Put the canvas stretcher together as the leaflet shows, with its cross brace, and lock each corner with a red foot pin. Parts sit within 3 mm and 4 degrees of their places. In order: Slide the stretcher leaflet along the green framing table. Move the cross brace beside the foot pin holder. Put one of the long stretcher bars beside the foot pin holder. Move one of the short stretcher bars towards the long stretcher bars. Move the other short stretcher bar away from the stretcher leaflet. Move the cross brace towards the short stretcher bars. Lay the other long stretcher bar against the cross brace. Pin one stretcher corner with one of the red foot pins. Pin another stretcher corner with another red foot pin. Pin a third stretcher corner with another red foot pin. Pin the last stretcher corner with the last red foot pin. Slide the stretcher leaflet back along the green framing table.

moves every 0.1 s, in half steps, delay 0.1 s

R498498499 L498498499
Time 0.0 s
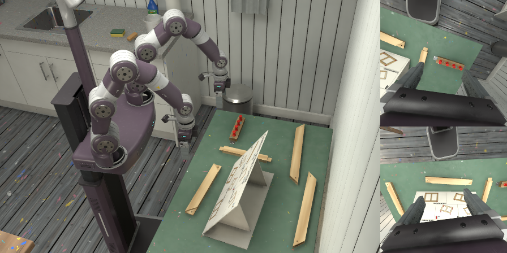C541 R477781533501600500522500598094e431671524 L513793625499600500522500598094e469682618

R498492499 L498492499
R498480499e500482500 L498478499e500482500
R496464498e500464500 L496462498e500464500
R496452498e500454500 L496452498e500454500
R496452498e498456499 L496452498e498456499
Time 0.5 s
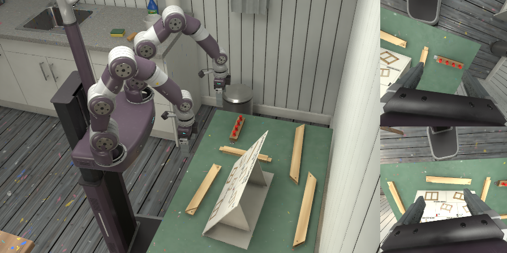C541 R477775533501600500522500598094e431665524 L513787625499600500522500598094e469676618

R498456499e500458500 L498456499e500458500
R498472499e508466502 L498470499e506468501
R498488499
hold
hold
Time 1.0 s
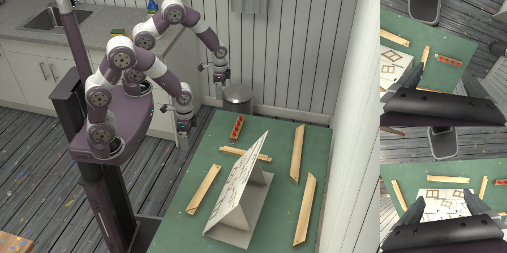C541 R477769533500600500522500598094e432658524 L514781625499600500522500598094e470670618

hold
hold
B500502500
B501508502
B502519505
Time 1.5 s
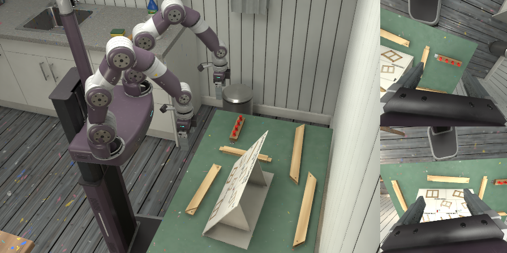C541 R477768534501600500521500598094e432658525 L513780626499600500521500598094e470670619

B503531507
B503542510
B504550512
B505556513
B505561514
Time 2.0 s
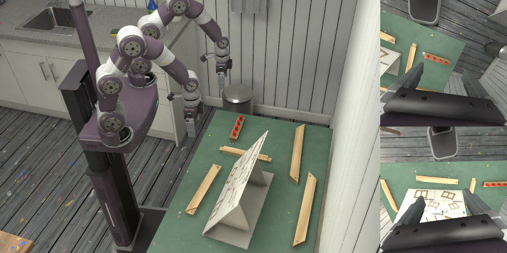C541 R486768559501600500518500598094e440658548 L518781653499600500518500598094e474670643

B505563515
B505562515
B504559514
B504555513
B504548511
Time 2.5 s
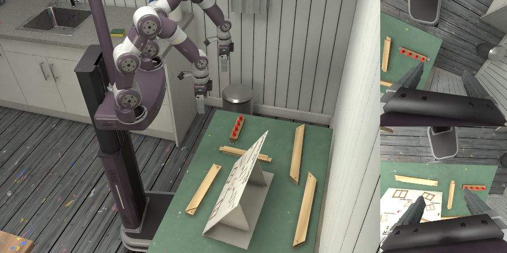C541 R495768595500600500513500599094e449658581 L522781690499600499513501599094e479669678

B503539509
B502528507
B502516504
B501506501
B500503496
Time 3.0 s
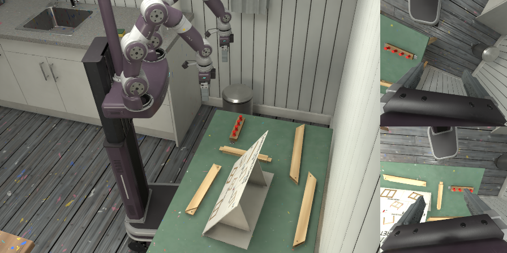C541 R498768609500600500511500599094e453658594 L524781705499600499510501599094e480669691

B499506491
B498511485
B497515480
B497519475
B497523469
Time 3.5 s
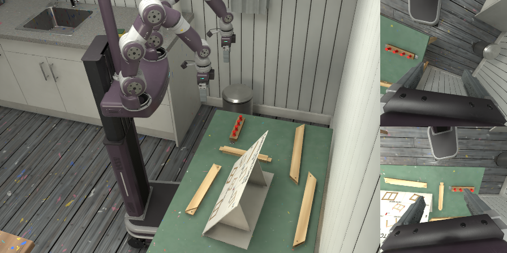C541 R496768610501600500516500599094e450658598 L527781704499600500516500599094e484669694

B497527464
B497530459
B496534454
B496537449
B496541444
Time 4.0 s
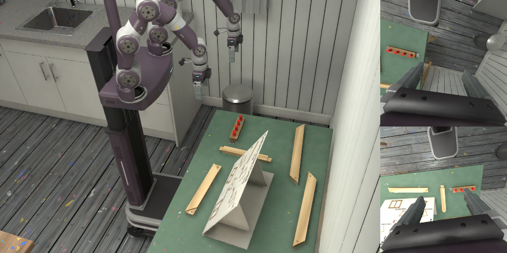C541 R492768613501600500532500595094e445658610 L537781701499600500532500595094e493670699

B496544440
B495547436
B495550433
B495553429
B495555426
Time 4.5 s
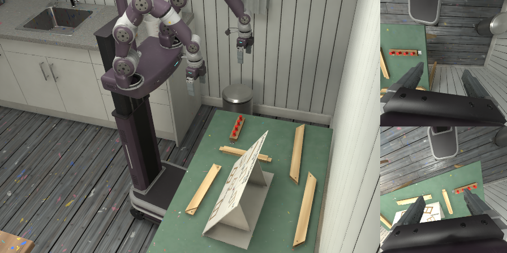C541 R487768621501600500553500585094e441658628 L552780695499600500553500585094e508670703

B495557423
B495559420
B495561418
B495563416
B495564414
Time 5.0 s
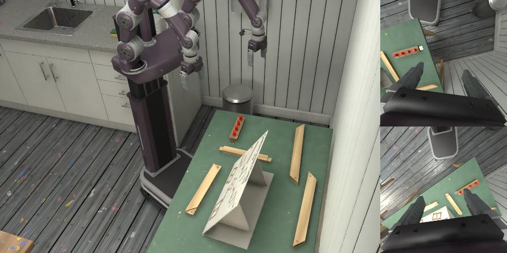C541 R483768631501600500575500566094e441658651 L567780684499600501575500566094e527670704

B495565412
B495565411
B495566411
B495566411
B495566411
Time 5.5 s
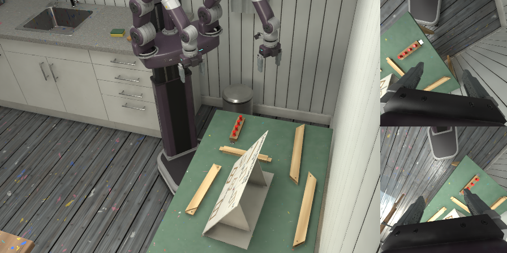C541 R482768643500600500593500538094e449658676 L579780666499600501592500538094e548670698

B495566411
B495566412
B495565413
B495563414
B495562416
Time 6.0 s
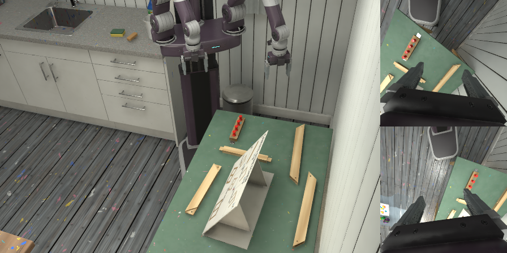C541 R486768655500600499600500507094e465658696 L585781646499600501600500507094e565670686

B495561418
B495559420
B496557423
B496554427
R497500501 B495552430
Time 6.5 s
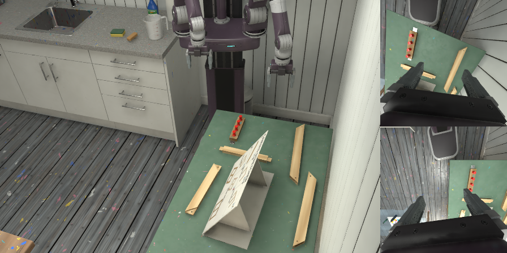C541 R492768663500600499598500478094e483658709 L584781627500600501598500478094e577670671

B495549433
B495547437
B496543441
B496540445
B496537450
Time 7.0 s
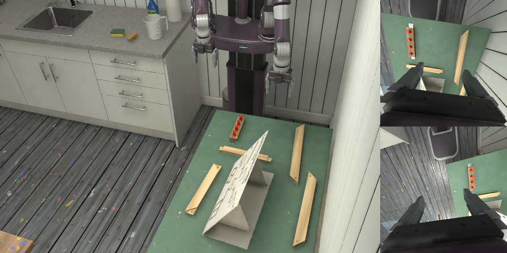C541 R498768669500600499590500456094e500658716 L580781613500600501590500457094e582670657

B496534455
B496530460
B497526465
B497522470
B498518475
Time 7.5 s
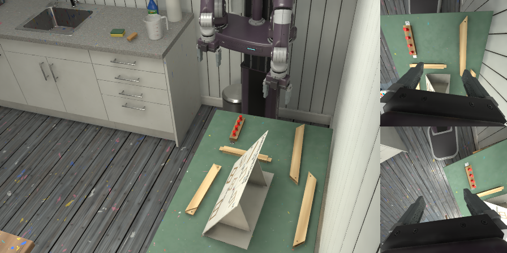C541 R503768671500600500583500444094e511658718 L576781604500600501583500444094e584669648

B498514481
B499510487
B499506492
hold
hold
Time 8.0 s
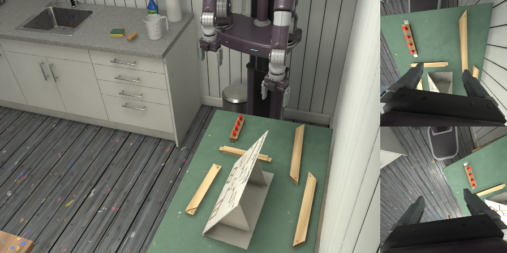C541 R504769672500600500580500440094e515658718 L574781601500600501580501441094e585669645

L486506464498482508462
L474514422496464518500
L466518401491458531500
L465516400483460543500
L466512405473466549500
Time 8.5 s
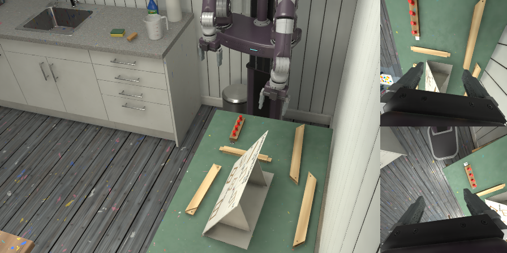C541 R504769672500600500580500441094e515658718 L567785583481598494592515464094e587678635

L469506413469472549500
L472502421464478549500
L473500424461482548500
L477500424456488543500
L479498429456492539500
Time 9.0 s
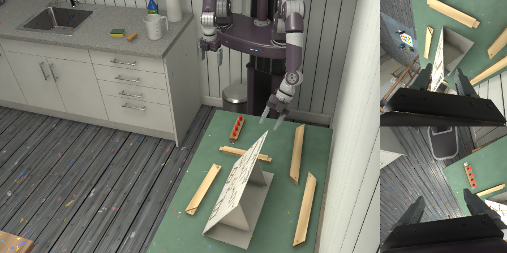C541 R504768672500600499580500441094e515658718 L559787562448576461585544471056e593690631

L488496452464494527500
L495496475479496514500
L499494493490498506500
hold
hold
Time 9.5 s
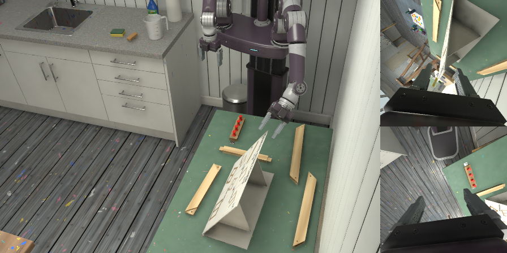C541 R504768672500600500580500441094e515658718 L558787555440561448580550466056e595698630

hold
hold
hold
L498496504
L497496505
hold
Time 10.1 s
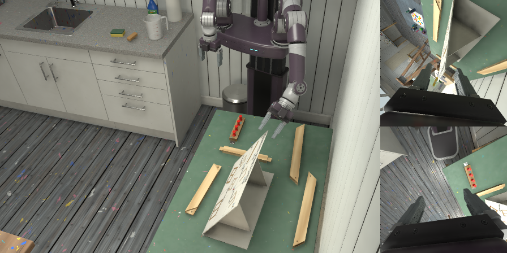C541 R504769672500600500580500441094e515658718 L558786555440561448580550466056e595698630

hold
hold
L484512492
L470526479
L466530474
L470526479
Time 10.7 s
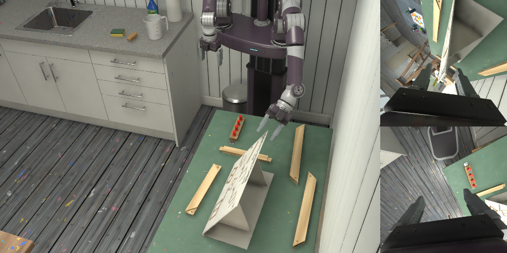C541 R504768672500600499580500441094e515658718 L554790552440561448580550466056e592704627

L483514489
hold
hold
L500496504
L498498504500500500460
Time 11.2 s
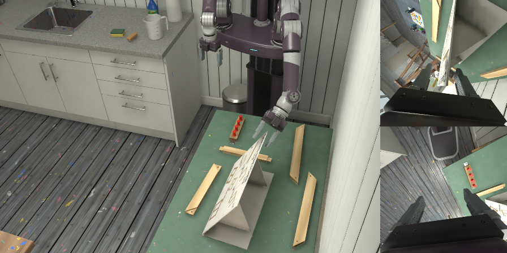C541 R504768672500600499580500441094e515658718 L551793549440561448580550466056e591706626

L497498501500500500460
L499498502500500500460
L500498504500500500483
hold
hold
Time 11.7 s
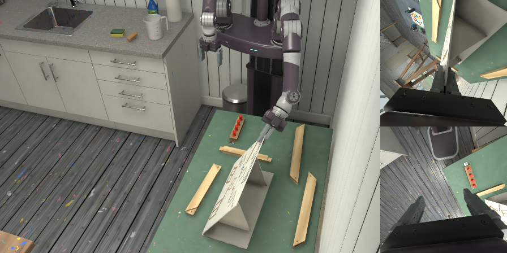C541 R504769672500600500580500441094e515658718 L551793549440561448580550466007e591706626

hold
hold
L499496502
L499494502
L497488496
L493482488
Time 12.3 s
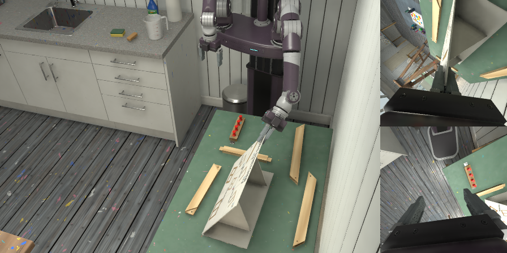C541 R504768672500600500580500441094e515658718 L551793549440561448580550466007e590706626

L486484469
L481490453495500502500
L480492446
L479492443
L478490445
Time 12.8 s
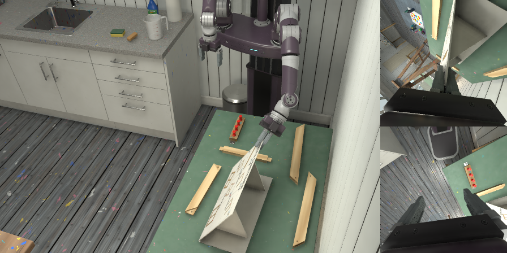C541 R504769672500600499580500441094e515658718 L546792537440562449580549466007e588711620

L479492447
L484498456
L488504470
L494504486
hold
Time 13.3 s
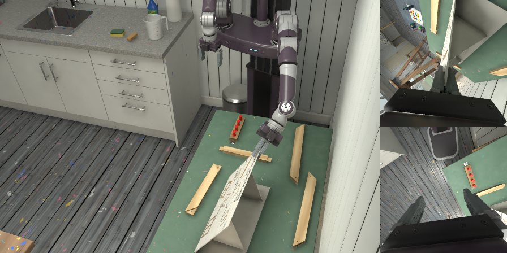C541 R504769672500600500580500441094e515658718 L543793527440561448580549466007e586721616

L500496504
hold
hold
hold
L499498502499500502540
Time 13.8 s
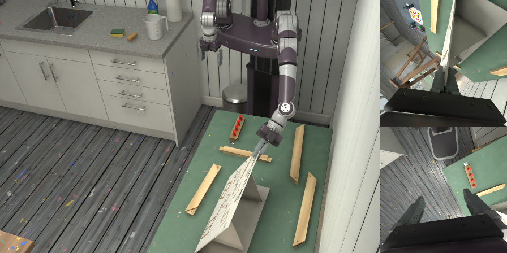C541 R504769672500600500580500441094e515658718 L543793527440561448580549466007e586721616

L499496502500500500540
L500498504500500500532
hold
hold
hold
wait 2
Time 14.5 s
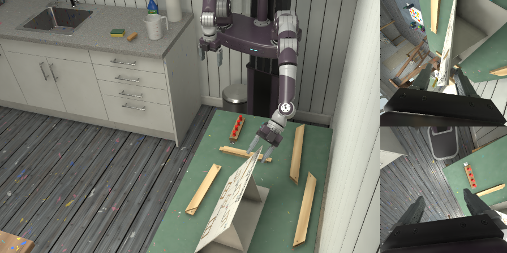C541 R504769672500600500580500441094e515658718 L543793527440561448580550466056e586721616

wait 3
L500496504
hold
hold
L500498504
L504496506
L514484516
L526472529500498500497
L532472538504492496500
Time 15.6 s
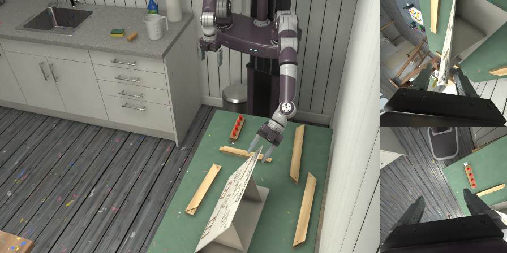C541 R504769672500600500580500441094e515658718 L545791528440561448580550466056e588716617

L531484546513484491500
L518514554528468485500
L507544557540454477500
L501548552538456477500
L498538544532464480500
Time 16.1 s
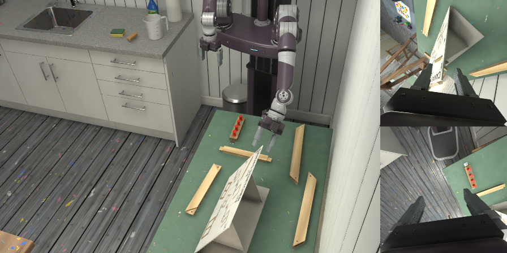C541 R504768672500600500580500441094e515658718 L550795540462578450590543498053e581703621

L500532540529470486500
L503532539529470487500
L502544555534462486500
L501558574545452482500
L498570586547446485500
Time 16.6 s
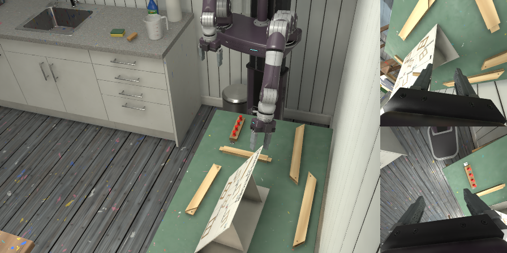C541 R505768672500600500580500441094e515658718 L550805552486594468589526537053e573705620

L494574589541444489500
L489576590533446496500
L489574590525446499500
L490572589517448502500
L489570586510448503500
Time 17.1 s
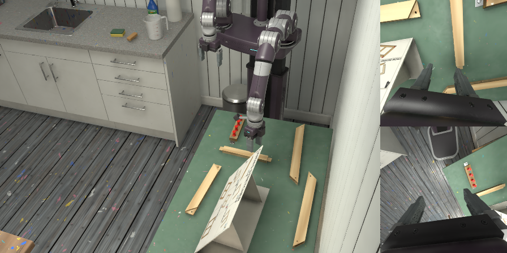C541 R504769672500600500580500441094e515658718 L548825575501600496560503580053e565716621

L490554566505460503500
L494532539504476502500
L498512517
hold
hold
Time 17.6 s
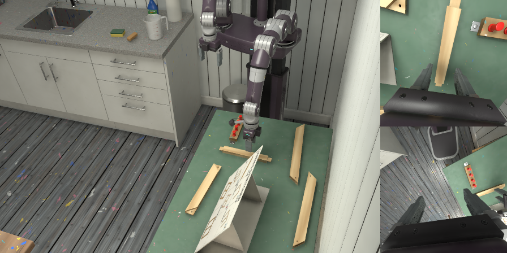C541 R504769672500600500580500441094e515658718 L546835586500600500539500592053e563719621

hold
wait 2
L500498500
hold
hold
L502534501
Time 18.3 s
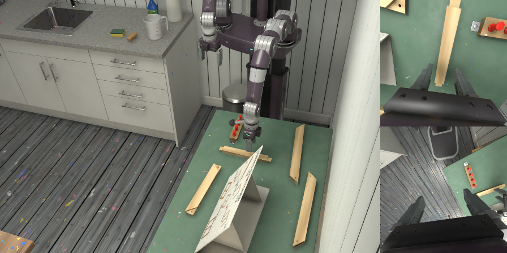C541 R504769672500600500580500441094e515658718 L546835586500600500539500592053e563719621

L504568502
L504574502
L500556500
L500530500
L501508503
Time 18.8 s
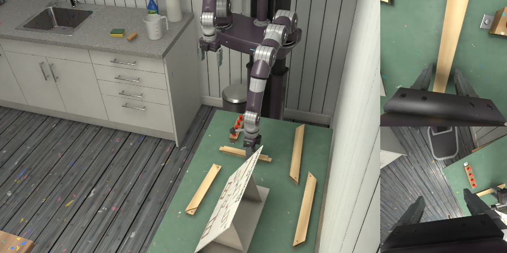C541 R504769672500600500580500441094e515658718 L547850586500600501539499592053e563734621

hold
hold
L499498502500500500460
L499498502500500500460
L499498502500500500460
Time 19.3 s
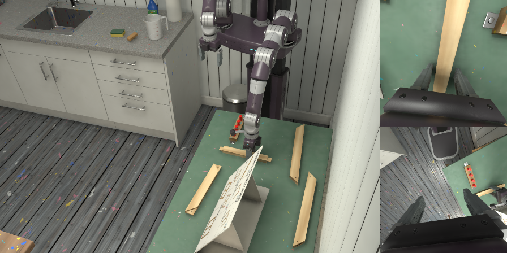C541 R504768672500600500580500441094e515658718 L547850586500600500539500592036e563734621

L501498503498500499490
L501498503498500499490
L501498503500500500490
hold
hold
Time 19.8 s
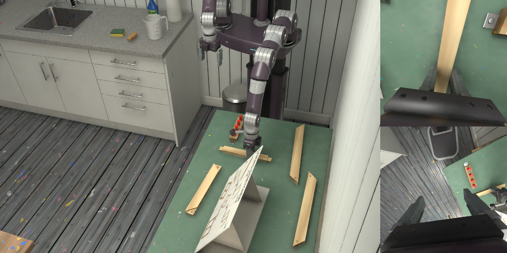C541 R504769672500600500580500441094e515658718 L547850586500600500539500592033e563734621

hold
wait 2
L501476503
L499454502
L496442504500502500500
L484448510500508500500
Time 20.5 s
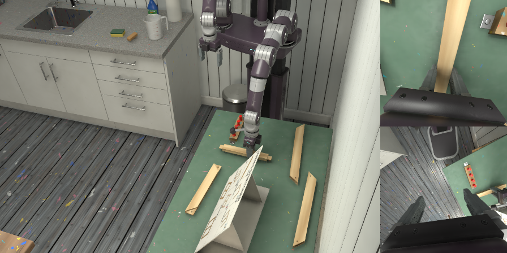C541 R504769672500600500580500441094e515658718 L547844586500600500539500592033e563727621

L454466520500524500500
L427484531500542500500
L414494538500550500500
L414498542500552500500
L426498550500552500500
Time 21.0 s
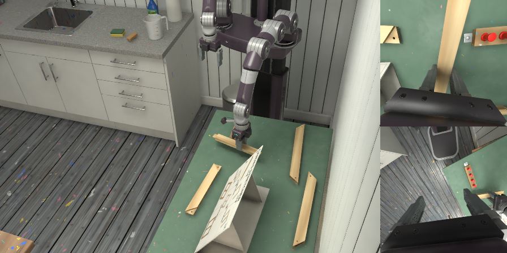C541 R504769672500600500580500441094e515658718 L531839592500600500565500576033e552724627

L437500560500550500500
L446500569501550503500
L454500575502552501500
L460500581500552500500
L466502586500550500500
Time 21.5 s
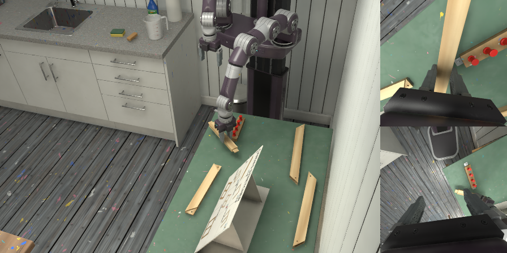C541 R504768672500600500580500441094e515658718 L516839609500600500593500537033e541722637

L470500588502550501500
L475500586502548501500
L485500562500534500500
L494500535500518500500
L497498514
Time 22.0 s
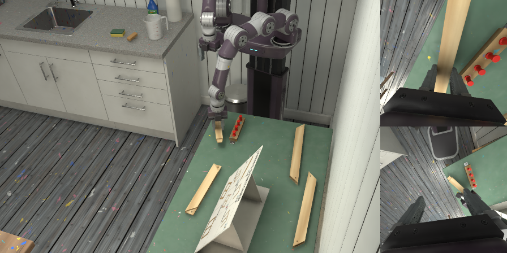C541 R504768672500600500580500441094e515658718 L509840628500600499600500499033e534719647

L502498505502502501500
hold
hold
L502498501
hold
hold
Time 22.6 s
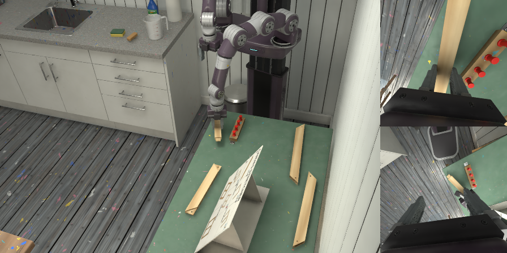C541 R504769672500600499580500441094e515658718 L509840629500600500600500498033e534719647

L502500501
hold
hold
hold
L502522501
L503546499
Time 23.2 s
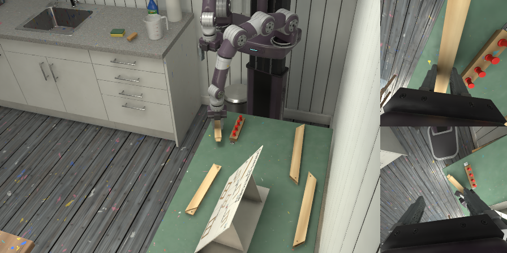C541 R504768672500600499580500441094e515658718 L509842628500600500600500498033e534721647

L503548499500500500500
L500532500
L500516500
hold
L501500503
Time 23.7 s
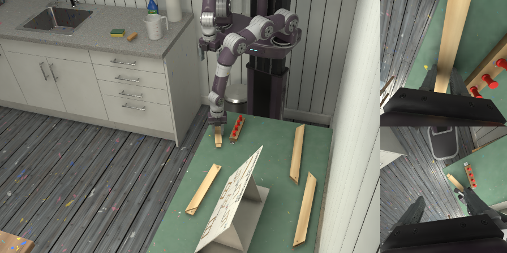C541 R504769672500600499580500441094e515658718 L509850628500600500600500498033e533729646

hold
hold
hold
L502500501498500499516
hold
hold
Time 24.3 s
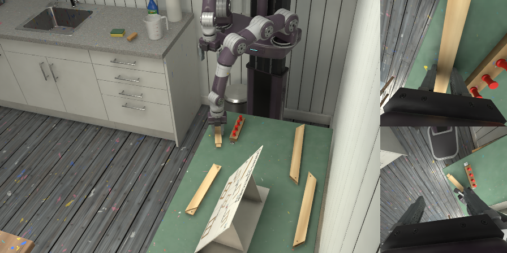C541 R504769672500600500580500441094e515658718 L509850628501600500600499498049e533729646

hold
hold
hold
L502474501
L502452501500500500511
L508440497
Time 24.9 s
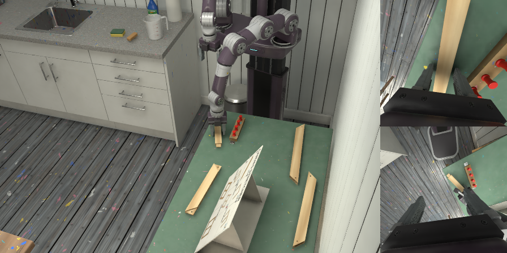C541 R504769672500600500580500441094e515658718 L509847628500600500600500497050e533724647

L521444490500502500500
L547452472500504500500
L574460454500506500500
L587464445501506498500
L590464444501508498500
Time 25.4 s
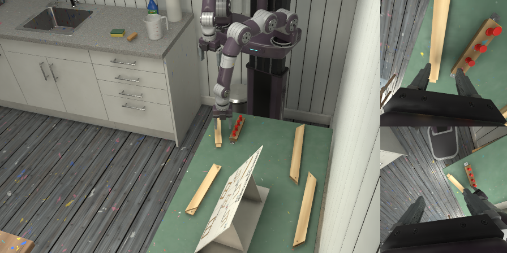C541 R504769672500600499580500441094e515658718 L520834621500600500600500494060e542711639

L590466444501508498500
L590468444498508499500
L592472445498508499500
L592474445499506497500
L593478443501506498500
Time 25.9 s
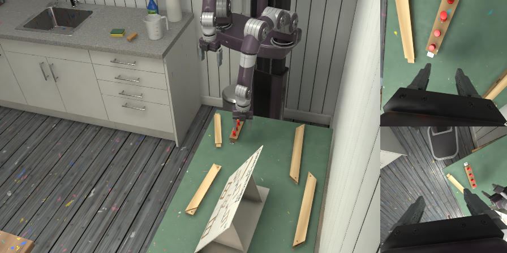C541 R504769672500600499580500441094e515658718 L544826607499600500599501487060e560703629

L594482441499508497500
L593486443499508497500
L593488443499508497500
L594488441499508497500
L595490442498508499500
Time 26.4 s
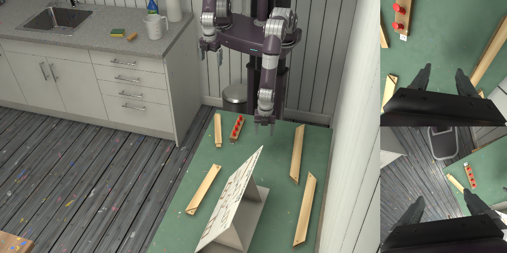C541 R504769672500600499580500441094e515658718 L567823591500600500598500480060e578702621

L593492443498506499500
L593494443499506497500
L594496441499508497500
L589496446499508497500
L563496462
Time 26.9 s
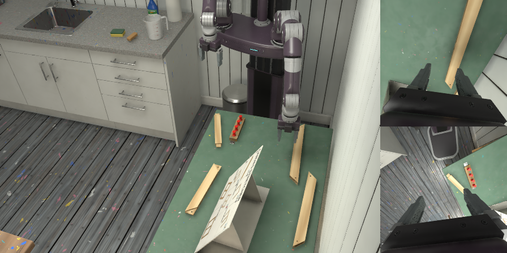C541 R504768672500600499580500441094e515658718 L592821576500600500596500474060e595707616

L535498479498502499500
L512498493
hold
hold
hold
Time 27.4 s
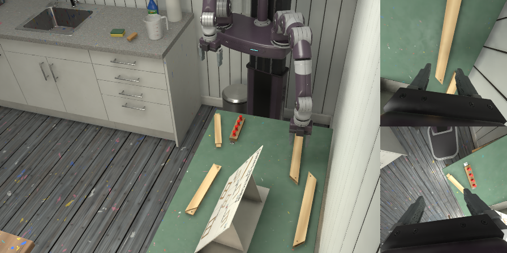C541 R504769672500600500580500441094e515658718 L598821572500600500596500472060e598709616

hold
hold
hold
L498496504
hold
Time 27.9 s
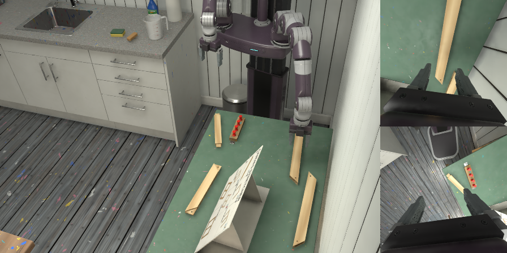C541 R504769672500600500580500441094e515658718 L598821572500600500596500472060e598709616

hold
hold
L502542510
L504584520
L505606522
L504602520
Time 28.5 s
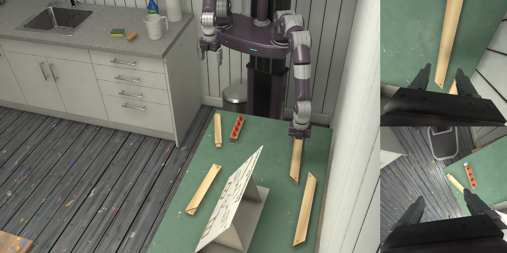C541 R504768672500600500580500441094e515658718 L599833574500600500596500472060e598720614

L504586515
L502564510
L500534504
hold
hold
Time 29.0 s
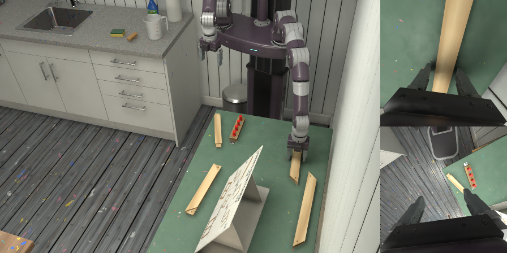C541 R504768672500600500580500441094e515658718 L599850576500600500596500472060e598733613

hold
L499498502500500500460
L499498502500500500460
L499498502500500500460
L501496503500500500490
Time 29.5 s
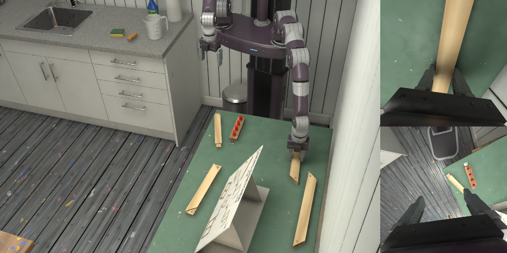C541 R504769672500600500580500441094e515658718 L599850576500600500596500472039e598733613

L501496503500500500490
L499496502500500500490
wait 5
L500476504
L500456504
L498444504
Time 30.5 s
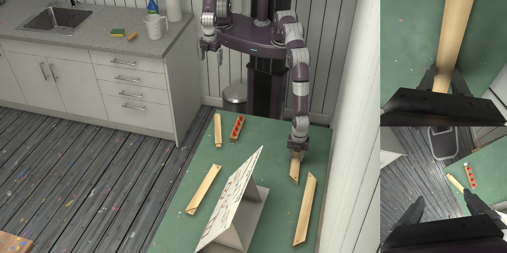C541 R504769672500600500580500441094e515658718 L599847576500600500596500472039e598728613

L493442501500498500500
L472436493500490500500
L451430487502482501500
L437426482502478501500
L436430482500478500500
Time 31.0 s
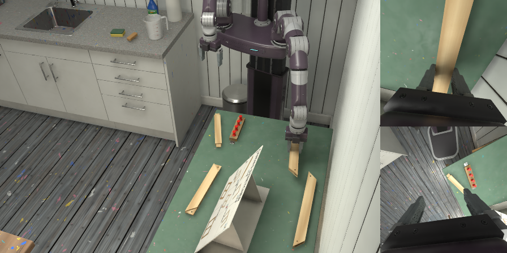C541 R504768672500600500580500441094e515658718 L592831574500600500598500481039e593715615

L458454490500486500500
L485482499
L499496502
hold
hold
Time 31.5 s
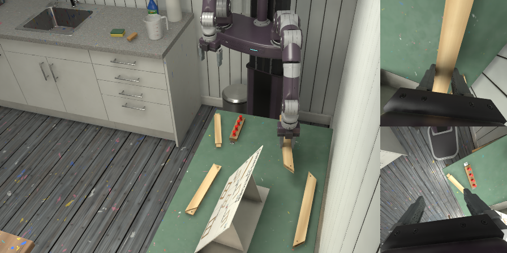C541 R504768672500600500580500441094e515658718 L585824571500600500599500489039e589712616

B500494504
B501485510
B501483512
B500490508
B500495505
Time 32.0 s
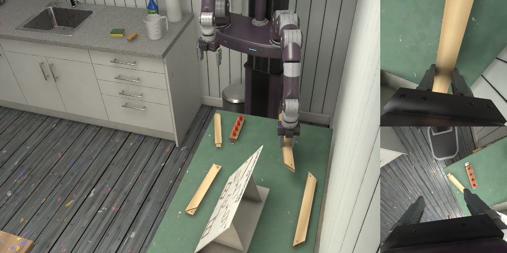C541 R501769674500600499582500443094e511658720 L585824575500600500600500492039e588712619

B501494508
B502490513
B503486519
B503482525
B504477531
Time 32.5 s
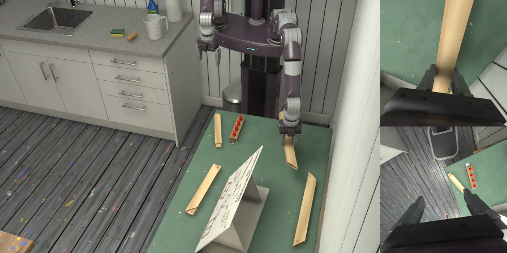C541 R501768672500600500585500447094e506658719 L589824577500600500600500496039e589712623

B505472536
B506469541
B507466545
B508462550
B509458555
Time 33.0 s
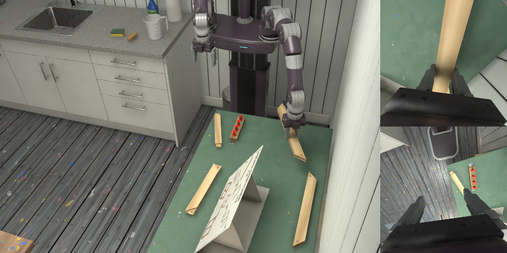C541 R495768670500600500591500459094e494658717 L596824589500600500599500511039e590712635

B510455560
B511453564
B511450568
B512447571
B513444574
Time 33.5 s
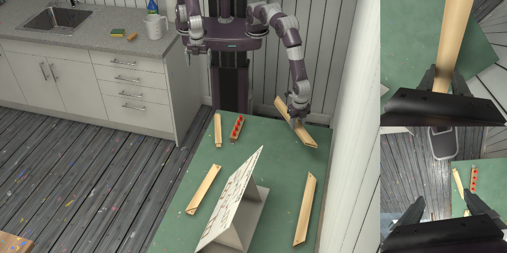C541 R488768664500600500598500481094e476658709 L605824609500600500594500533039e589712652

B514442577
B514440580
B514439583
B515437585
B516436586
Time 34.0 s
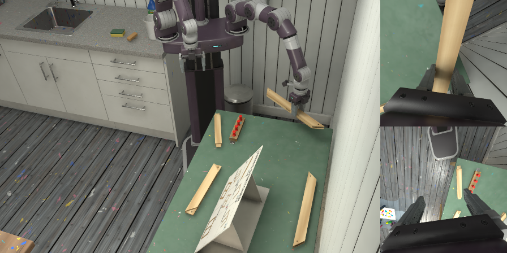C541 R481768655500600500599500510094e456658694 L609824635500600500581500559039e581712673

B516435587
B516434588
B516434589
B516434589
B516434589
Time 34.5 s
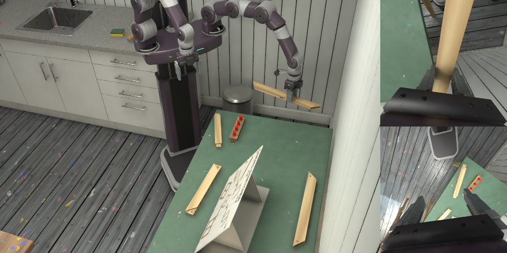C541 R477768643500600500591500541094e442658672 L605824665500600500558500582039e566712691

B516434589
B516435588
B516436586
B516437585
B515438583
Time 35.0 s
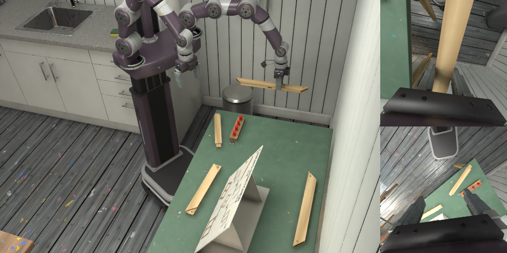C541 R478768630500600500573500568094e435658646 L591824691500600500529500596039e547712704

B514440581
B513442578
B513444575
B512446572
B512449568
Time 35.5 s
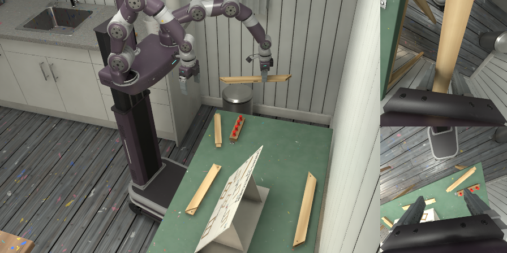C541 R481768619500600500551500586094e435658623 L573824710500600500500500600039e527712710

B511452564
B510455560
B509458556
B508461552
B507464547
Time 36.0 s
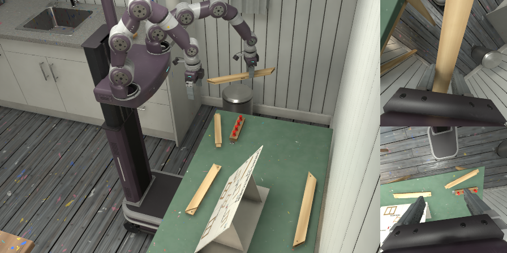C541 R486769612500600500530500595094e440658606 L555824721500600500478500598039e511712711

B506468542
B506473537
B505477532
B504480526
B502484521
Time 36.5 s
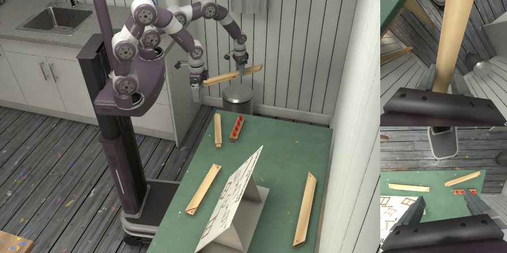C541 R490769608500600500517500599094e445658596 L543824726500600500465500594039e501712709

B502489515
B501493509
B501496503
B500493497
B501483491
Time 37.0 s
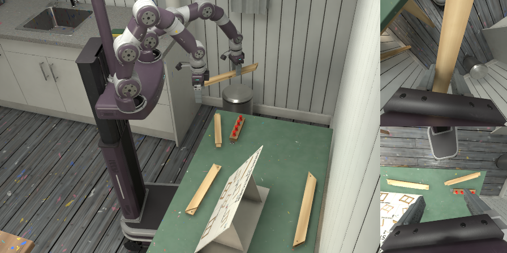C541 R491768607501600500513500599094e446658593 L540824726500600500461500592039e499712707

B502470484
B502458477
B502448472
B502441468
B503436465
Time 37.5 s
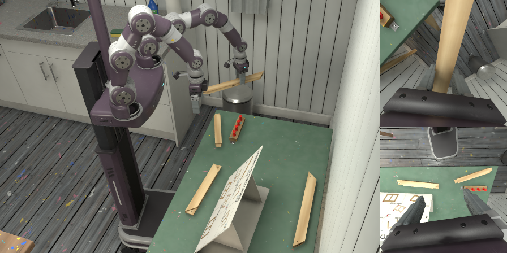C541 R487769580500600500520500598094e439658567 L544824695500600500468500595039e503711676

B503434464
B502434465
B502437466
B502443469
B502451473
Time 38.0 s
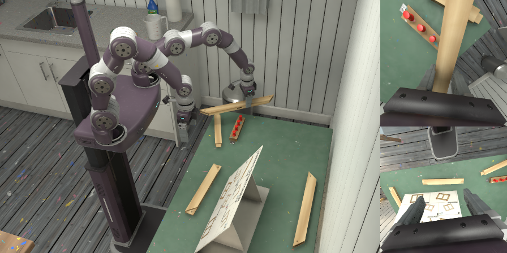C541 R475769537500600500533500595094e427658530 L547824644500600500481500598039e503712631

B502461479
B502473485
B501486492
hold
hold
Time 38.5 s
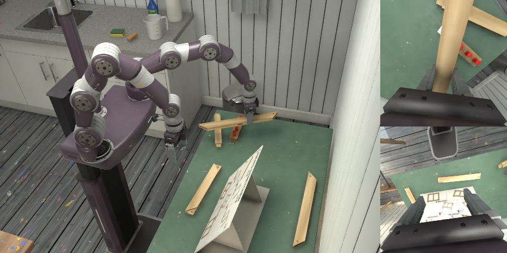C541 R468769517501600500538499592094e421658517 L546824620500600501486499599039e502712614

hold
hold
hold
hold
hold
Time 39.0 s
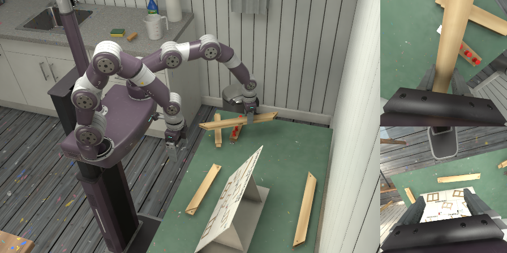C541 R468769518500600500538500592094e421658517 L546824621500600500486500599039e502712614

hold
hold
hold
L501508503500478500500
L504520504500456500500
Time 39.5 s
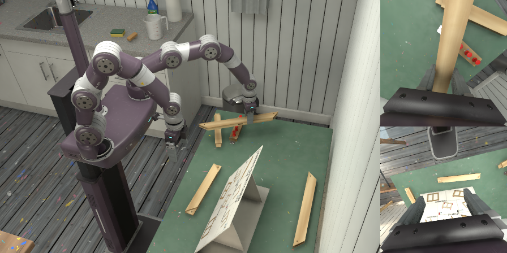C541 R468768519500600500538500593094e421658517 L546824622500600500485500599039e502713615

L505526507500448500500
L506526510500448500500
L506526510500448500500
L506526510501448498500
L507526508499448497500
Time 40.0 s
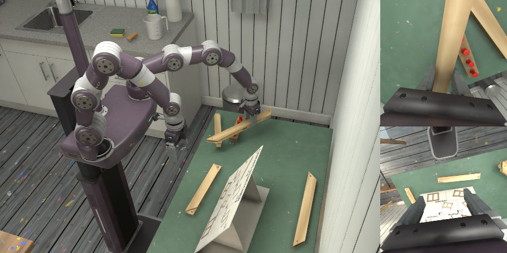C541 R468768518500600500538500593094e421658517 L548832624499600500440499580039e504722616

L505526507498448499500
L505526509500448500500
L505524509500452500500
L504516506500466500500
L501506503501482498500
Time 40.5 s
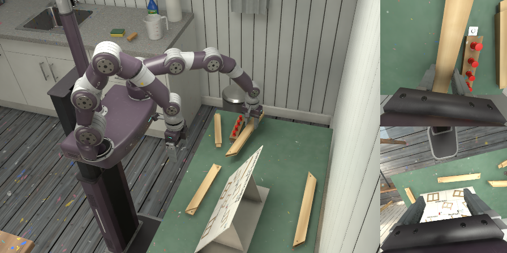C541 R468768518500600500538500593094e421658517 L550840626499600500411499545039e504731618

L498500499
L496498498
hold
hold
L485520499
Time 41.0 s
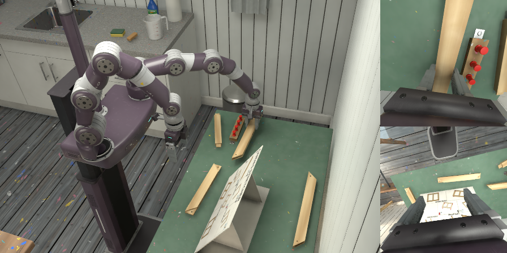C541 R468768518500600500538500593094e421658517 L551840627500600501409500541039e504731618

L474544498498502499500
L479548498
L492532498
L496518498
hold
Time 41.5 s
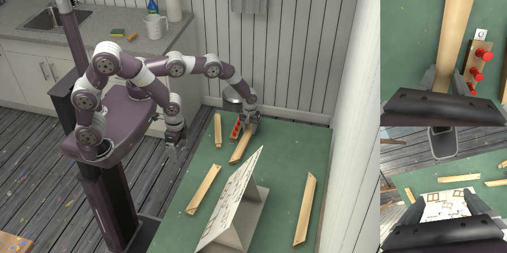C541 R468768518500600500538500593094e421658517 L548850627500600500409500542039e503739618

L498500499
hold
hold
L498500499500500500514
hold
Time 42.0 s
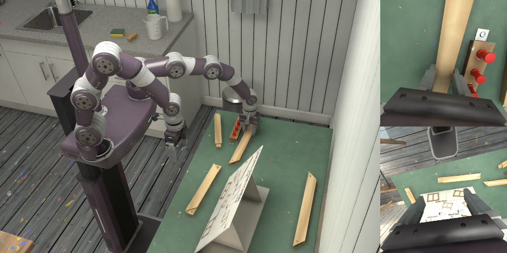C541 R468769518500600500538500593094e421658517 L548850627500600500409500542039e503739618

hold
hold
hold
hold
hold
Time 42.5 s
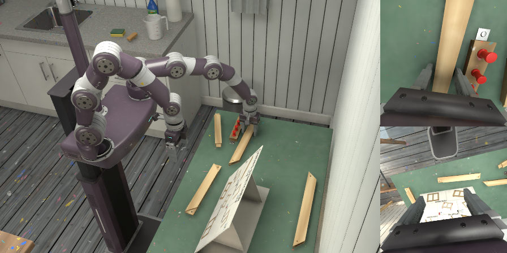C541 R468768518501600500538500593094e421658517 L548850627500600500409500542053e503739618

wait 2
L496498498
hold
L496496498
hold
L498492499
L498474499
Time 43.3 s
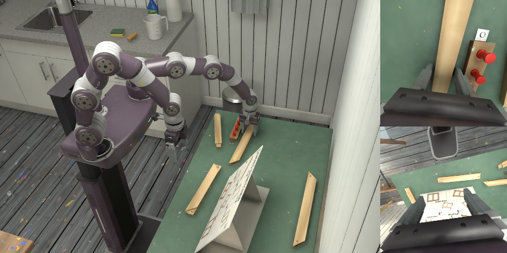C541 R468768518500600500538500593094e421658517 L547850627500600500409500542053e503739618

L496452498500500500506
L494444490500510500500
L489448477500522500500
L484464456500544500500
L479480438502564501500
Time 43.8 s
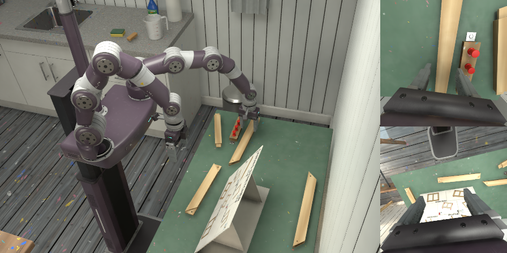C541 R468768518500600500538500593094e421658517 L546839622501600500417501556059e504725615

L477490429502574501500
L476492426500576500500
L474492427500576500500
L471492428499574502500
L469490431499574502500
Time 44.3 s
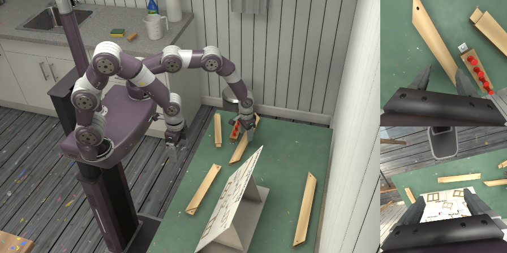C541 R468769518500600500538500593094e421658517 L540837603500600500472500596059e503719603

L466492434500574500500
L464494438500574500500
L460494440500574500500
L458494441500574500500
L452496443500576500500
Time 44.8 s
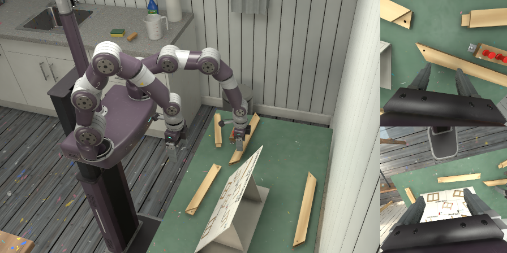C541 R468769518500600500538500593094e421658517 L531836587500600500539500592059e501715591

L451496447500576500500
L447496449500574500500
L447496449500574500500
L445496448500574500500
L443498452502574501500
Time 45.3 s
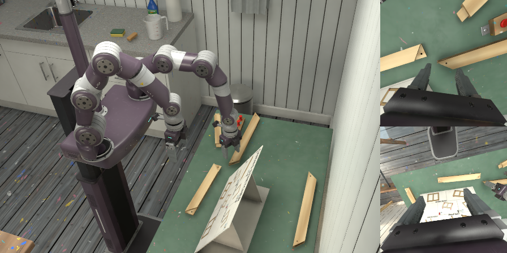C541 R468769518500600500538500593094e421658517 L518835573501600500589499546059e496711580

L443498454502574501500
L441498453499574502500
L438498454499574502500
L437498456500574500500
L442498460500570500500
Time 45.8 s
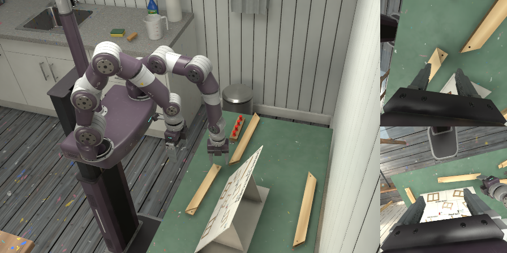C541 R468769518500600500538500593094e421658517 L503835561500600500598500479059e489709568

L459498471500550500500
L477500484500528500500
L489498495
hold
hold
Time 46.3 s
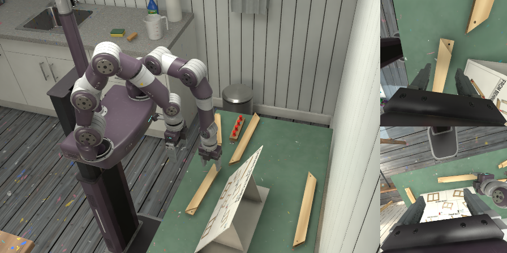C541 R468769518500600500538500593094e421658517 L497835557500600500589500455059e486708563

hold
L498500499500500500500
hold
L498518504
L500552509
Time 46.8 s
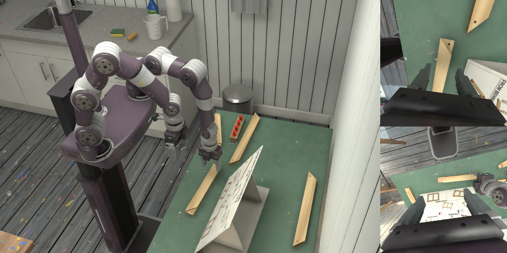C541 R468768518501600500538500593094e421658517 L497836557500600500589500455059e486710563

L500570509
L499564506
L499542502
L497518501
hold
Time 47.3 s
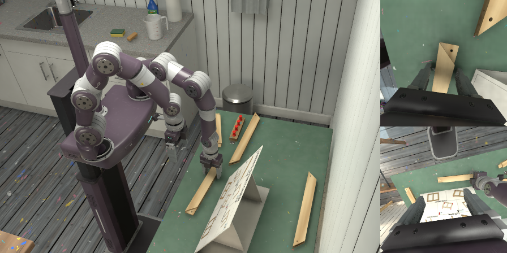C541 R468769518501600500538500593094e421658517 L497850558500600500589500455059e489723563

hold
hold
hold
hold
L499500502
hold
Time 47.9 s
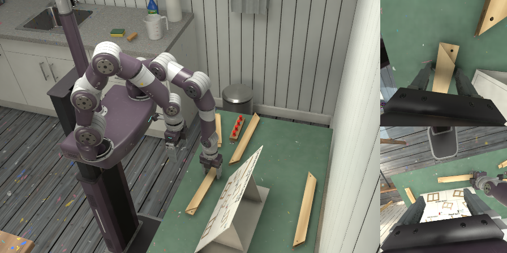C541 R468769518500600500538500593094e421658517 L497850558500600500589500455059e489723563

L499500502
hold
hold
L498498499500500500460
L498498499500500500460
L497498501500500500460
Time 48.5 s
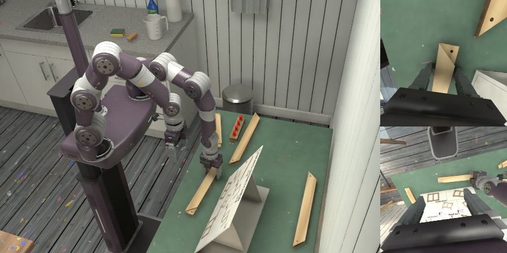C541 R468769518500600500538500593094e421658517 L497850558500600500589500455039e489723563

L499498502500500500490
L499498502500500500490
L497498501500500500490
hold
hold
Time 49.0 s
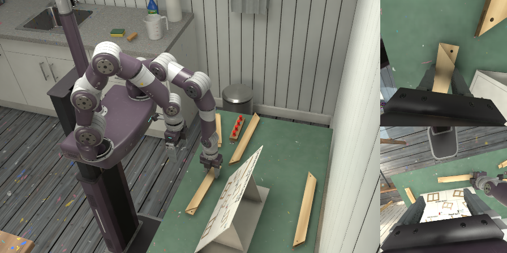C541 R468769518500600500538500593094e421658517 L497850559500600500589500455039e489723563

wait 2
L498476499
L499452502
L499438506500498500500
L499434515500494500500
L506428538500486500500
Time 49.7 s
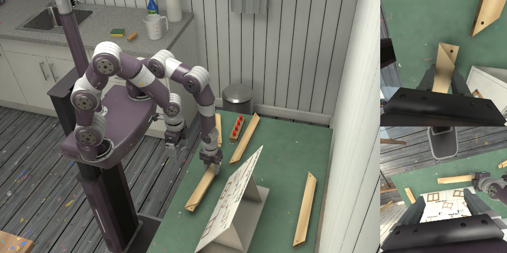C541 R468769518500600500538500593094e421658517 L497840559500600500590500456039e488712565

L510422561500478500500
L513418573502472501500
L515416574502470501500
L515416574502470501500
L515416574502470501500
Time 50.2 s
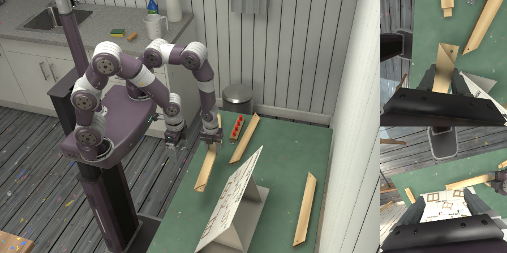C541 R468769518500600500538500593094e421658517 L500820575501600500597499476039e487691581

L515416574499470502500
L515416574499470502500
L519418574502466501500
L524422572502460501500
L532436561502452501500
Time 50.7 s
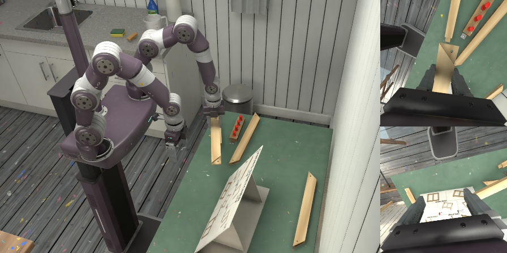C541 R468769518500600500538500593094e421658517 L505798594500600500600500505039e478674598

L541458543502448501500
L551492514500446500500
L555526487500446500500
L554554462500450500500
L551570447499456497500
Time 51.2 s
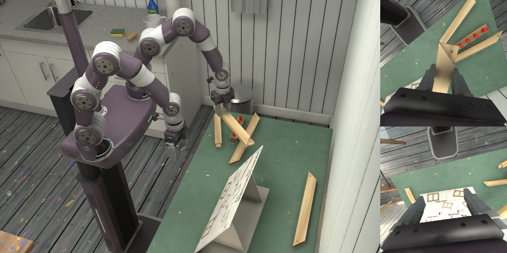C541 R468768518501600500538500593094e421658517 L517796599499600501586501551039e484679600

L546578438497462496500
L541578435497468496500
L536580435499470497500
L536580435499472497500
L536580435497472496500
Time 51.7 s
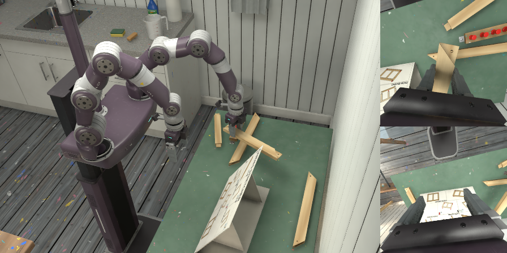C541 R468768518501600500538500593094e421658517 L529817584499600502565500576039e496701588

L537580434497472496500
L536582435496472498500
L536578437497474496500
L524554456497482496500
L512528475497490496500
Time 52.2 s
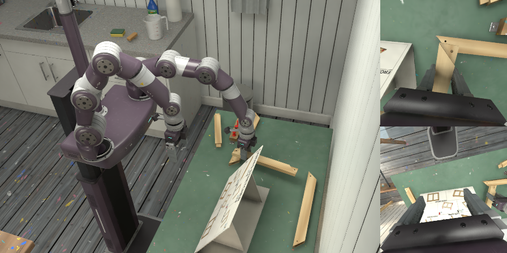C541 R468769518501600500538500593094e421658517 L539838568499600501545500589039e500725579

L504508488
hold
hold
hold
L513516495
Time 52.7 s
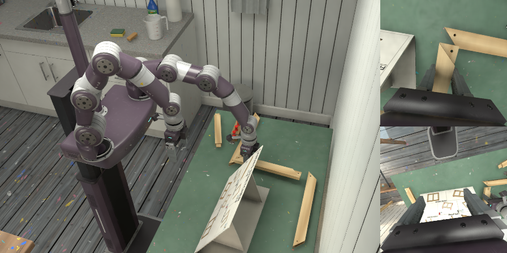C541 R468768518501600500538500593094e421658517 L540840566500600500542500591039e500726579

L526534493500498500500
L523544494
L513540497
L500528500
L495514502
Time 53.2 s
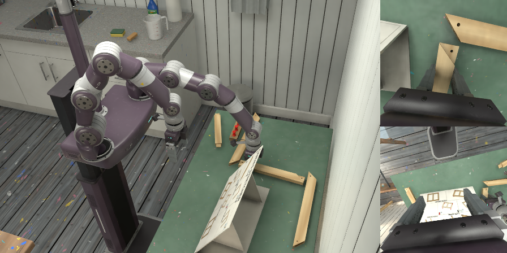C541 R468769518500600500538500593094e421658517 L544849565499600500542500591039e500740579

L493504501
L495500502
hold
hold
L489502504499500497507
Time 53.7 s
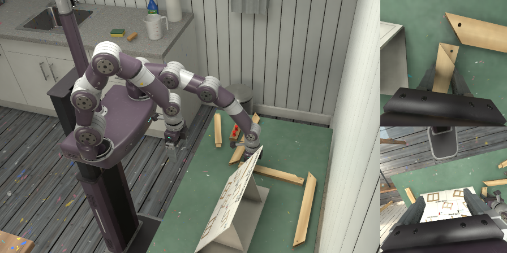C541 R468769518500600500538500593094e421658517 L544850565499600500542500591039e500740579

L482504509
L482504509500500500500
L487504505
L492504503
hold
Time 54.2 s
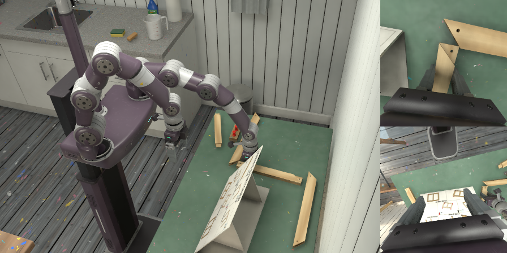C541 R468769518501600500538500593094e421658517 L542850566501600500542500591040e500738579

hold
L483504507
L474504512
L468504515
L468504515
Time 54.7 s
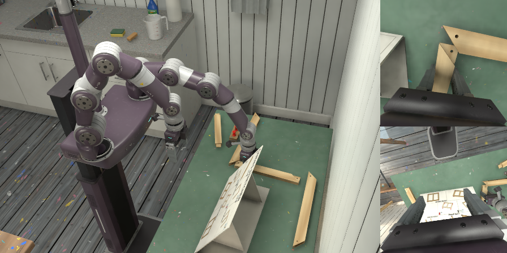C541 R468769518500600500538500593094e421658517 L538850568501600500542500591040e500735580

L468504515
L471504513
L479504510
L486504506
L491504505
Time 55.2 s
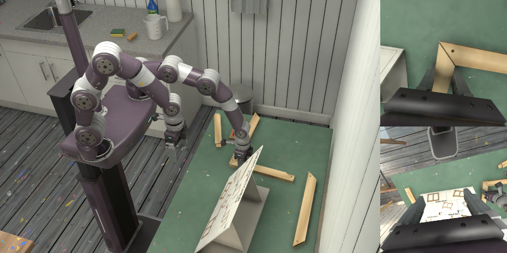C541 R468769518500600500538500593094e421658517 L534850570501600500542500591040e500732580

hold
hold
L494504504
L491504505
hold
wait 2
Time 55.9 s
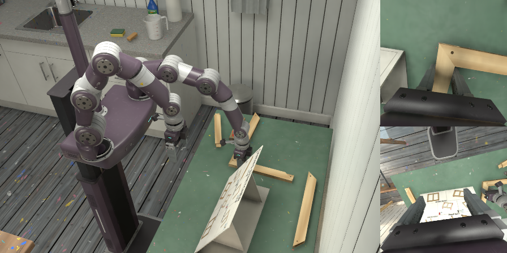C541 R468768518501600500538500593094e421658517 L533850570501600500542500591040e500732580

L495504502501502503516
hold
L499500502500500500500
hold
hold
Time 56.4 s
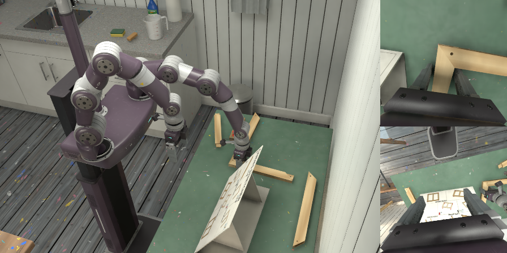C541 R468768518500600500538500593094e421658517 L533851571500600500542500591056e500732581

hold
hold
R498526468500500500466 L498480499
R497554434500498500500 L498460499
R497568416 L498452499
R498568414500498500500 L498452499
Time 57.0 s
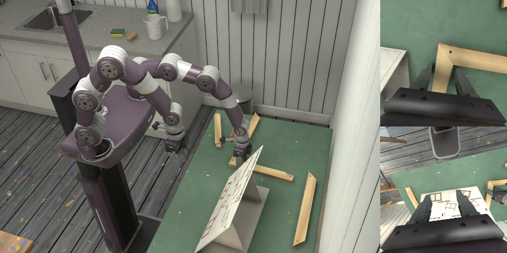C541 R468778507500600501537499593060e428662512 L533845571500600500542500591056e500726581

R497568416 L498442499
R498568419498498499500 L497428501
R495568420 L497418501
R496566418496496498500 L496420500
R497566416 L496448500
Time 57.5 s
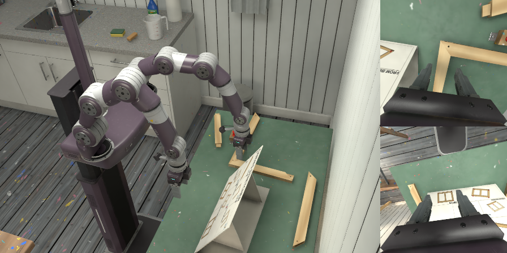C541 R468796486500600501535499594060e439675497 L533827571500600500542500591056e497709581

R499566417498498499500 L497480501
R499568417498498499500
R499568417
R497568416498498499500
R497566416
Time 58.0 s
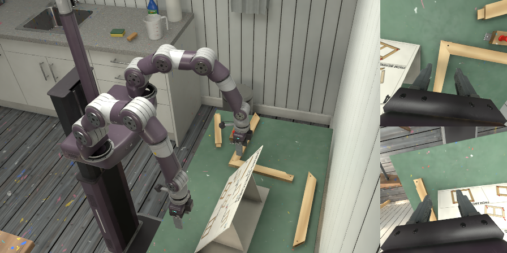C541 R468814464499600501533499594060e445692479 L533825571500600500542500591056e496708582

R499566417498498499500
R499566417
R499568417496498498500
R499564421496498498500
R499544444
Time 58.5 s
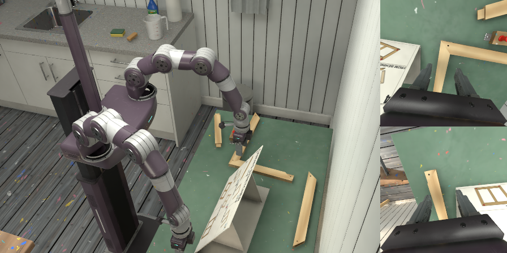C541 R468832442500600501532499595060e444712465 L533824571500600500542500591056e496707582

R497522470498498499500
R498506490
R498500499
hold
hold
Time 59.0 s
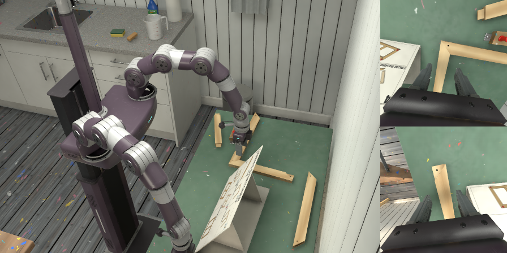C541 R468835438500600500531500595060e443716463 L533824571500600500542500591056e496707582

hold
hold
hold
R496496503
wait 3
R490534502
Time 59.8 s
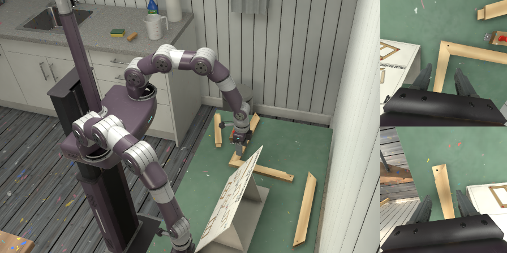C541 R467835438500600500531500595060e443716463 L533824571500600500542500591056e496708582

R485566504500498500500
R486572502
R493554501
R496528503
R498508504
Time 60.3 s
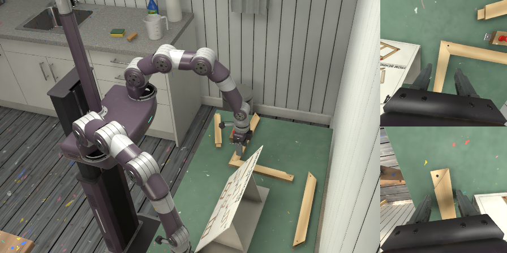C541 R465849438499600501530500595060e443729461 L533824570500600500542500591056e496708582

hold
hold
R499498502498500499460
R500498500500500500460
R499498502500500500460
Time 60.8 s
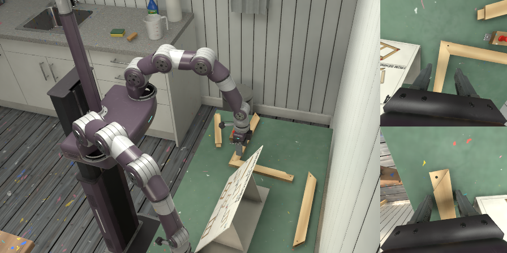C541 R465850439500600500530500595039e444729461 L533824571500600500542500591056e496708582

R497498501500500500490
R497498501500500500490
R497498501500500500490
hold
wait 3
R499474502
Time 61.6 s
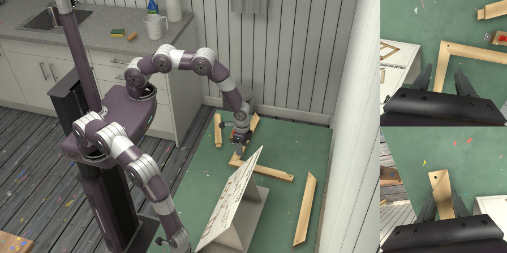C541 R465850439500600500530500595039e443729461 L533824571500600500542500591056e496708582

R499450502
R499436502
R498430504
R499414502
R499398502
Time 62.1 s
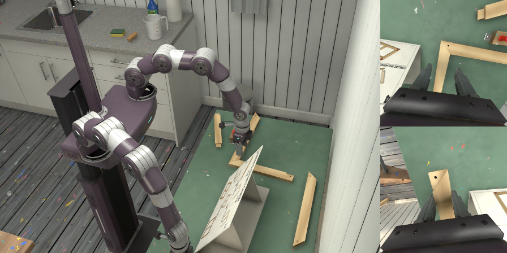C541 R465836439500600500530500595039e442713463 L533824571500600500542500591056e496708582

R496388503
R496386503
R496386503
R498388504
R499388502
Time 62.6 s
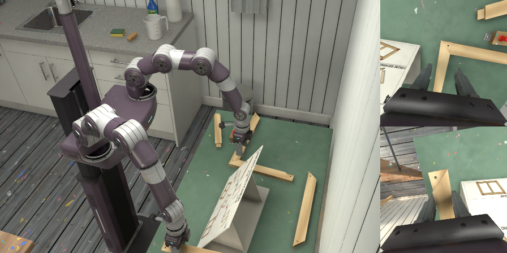C541 R465808439500600500530500595039e436690469 L533824571500600500542500591056e496708582

R499388502
R501388507
R505392516
R520408541
R534430566
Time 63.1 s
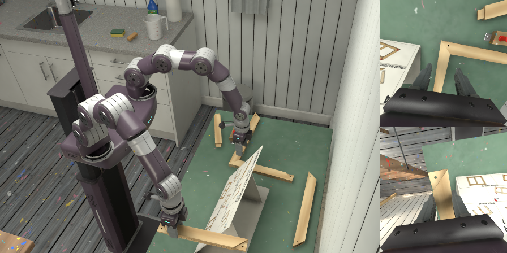C541 R466780441500600500530500595039e429673479 L533824571500600500542500591056e496708582

R545460585 L499498502
R550484594
R552496597
R549498591
R531498560
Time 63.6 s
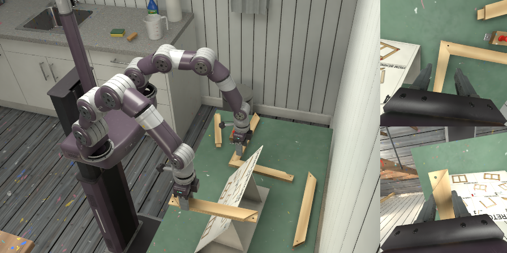C541 R479773463499600500530501595039e434670492 L533824571500600500542500591056e496708581

hold
hold
hold
hold
hold
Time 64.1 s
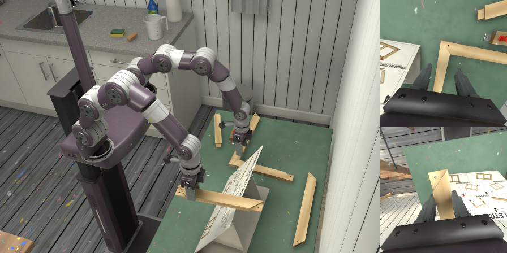C541 R482773468500600500530500595039e434670493 L533824571500600500542500591056e496707582

B502503506
B506508515
R500498504498500499500 B511514527
R505498507 B515519538
B518525548
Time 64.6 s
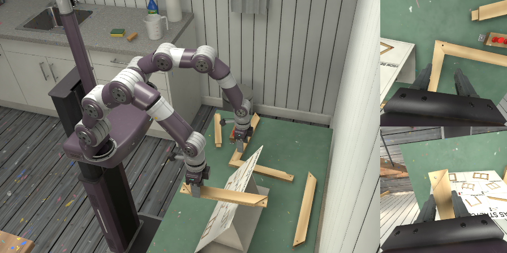C541 R491773475500600500525500597039e445670500 L536824580500600500537500593056e501708592

B521530557
B524534565
B526538572
B527541576
B528542580
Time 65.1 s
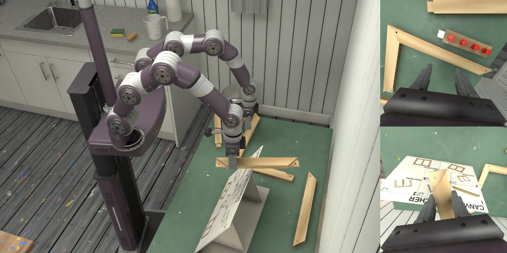C541 R527773512500600500502500600039e477670527 L546824625500600500515500599056e509707630

B529543582
B529543581
B528542579
B527540576
R494496499 B525537571
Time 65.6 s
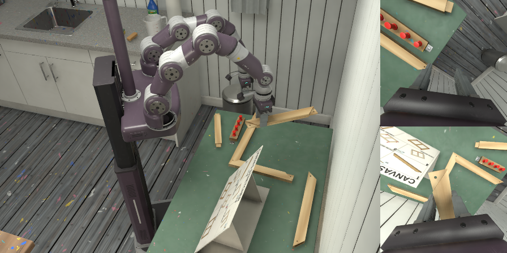C541 R558773570500600500473500596039e505670569 L544825684500600500486500599056e507707677

B523533564
B520529555
B517524546
B514519536
B510513526
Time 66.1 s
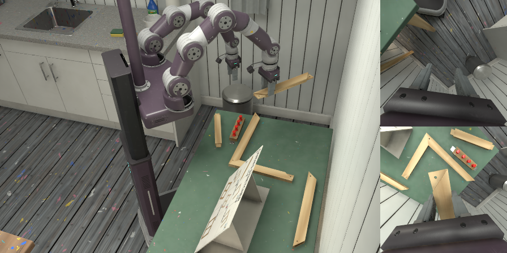C541 R568773615500600499454501589039e517669600 L531825724500600499466500594056e497707707

B505507514
hold
R497498492503500499500
hold
hold
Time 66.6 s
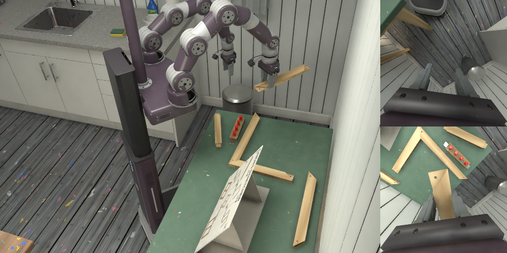C541 R569773622500600500451500587039e518669604 L528824729500600500462500593056e496707710

hold
hold
hold
hold
hold
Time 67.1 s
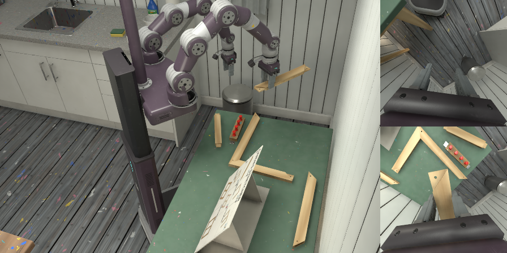C541 R569773623500600500451500587039e518670604 L529825730500600500462500593056e496707710

R506540514500518500500
R514582534500534500500
R519602543501542498500
R521602544502542496500
R518600540501542498500
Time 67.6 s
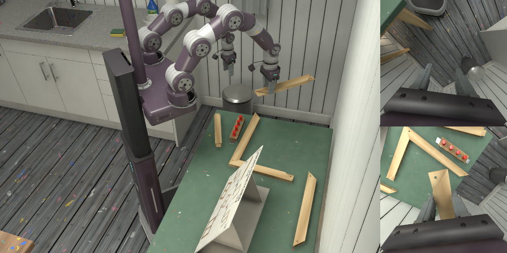C541 R572789629499600500473500596039e528683612 L529825729500600500462500593056e496708710

R516600539501542498500
R518600540502542496500
R519602543502542496500
R519602543502542496500
R520600541502542496500
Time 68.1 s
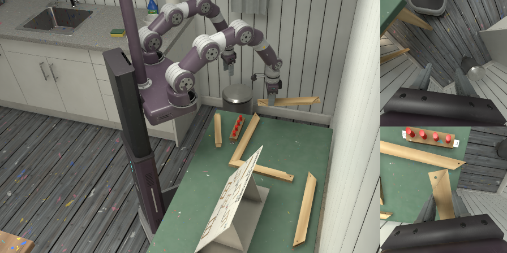C541 R577817640499600500511501599039e538708621 L528824729500600500462500593056e496707710

R520600541502542496500
R518596540502540496500
R511568528502528496500
R506536514502516496500
R502510505
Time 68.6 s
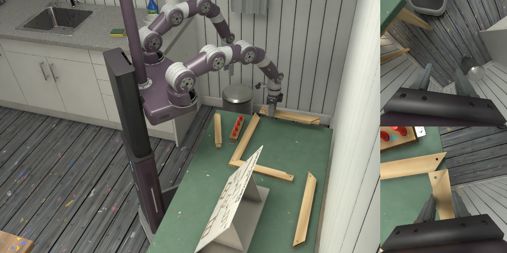C541 R582839649500600500541500591039e540730626 L529824729500600500462500593056e496707710

hold
hold
hold
R511518492
R520536487498498499500
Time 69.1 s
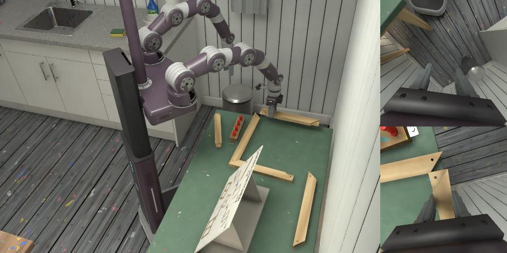C541 R582841649500600501543499590039e540733625 L528824729500600500462500593056e496707710

R517544488
R507538495
R498526499
R493514501
R493504501
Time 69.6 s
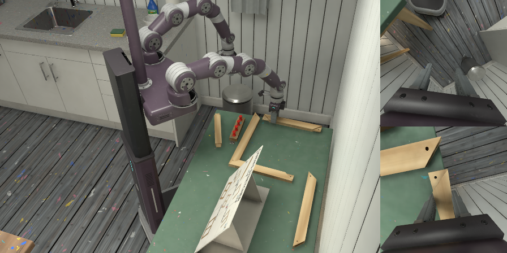C541 R585850648500600500542500591039e540744624 L529824729500600500462500593056e496707710

hold
R494504499
hold
hold
R483504503499500502507
R475504505
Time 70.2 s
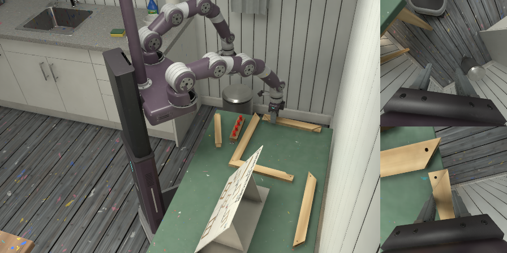C541 R584850648500600500542500591039e539743625 L529824729500600500462500593056e496707710

R476504504
R482504500
hold
hold
hold
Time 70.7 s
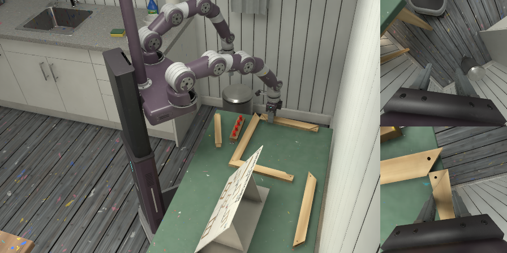C541 R581850649500600500542500591040e539741626 L528824729500600500462500593056e496707710

R482504500
R471504504
R466504506
R468504506
R468504506
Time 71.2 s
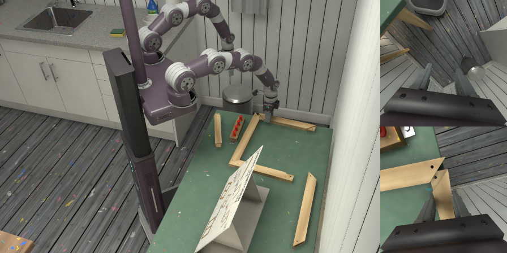C541 R577850651501600500542500591040e538738628 L528824729500600500462500593056e496707710

R470504507
R476504504499500502500
R484504501
hold
hold
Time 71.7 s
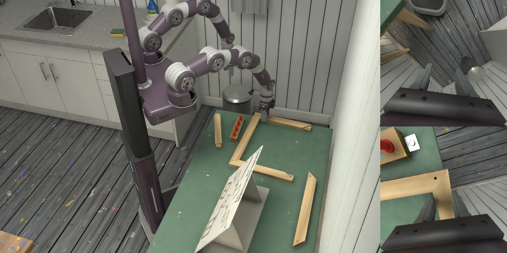C541 R573850652500600500542500591040e536736630 L529824729500600500462500593056e496707710

hold
R495504497499500502516
hold
R496500498500500500500
hold
hold
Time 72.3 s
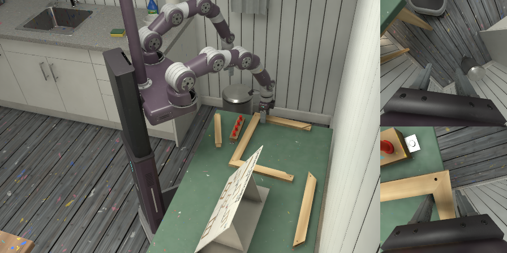C541 R572851652500600500542500591056e536737630 L529824730500600500462500593056e496707710

hold
hold
R498476499
R496454498500498500497
R489442499500492500500
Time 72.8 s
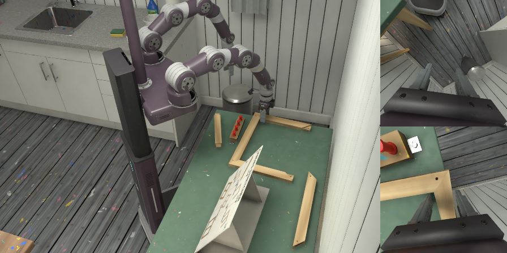C541 R572846652500600500542500591053e536732630 L529824729500600500462500593056e496707710

R478446500500484500500
R454462502500462500500
R431480504499440502500
R420488505499428502500
R418488504499426502500
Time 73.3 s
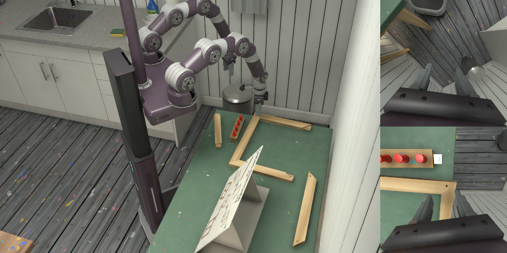C541 R560838653501600500503500600053e531718633 L528824729500600500462500593056e496707710

R419490502499428502500
R420492505499428502500
R418494504501428503500
R418496504501428503500
R420496505500428500500
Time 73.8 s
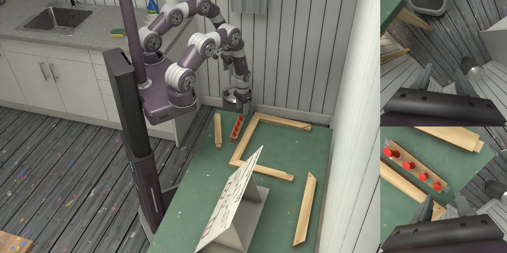C541 R539836655500600500441500581053e522712639 L528824729500600500462500593056e496707710

R420496505500426500500
R419496502499428502500
R419498502499428502500
R420500503499428502500
R425498503501432503500
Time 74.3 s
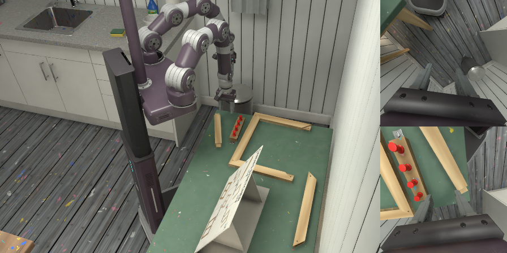C541 R518836657500600499404501527053e510709646 L528824730500600500462500593056e496708710

R445498502502452501500
R470500498500474500500
R487500496500490500500
R496500496
hold
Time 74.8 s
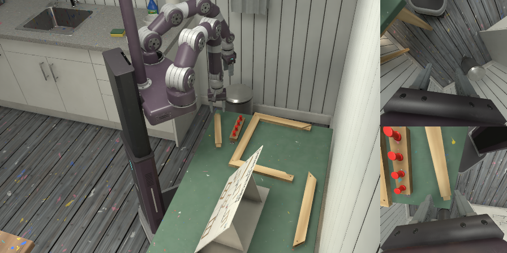C541 R510835657500600500400500502053e505708648 L528824730500600500462500593056e496708710

hold
hold
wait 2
R498500495
hold
hold
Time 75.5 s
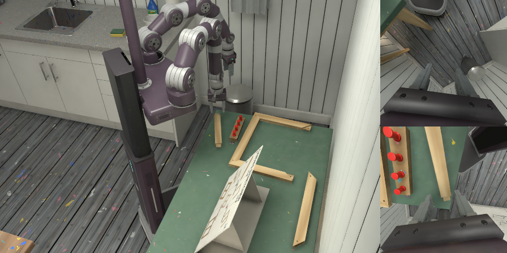C541 R510836657500600500400500503053e505708648 L528824730500600500462500593056e496708710

hold
R496536503
R494570508
R495574506
R498554504
R498530499
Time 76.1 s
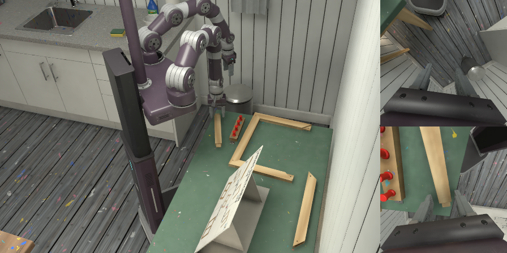C541 R509848658500600500400500503053e505722650 L528824730500600500462500593056e496708710

hold
hold
hold
R499498497500500500460
R499498497500500500460
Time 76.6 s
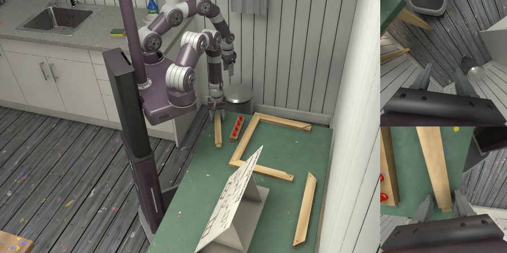C541 R509851659500600500400500503053e504723650 L528824730500600500462500593056e496708710

R499500497500500500460
R499500497500500500490
R499498497500500500490
R499498497500500500490
hold
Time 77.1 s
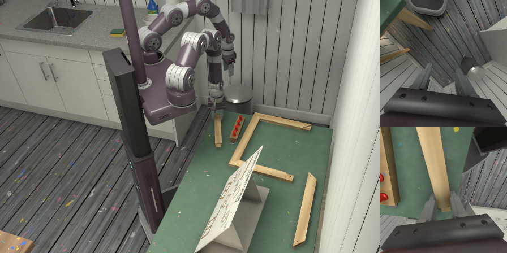C541 R509851658500600500400500503033e505723651 L528824730500600500462500593056e496708710

hold
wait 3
Re495502491
Re491504482
Re486506473 Le502502501
Re479510461 Le504502502
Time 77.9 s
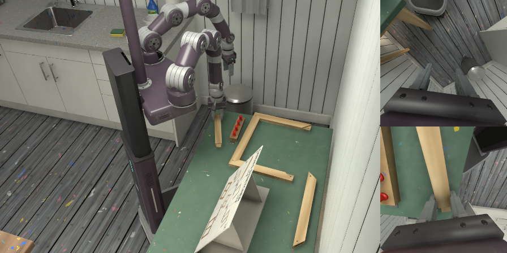C541 R509851659500600500400500503033e503723648 L529824730500600500462500593056e496707710

R497500496
hold
R498492499
R498472499
R499452497
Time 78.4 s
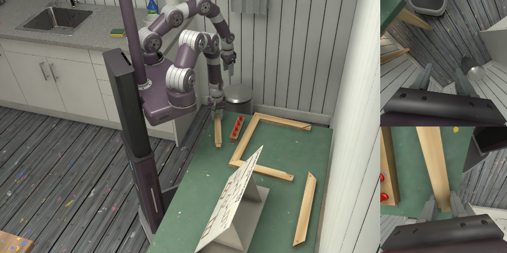C541 R509848659500600500400500503033e501722645 L529825730500600500462500593056e496707710

R500444491500498500500
R507450477500490500500
R520460445500476500500
R534470418500464500500
R540474406497460501500
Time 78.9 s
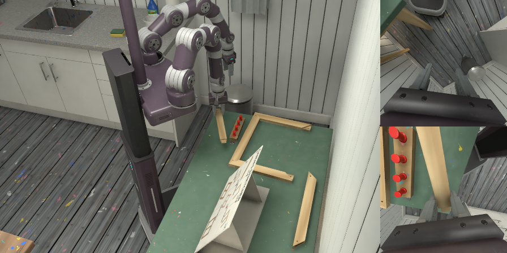C541 R513837649501600501401501487033e505710638 L528824730500600500462500593056e496707710

R542478407497460501500
R548482412499458502500
R558488419499456502500
R570496425498454499500
R578502432498454499500
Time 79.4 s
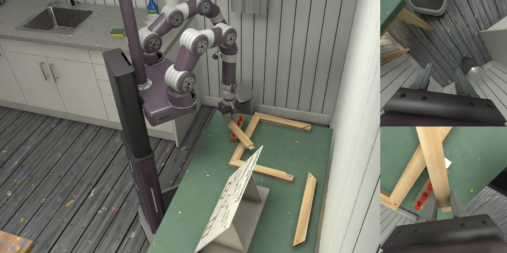C541 R527833627499600502414500449033e522706622 L529824729500600500462500593056e496707710

R582508438498456499500e558512442
R587512445499456497500e550518444
R592516450499456497500
R592518454498456499500
R595520458500458500500
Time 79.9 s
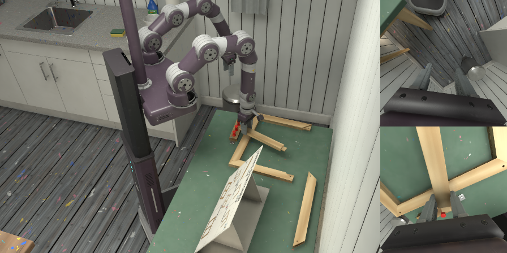C541 R549837612500600500441500419033e540710609 L529824729500600500462500593056e496707710

R587518465501464498500
R558512477501476498500
R527504486501486498500
hold
hold
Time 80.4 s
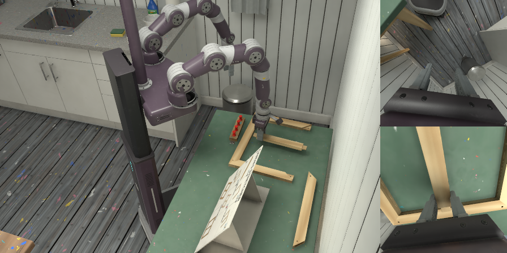C541 R562840606500600500458500409033e546714603 L529824729500600500462500593056e496707710

hold
R500500500
hold
hold
hold
hold
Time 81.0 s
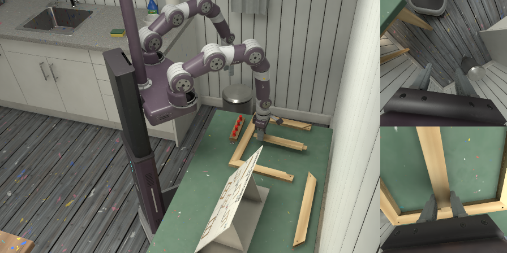C541 R562841606500600500458500409033e546714603 L529824729500600500462500593056e496707710

hold
R497496501
Re475504501
R497496501
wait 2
R501522503
R503544504
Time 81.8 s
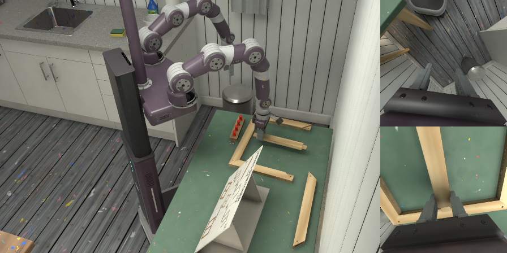C541 R562842607499600500458500409033e546716603 L528824729500600500462500593056e496707710

R504548502499500497500
R500536500
R493522501
R489508504
R487502503
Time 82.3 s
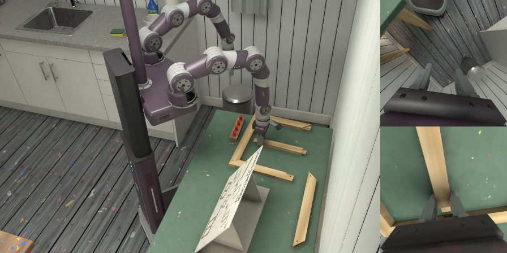C541 R561851608501600500458500409033e547724605 L529824729500600500462500593056e496707710

R492500503
hold
hold
hold
R496502498
R496504498
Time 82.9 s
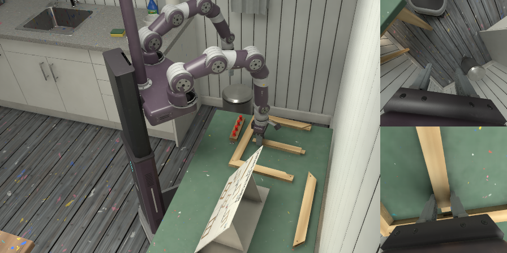C541 R561851608501600500458500409033e546724605 L529824729500600500462500593056e496707710

hold
hold
hold
R488504501501500503507
R482504505
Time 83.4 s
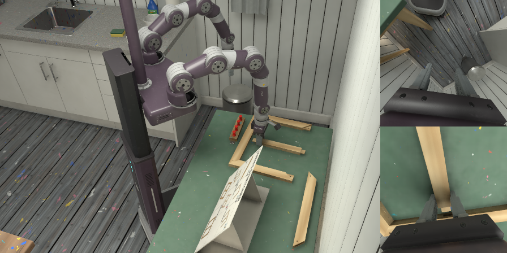C541 R560851608501600500458500409033e546724605 L529824729500600500462500593056e496707710

R480504504
hold
R491504500
hold
hold
R491504500
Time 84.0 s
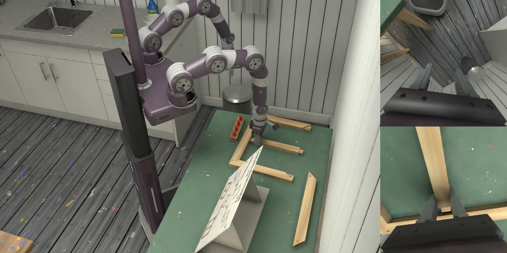C541 R559851609500600500458500409033e546724606 L529824729500600500462500593056e496707710

R488504501
hold
R493504501
hold
hold
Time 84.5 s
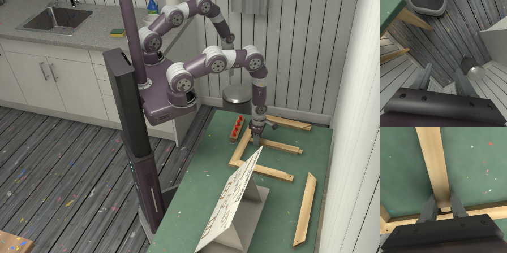C541 R558851609500600500458500409033e546724606 L529824729500600500462500593056e496707710

hold
R493502501
R490502502
R490502502
hold
hold
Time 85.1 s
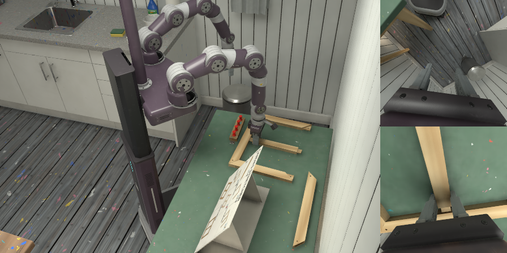C541 R557851609500600500458500409033e546724607 L529824729500600500462500593056e496707710

R496502500
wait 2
R489502504
R482502505
R479502505
R481502506e506504514 Le498502499
R484502505e506504510
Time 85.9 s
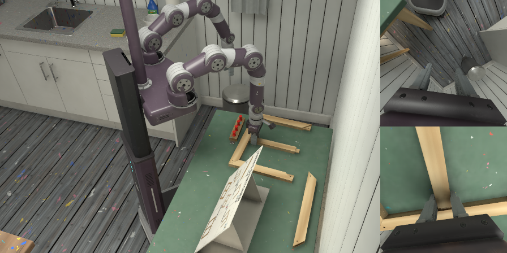C541 R554851611501600500458500409033e545723609 L529824729500600500462500593056e496707710

Re505504507
hold
R496502500
hold
hold
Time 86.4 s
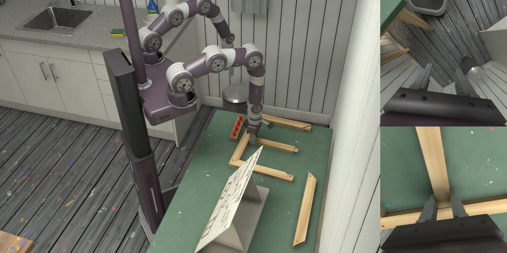C541 R553851611500600500458500409033e545723609 L529824729500600500462500593056e496707710

R494502499500498500500e488506496 Le504502502
Re487508496
R494502499e486506497
Re489506499
Re488506496
Re488506496
Re488506496
Re488506496
Re488506496
Re488506496
R496502500499500502516e488508496 Le502502501
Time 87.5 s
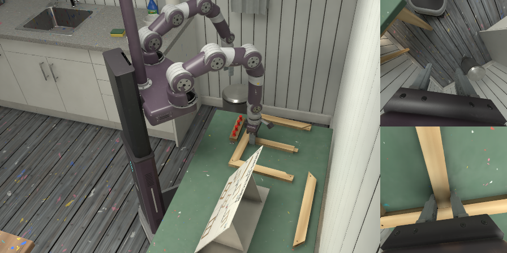C541 R553851611501600500459500409033e544723609 L529824729500600500462500593056e496707710

Re490506497
R496502498500500500500
hold
hold
R500498500
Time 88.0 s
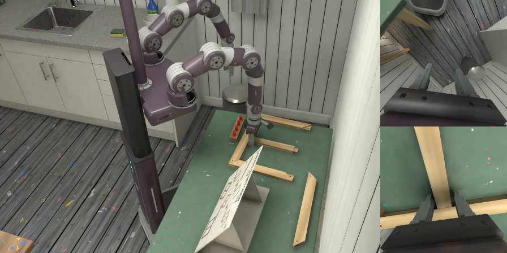C541 R552852611500600500459500409049e543724608 L529824729500600500462500593056e496707711

hold
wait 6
R498476499 L478498540500500500504
R496454498 L458498580
R494442499 L449498600
R488438501 L449498593
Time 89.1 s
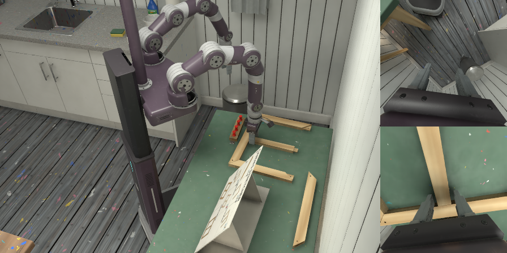C541 R552846611500600500459500409049e542717608 L523824740500600499462500593060e491708719

R476424499 L466496559503500499500
R460412496
R452406494e454406498
R450406493e446412496
R449404495499500502500
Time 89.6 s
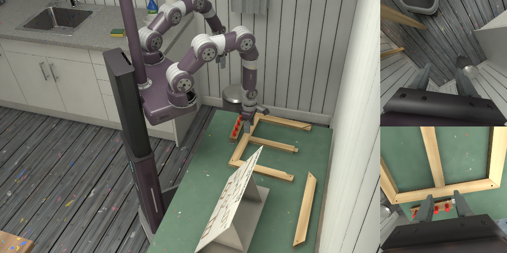C541 R544824611501600500459501409049e532694607 L518824750500600500462500593060e488709723

R453410497
R468444497
L500498500
R496498498
hold
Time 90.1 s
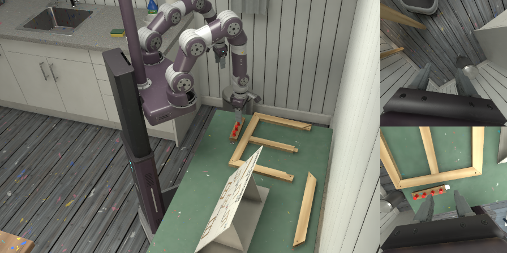C541 R537809610501600500459500409049e524683606 L518824750500600500462500593060e488709723

hold
hold
hold
L496498498
L496498498
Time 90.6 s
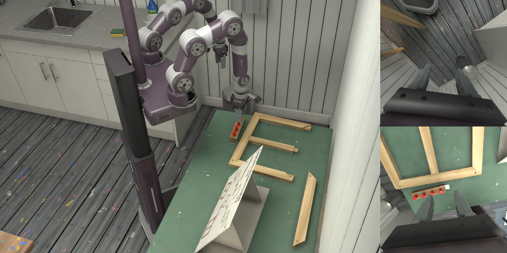C541 R537809610500600500459500409049e524683606 L518824750500600500462500593060e488709723

hold
hold
B500500499
B498497490
B494492473
B490488455
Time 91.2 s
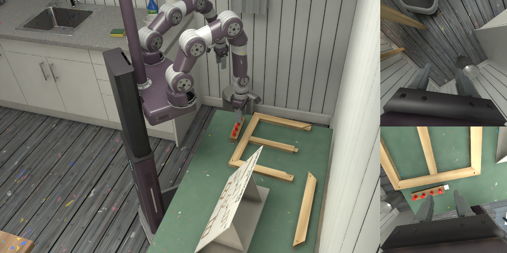C541 R536809606500600499456499410049e523683601 L522825746500600500465500594060e491708720

B487485443
B485483438
B486484441
B489487451
B493491467
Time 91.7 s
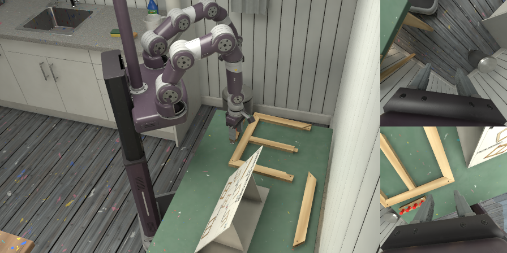C541 R526809575500600500438500421049e513683575 L541824715500600501485499599060e506708697

B497496485
B500499492
B502498489
B504496481
B505494473
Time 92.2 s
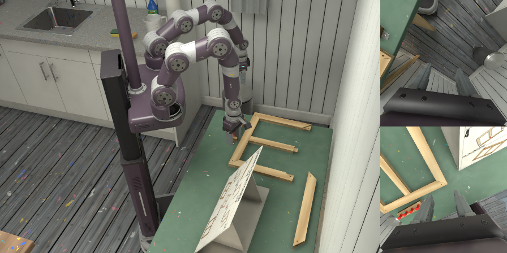C541 R525809570500600499434500425049e511683569 L547824709500600500491500600060e511709691

B507492465
L498496495 B508490457
B509489450
B510488443
B511487437
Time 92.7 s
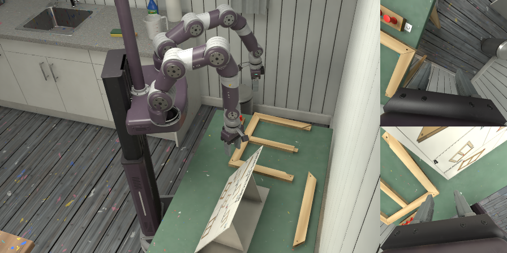C541 R521809550500600500423500437049e508683552 L566824683500600500507500600060e528709672

R496498498 B511485432
B512484428
B513483423
B514482420
B514482417
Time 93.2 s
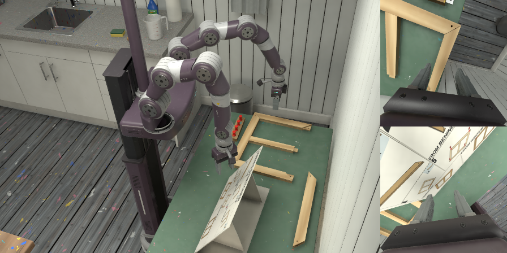C541 R509809521500600500408500460049e496683526 L588824637500600500534500594060e548708637

B514481415
B514481414
B515481414
B515481414
B514481415
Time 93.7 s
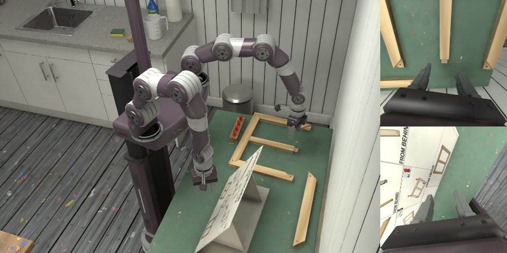C541 R485809493500600500400500490049e475683501 L597824579500600500561500579060e559708591

B514482417
B513483421
B513483424
B512484428
B512485433
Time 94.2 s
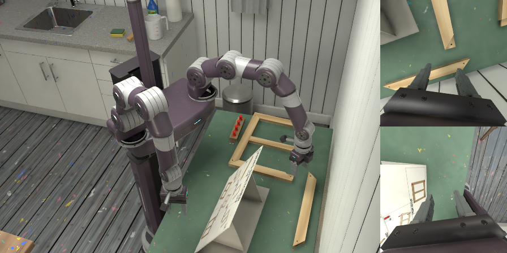C541 R457809474500600500402500519049e450683486 L588824525500600500581500559060e555708548

B511487439
B510488445
B508490451
B507491458
B506493465
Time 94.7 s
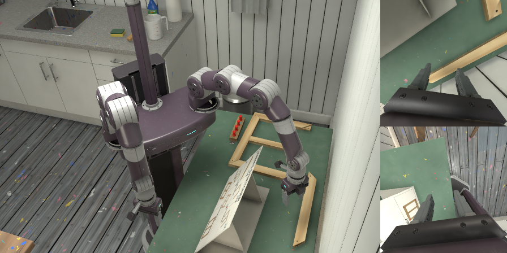C541 R435809467500600500407500537049e431683479 L574824491500600500591500542060e546708520

B505494473
B503496482
B502498490
hold
hold
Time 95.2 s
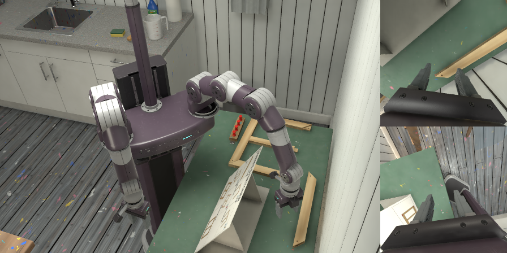C541 R428809465500600500410500543049e424683478 L568824481500600500593500536060e542708512

hold
hold
hold
L524494514500526500500
L550492529500552500500
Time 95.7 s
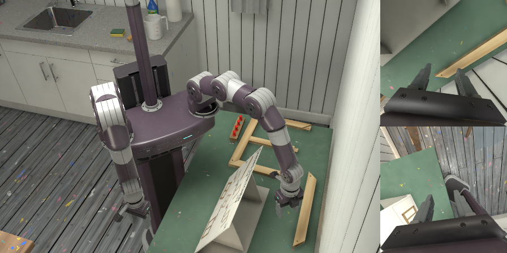C541 R429809465500600500410500543049e425683478 L570824482500600500595500530060e543709513

L565490536500562500500
L565492536501564498500
L563490536501564498500
L557490533501560498500
L540492522501542498500
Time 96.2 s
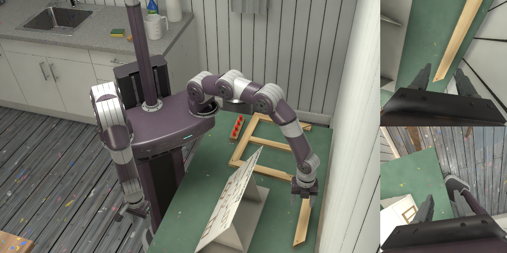C541 R429809465500600500410500543049e425683478 L587822491500600500596500473060e552711520

L522496513501524498500
hold
hold
hold
L497496501500500500500
L499504502
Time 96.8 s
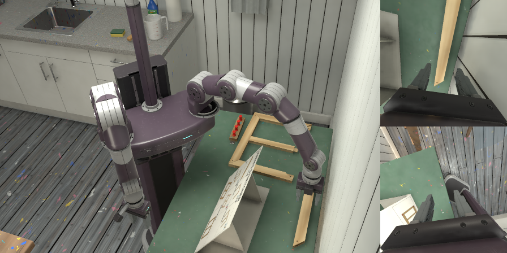C541 R429809465500600500410500543049e425683478 L590822493500600500593500463060e553711521

L499542502
L498582504500498500500
L498602504
L498602504
L498586504499498497500
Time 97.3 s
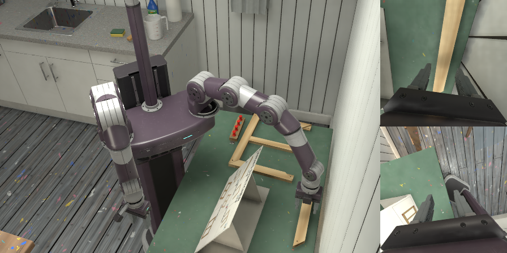C541 R429809465500600500410500543049e425683478 L590841493499600501593501464060e555729520

L496564503
L497534501
hold
hold
hold
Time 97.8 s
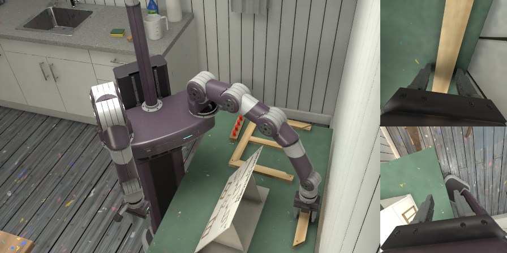C541 R429809465500600500410500543049e425683478 L590850493500600500594500465060e555738520

hold
hold
L498498499
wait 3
L497498501500500500460
L497498501500500500460
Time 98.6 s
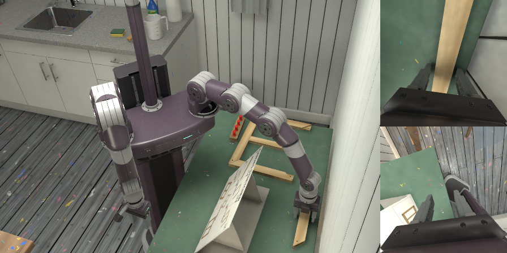C541 R429809465500600500410500543049e425683478 L590850493500600500594500465059e555738520

L499498502500500500460
L499496502500500500490
L499496502500500500490
L497498501500500500490
hold
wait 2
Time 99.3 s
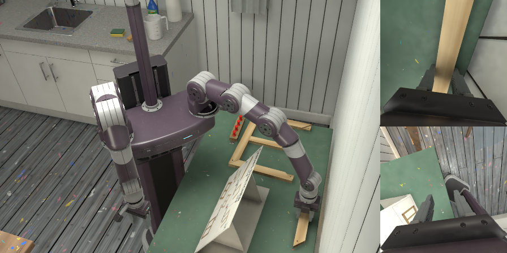C541 R429809465500600500410500543049e425683478 L590850493500600500594500465039e555739520

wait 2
R499464502 L499474502
R498428504 L497452501
R496412503 L492440503
R496414504 L479444507500500500500
R496414503 L448456515
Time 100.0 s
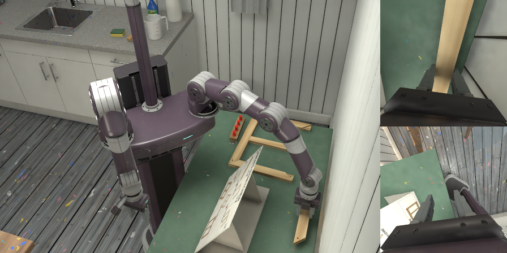C541 R429795465500600499410500543049e421670489 L589842493500600500594500465039e555727520

R497414501 L417470524
R497414501 L402476527
R497420501 L404478526
R496448503 L437486518
L474494507
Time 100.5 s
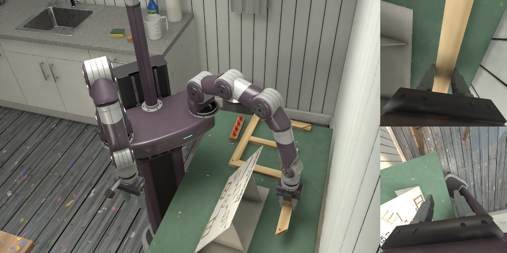C541 R429774465500600499410500543049e416658505 L569835499501600500594499465039e548712517

hold
hold
hold
L498496504
hold
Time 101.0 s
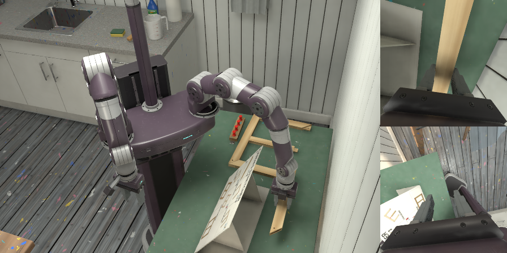C541 R429773465500600500410500543049e416658505 L568835499500600500594500465039e548712517

R495498502 L498496504
hold
hold
hold
hold
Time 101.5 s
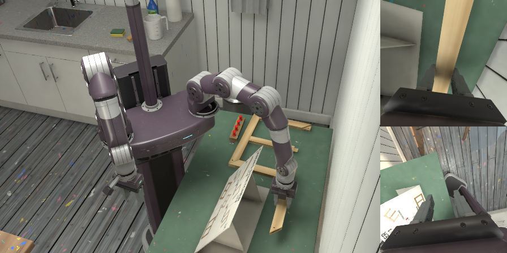C541 R428773465500600500410500543049e416658505 L568834499500600500594500465039e548712517

B499501504
B496504518
B492509536
B489513552
L503498508 B487515561
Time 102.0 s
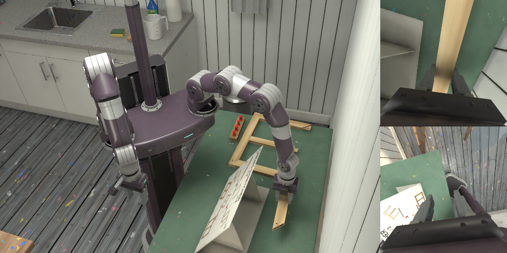C541 R436773467500600500407500536049e423658506 L573834510500600501596500471039e553712531

B486515563
B487514558
B490511546
B494507529
B498504514
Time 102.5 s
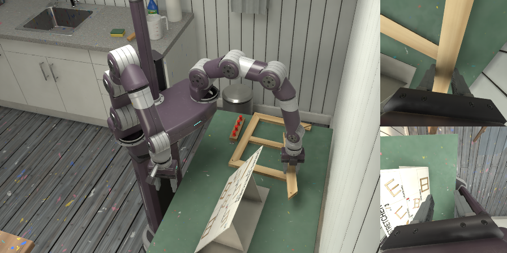C541 R460773477500600499402500517049e437658511 L585834547500600500600500491039e561712559

B500505512
B502510523
B503516539
B503522552
B503526563
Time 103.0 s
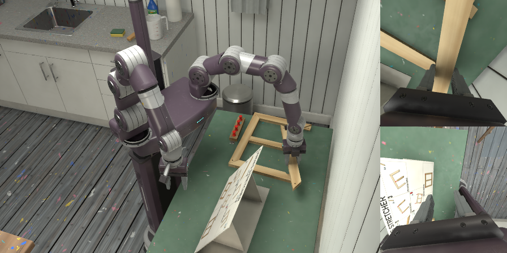C541 R472773480500600500400500508049e450658514 L591834561500600501600500500039e567712575

B504529570
B504531574
B504532575
B504530573
B504528568
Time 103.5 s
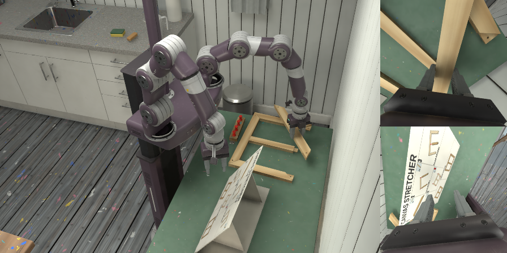C541 R510773500500600500402500482049e479658526 L603834609500600500597500526039e576712616

B504524559
B503520547
B502514533
B501508519
hold
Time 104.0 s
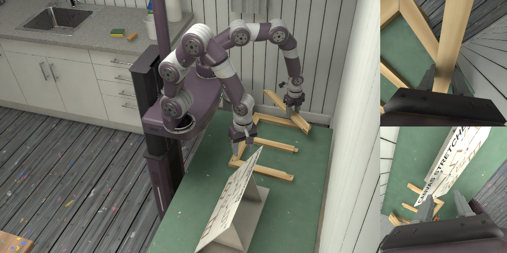C541 R531773518500600499406500465049e494658536 L604835642500600500590500543039e576712640

hold
hold
hold
hold
hold
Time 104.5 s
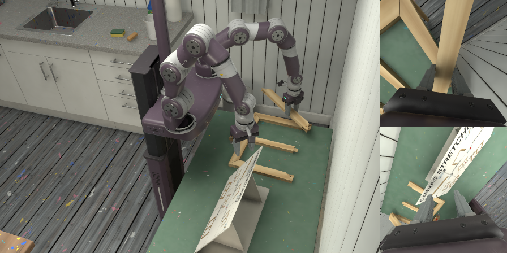C541 R531773518500600500406500465049e494658536 L603834642500600500590500543039e576712640

hold
hold
hold
L483488476500478500500
R501500507500504500500 L469478454500456500500
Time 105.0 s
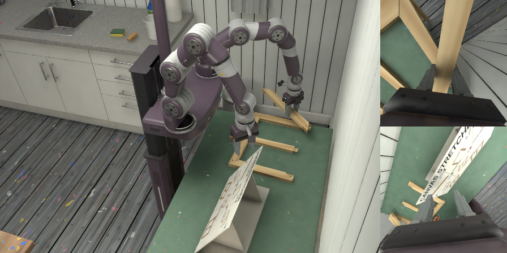C541 R531773518500600500406500465049e494658536 L603834642500600500590500545039e576711639

R519500538500526500500 L466474443500446500500
R539502570500548500500 L468478444500446500500
R550506592500560500500 L473482446497446501500
R553512595500564500500 L481486448497446501500
R553518595501566498500 L486488451499444502500
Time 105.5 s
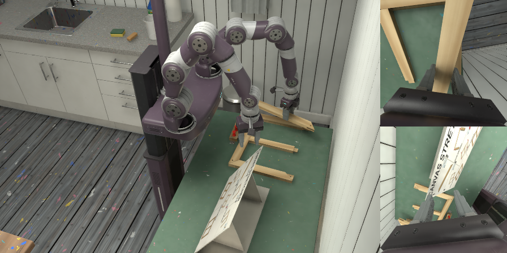C541 R540774533499600499400499499049e501660543 L596829627500600500558500582039e573705628

R551522595501568498500 L491490451500444500500
R550528592501568498500 L493494452498446499500
R550536589502568496500 L496498454498446499500
R548544588502568496500 L504500455499446502500
R547552586502568496500 L510502458499446502500
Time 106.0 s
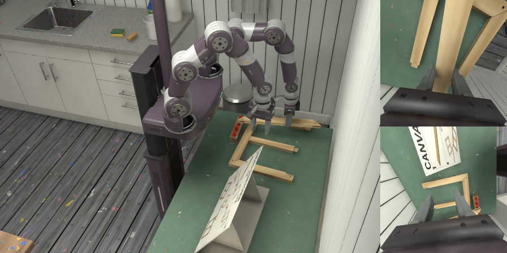C541 R554782557500600499417500556049e515669555 L595828615500600500510500599039e571705619

R544562578501568498500 L513506460498446499500
R540570573503566499500 L518508460498446499500
R538576568504564497500 L522510460500446500500
R536580562503564495500 L525514463500446500500
R535584560502562492500 L531516464498446499500
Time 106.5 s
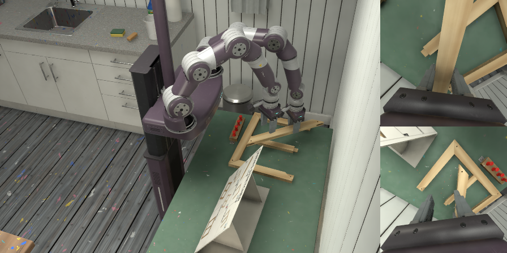C541 R565800577499600499463501593049e529686568 L600831605499600501461499592039e572710613

R533586559503562490500 L535518466498446499500
R535586560501562485500 L540522469498448499500
R537584556499562479500 L544524470498448499500
R539582553495558469500 L548526470499446497500
R540574546492554462500 L549526473501448498500
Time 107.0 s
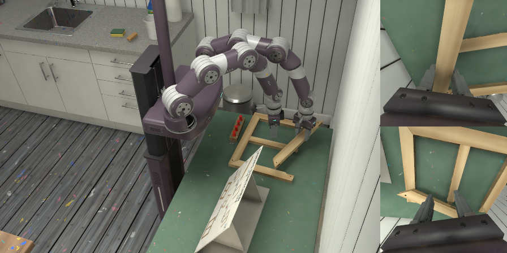C541 R575823592510599496519502598049e535708581 L611837596499600500422499562039e574723609

R528550534494538468500 L536520482500464500500
R515524519495522478500 L519510489498482499500
R504508504 L507502495499492497500
R500500500501502494500
hold
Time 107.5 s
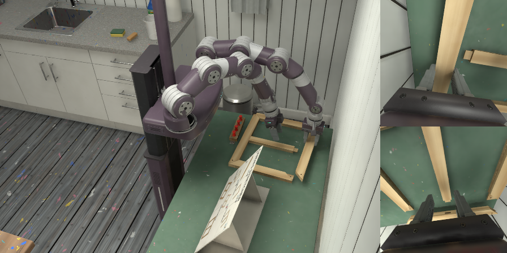C541 R580833598526596487542501591049e532718587 L618842593500600500409500541039e575731609

R498498499
hold
hold
R498498499
R501498498 L496496498
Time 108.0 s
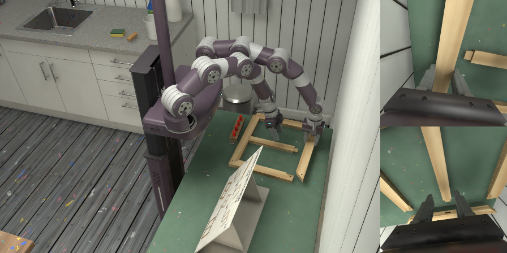C541 R580833598527596487542500591049e532719587 L618842593500600500409500542039e575731609

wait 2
R496498498
hold
L500506500498500499500
L510524503
L513538504
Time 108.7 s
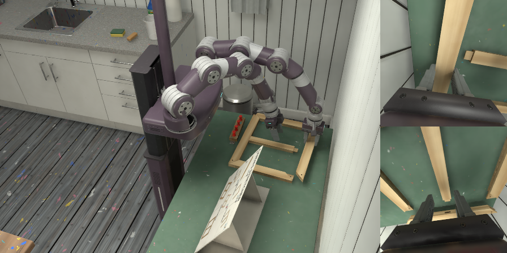C541 R580833598527596487542500591049e532719586 L618843593500600500409500542039e575734609

L508538502
L500528500
L494514499
L490504502
L490504502
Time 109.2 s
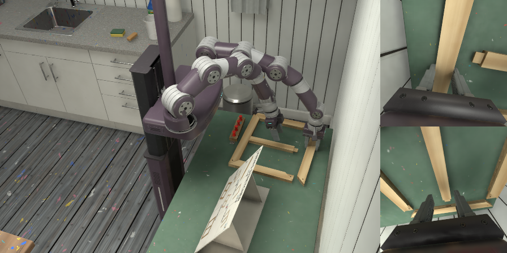C541 R580833598527596487542500591049e532719586 L620850594500600500409501542039e575741610

L492504503
hold
hold
hold
L491504505500504500507
L488504507500506500500
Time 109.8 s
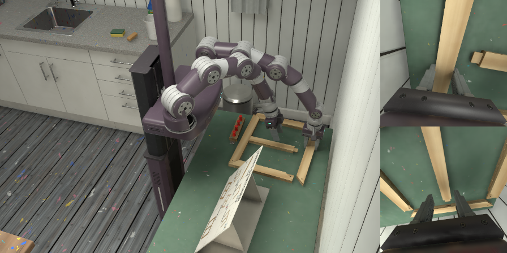C541 R580833598527596487542500591049e532719586 L619850594500600500410500543040e575740610

L487502509
L485502508
L488502505
L490502502
hold
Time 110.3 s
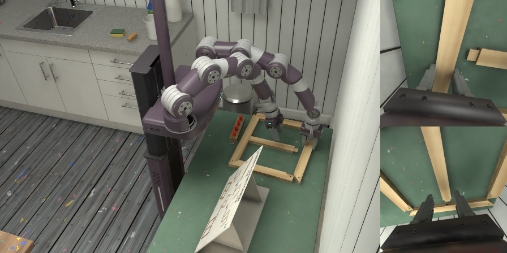C541 R580833598527596487542500591049e532719586 L617850596500600499410501544040e575738610

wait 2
L492502498
L491502496
L491502496
L493502496
hold
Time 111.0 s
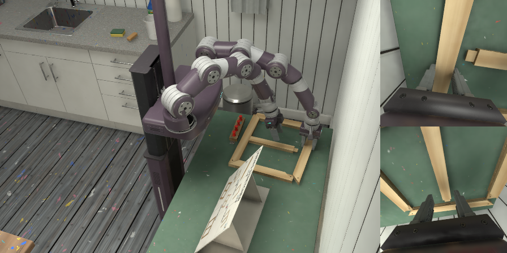C541 R580833598527596487542500591049e532719586 L616850595500600500410500544040e575738610

hold
L496502496
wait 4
L494502499500498500500
L492502498500496500500
L491502500
hold
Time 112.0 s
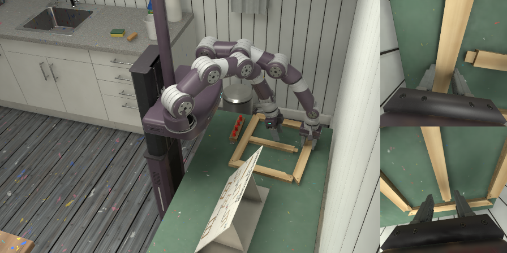C541 R580833598527596487542500591049e532719586 L616850595500600500410500543040e575738610

L496502500498498499500
hold
hold
L491502505500498500500
L488502510500496500500
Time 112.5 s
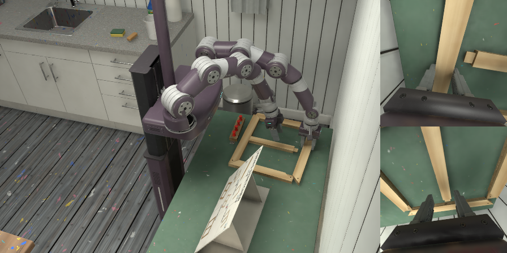C541 R580833598527596487542500591049e532719586 L616850595500600500410500543040e575737610

L485502513
L483504512
L488502507
L489502504
hold
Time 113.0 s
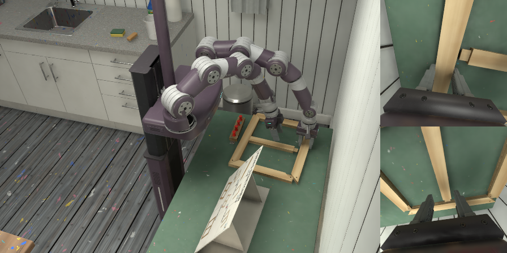C541 R580833598527596487542500591049e532719586 L613850597500600499409501541040e575735611

L496502500
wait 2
L495502502
L492502503
hold
L493502501
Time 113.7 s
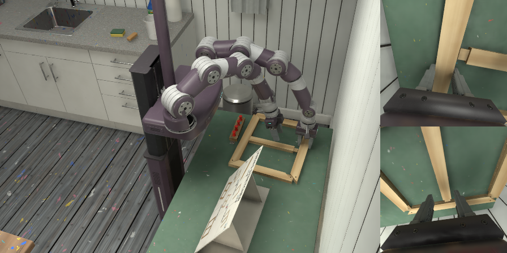C541 R580833598527596487542500591049e532719586 L612851598500600499409500541040e575735611

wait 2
L493502501
L489502504
hold
L493502501
hold
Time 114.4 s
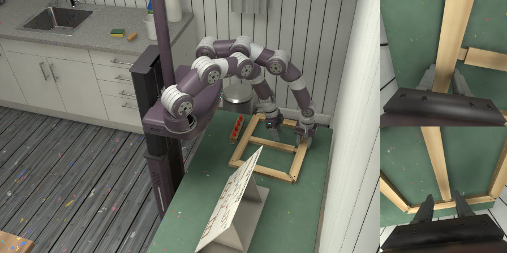C541 R580833598527596487542500591049e532719586 L611851598500600500409500541040e575734611

hold
L490502502
L484502505
L479500507
L479500507
L487500505
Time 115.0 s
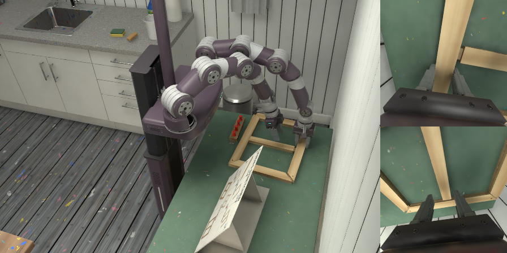C541 R580833598527596487542500591049e532719586 L608851600500600500409500541040e575732611

L493502501
hold
hold
L496502500500500500516
hold
hold
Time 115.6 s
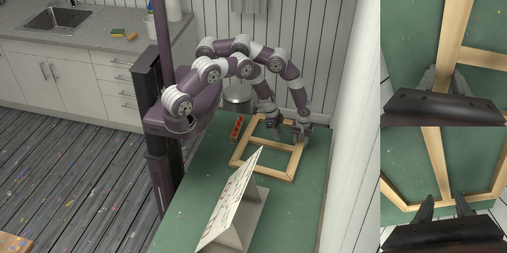C541 R580833598527596487542500591049e532719586 L607851600500600500409500541056e575732611

hold
hold
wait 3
L499498497
hold
hold
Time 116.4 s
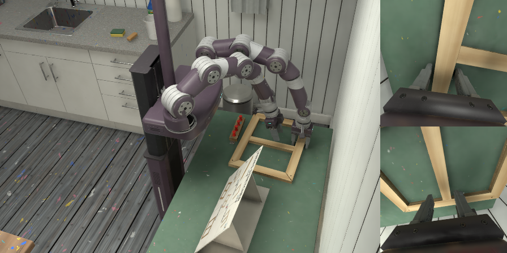C541 R580833598527596487542500591049e532719586 L607851600500600499409500541056e575732611

hold
L498480499
L497460501
L496452500
L496452498500500500480
L496442498
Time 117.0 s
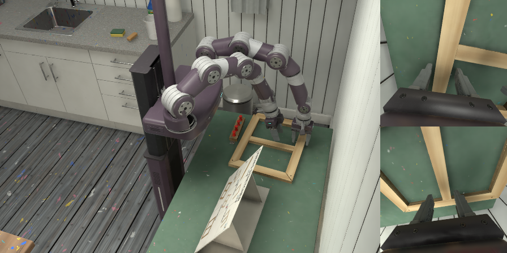C541 R580833598527596487542500591049e532719586 L607844600501600499409501541055e574724611

R496496498501500503500 L496438498
R491488500507500517500 L498458499
R487478500514500534500 L498484499
R479464492519500538500
R470454479517500533500
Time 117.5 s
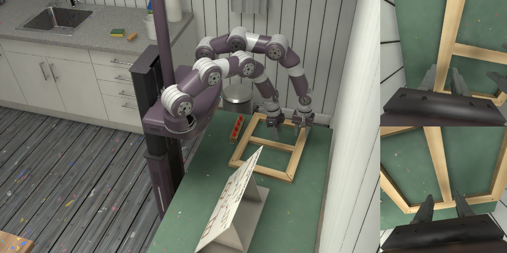C541 R579830598512599493542501591049e536714583 L607834600501600499409501541036e573716612

R462444459512500521500
R456436445 L494496499
R453434437
R452434434
R452436434
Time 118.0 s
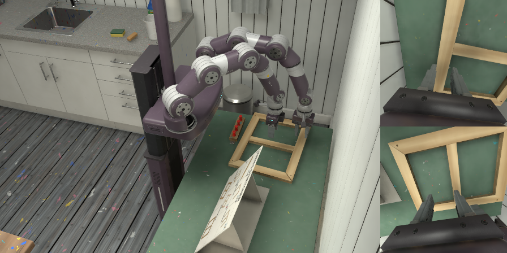C541 R570815586500600500542500591049e533695572 L607834600500600499409500541036e573716612

R454436435
R454436435
R452436434
R452436434
R457440438
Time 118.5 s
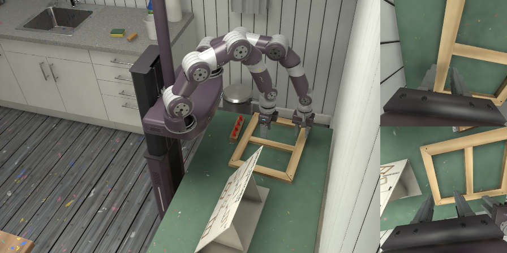C541 R558798569500600500542500591049e523678560 L607834600500600499409500541036e573716612

R470462461
R487486485
hold
hold
hold
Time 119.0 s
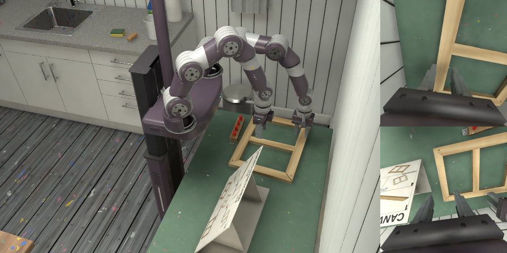C541 R554792562500600500542500591049e519674557 L607834600500600499409500541036e573716612

hold
B496498500
R496498498 B485493500
B471486499
B460480498
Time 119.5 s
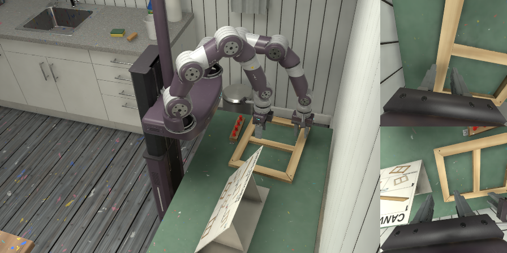C541 R551793562499600500542501591049e512673556 L604835600500600499409500541036e567716611

B454477498
B455477498
B463481498
B476488499
B489497500
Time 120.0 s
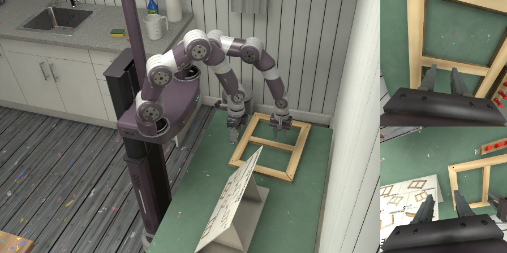C541 R524791558500600500543500590049e490674553 L578833595501600499409501542036e545716608

B492507500
B485517500
B475527500
B466535500
B459540500
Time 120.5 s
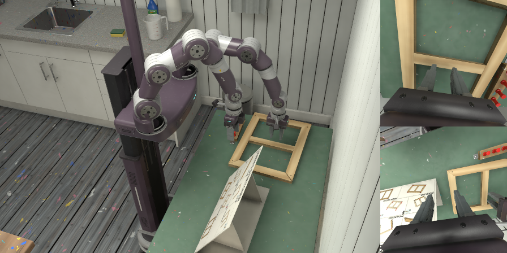C541 R521793568499600500543500590049e483673567 L575835605500600500409500542036e538715621

B456544500
B455545500
B456544499
B460541500
B466536500
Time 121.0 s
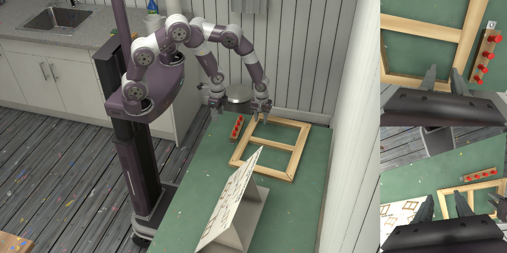C541 R507792598499600499543501590049e471674596 L560834635500600499409500542036e525716650

B473528500
B481518500
B491508500
B497504497
B499506491
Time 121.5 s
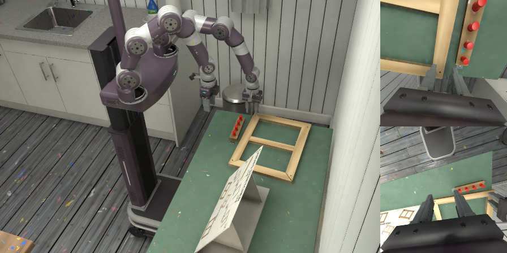C541 R500792612500600499543501590049e466674606 L554834649501600499409501542036e520716660

B497512484
B495519477
B493525470
B492531463
B491536457
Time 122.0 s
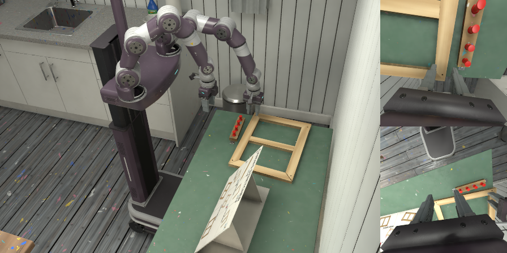C541 R498792614500600500550500587049e463673614 L555834647500600499413501549036e522716662

B490541451
B489545445
B488550439
B487554434
B486558430
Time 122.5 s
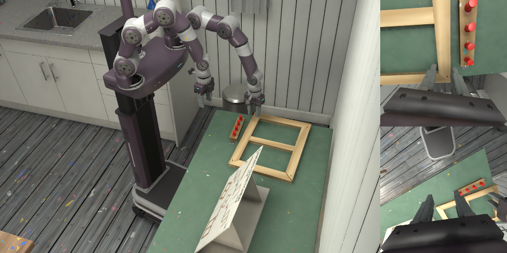C541 R494792622500600500566500575049e459674630 L556834644500600500424500565036e528716665

B485561426
B485564422
B485567419
B485569417
B484571415
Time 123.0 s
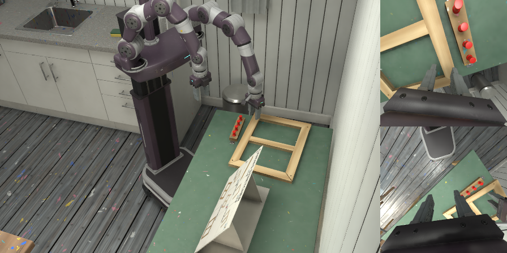C541 R491792636500600500584500554049e460674653 L556834639500600499445500584036e535716668

B484572413
B484573413
B484573413
B484572413
B485571413
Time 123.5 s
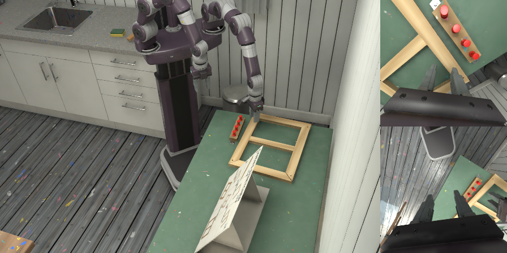C541 R493792652500600500597500525049e468674678 L556834634500600499474500597036e544716668

B485570415
B485569418
B485566421
B486563424
B486560427
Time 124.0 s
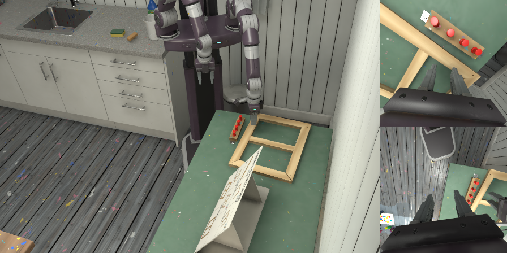C541 R499792665499600500600501494049e482674697 L553834630499600500504500600036e552716665

B487557431
B487552436
B488548442
B489543448
B490539453
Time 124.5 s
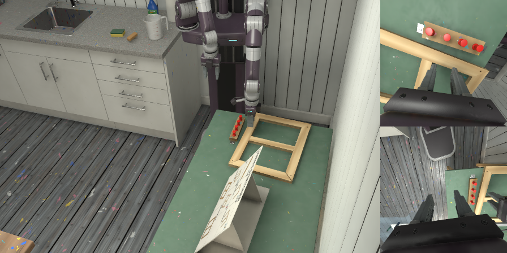C541 R506792674499600500596501471049e497674709 L551834627499600500528500596036e558716662

B491534459
B493528466
B494522473
B495516480
B497511486
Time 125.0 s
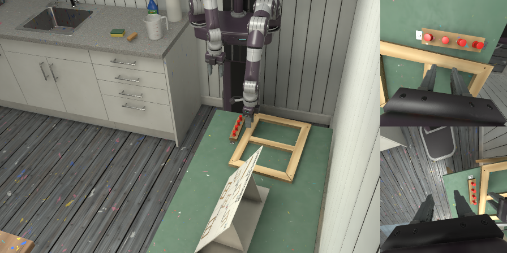C541 R511792678499600500591501459049e505674713 L549834625499600500540500592036e560716660

hold
hold
hold
hold
hold
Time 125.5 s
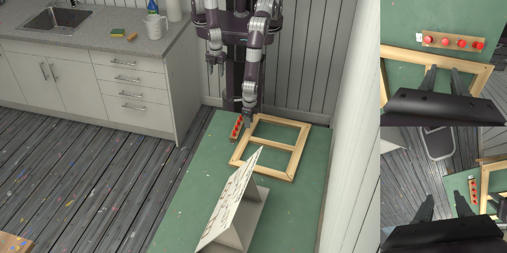C541 R511792679500600500590500457049e506674714 L548834625499600500542500591036e560716659

hold
L496498518500526500500
L490500533500554500500
L489500539498566499500
L489500539498566499500
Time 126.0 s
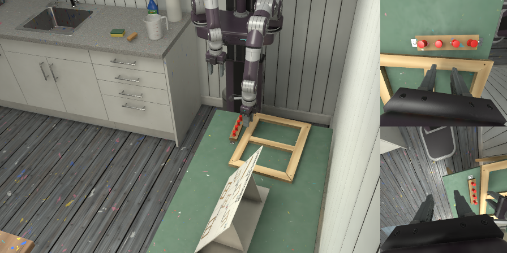C541 R511792679500600500591501458049e506674714 L547835629499600500563501578036e559714661

L489500539500566500500
L489502539500566500500
L490504538500566500500
L491504540501566498500
L490504538499564497500
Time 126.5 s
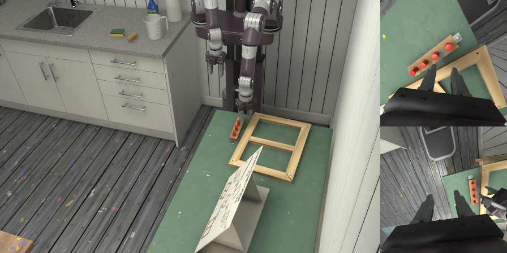C541 R511792679500600500591501457049e506674714 L545836639499600500596501528036e555713664

L489504539498564499500
L489506539500566500500
L491508536500562500500
L494506526500544500500
L497502514500524500500
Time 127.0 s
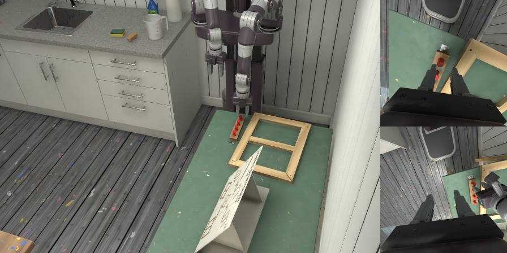C541 R511792679500600500591501457049e506674714 L542837648499600500596501471036e551713667

L499498506
hold
L501498503500500500500
hold
L498502504
L494516504
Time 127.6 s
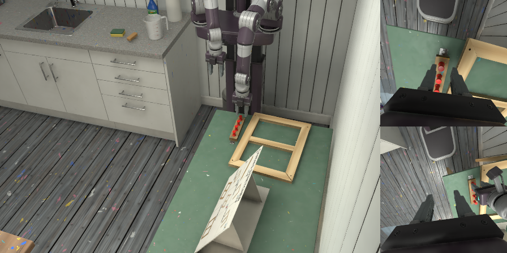C541 R511792679500600500591501457049e506674714 L542838649499600500594501465036e551713667

L489530504
L492536503
L496532500
L499520502
hold
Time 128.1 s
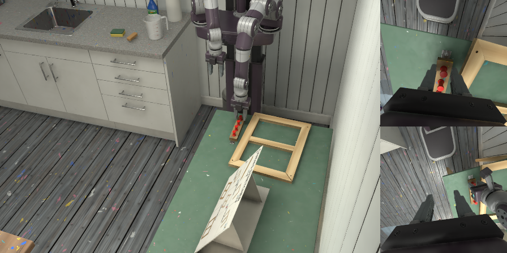C541 R511792679500600500591500457049e506674714 L540846650500600500594501465036e549720666

hold
hold
L499498502500500500464
hold
hold
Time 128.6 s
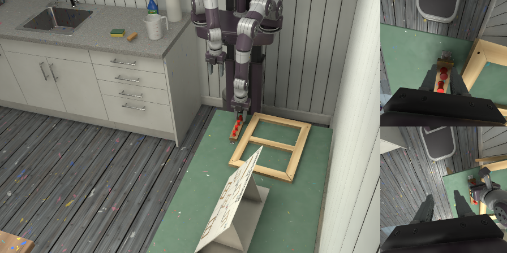C541 R511792679500600500591501457049e506674714 L540846650499600500594501465016e549721666

hold
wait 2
L502474501
L504450502500498500500
L513444500500492500500
L531454495500484500500
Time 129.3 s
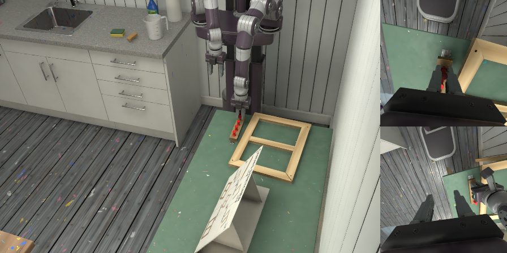C541 R511792679500600500591501457049e506674714 L541840650499600499594501466015e551713667

L565474485500470500500
L595494475501456498500
L610506472503446499500
L612506473500444500500
L612506473500446500500
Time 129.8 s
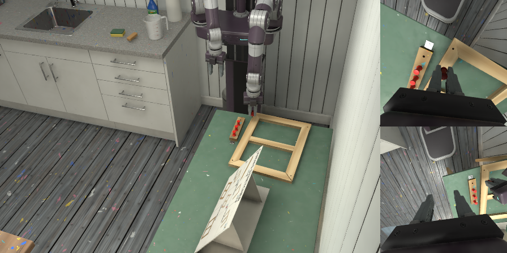C541 R511792679500600500591500457049e506674714 L561836644499600500600501501015e569710661

L611506474501446498500
L611506474501444498500
L611506474499444497500
L611506474499446497500
L611504474499446497500
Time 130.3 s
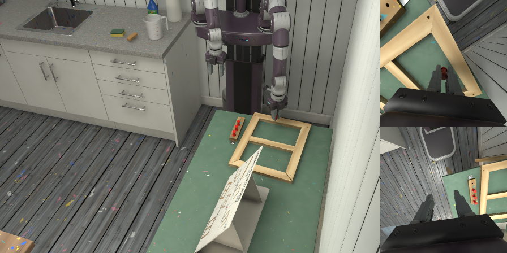C541 R511792679500600500591500457049e506674714 L590838637499600500587501549015e591714658

L610504472501446498500
L610504472500444500500
L612504473498444499500
L605504476499448497500
L572502484499464497500
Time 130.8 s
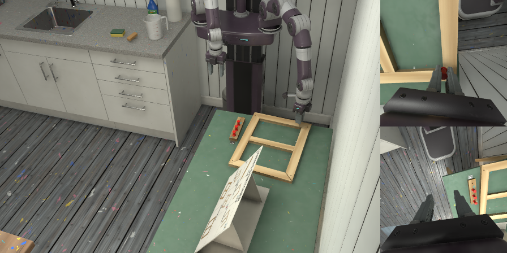C541 R511792679500600500591500457049e506674714 L618840629498600500554501584015e611720659

L539500493499480497500
L514498498
hold
hold
L499498502500500500500
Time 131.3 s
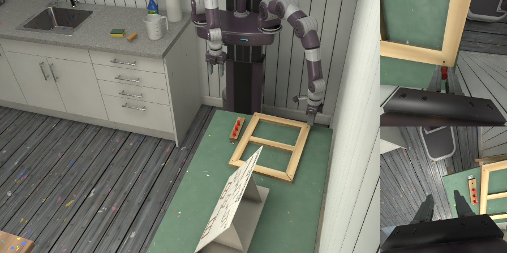C541 R511792679500600500590501457049e506674714 L626840627500600500542501591015e614721660

L499500502
L488504505
L479508510
L483512507
L492514503
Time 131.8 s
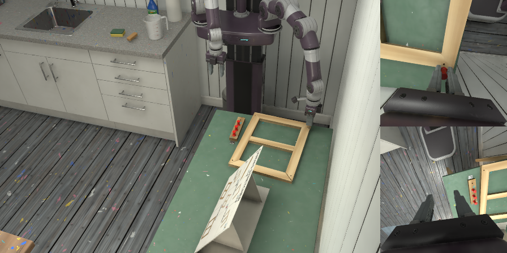C541 R511792679500600500591501458049e506674714 L624842628500600500542500591015e612722659

L501510503
L504504504
L503504504
L498506504
L496504503
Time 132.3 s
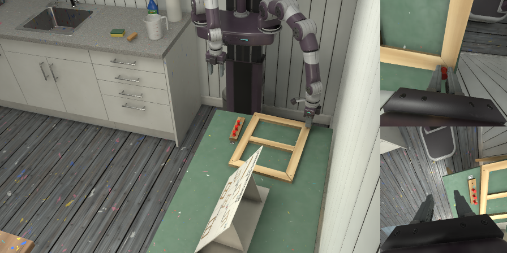C541 R511792679499600500591501458049e506674714 L624845628499600500542500591015e613725659

hold
hold
hold
L499504502
L497512501
L496510500
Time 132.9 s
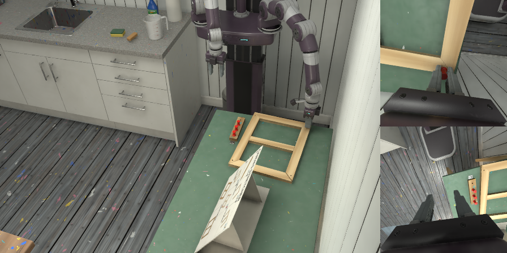C541 R511792679500600500591501457049e506674714 L624846628499600500542500591015e612727659

L497504501
L496506503
hold
hold
L496506503499500502520
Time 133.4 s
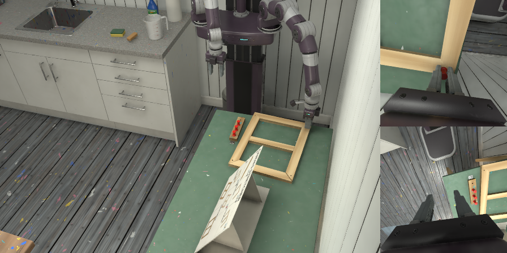C541 R511792679500600500591501458049e506674713 L624847628500600500542500591015e612727659

hold
hold
hold
hold
hold
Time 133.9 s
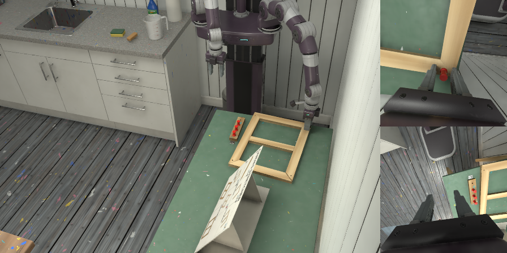C541 R511792679500600500591501457049e506674714 L623847628499600500542501591036e612727659

L499498502500500500500
hold
hold
L499476502
L498454504
L494444504500502500500
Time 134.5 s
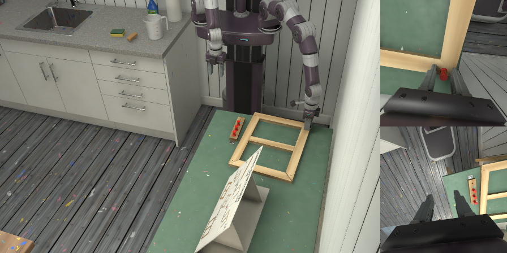C541 R511792678500600500591501457049e506674714 L624844628499600500542500591035e612723659

L485444504500506500500
L455448509500522500500
L424454514500538500500
L406458514500546500500
L402458514502548501500
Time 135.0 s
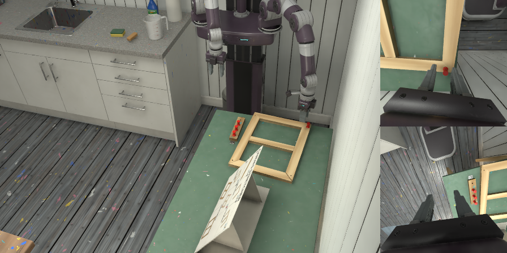C541 R511792679499600500591501457049e506674714 L613831630500600499559501581035e603709660

L401464516502548501500
L400472517502548501500
L398482517500550500500
L395492517500552500500
L395504517502552501500
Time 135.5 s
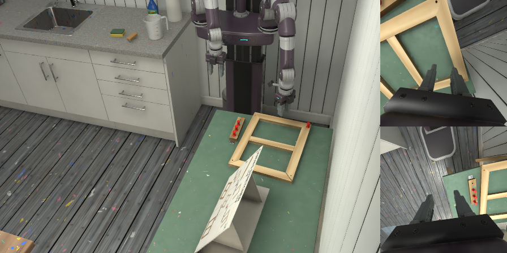C541 R511792679499600500591501458049e506674714 L587824633500600499588500548035e584702661

L396512516501552503500
L396520516499552502500
L396524516499550502500
L398528517500550500500
L399530515500550500500
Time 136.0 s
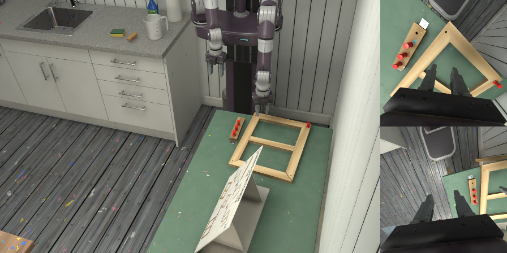C541 R511792679499600500591501457049e506674714 L560829637500600500600500503035e565707662

L401534516499548502500
L408536515499546502500
L434526512499532502500
L463514506499518502500
L485504504
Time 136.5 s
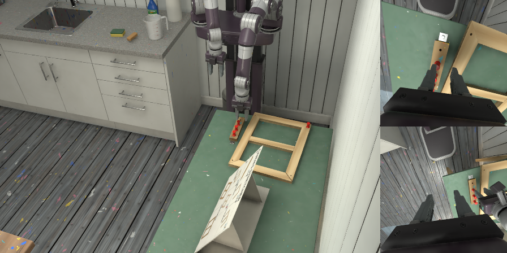C541 R511792679500600500591501458049e506674714 L539837639500600500595500467035e551715665

hold
hold
hold
hold
hold
L495516502
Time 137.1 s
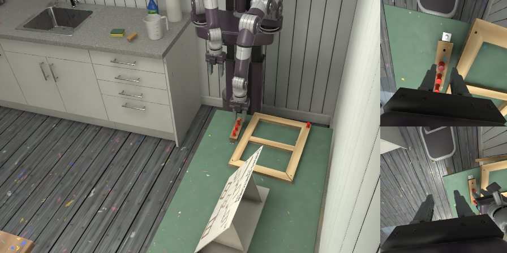C541 R511792679500600500591501457049e506674714 L538837640500600500594500466035e551715665

L489532504
L491538505
L496532503
L499520502
L501506503
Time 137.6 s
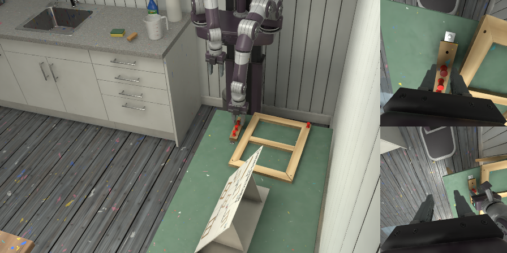C541 R511792679500600500591500457049e506674714 L537845640500600500594500466035e550723665

hold
hold
L501498503500500500464
hold
hold
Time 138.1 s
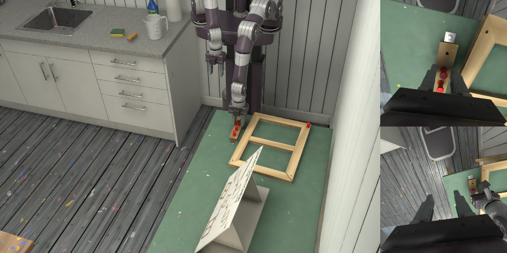C541 R511792679500600500591501457049e506674714 L537846640500600500594500466015e550723665

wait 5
L502500501
hold
hold
L502478501
L502456501500502500500
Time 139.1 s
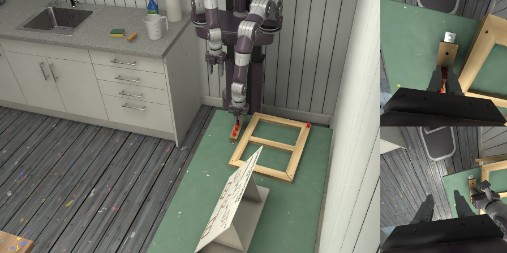C541 R511792679500600500591500457049e506674714 L537845640499600500594500466015e550722665

L506446505500506500500
L513452513501514498500
L531474527501536498500
L550498538500556500500
L560512545500566500500
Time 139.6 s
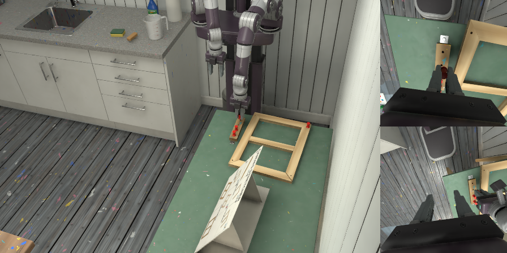C541 R511792679500600500591500458049e506674714 L541836644500600500586500449015e554712666

Re499500502 L563514549499570497500e525496490
L563514549499570497500
Re499502502 L557512546499566497500e524502483
Re498502504 L540508533500546500500e519502485
L522504520500526500500e513502491
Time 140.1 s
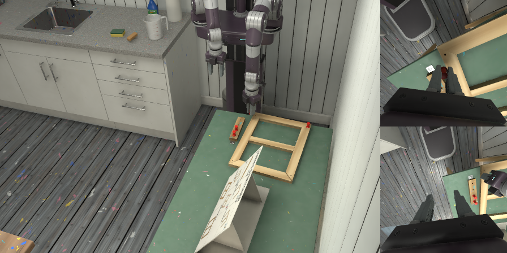C541 R511792679500600500591500457049e506674714 L557839655500600500541500409015e560712663

Le505502498
hold
hold
hold
L509504504
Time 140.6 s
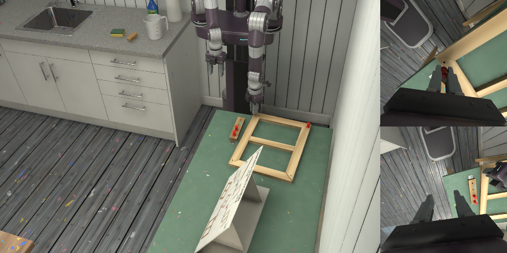C541 R511792679500600500591501457049e506674714 L558840656500600500535500406015e560712662

L516510508
L512514508
L504516504
L499516502
L499514502
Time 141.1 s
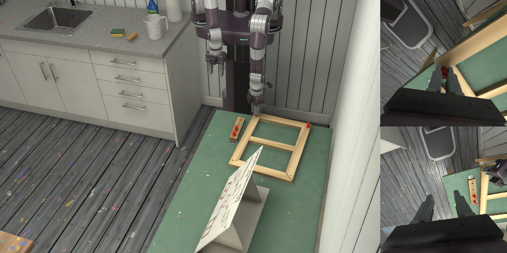C541 R511792679500600500591501457049e506674714 L561843657500600500535500406015e562716661

hold
hold
hold
L499506502
L499512502
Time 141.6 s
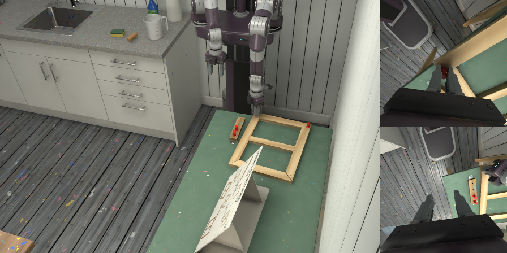C541 R511792679500600500591501457049e506674714 L561845657500600500535500406015e562718661

L499510502
L499508502
hold
hold
L499508502500500500520
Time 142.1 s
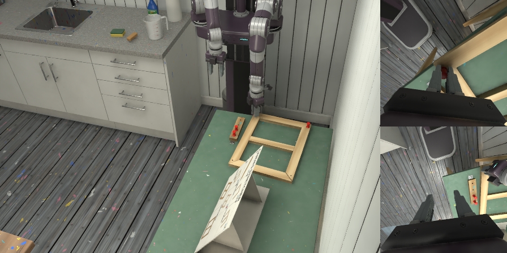C541 R511792679500600500591501457049e506674714 L561846657500600500535500406015e562718661

hold
hold
hold
hold
hold
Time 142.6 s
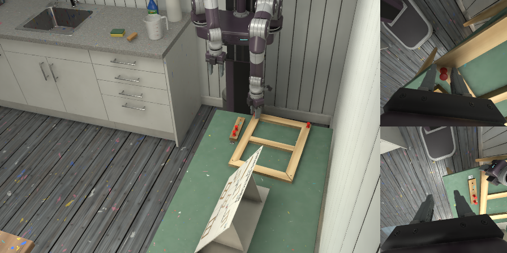C541 R511792679500600500591501457049e506674714 L561847657500600500535500406035e562719661

hold
L501476503
L499452502
L495444497500496500500
L486450488500488500500
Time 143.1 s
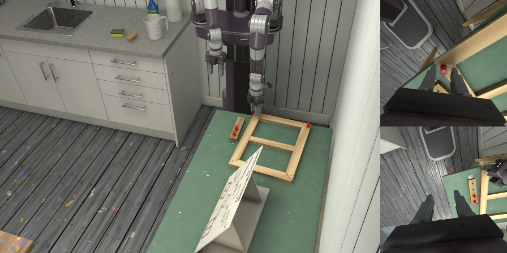C541 R511792679500600500591501457049e506674714 L560840657499600500536500407035e562712662

Re499500502 L469468469500470500500e480474495
L452486452502456501500
L442500442502446501500
L431502432500438500500
L427502426500432500500
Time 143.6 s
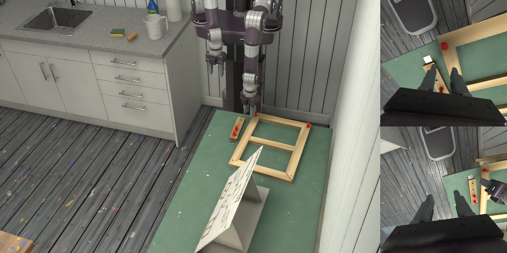C541 R511792678500600500591501457049e506674714 L548836644500600500570500429035e555711662

L427504426499430502500
L439504439499440502500
L460502460499462502500
L480500481499482502500
hold
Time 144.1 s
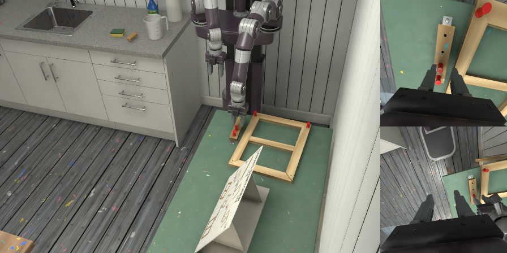C541 R511792679500600500591501458049e506674714 L535838630500600501594500465035e550719661

hold
hold
L495514502
L487532503
L490540502
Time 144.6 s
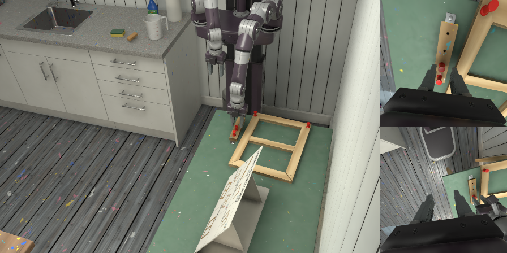C541 R511792679500600500591501457049e506674714 L533841630500600500594500465035e549723661

L497534501
L501518503
hold
L501498503
hold
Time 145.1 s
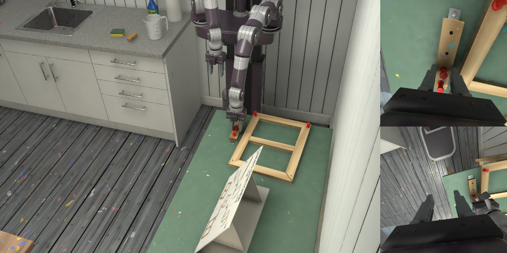C541 R511792679500600500591501457049e506674714 L533846630500600500594500465035e549727661

L499500502500500500464
hold
L501498503
hold
hold
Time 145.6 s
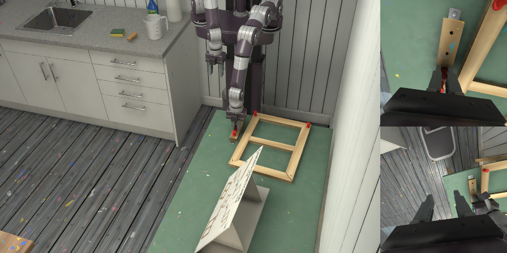C541 R511792679500600500591501457049e506674714 L533846630500600500594500465015e549727661

hold
L499480502
L499462502
L501452503
L504454500
L523464485
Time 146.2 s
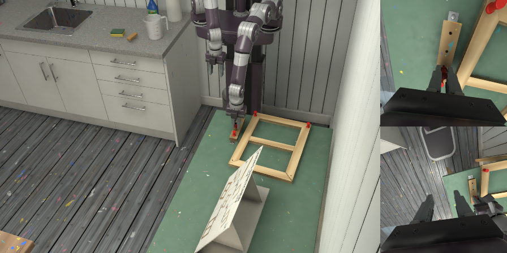C541 R511792679500600500591501457049e506674714 L533839630500600500594500465015e550719662

L545476468
L560486456
L561494454
L541498471
hold
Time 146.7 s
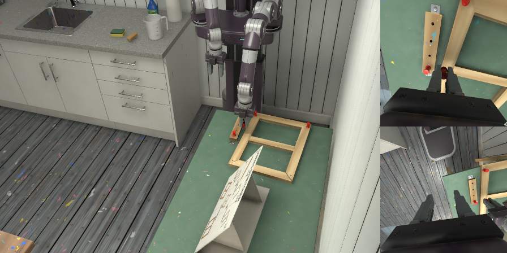C541 R511792679500600500591501457049e506674714 L545834621499600501594501465015e559719657

hold
L498498504498500499500
hold
hold
B500501499
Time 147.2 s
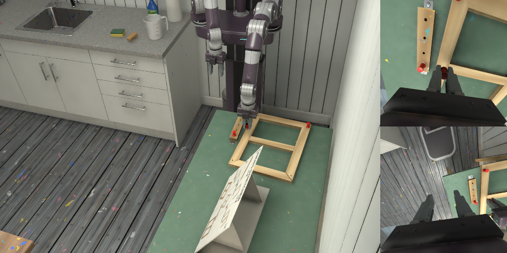C541 R511792679500600500591500457049e506674714 L546834620500600500594500465015e559719657

B502506492
B504517480
B508529465
L505500498 B511541451
B515550440
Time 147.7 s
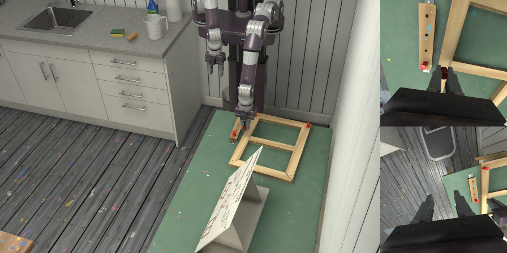C541 R511792677500600500587500451049e511674712 L542834616500600500591500458015e559719650

B517556432
B519560427
B519562425
B519561426
B518557430
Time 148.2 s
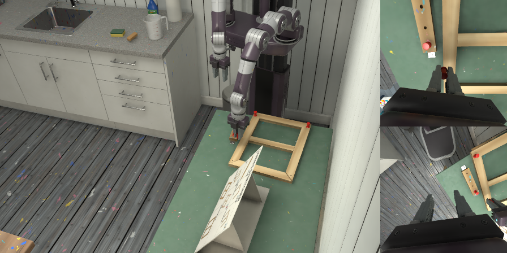C541 R516792667500600501572501430049e523674701 L530834600500600500577500437015e554719629

B516551438
B513543448
B509532461
B505520476
B502508490
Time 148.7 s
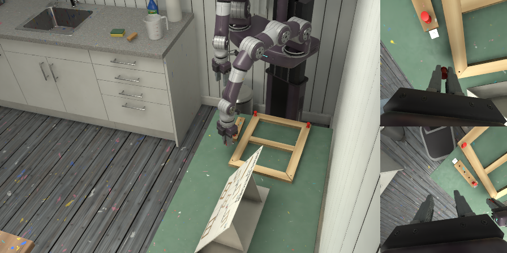C541 R517792659500600501557501418049e530674693 L518835591500600500564501423015e547718617

hold
hold
hold
hold
hold
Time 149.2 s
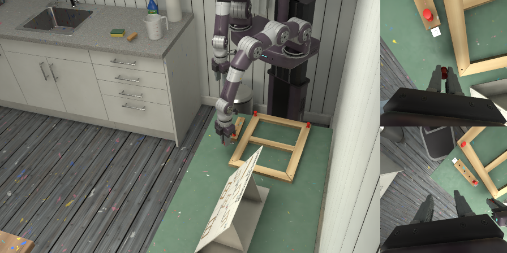C541 R516792660500600500557500418049e530674693 L517834592500600500563500423015e547719617

hold
hold
hold
L510506476500518500500
L519516447500534500500
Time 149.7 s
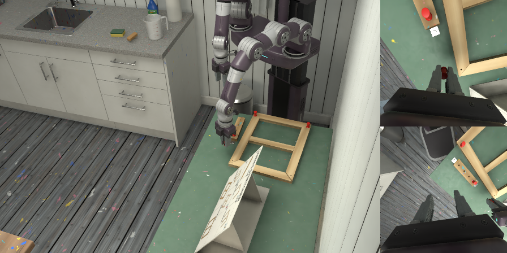C541 R516792660500600500557500418049e530674693 L517834591500600500562500422015e548720616

L526522435500540500500
L525520436497540501500
L518514455497528501500
L509504478497516501500
L504500496
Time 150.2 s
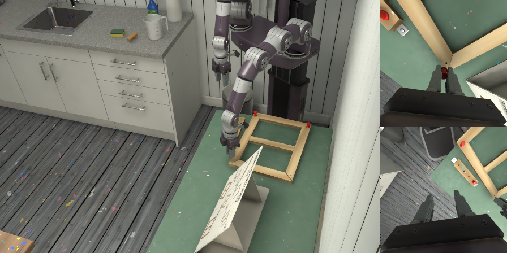C541 R516792659500600501557501418049e530674693 L522839576499600501536501407015e553728609

hold
hold
hold
L506504505
L513510509
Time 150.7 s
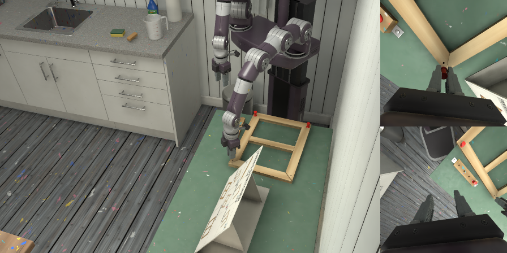C541 R516792659500600501557501418049e530674693 L523840576499600500534500406015e553728609

L512514508
L504516504
L501516503
L499512502
L499506502
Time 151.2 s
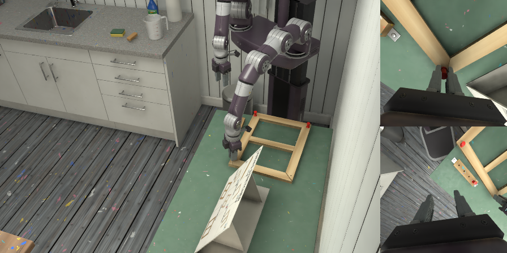C541 R516792659500600501557501418049e530674693 L524845577500600500534500406015e553731609

hold
hold
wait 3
L501496503
hold
hold
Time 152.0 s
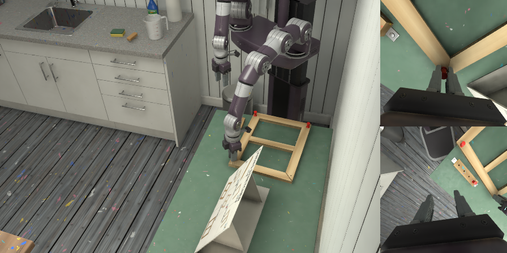C541 R516792659500600501557501418049e530674693 L524845577499600500534500406015e553731609

hold
L501504503
L501512503
L501510503
L501504503
hold
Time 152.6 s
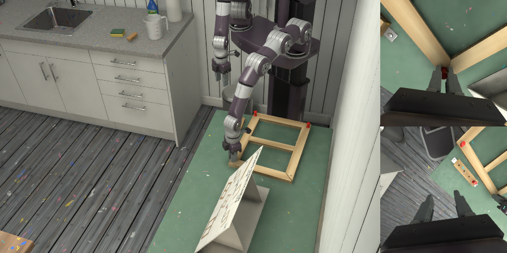C541 R516792660500600501557501418049e530674693 L524847577499600500534500406015e553733609

hold
L501502503500500500520
hold
hold
hold
L501496503
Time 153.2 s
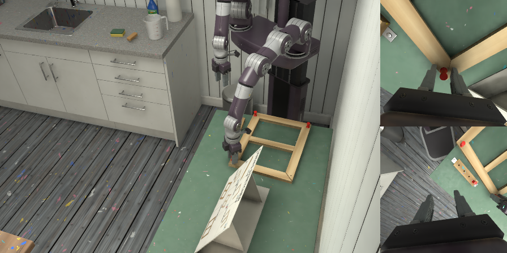C541 R516792659500600501557501418049e530674693 L524847577499600500534500406035e553734609

hold
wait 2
L501476503
L501456503
L500446504
L503452513501494498500
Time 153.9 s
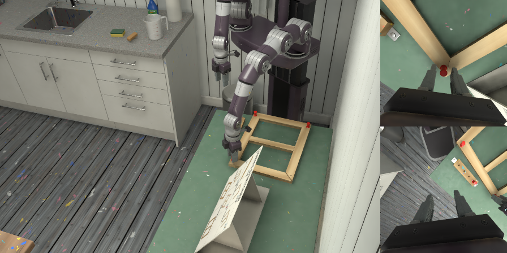C541 R516792659500600501557501418049e530674693 L524841577499600500534500406035e553727609

L509466545501476498500
L516484577500458500500
L517494596500448500500
L517500600503444499500
L517502600503444499500
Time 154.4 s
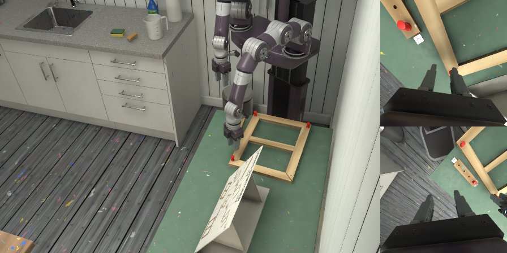C541 R516792660500600501557501418049e530674693 L527836593500600499561500421035e550715616

L517504597502444501500
L517506597502444501500
L518508594503448499500
L513504569501462498500
L507502539500480500500
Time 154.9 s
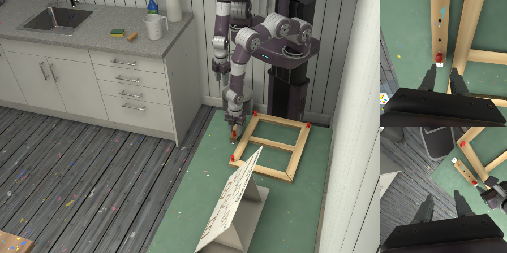C541 R516792660500600501557501418049e530674693 L531837617500600500591500459035e544711627

L502500514502492501500
hold
hold
hold
L495514502
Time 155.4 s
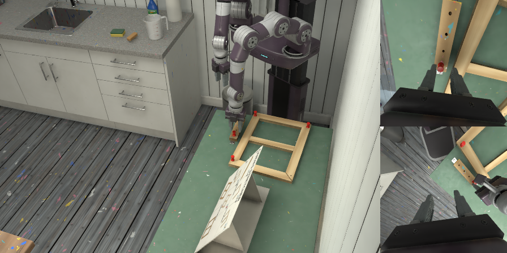C541 R516792659500600501557501418049e530674693 L532837620500600501594500465035e544711628

L487530503
L488538501
L496532500
L502520501
hold
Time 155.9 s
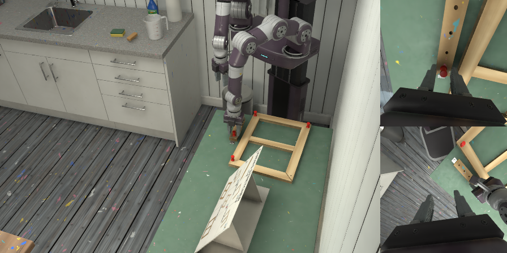C541 R516792660500600500557500418049e530674693 L530845620500600501593500465035e542719627

L501498503
hold
L501498503500500500464
hold
hold
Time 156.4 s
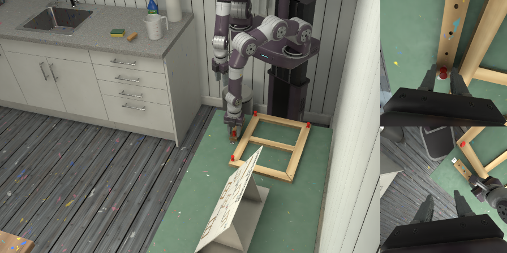C541 R516792660500600500557501418049e530674693 L530845620500600501593500465018e542719628

hold
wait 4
L502500501
hold
hold
L502478501
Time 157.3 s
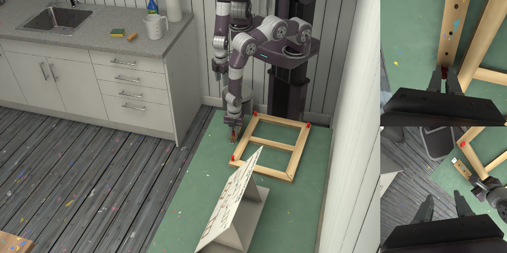C541 R516792660500600500557500418049e530674693 L530845620500600501593500465015e542719627

L503454499
L507444495498498499500
R507498499500494500520 L517450484498494499500
R526500479500470500500 L536472458500488500500
R547500454500442500500 L556492432500482500500
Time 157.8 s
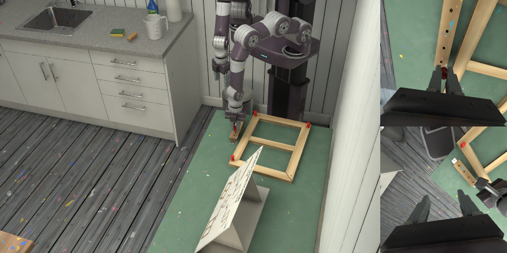C541 R518792658500600500564500423069e531675692 L533835616500600500595500469015e546709625

R559502440500426500500 L566504417500478500500
R561502439498424499500 L568504413500476500500
R561502443498424499500 L568504416498476499500
R559500444498424499500 L569504418498476499500
R559502444499424497500 L568504417498476499500
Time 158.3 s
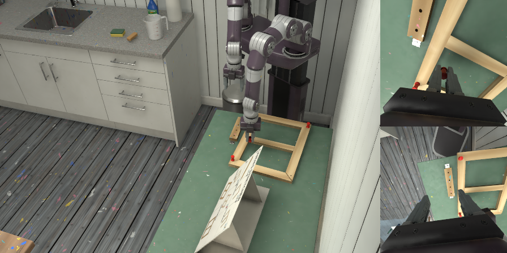C541 R534793642499600500598501480069e540679684 L550836594500600501599501489015e561711608

R559502444499424497500 L568504417498476499500
R559502444498424499500 L568504417498476499500
R560500442498424499500 L568504417498476499500
R561502443499424497500 L568504417498476499500
R557502448499428497500 L568504417498478499500
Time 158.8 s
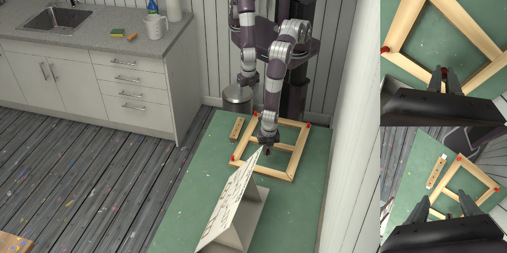C541 R549794626500600501588500547069e549686676 L568838572499600501599501511015e578715596

R540500464498448499500 L568502417499478497500
R520498481498472499500 L568502417499476497500
R507498495 L567502419498476499500
L562504424496478498500
L544502446496484498500
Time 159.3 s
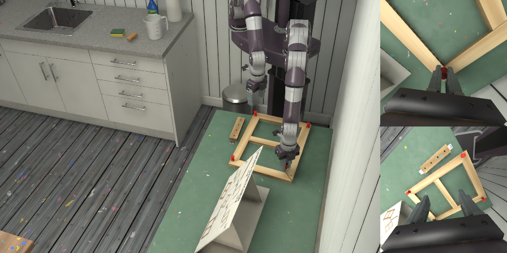C541 R555794621500600500573500568069e552690674 L585839550500600501595500531015e592724589

L526500470498490499500
hold
hold
L499496502
hold
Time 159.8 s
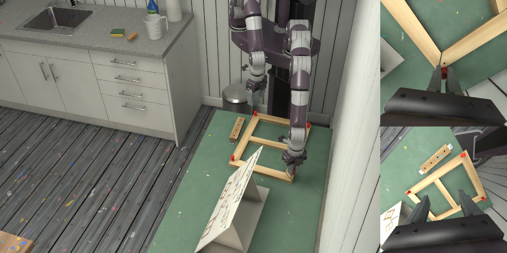C541 R555794621500600500573500568069e552690674 L588840546500600500594500535015e595726589

L501498503
L497502510
L495506515
L496510513
L498514508
L499510502
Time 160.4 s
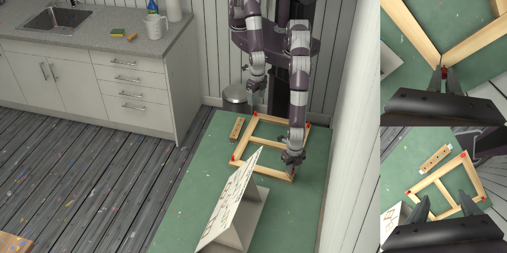C541 R555794621500600500573500568069e552690674 L587842548500600501594500535015e594728589

L498502499
L498498499
L498498499
L498502499
L499506502
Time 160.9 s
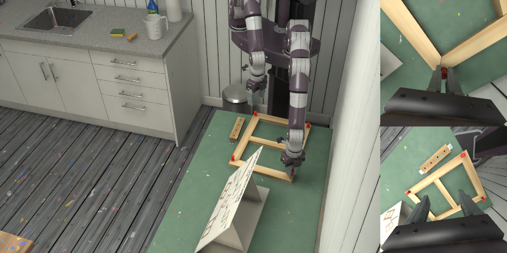C541 R555794621500600500573500568069e552690674 L587843547500600501594500535015e594730589

hold
hold
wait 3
L500498504
hold
L500496504
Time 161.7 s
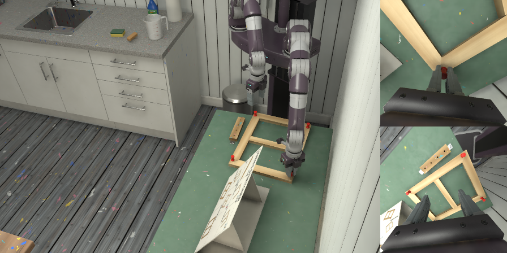C541 R555794621500600500573500568069e552690674 L587844548500600500594500535015e594730589

hold
hold
hold
L502504505
L503512508
L503510508
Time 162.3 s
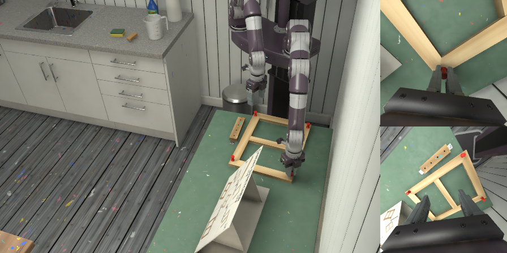C541 R555794621500600500573500568069e552690674 L587846548500600501594500535015e594731589

L502504505
hold
hold
L501500503500500500520
hold
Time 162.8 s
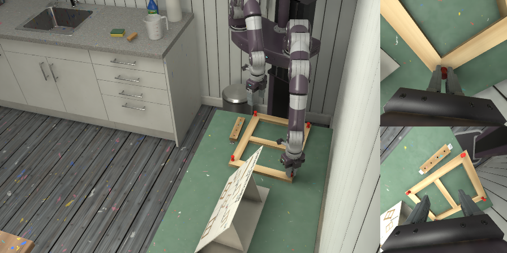C541 R555794621500600500573500568069e552690674 L587846548500600500594500535017e594732589

hold
hold
hold
hold
L500474504
L500450504498500499520
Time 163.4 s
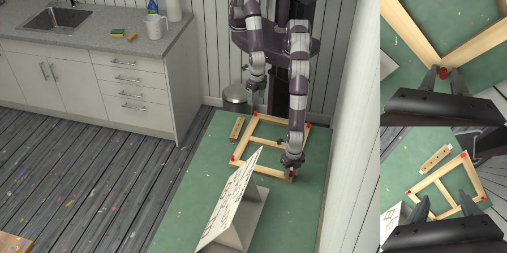C541 R555794621500600500573500568069e552690674 L587845549500600500594500535035e594730589

L497436505
L492436512500504500500
L475426523502510501500
L459416538502514501500
L452412548501516498500
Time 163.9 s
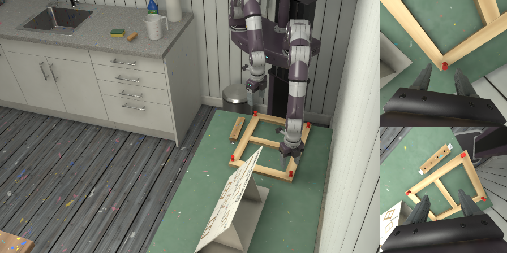C541 R555794621500600500573500568069e552690674 L583827552500600500596501529055e591711592

L450412551501518498500
L450412551503518499500
L449412549502518501500
L449412544502518501500
L448410541502518501500
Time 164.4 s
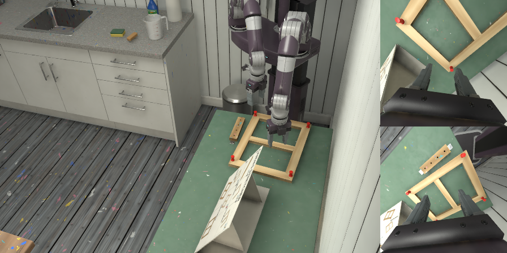C541 R555794621500600500573500568069e552690673 L569804564500600499599500514055e584690603

L446410529503522499500
L446414509502524501500
L456442463492522512500
L467474419482522527500
L472492399473522545500
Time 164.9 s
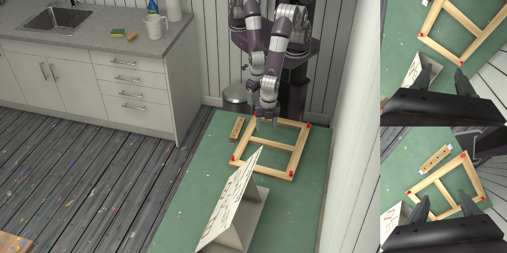C541 R555794621500600500573500568069e552690673 L557788559491599494599509494055e582682609

L475492398468524556500
L477490406464526560500
L481486417463528557500
L486486442472520544500
L491488469483512525500
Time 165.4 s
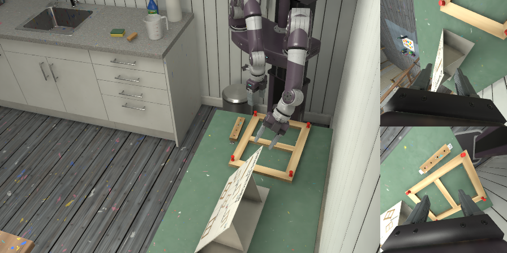C541 R555794621500600500573500568069e552690674 L552786536445580477582547467055e594692601

L496494489492504512500
L499496497
hold
hold
L486516497
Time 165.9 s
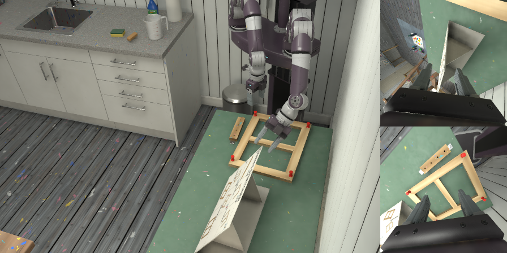C541 R555794621500600500573500568069e552690674 L551786535440576475579550464055e595694600

L471534490
L467540490
L471534490
L484520496
L495504502
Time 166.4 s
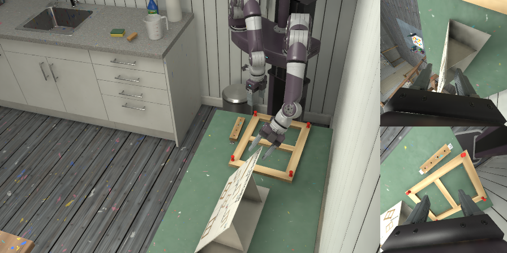C541 R555794621500600500573500568069e552690674 L544795532441577475579550464055e591703596

hold
hold
L501498503500500500460
L501498503500500500460
L501498503498500499462
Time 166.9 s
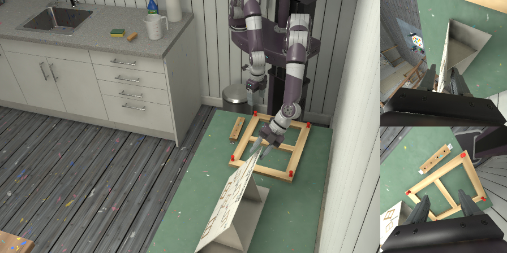C541 R555794621500600500573500568069e552690674 L544795532440576475579550464015e591703596

hold
hold
hold
hold
L498496504497502501500
hold
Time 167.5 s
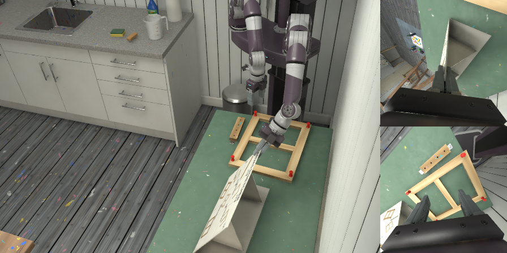C541 R555794621500600500573500568069e552690674 L544795532441577475579549464007e591702597

hold
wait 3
L500496500
hold
hold
hold
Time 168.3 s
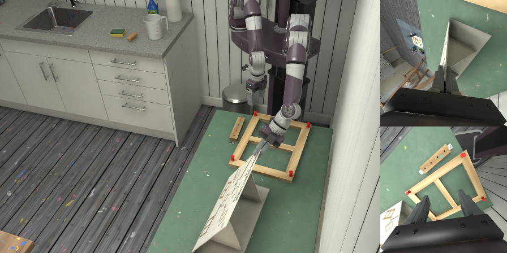C541 R555794621500600500573500568069e552690674 L544795532440577476579550463007e591703596

L502488505
L505482513
Re501504498 L510482529e505470507
L515490546
L521492553
L519496552
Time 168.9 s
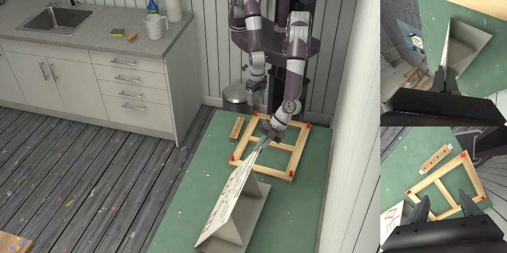C541 R555794621500600500573500568069e552690674 L547793538441577475579549463007e592695600

L513502538
L508508524
L505508513
L501504507503502499500
hold
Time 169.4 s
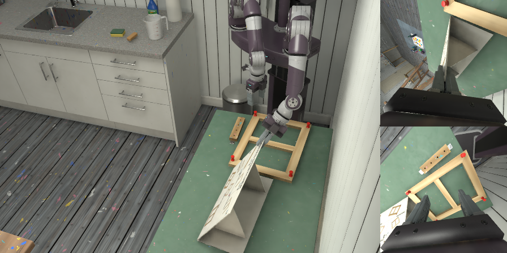C541 R555794621500600500573500568069e552690674 L549794545440576474579549463007e593694602

hold
hold
L499500506500500500540
L499500506500500500540
L500498504501502498540
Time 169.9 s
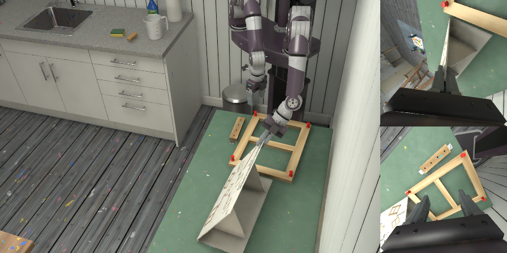C541 R555794621500600500573500568069e552690674 L549794545440576474579549463027e593695602

L501498503501502498513
hold
hold
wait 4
L502498505
hold
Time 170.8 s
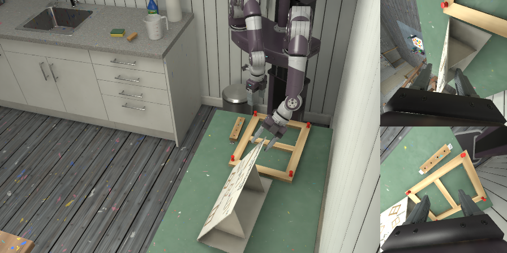C541 R555794621500600500573500568069e552690674 L549794545441576475579549463056e593695601

L500498504
hold
hold
L513480509
L528464516
L536458522502498496500
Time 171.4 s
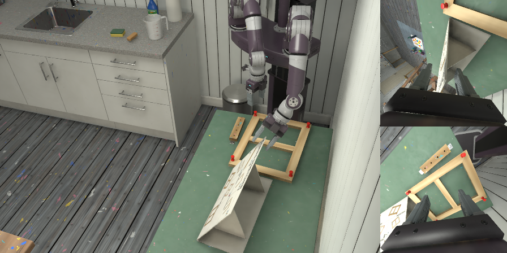C541 R555794621500600500573500568069e552690674 L552791546441576475579549463056e595691603

L536464527508494488500
L532482538520490470500
L530498548529486450500
L528504552530488444500
L528504552527490442500
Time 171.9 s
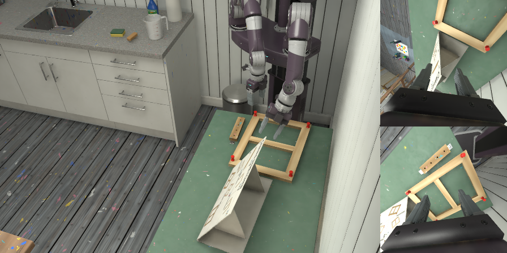C541 R555794621500600500573500568069e552690674 L560787556468594486593529477056e591679608

L540502560524492447500
L552502570520494454500
L572506558513498469500
L592510530
L603514504
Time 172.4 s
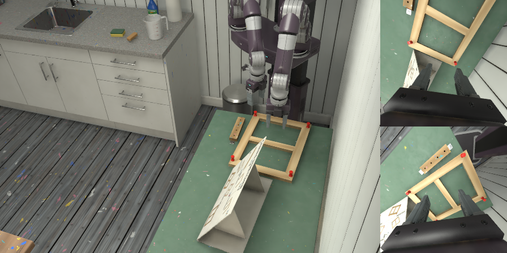C541 R555794621500600500573500568069e552690674 L575789569499600499598500483056e589676610

L605516491
L574510490
L534504499
hold
hold
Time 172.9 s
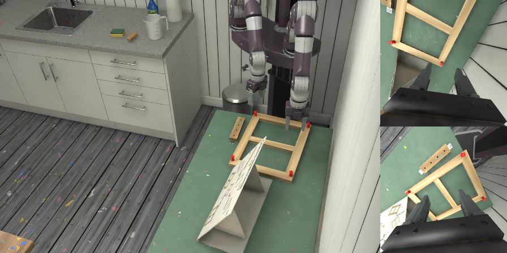C541 R555794621500600500573500568069e552690674 L591792567499600500598500482056e597677608

hold
hold
L502498501
hold
hold
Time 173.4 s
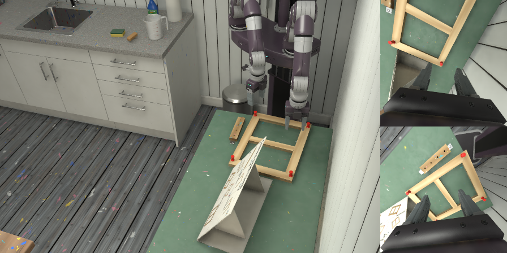C541 R555794621500600500573500568069e552690674 L591792567500600500598500483056e597677608

hold
hold
hold
hold
hold
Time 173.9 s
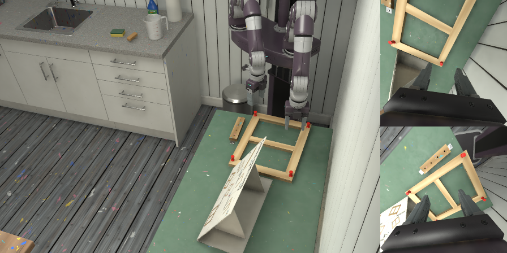C541 R555794621500600500573500568069e552690674 L590792567500600500598500483056e597677608

hold
hold
hold
hold
hold
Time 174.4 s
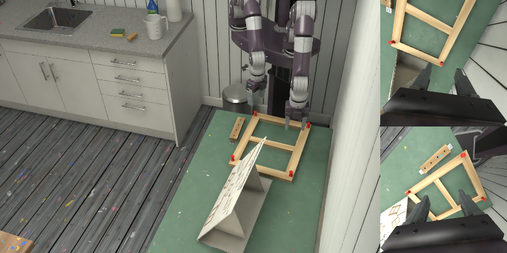C541 R555794621500600500573500568069e552690674 L590792567500600500598500483056e597677608

done
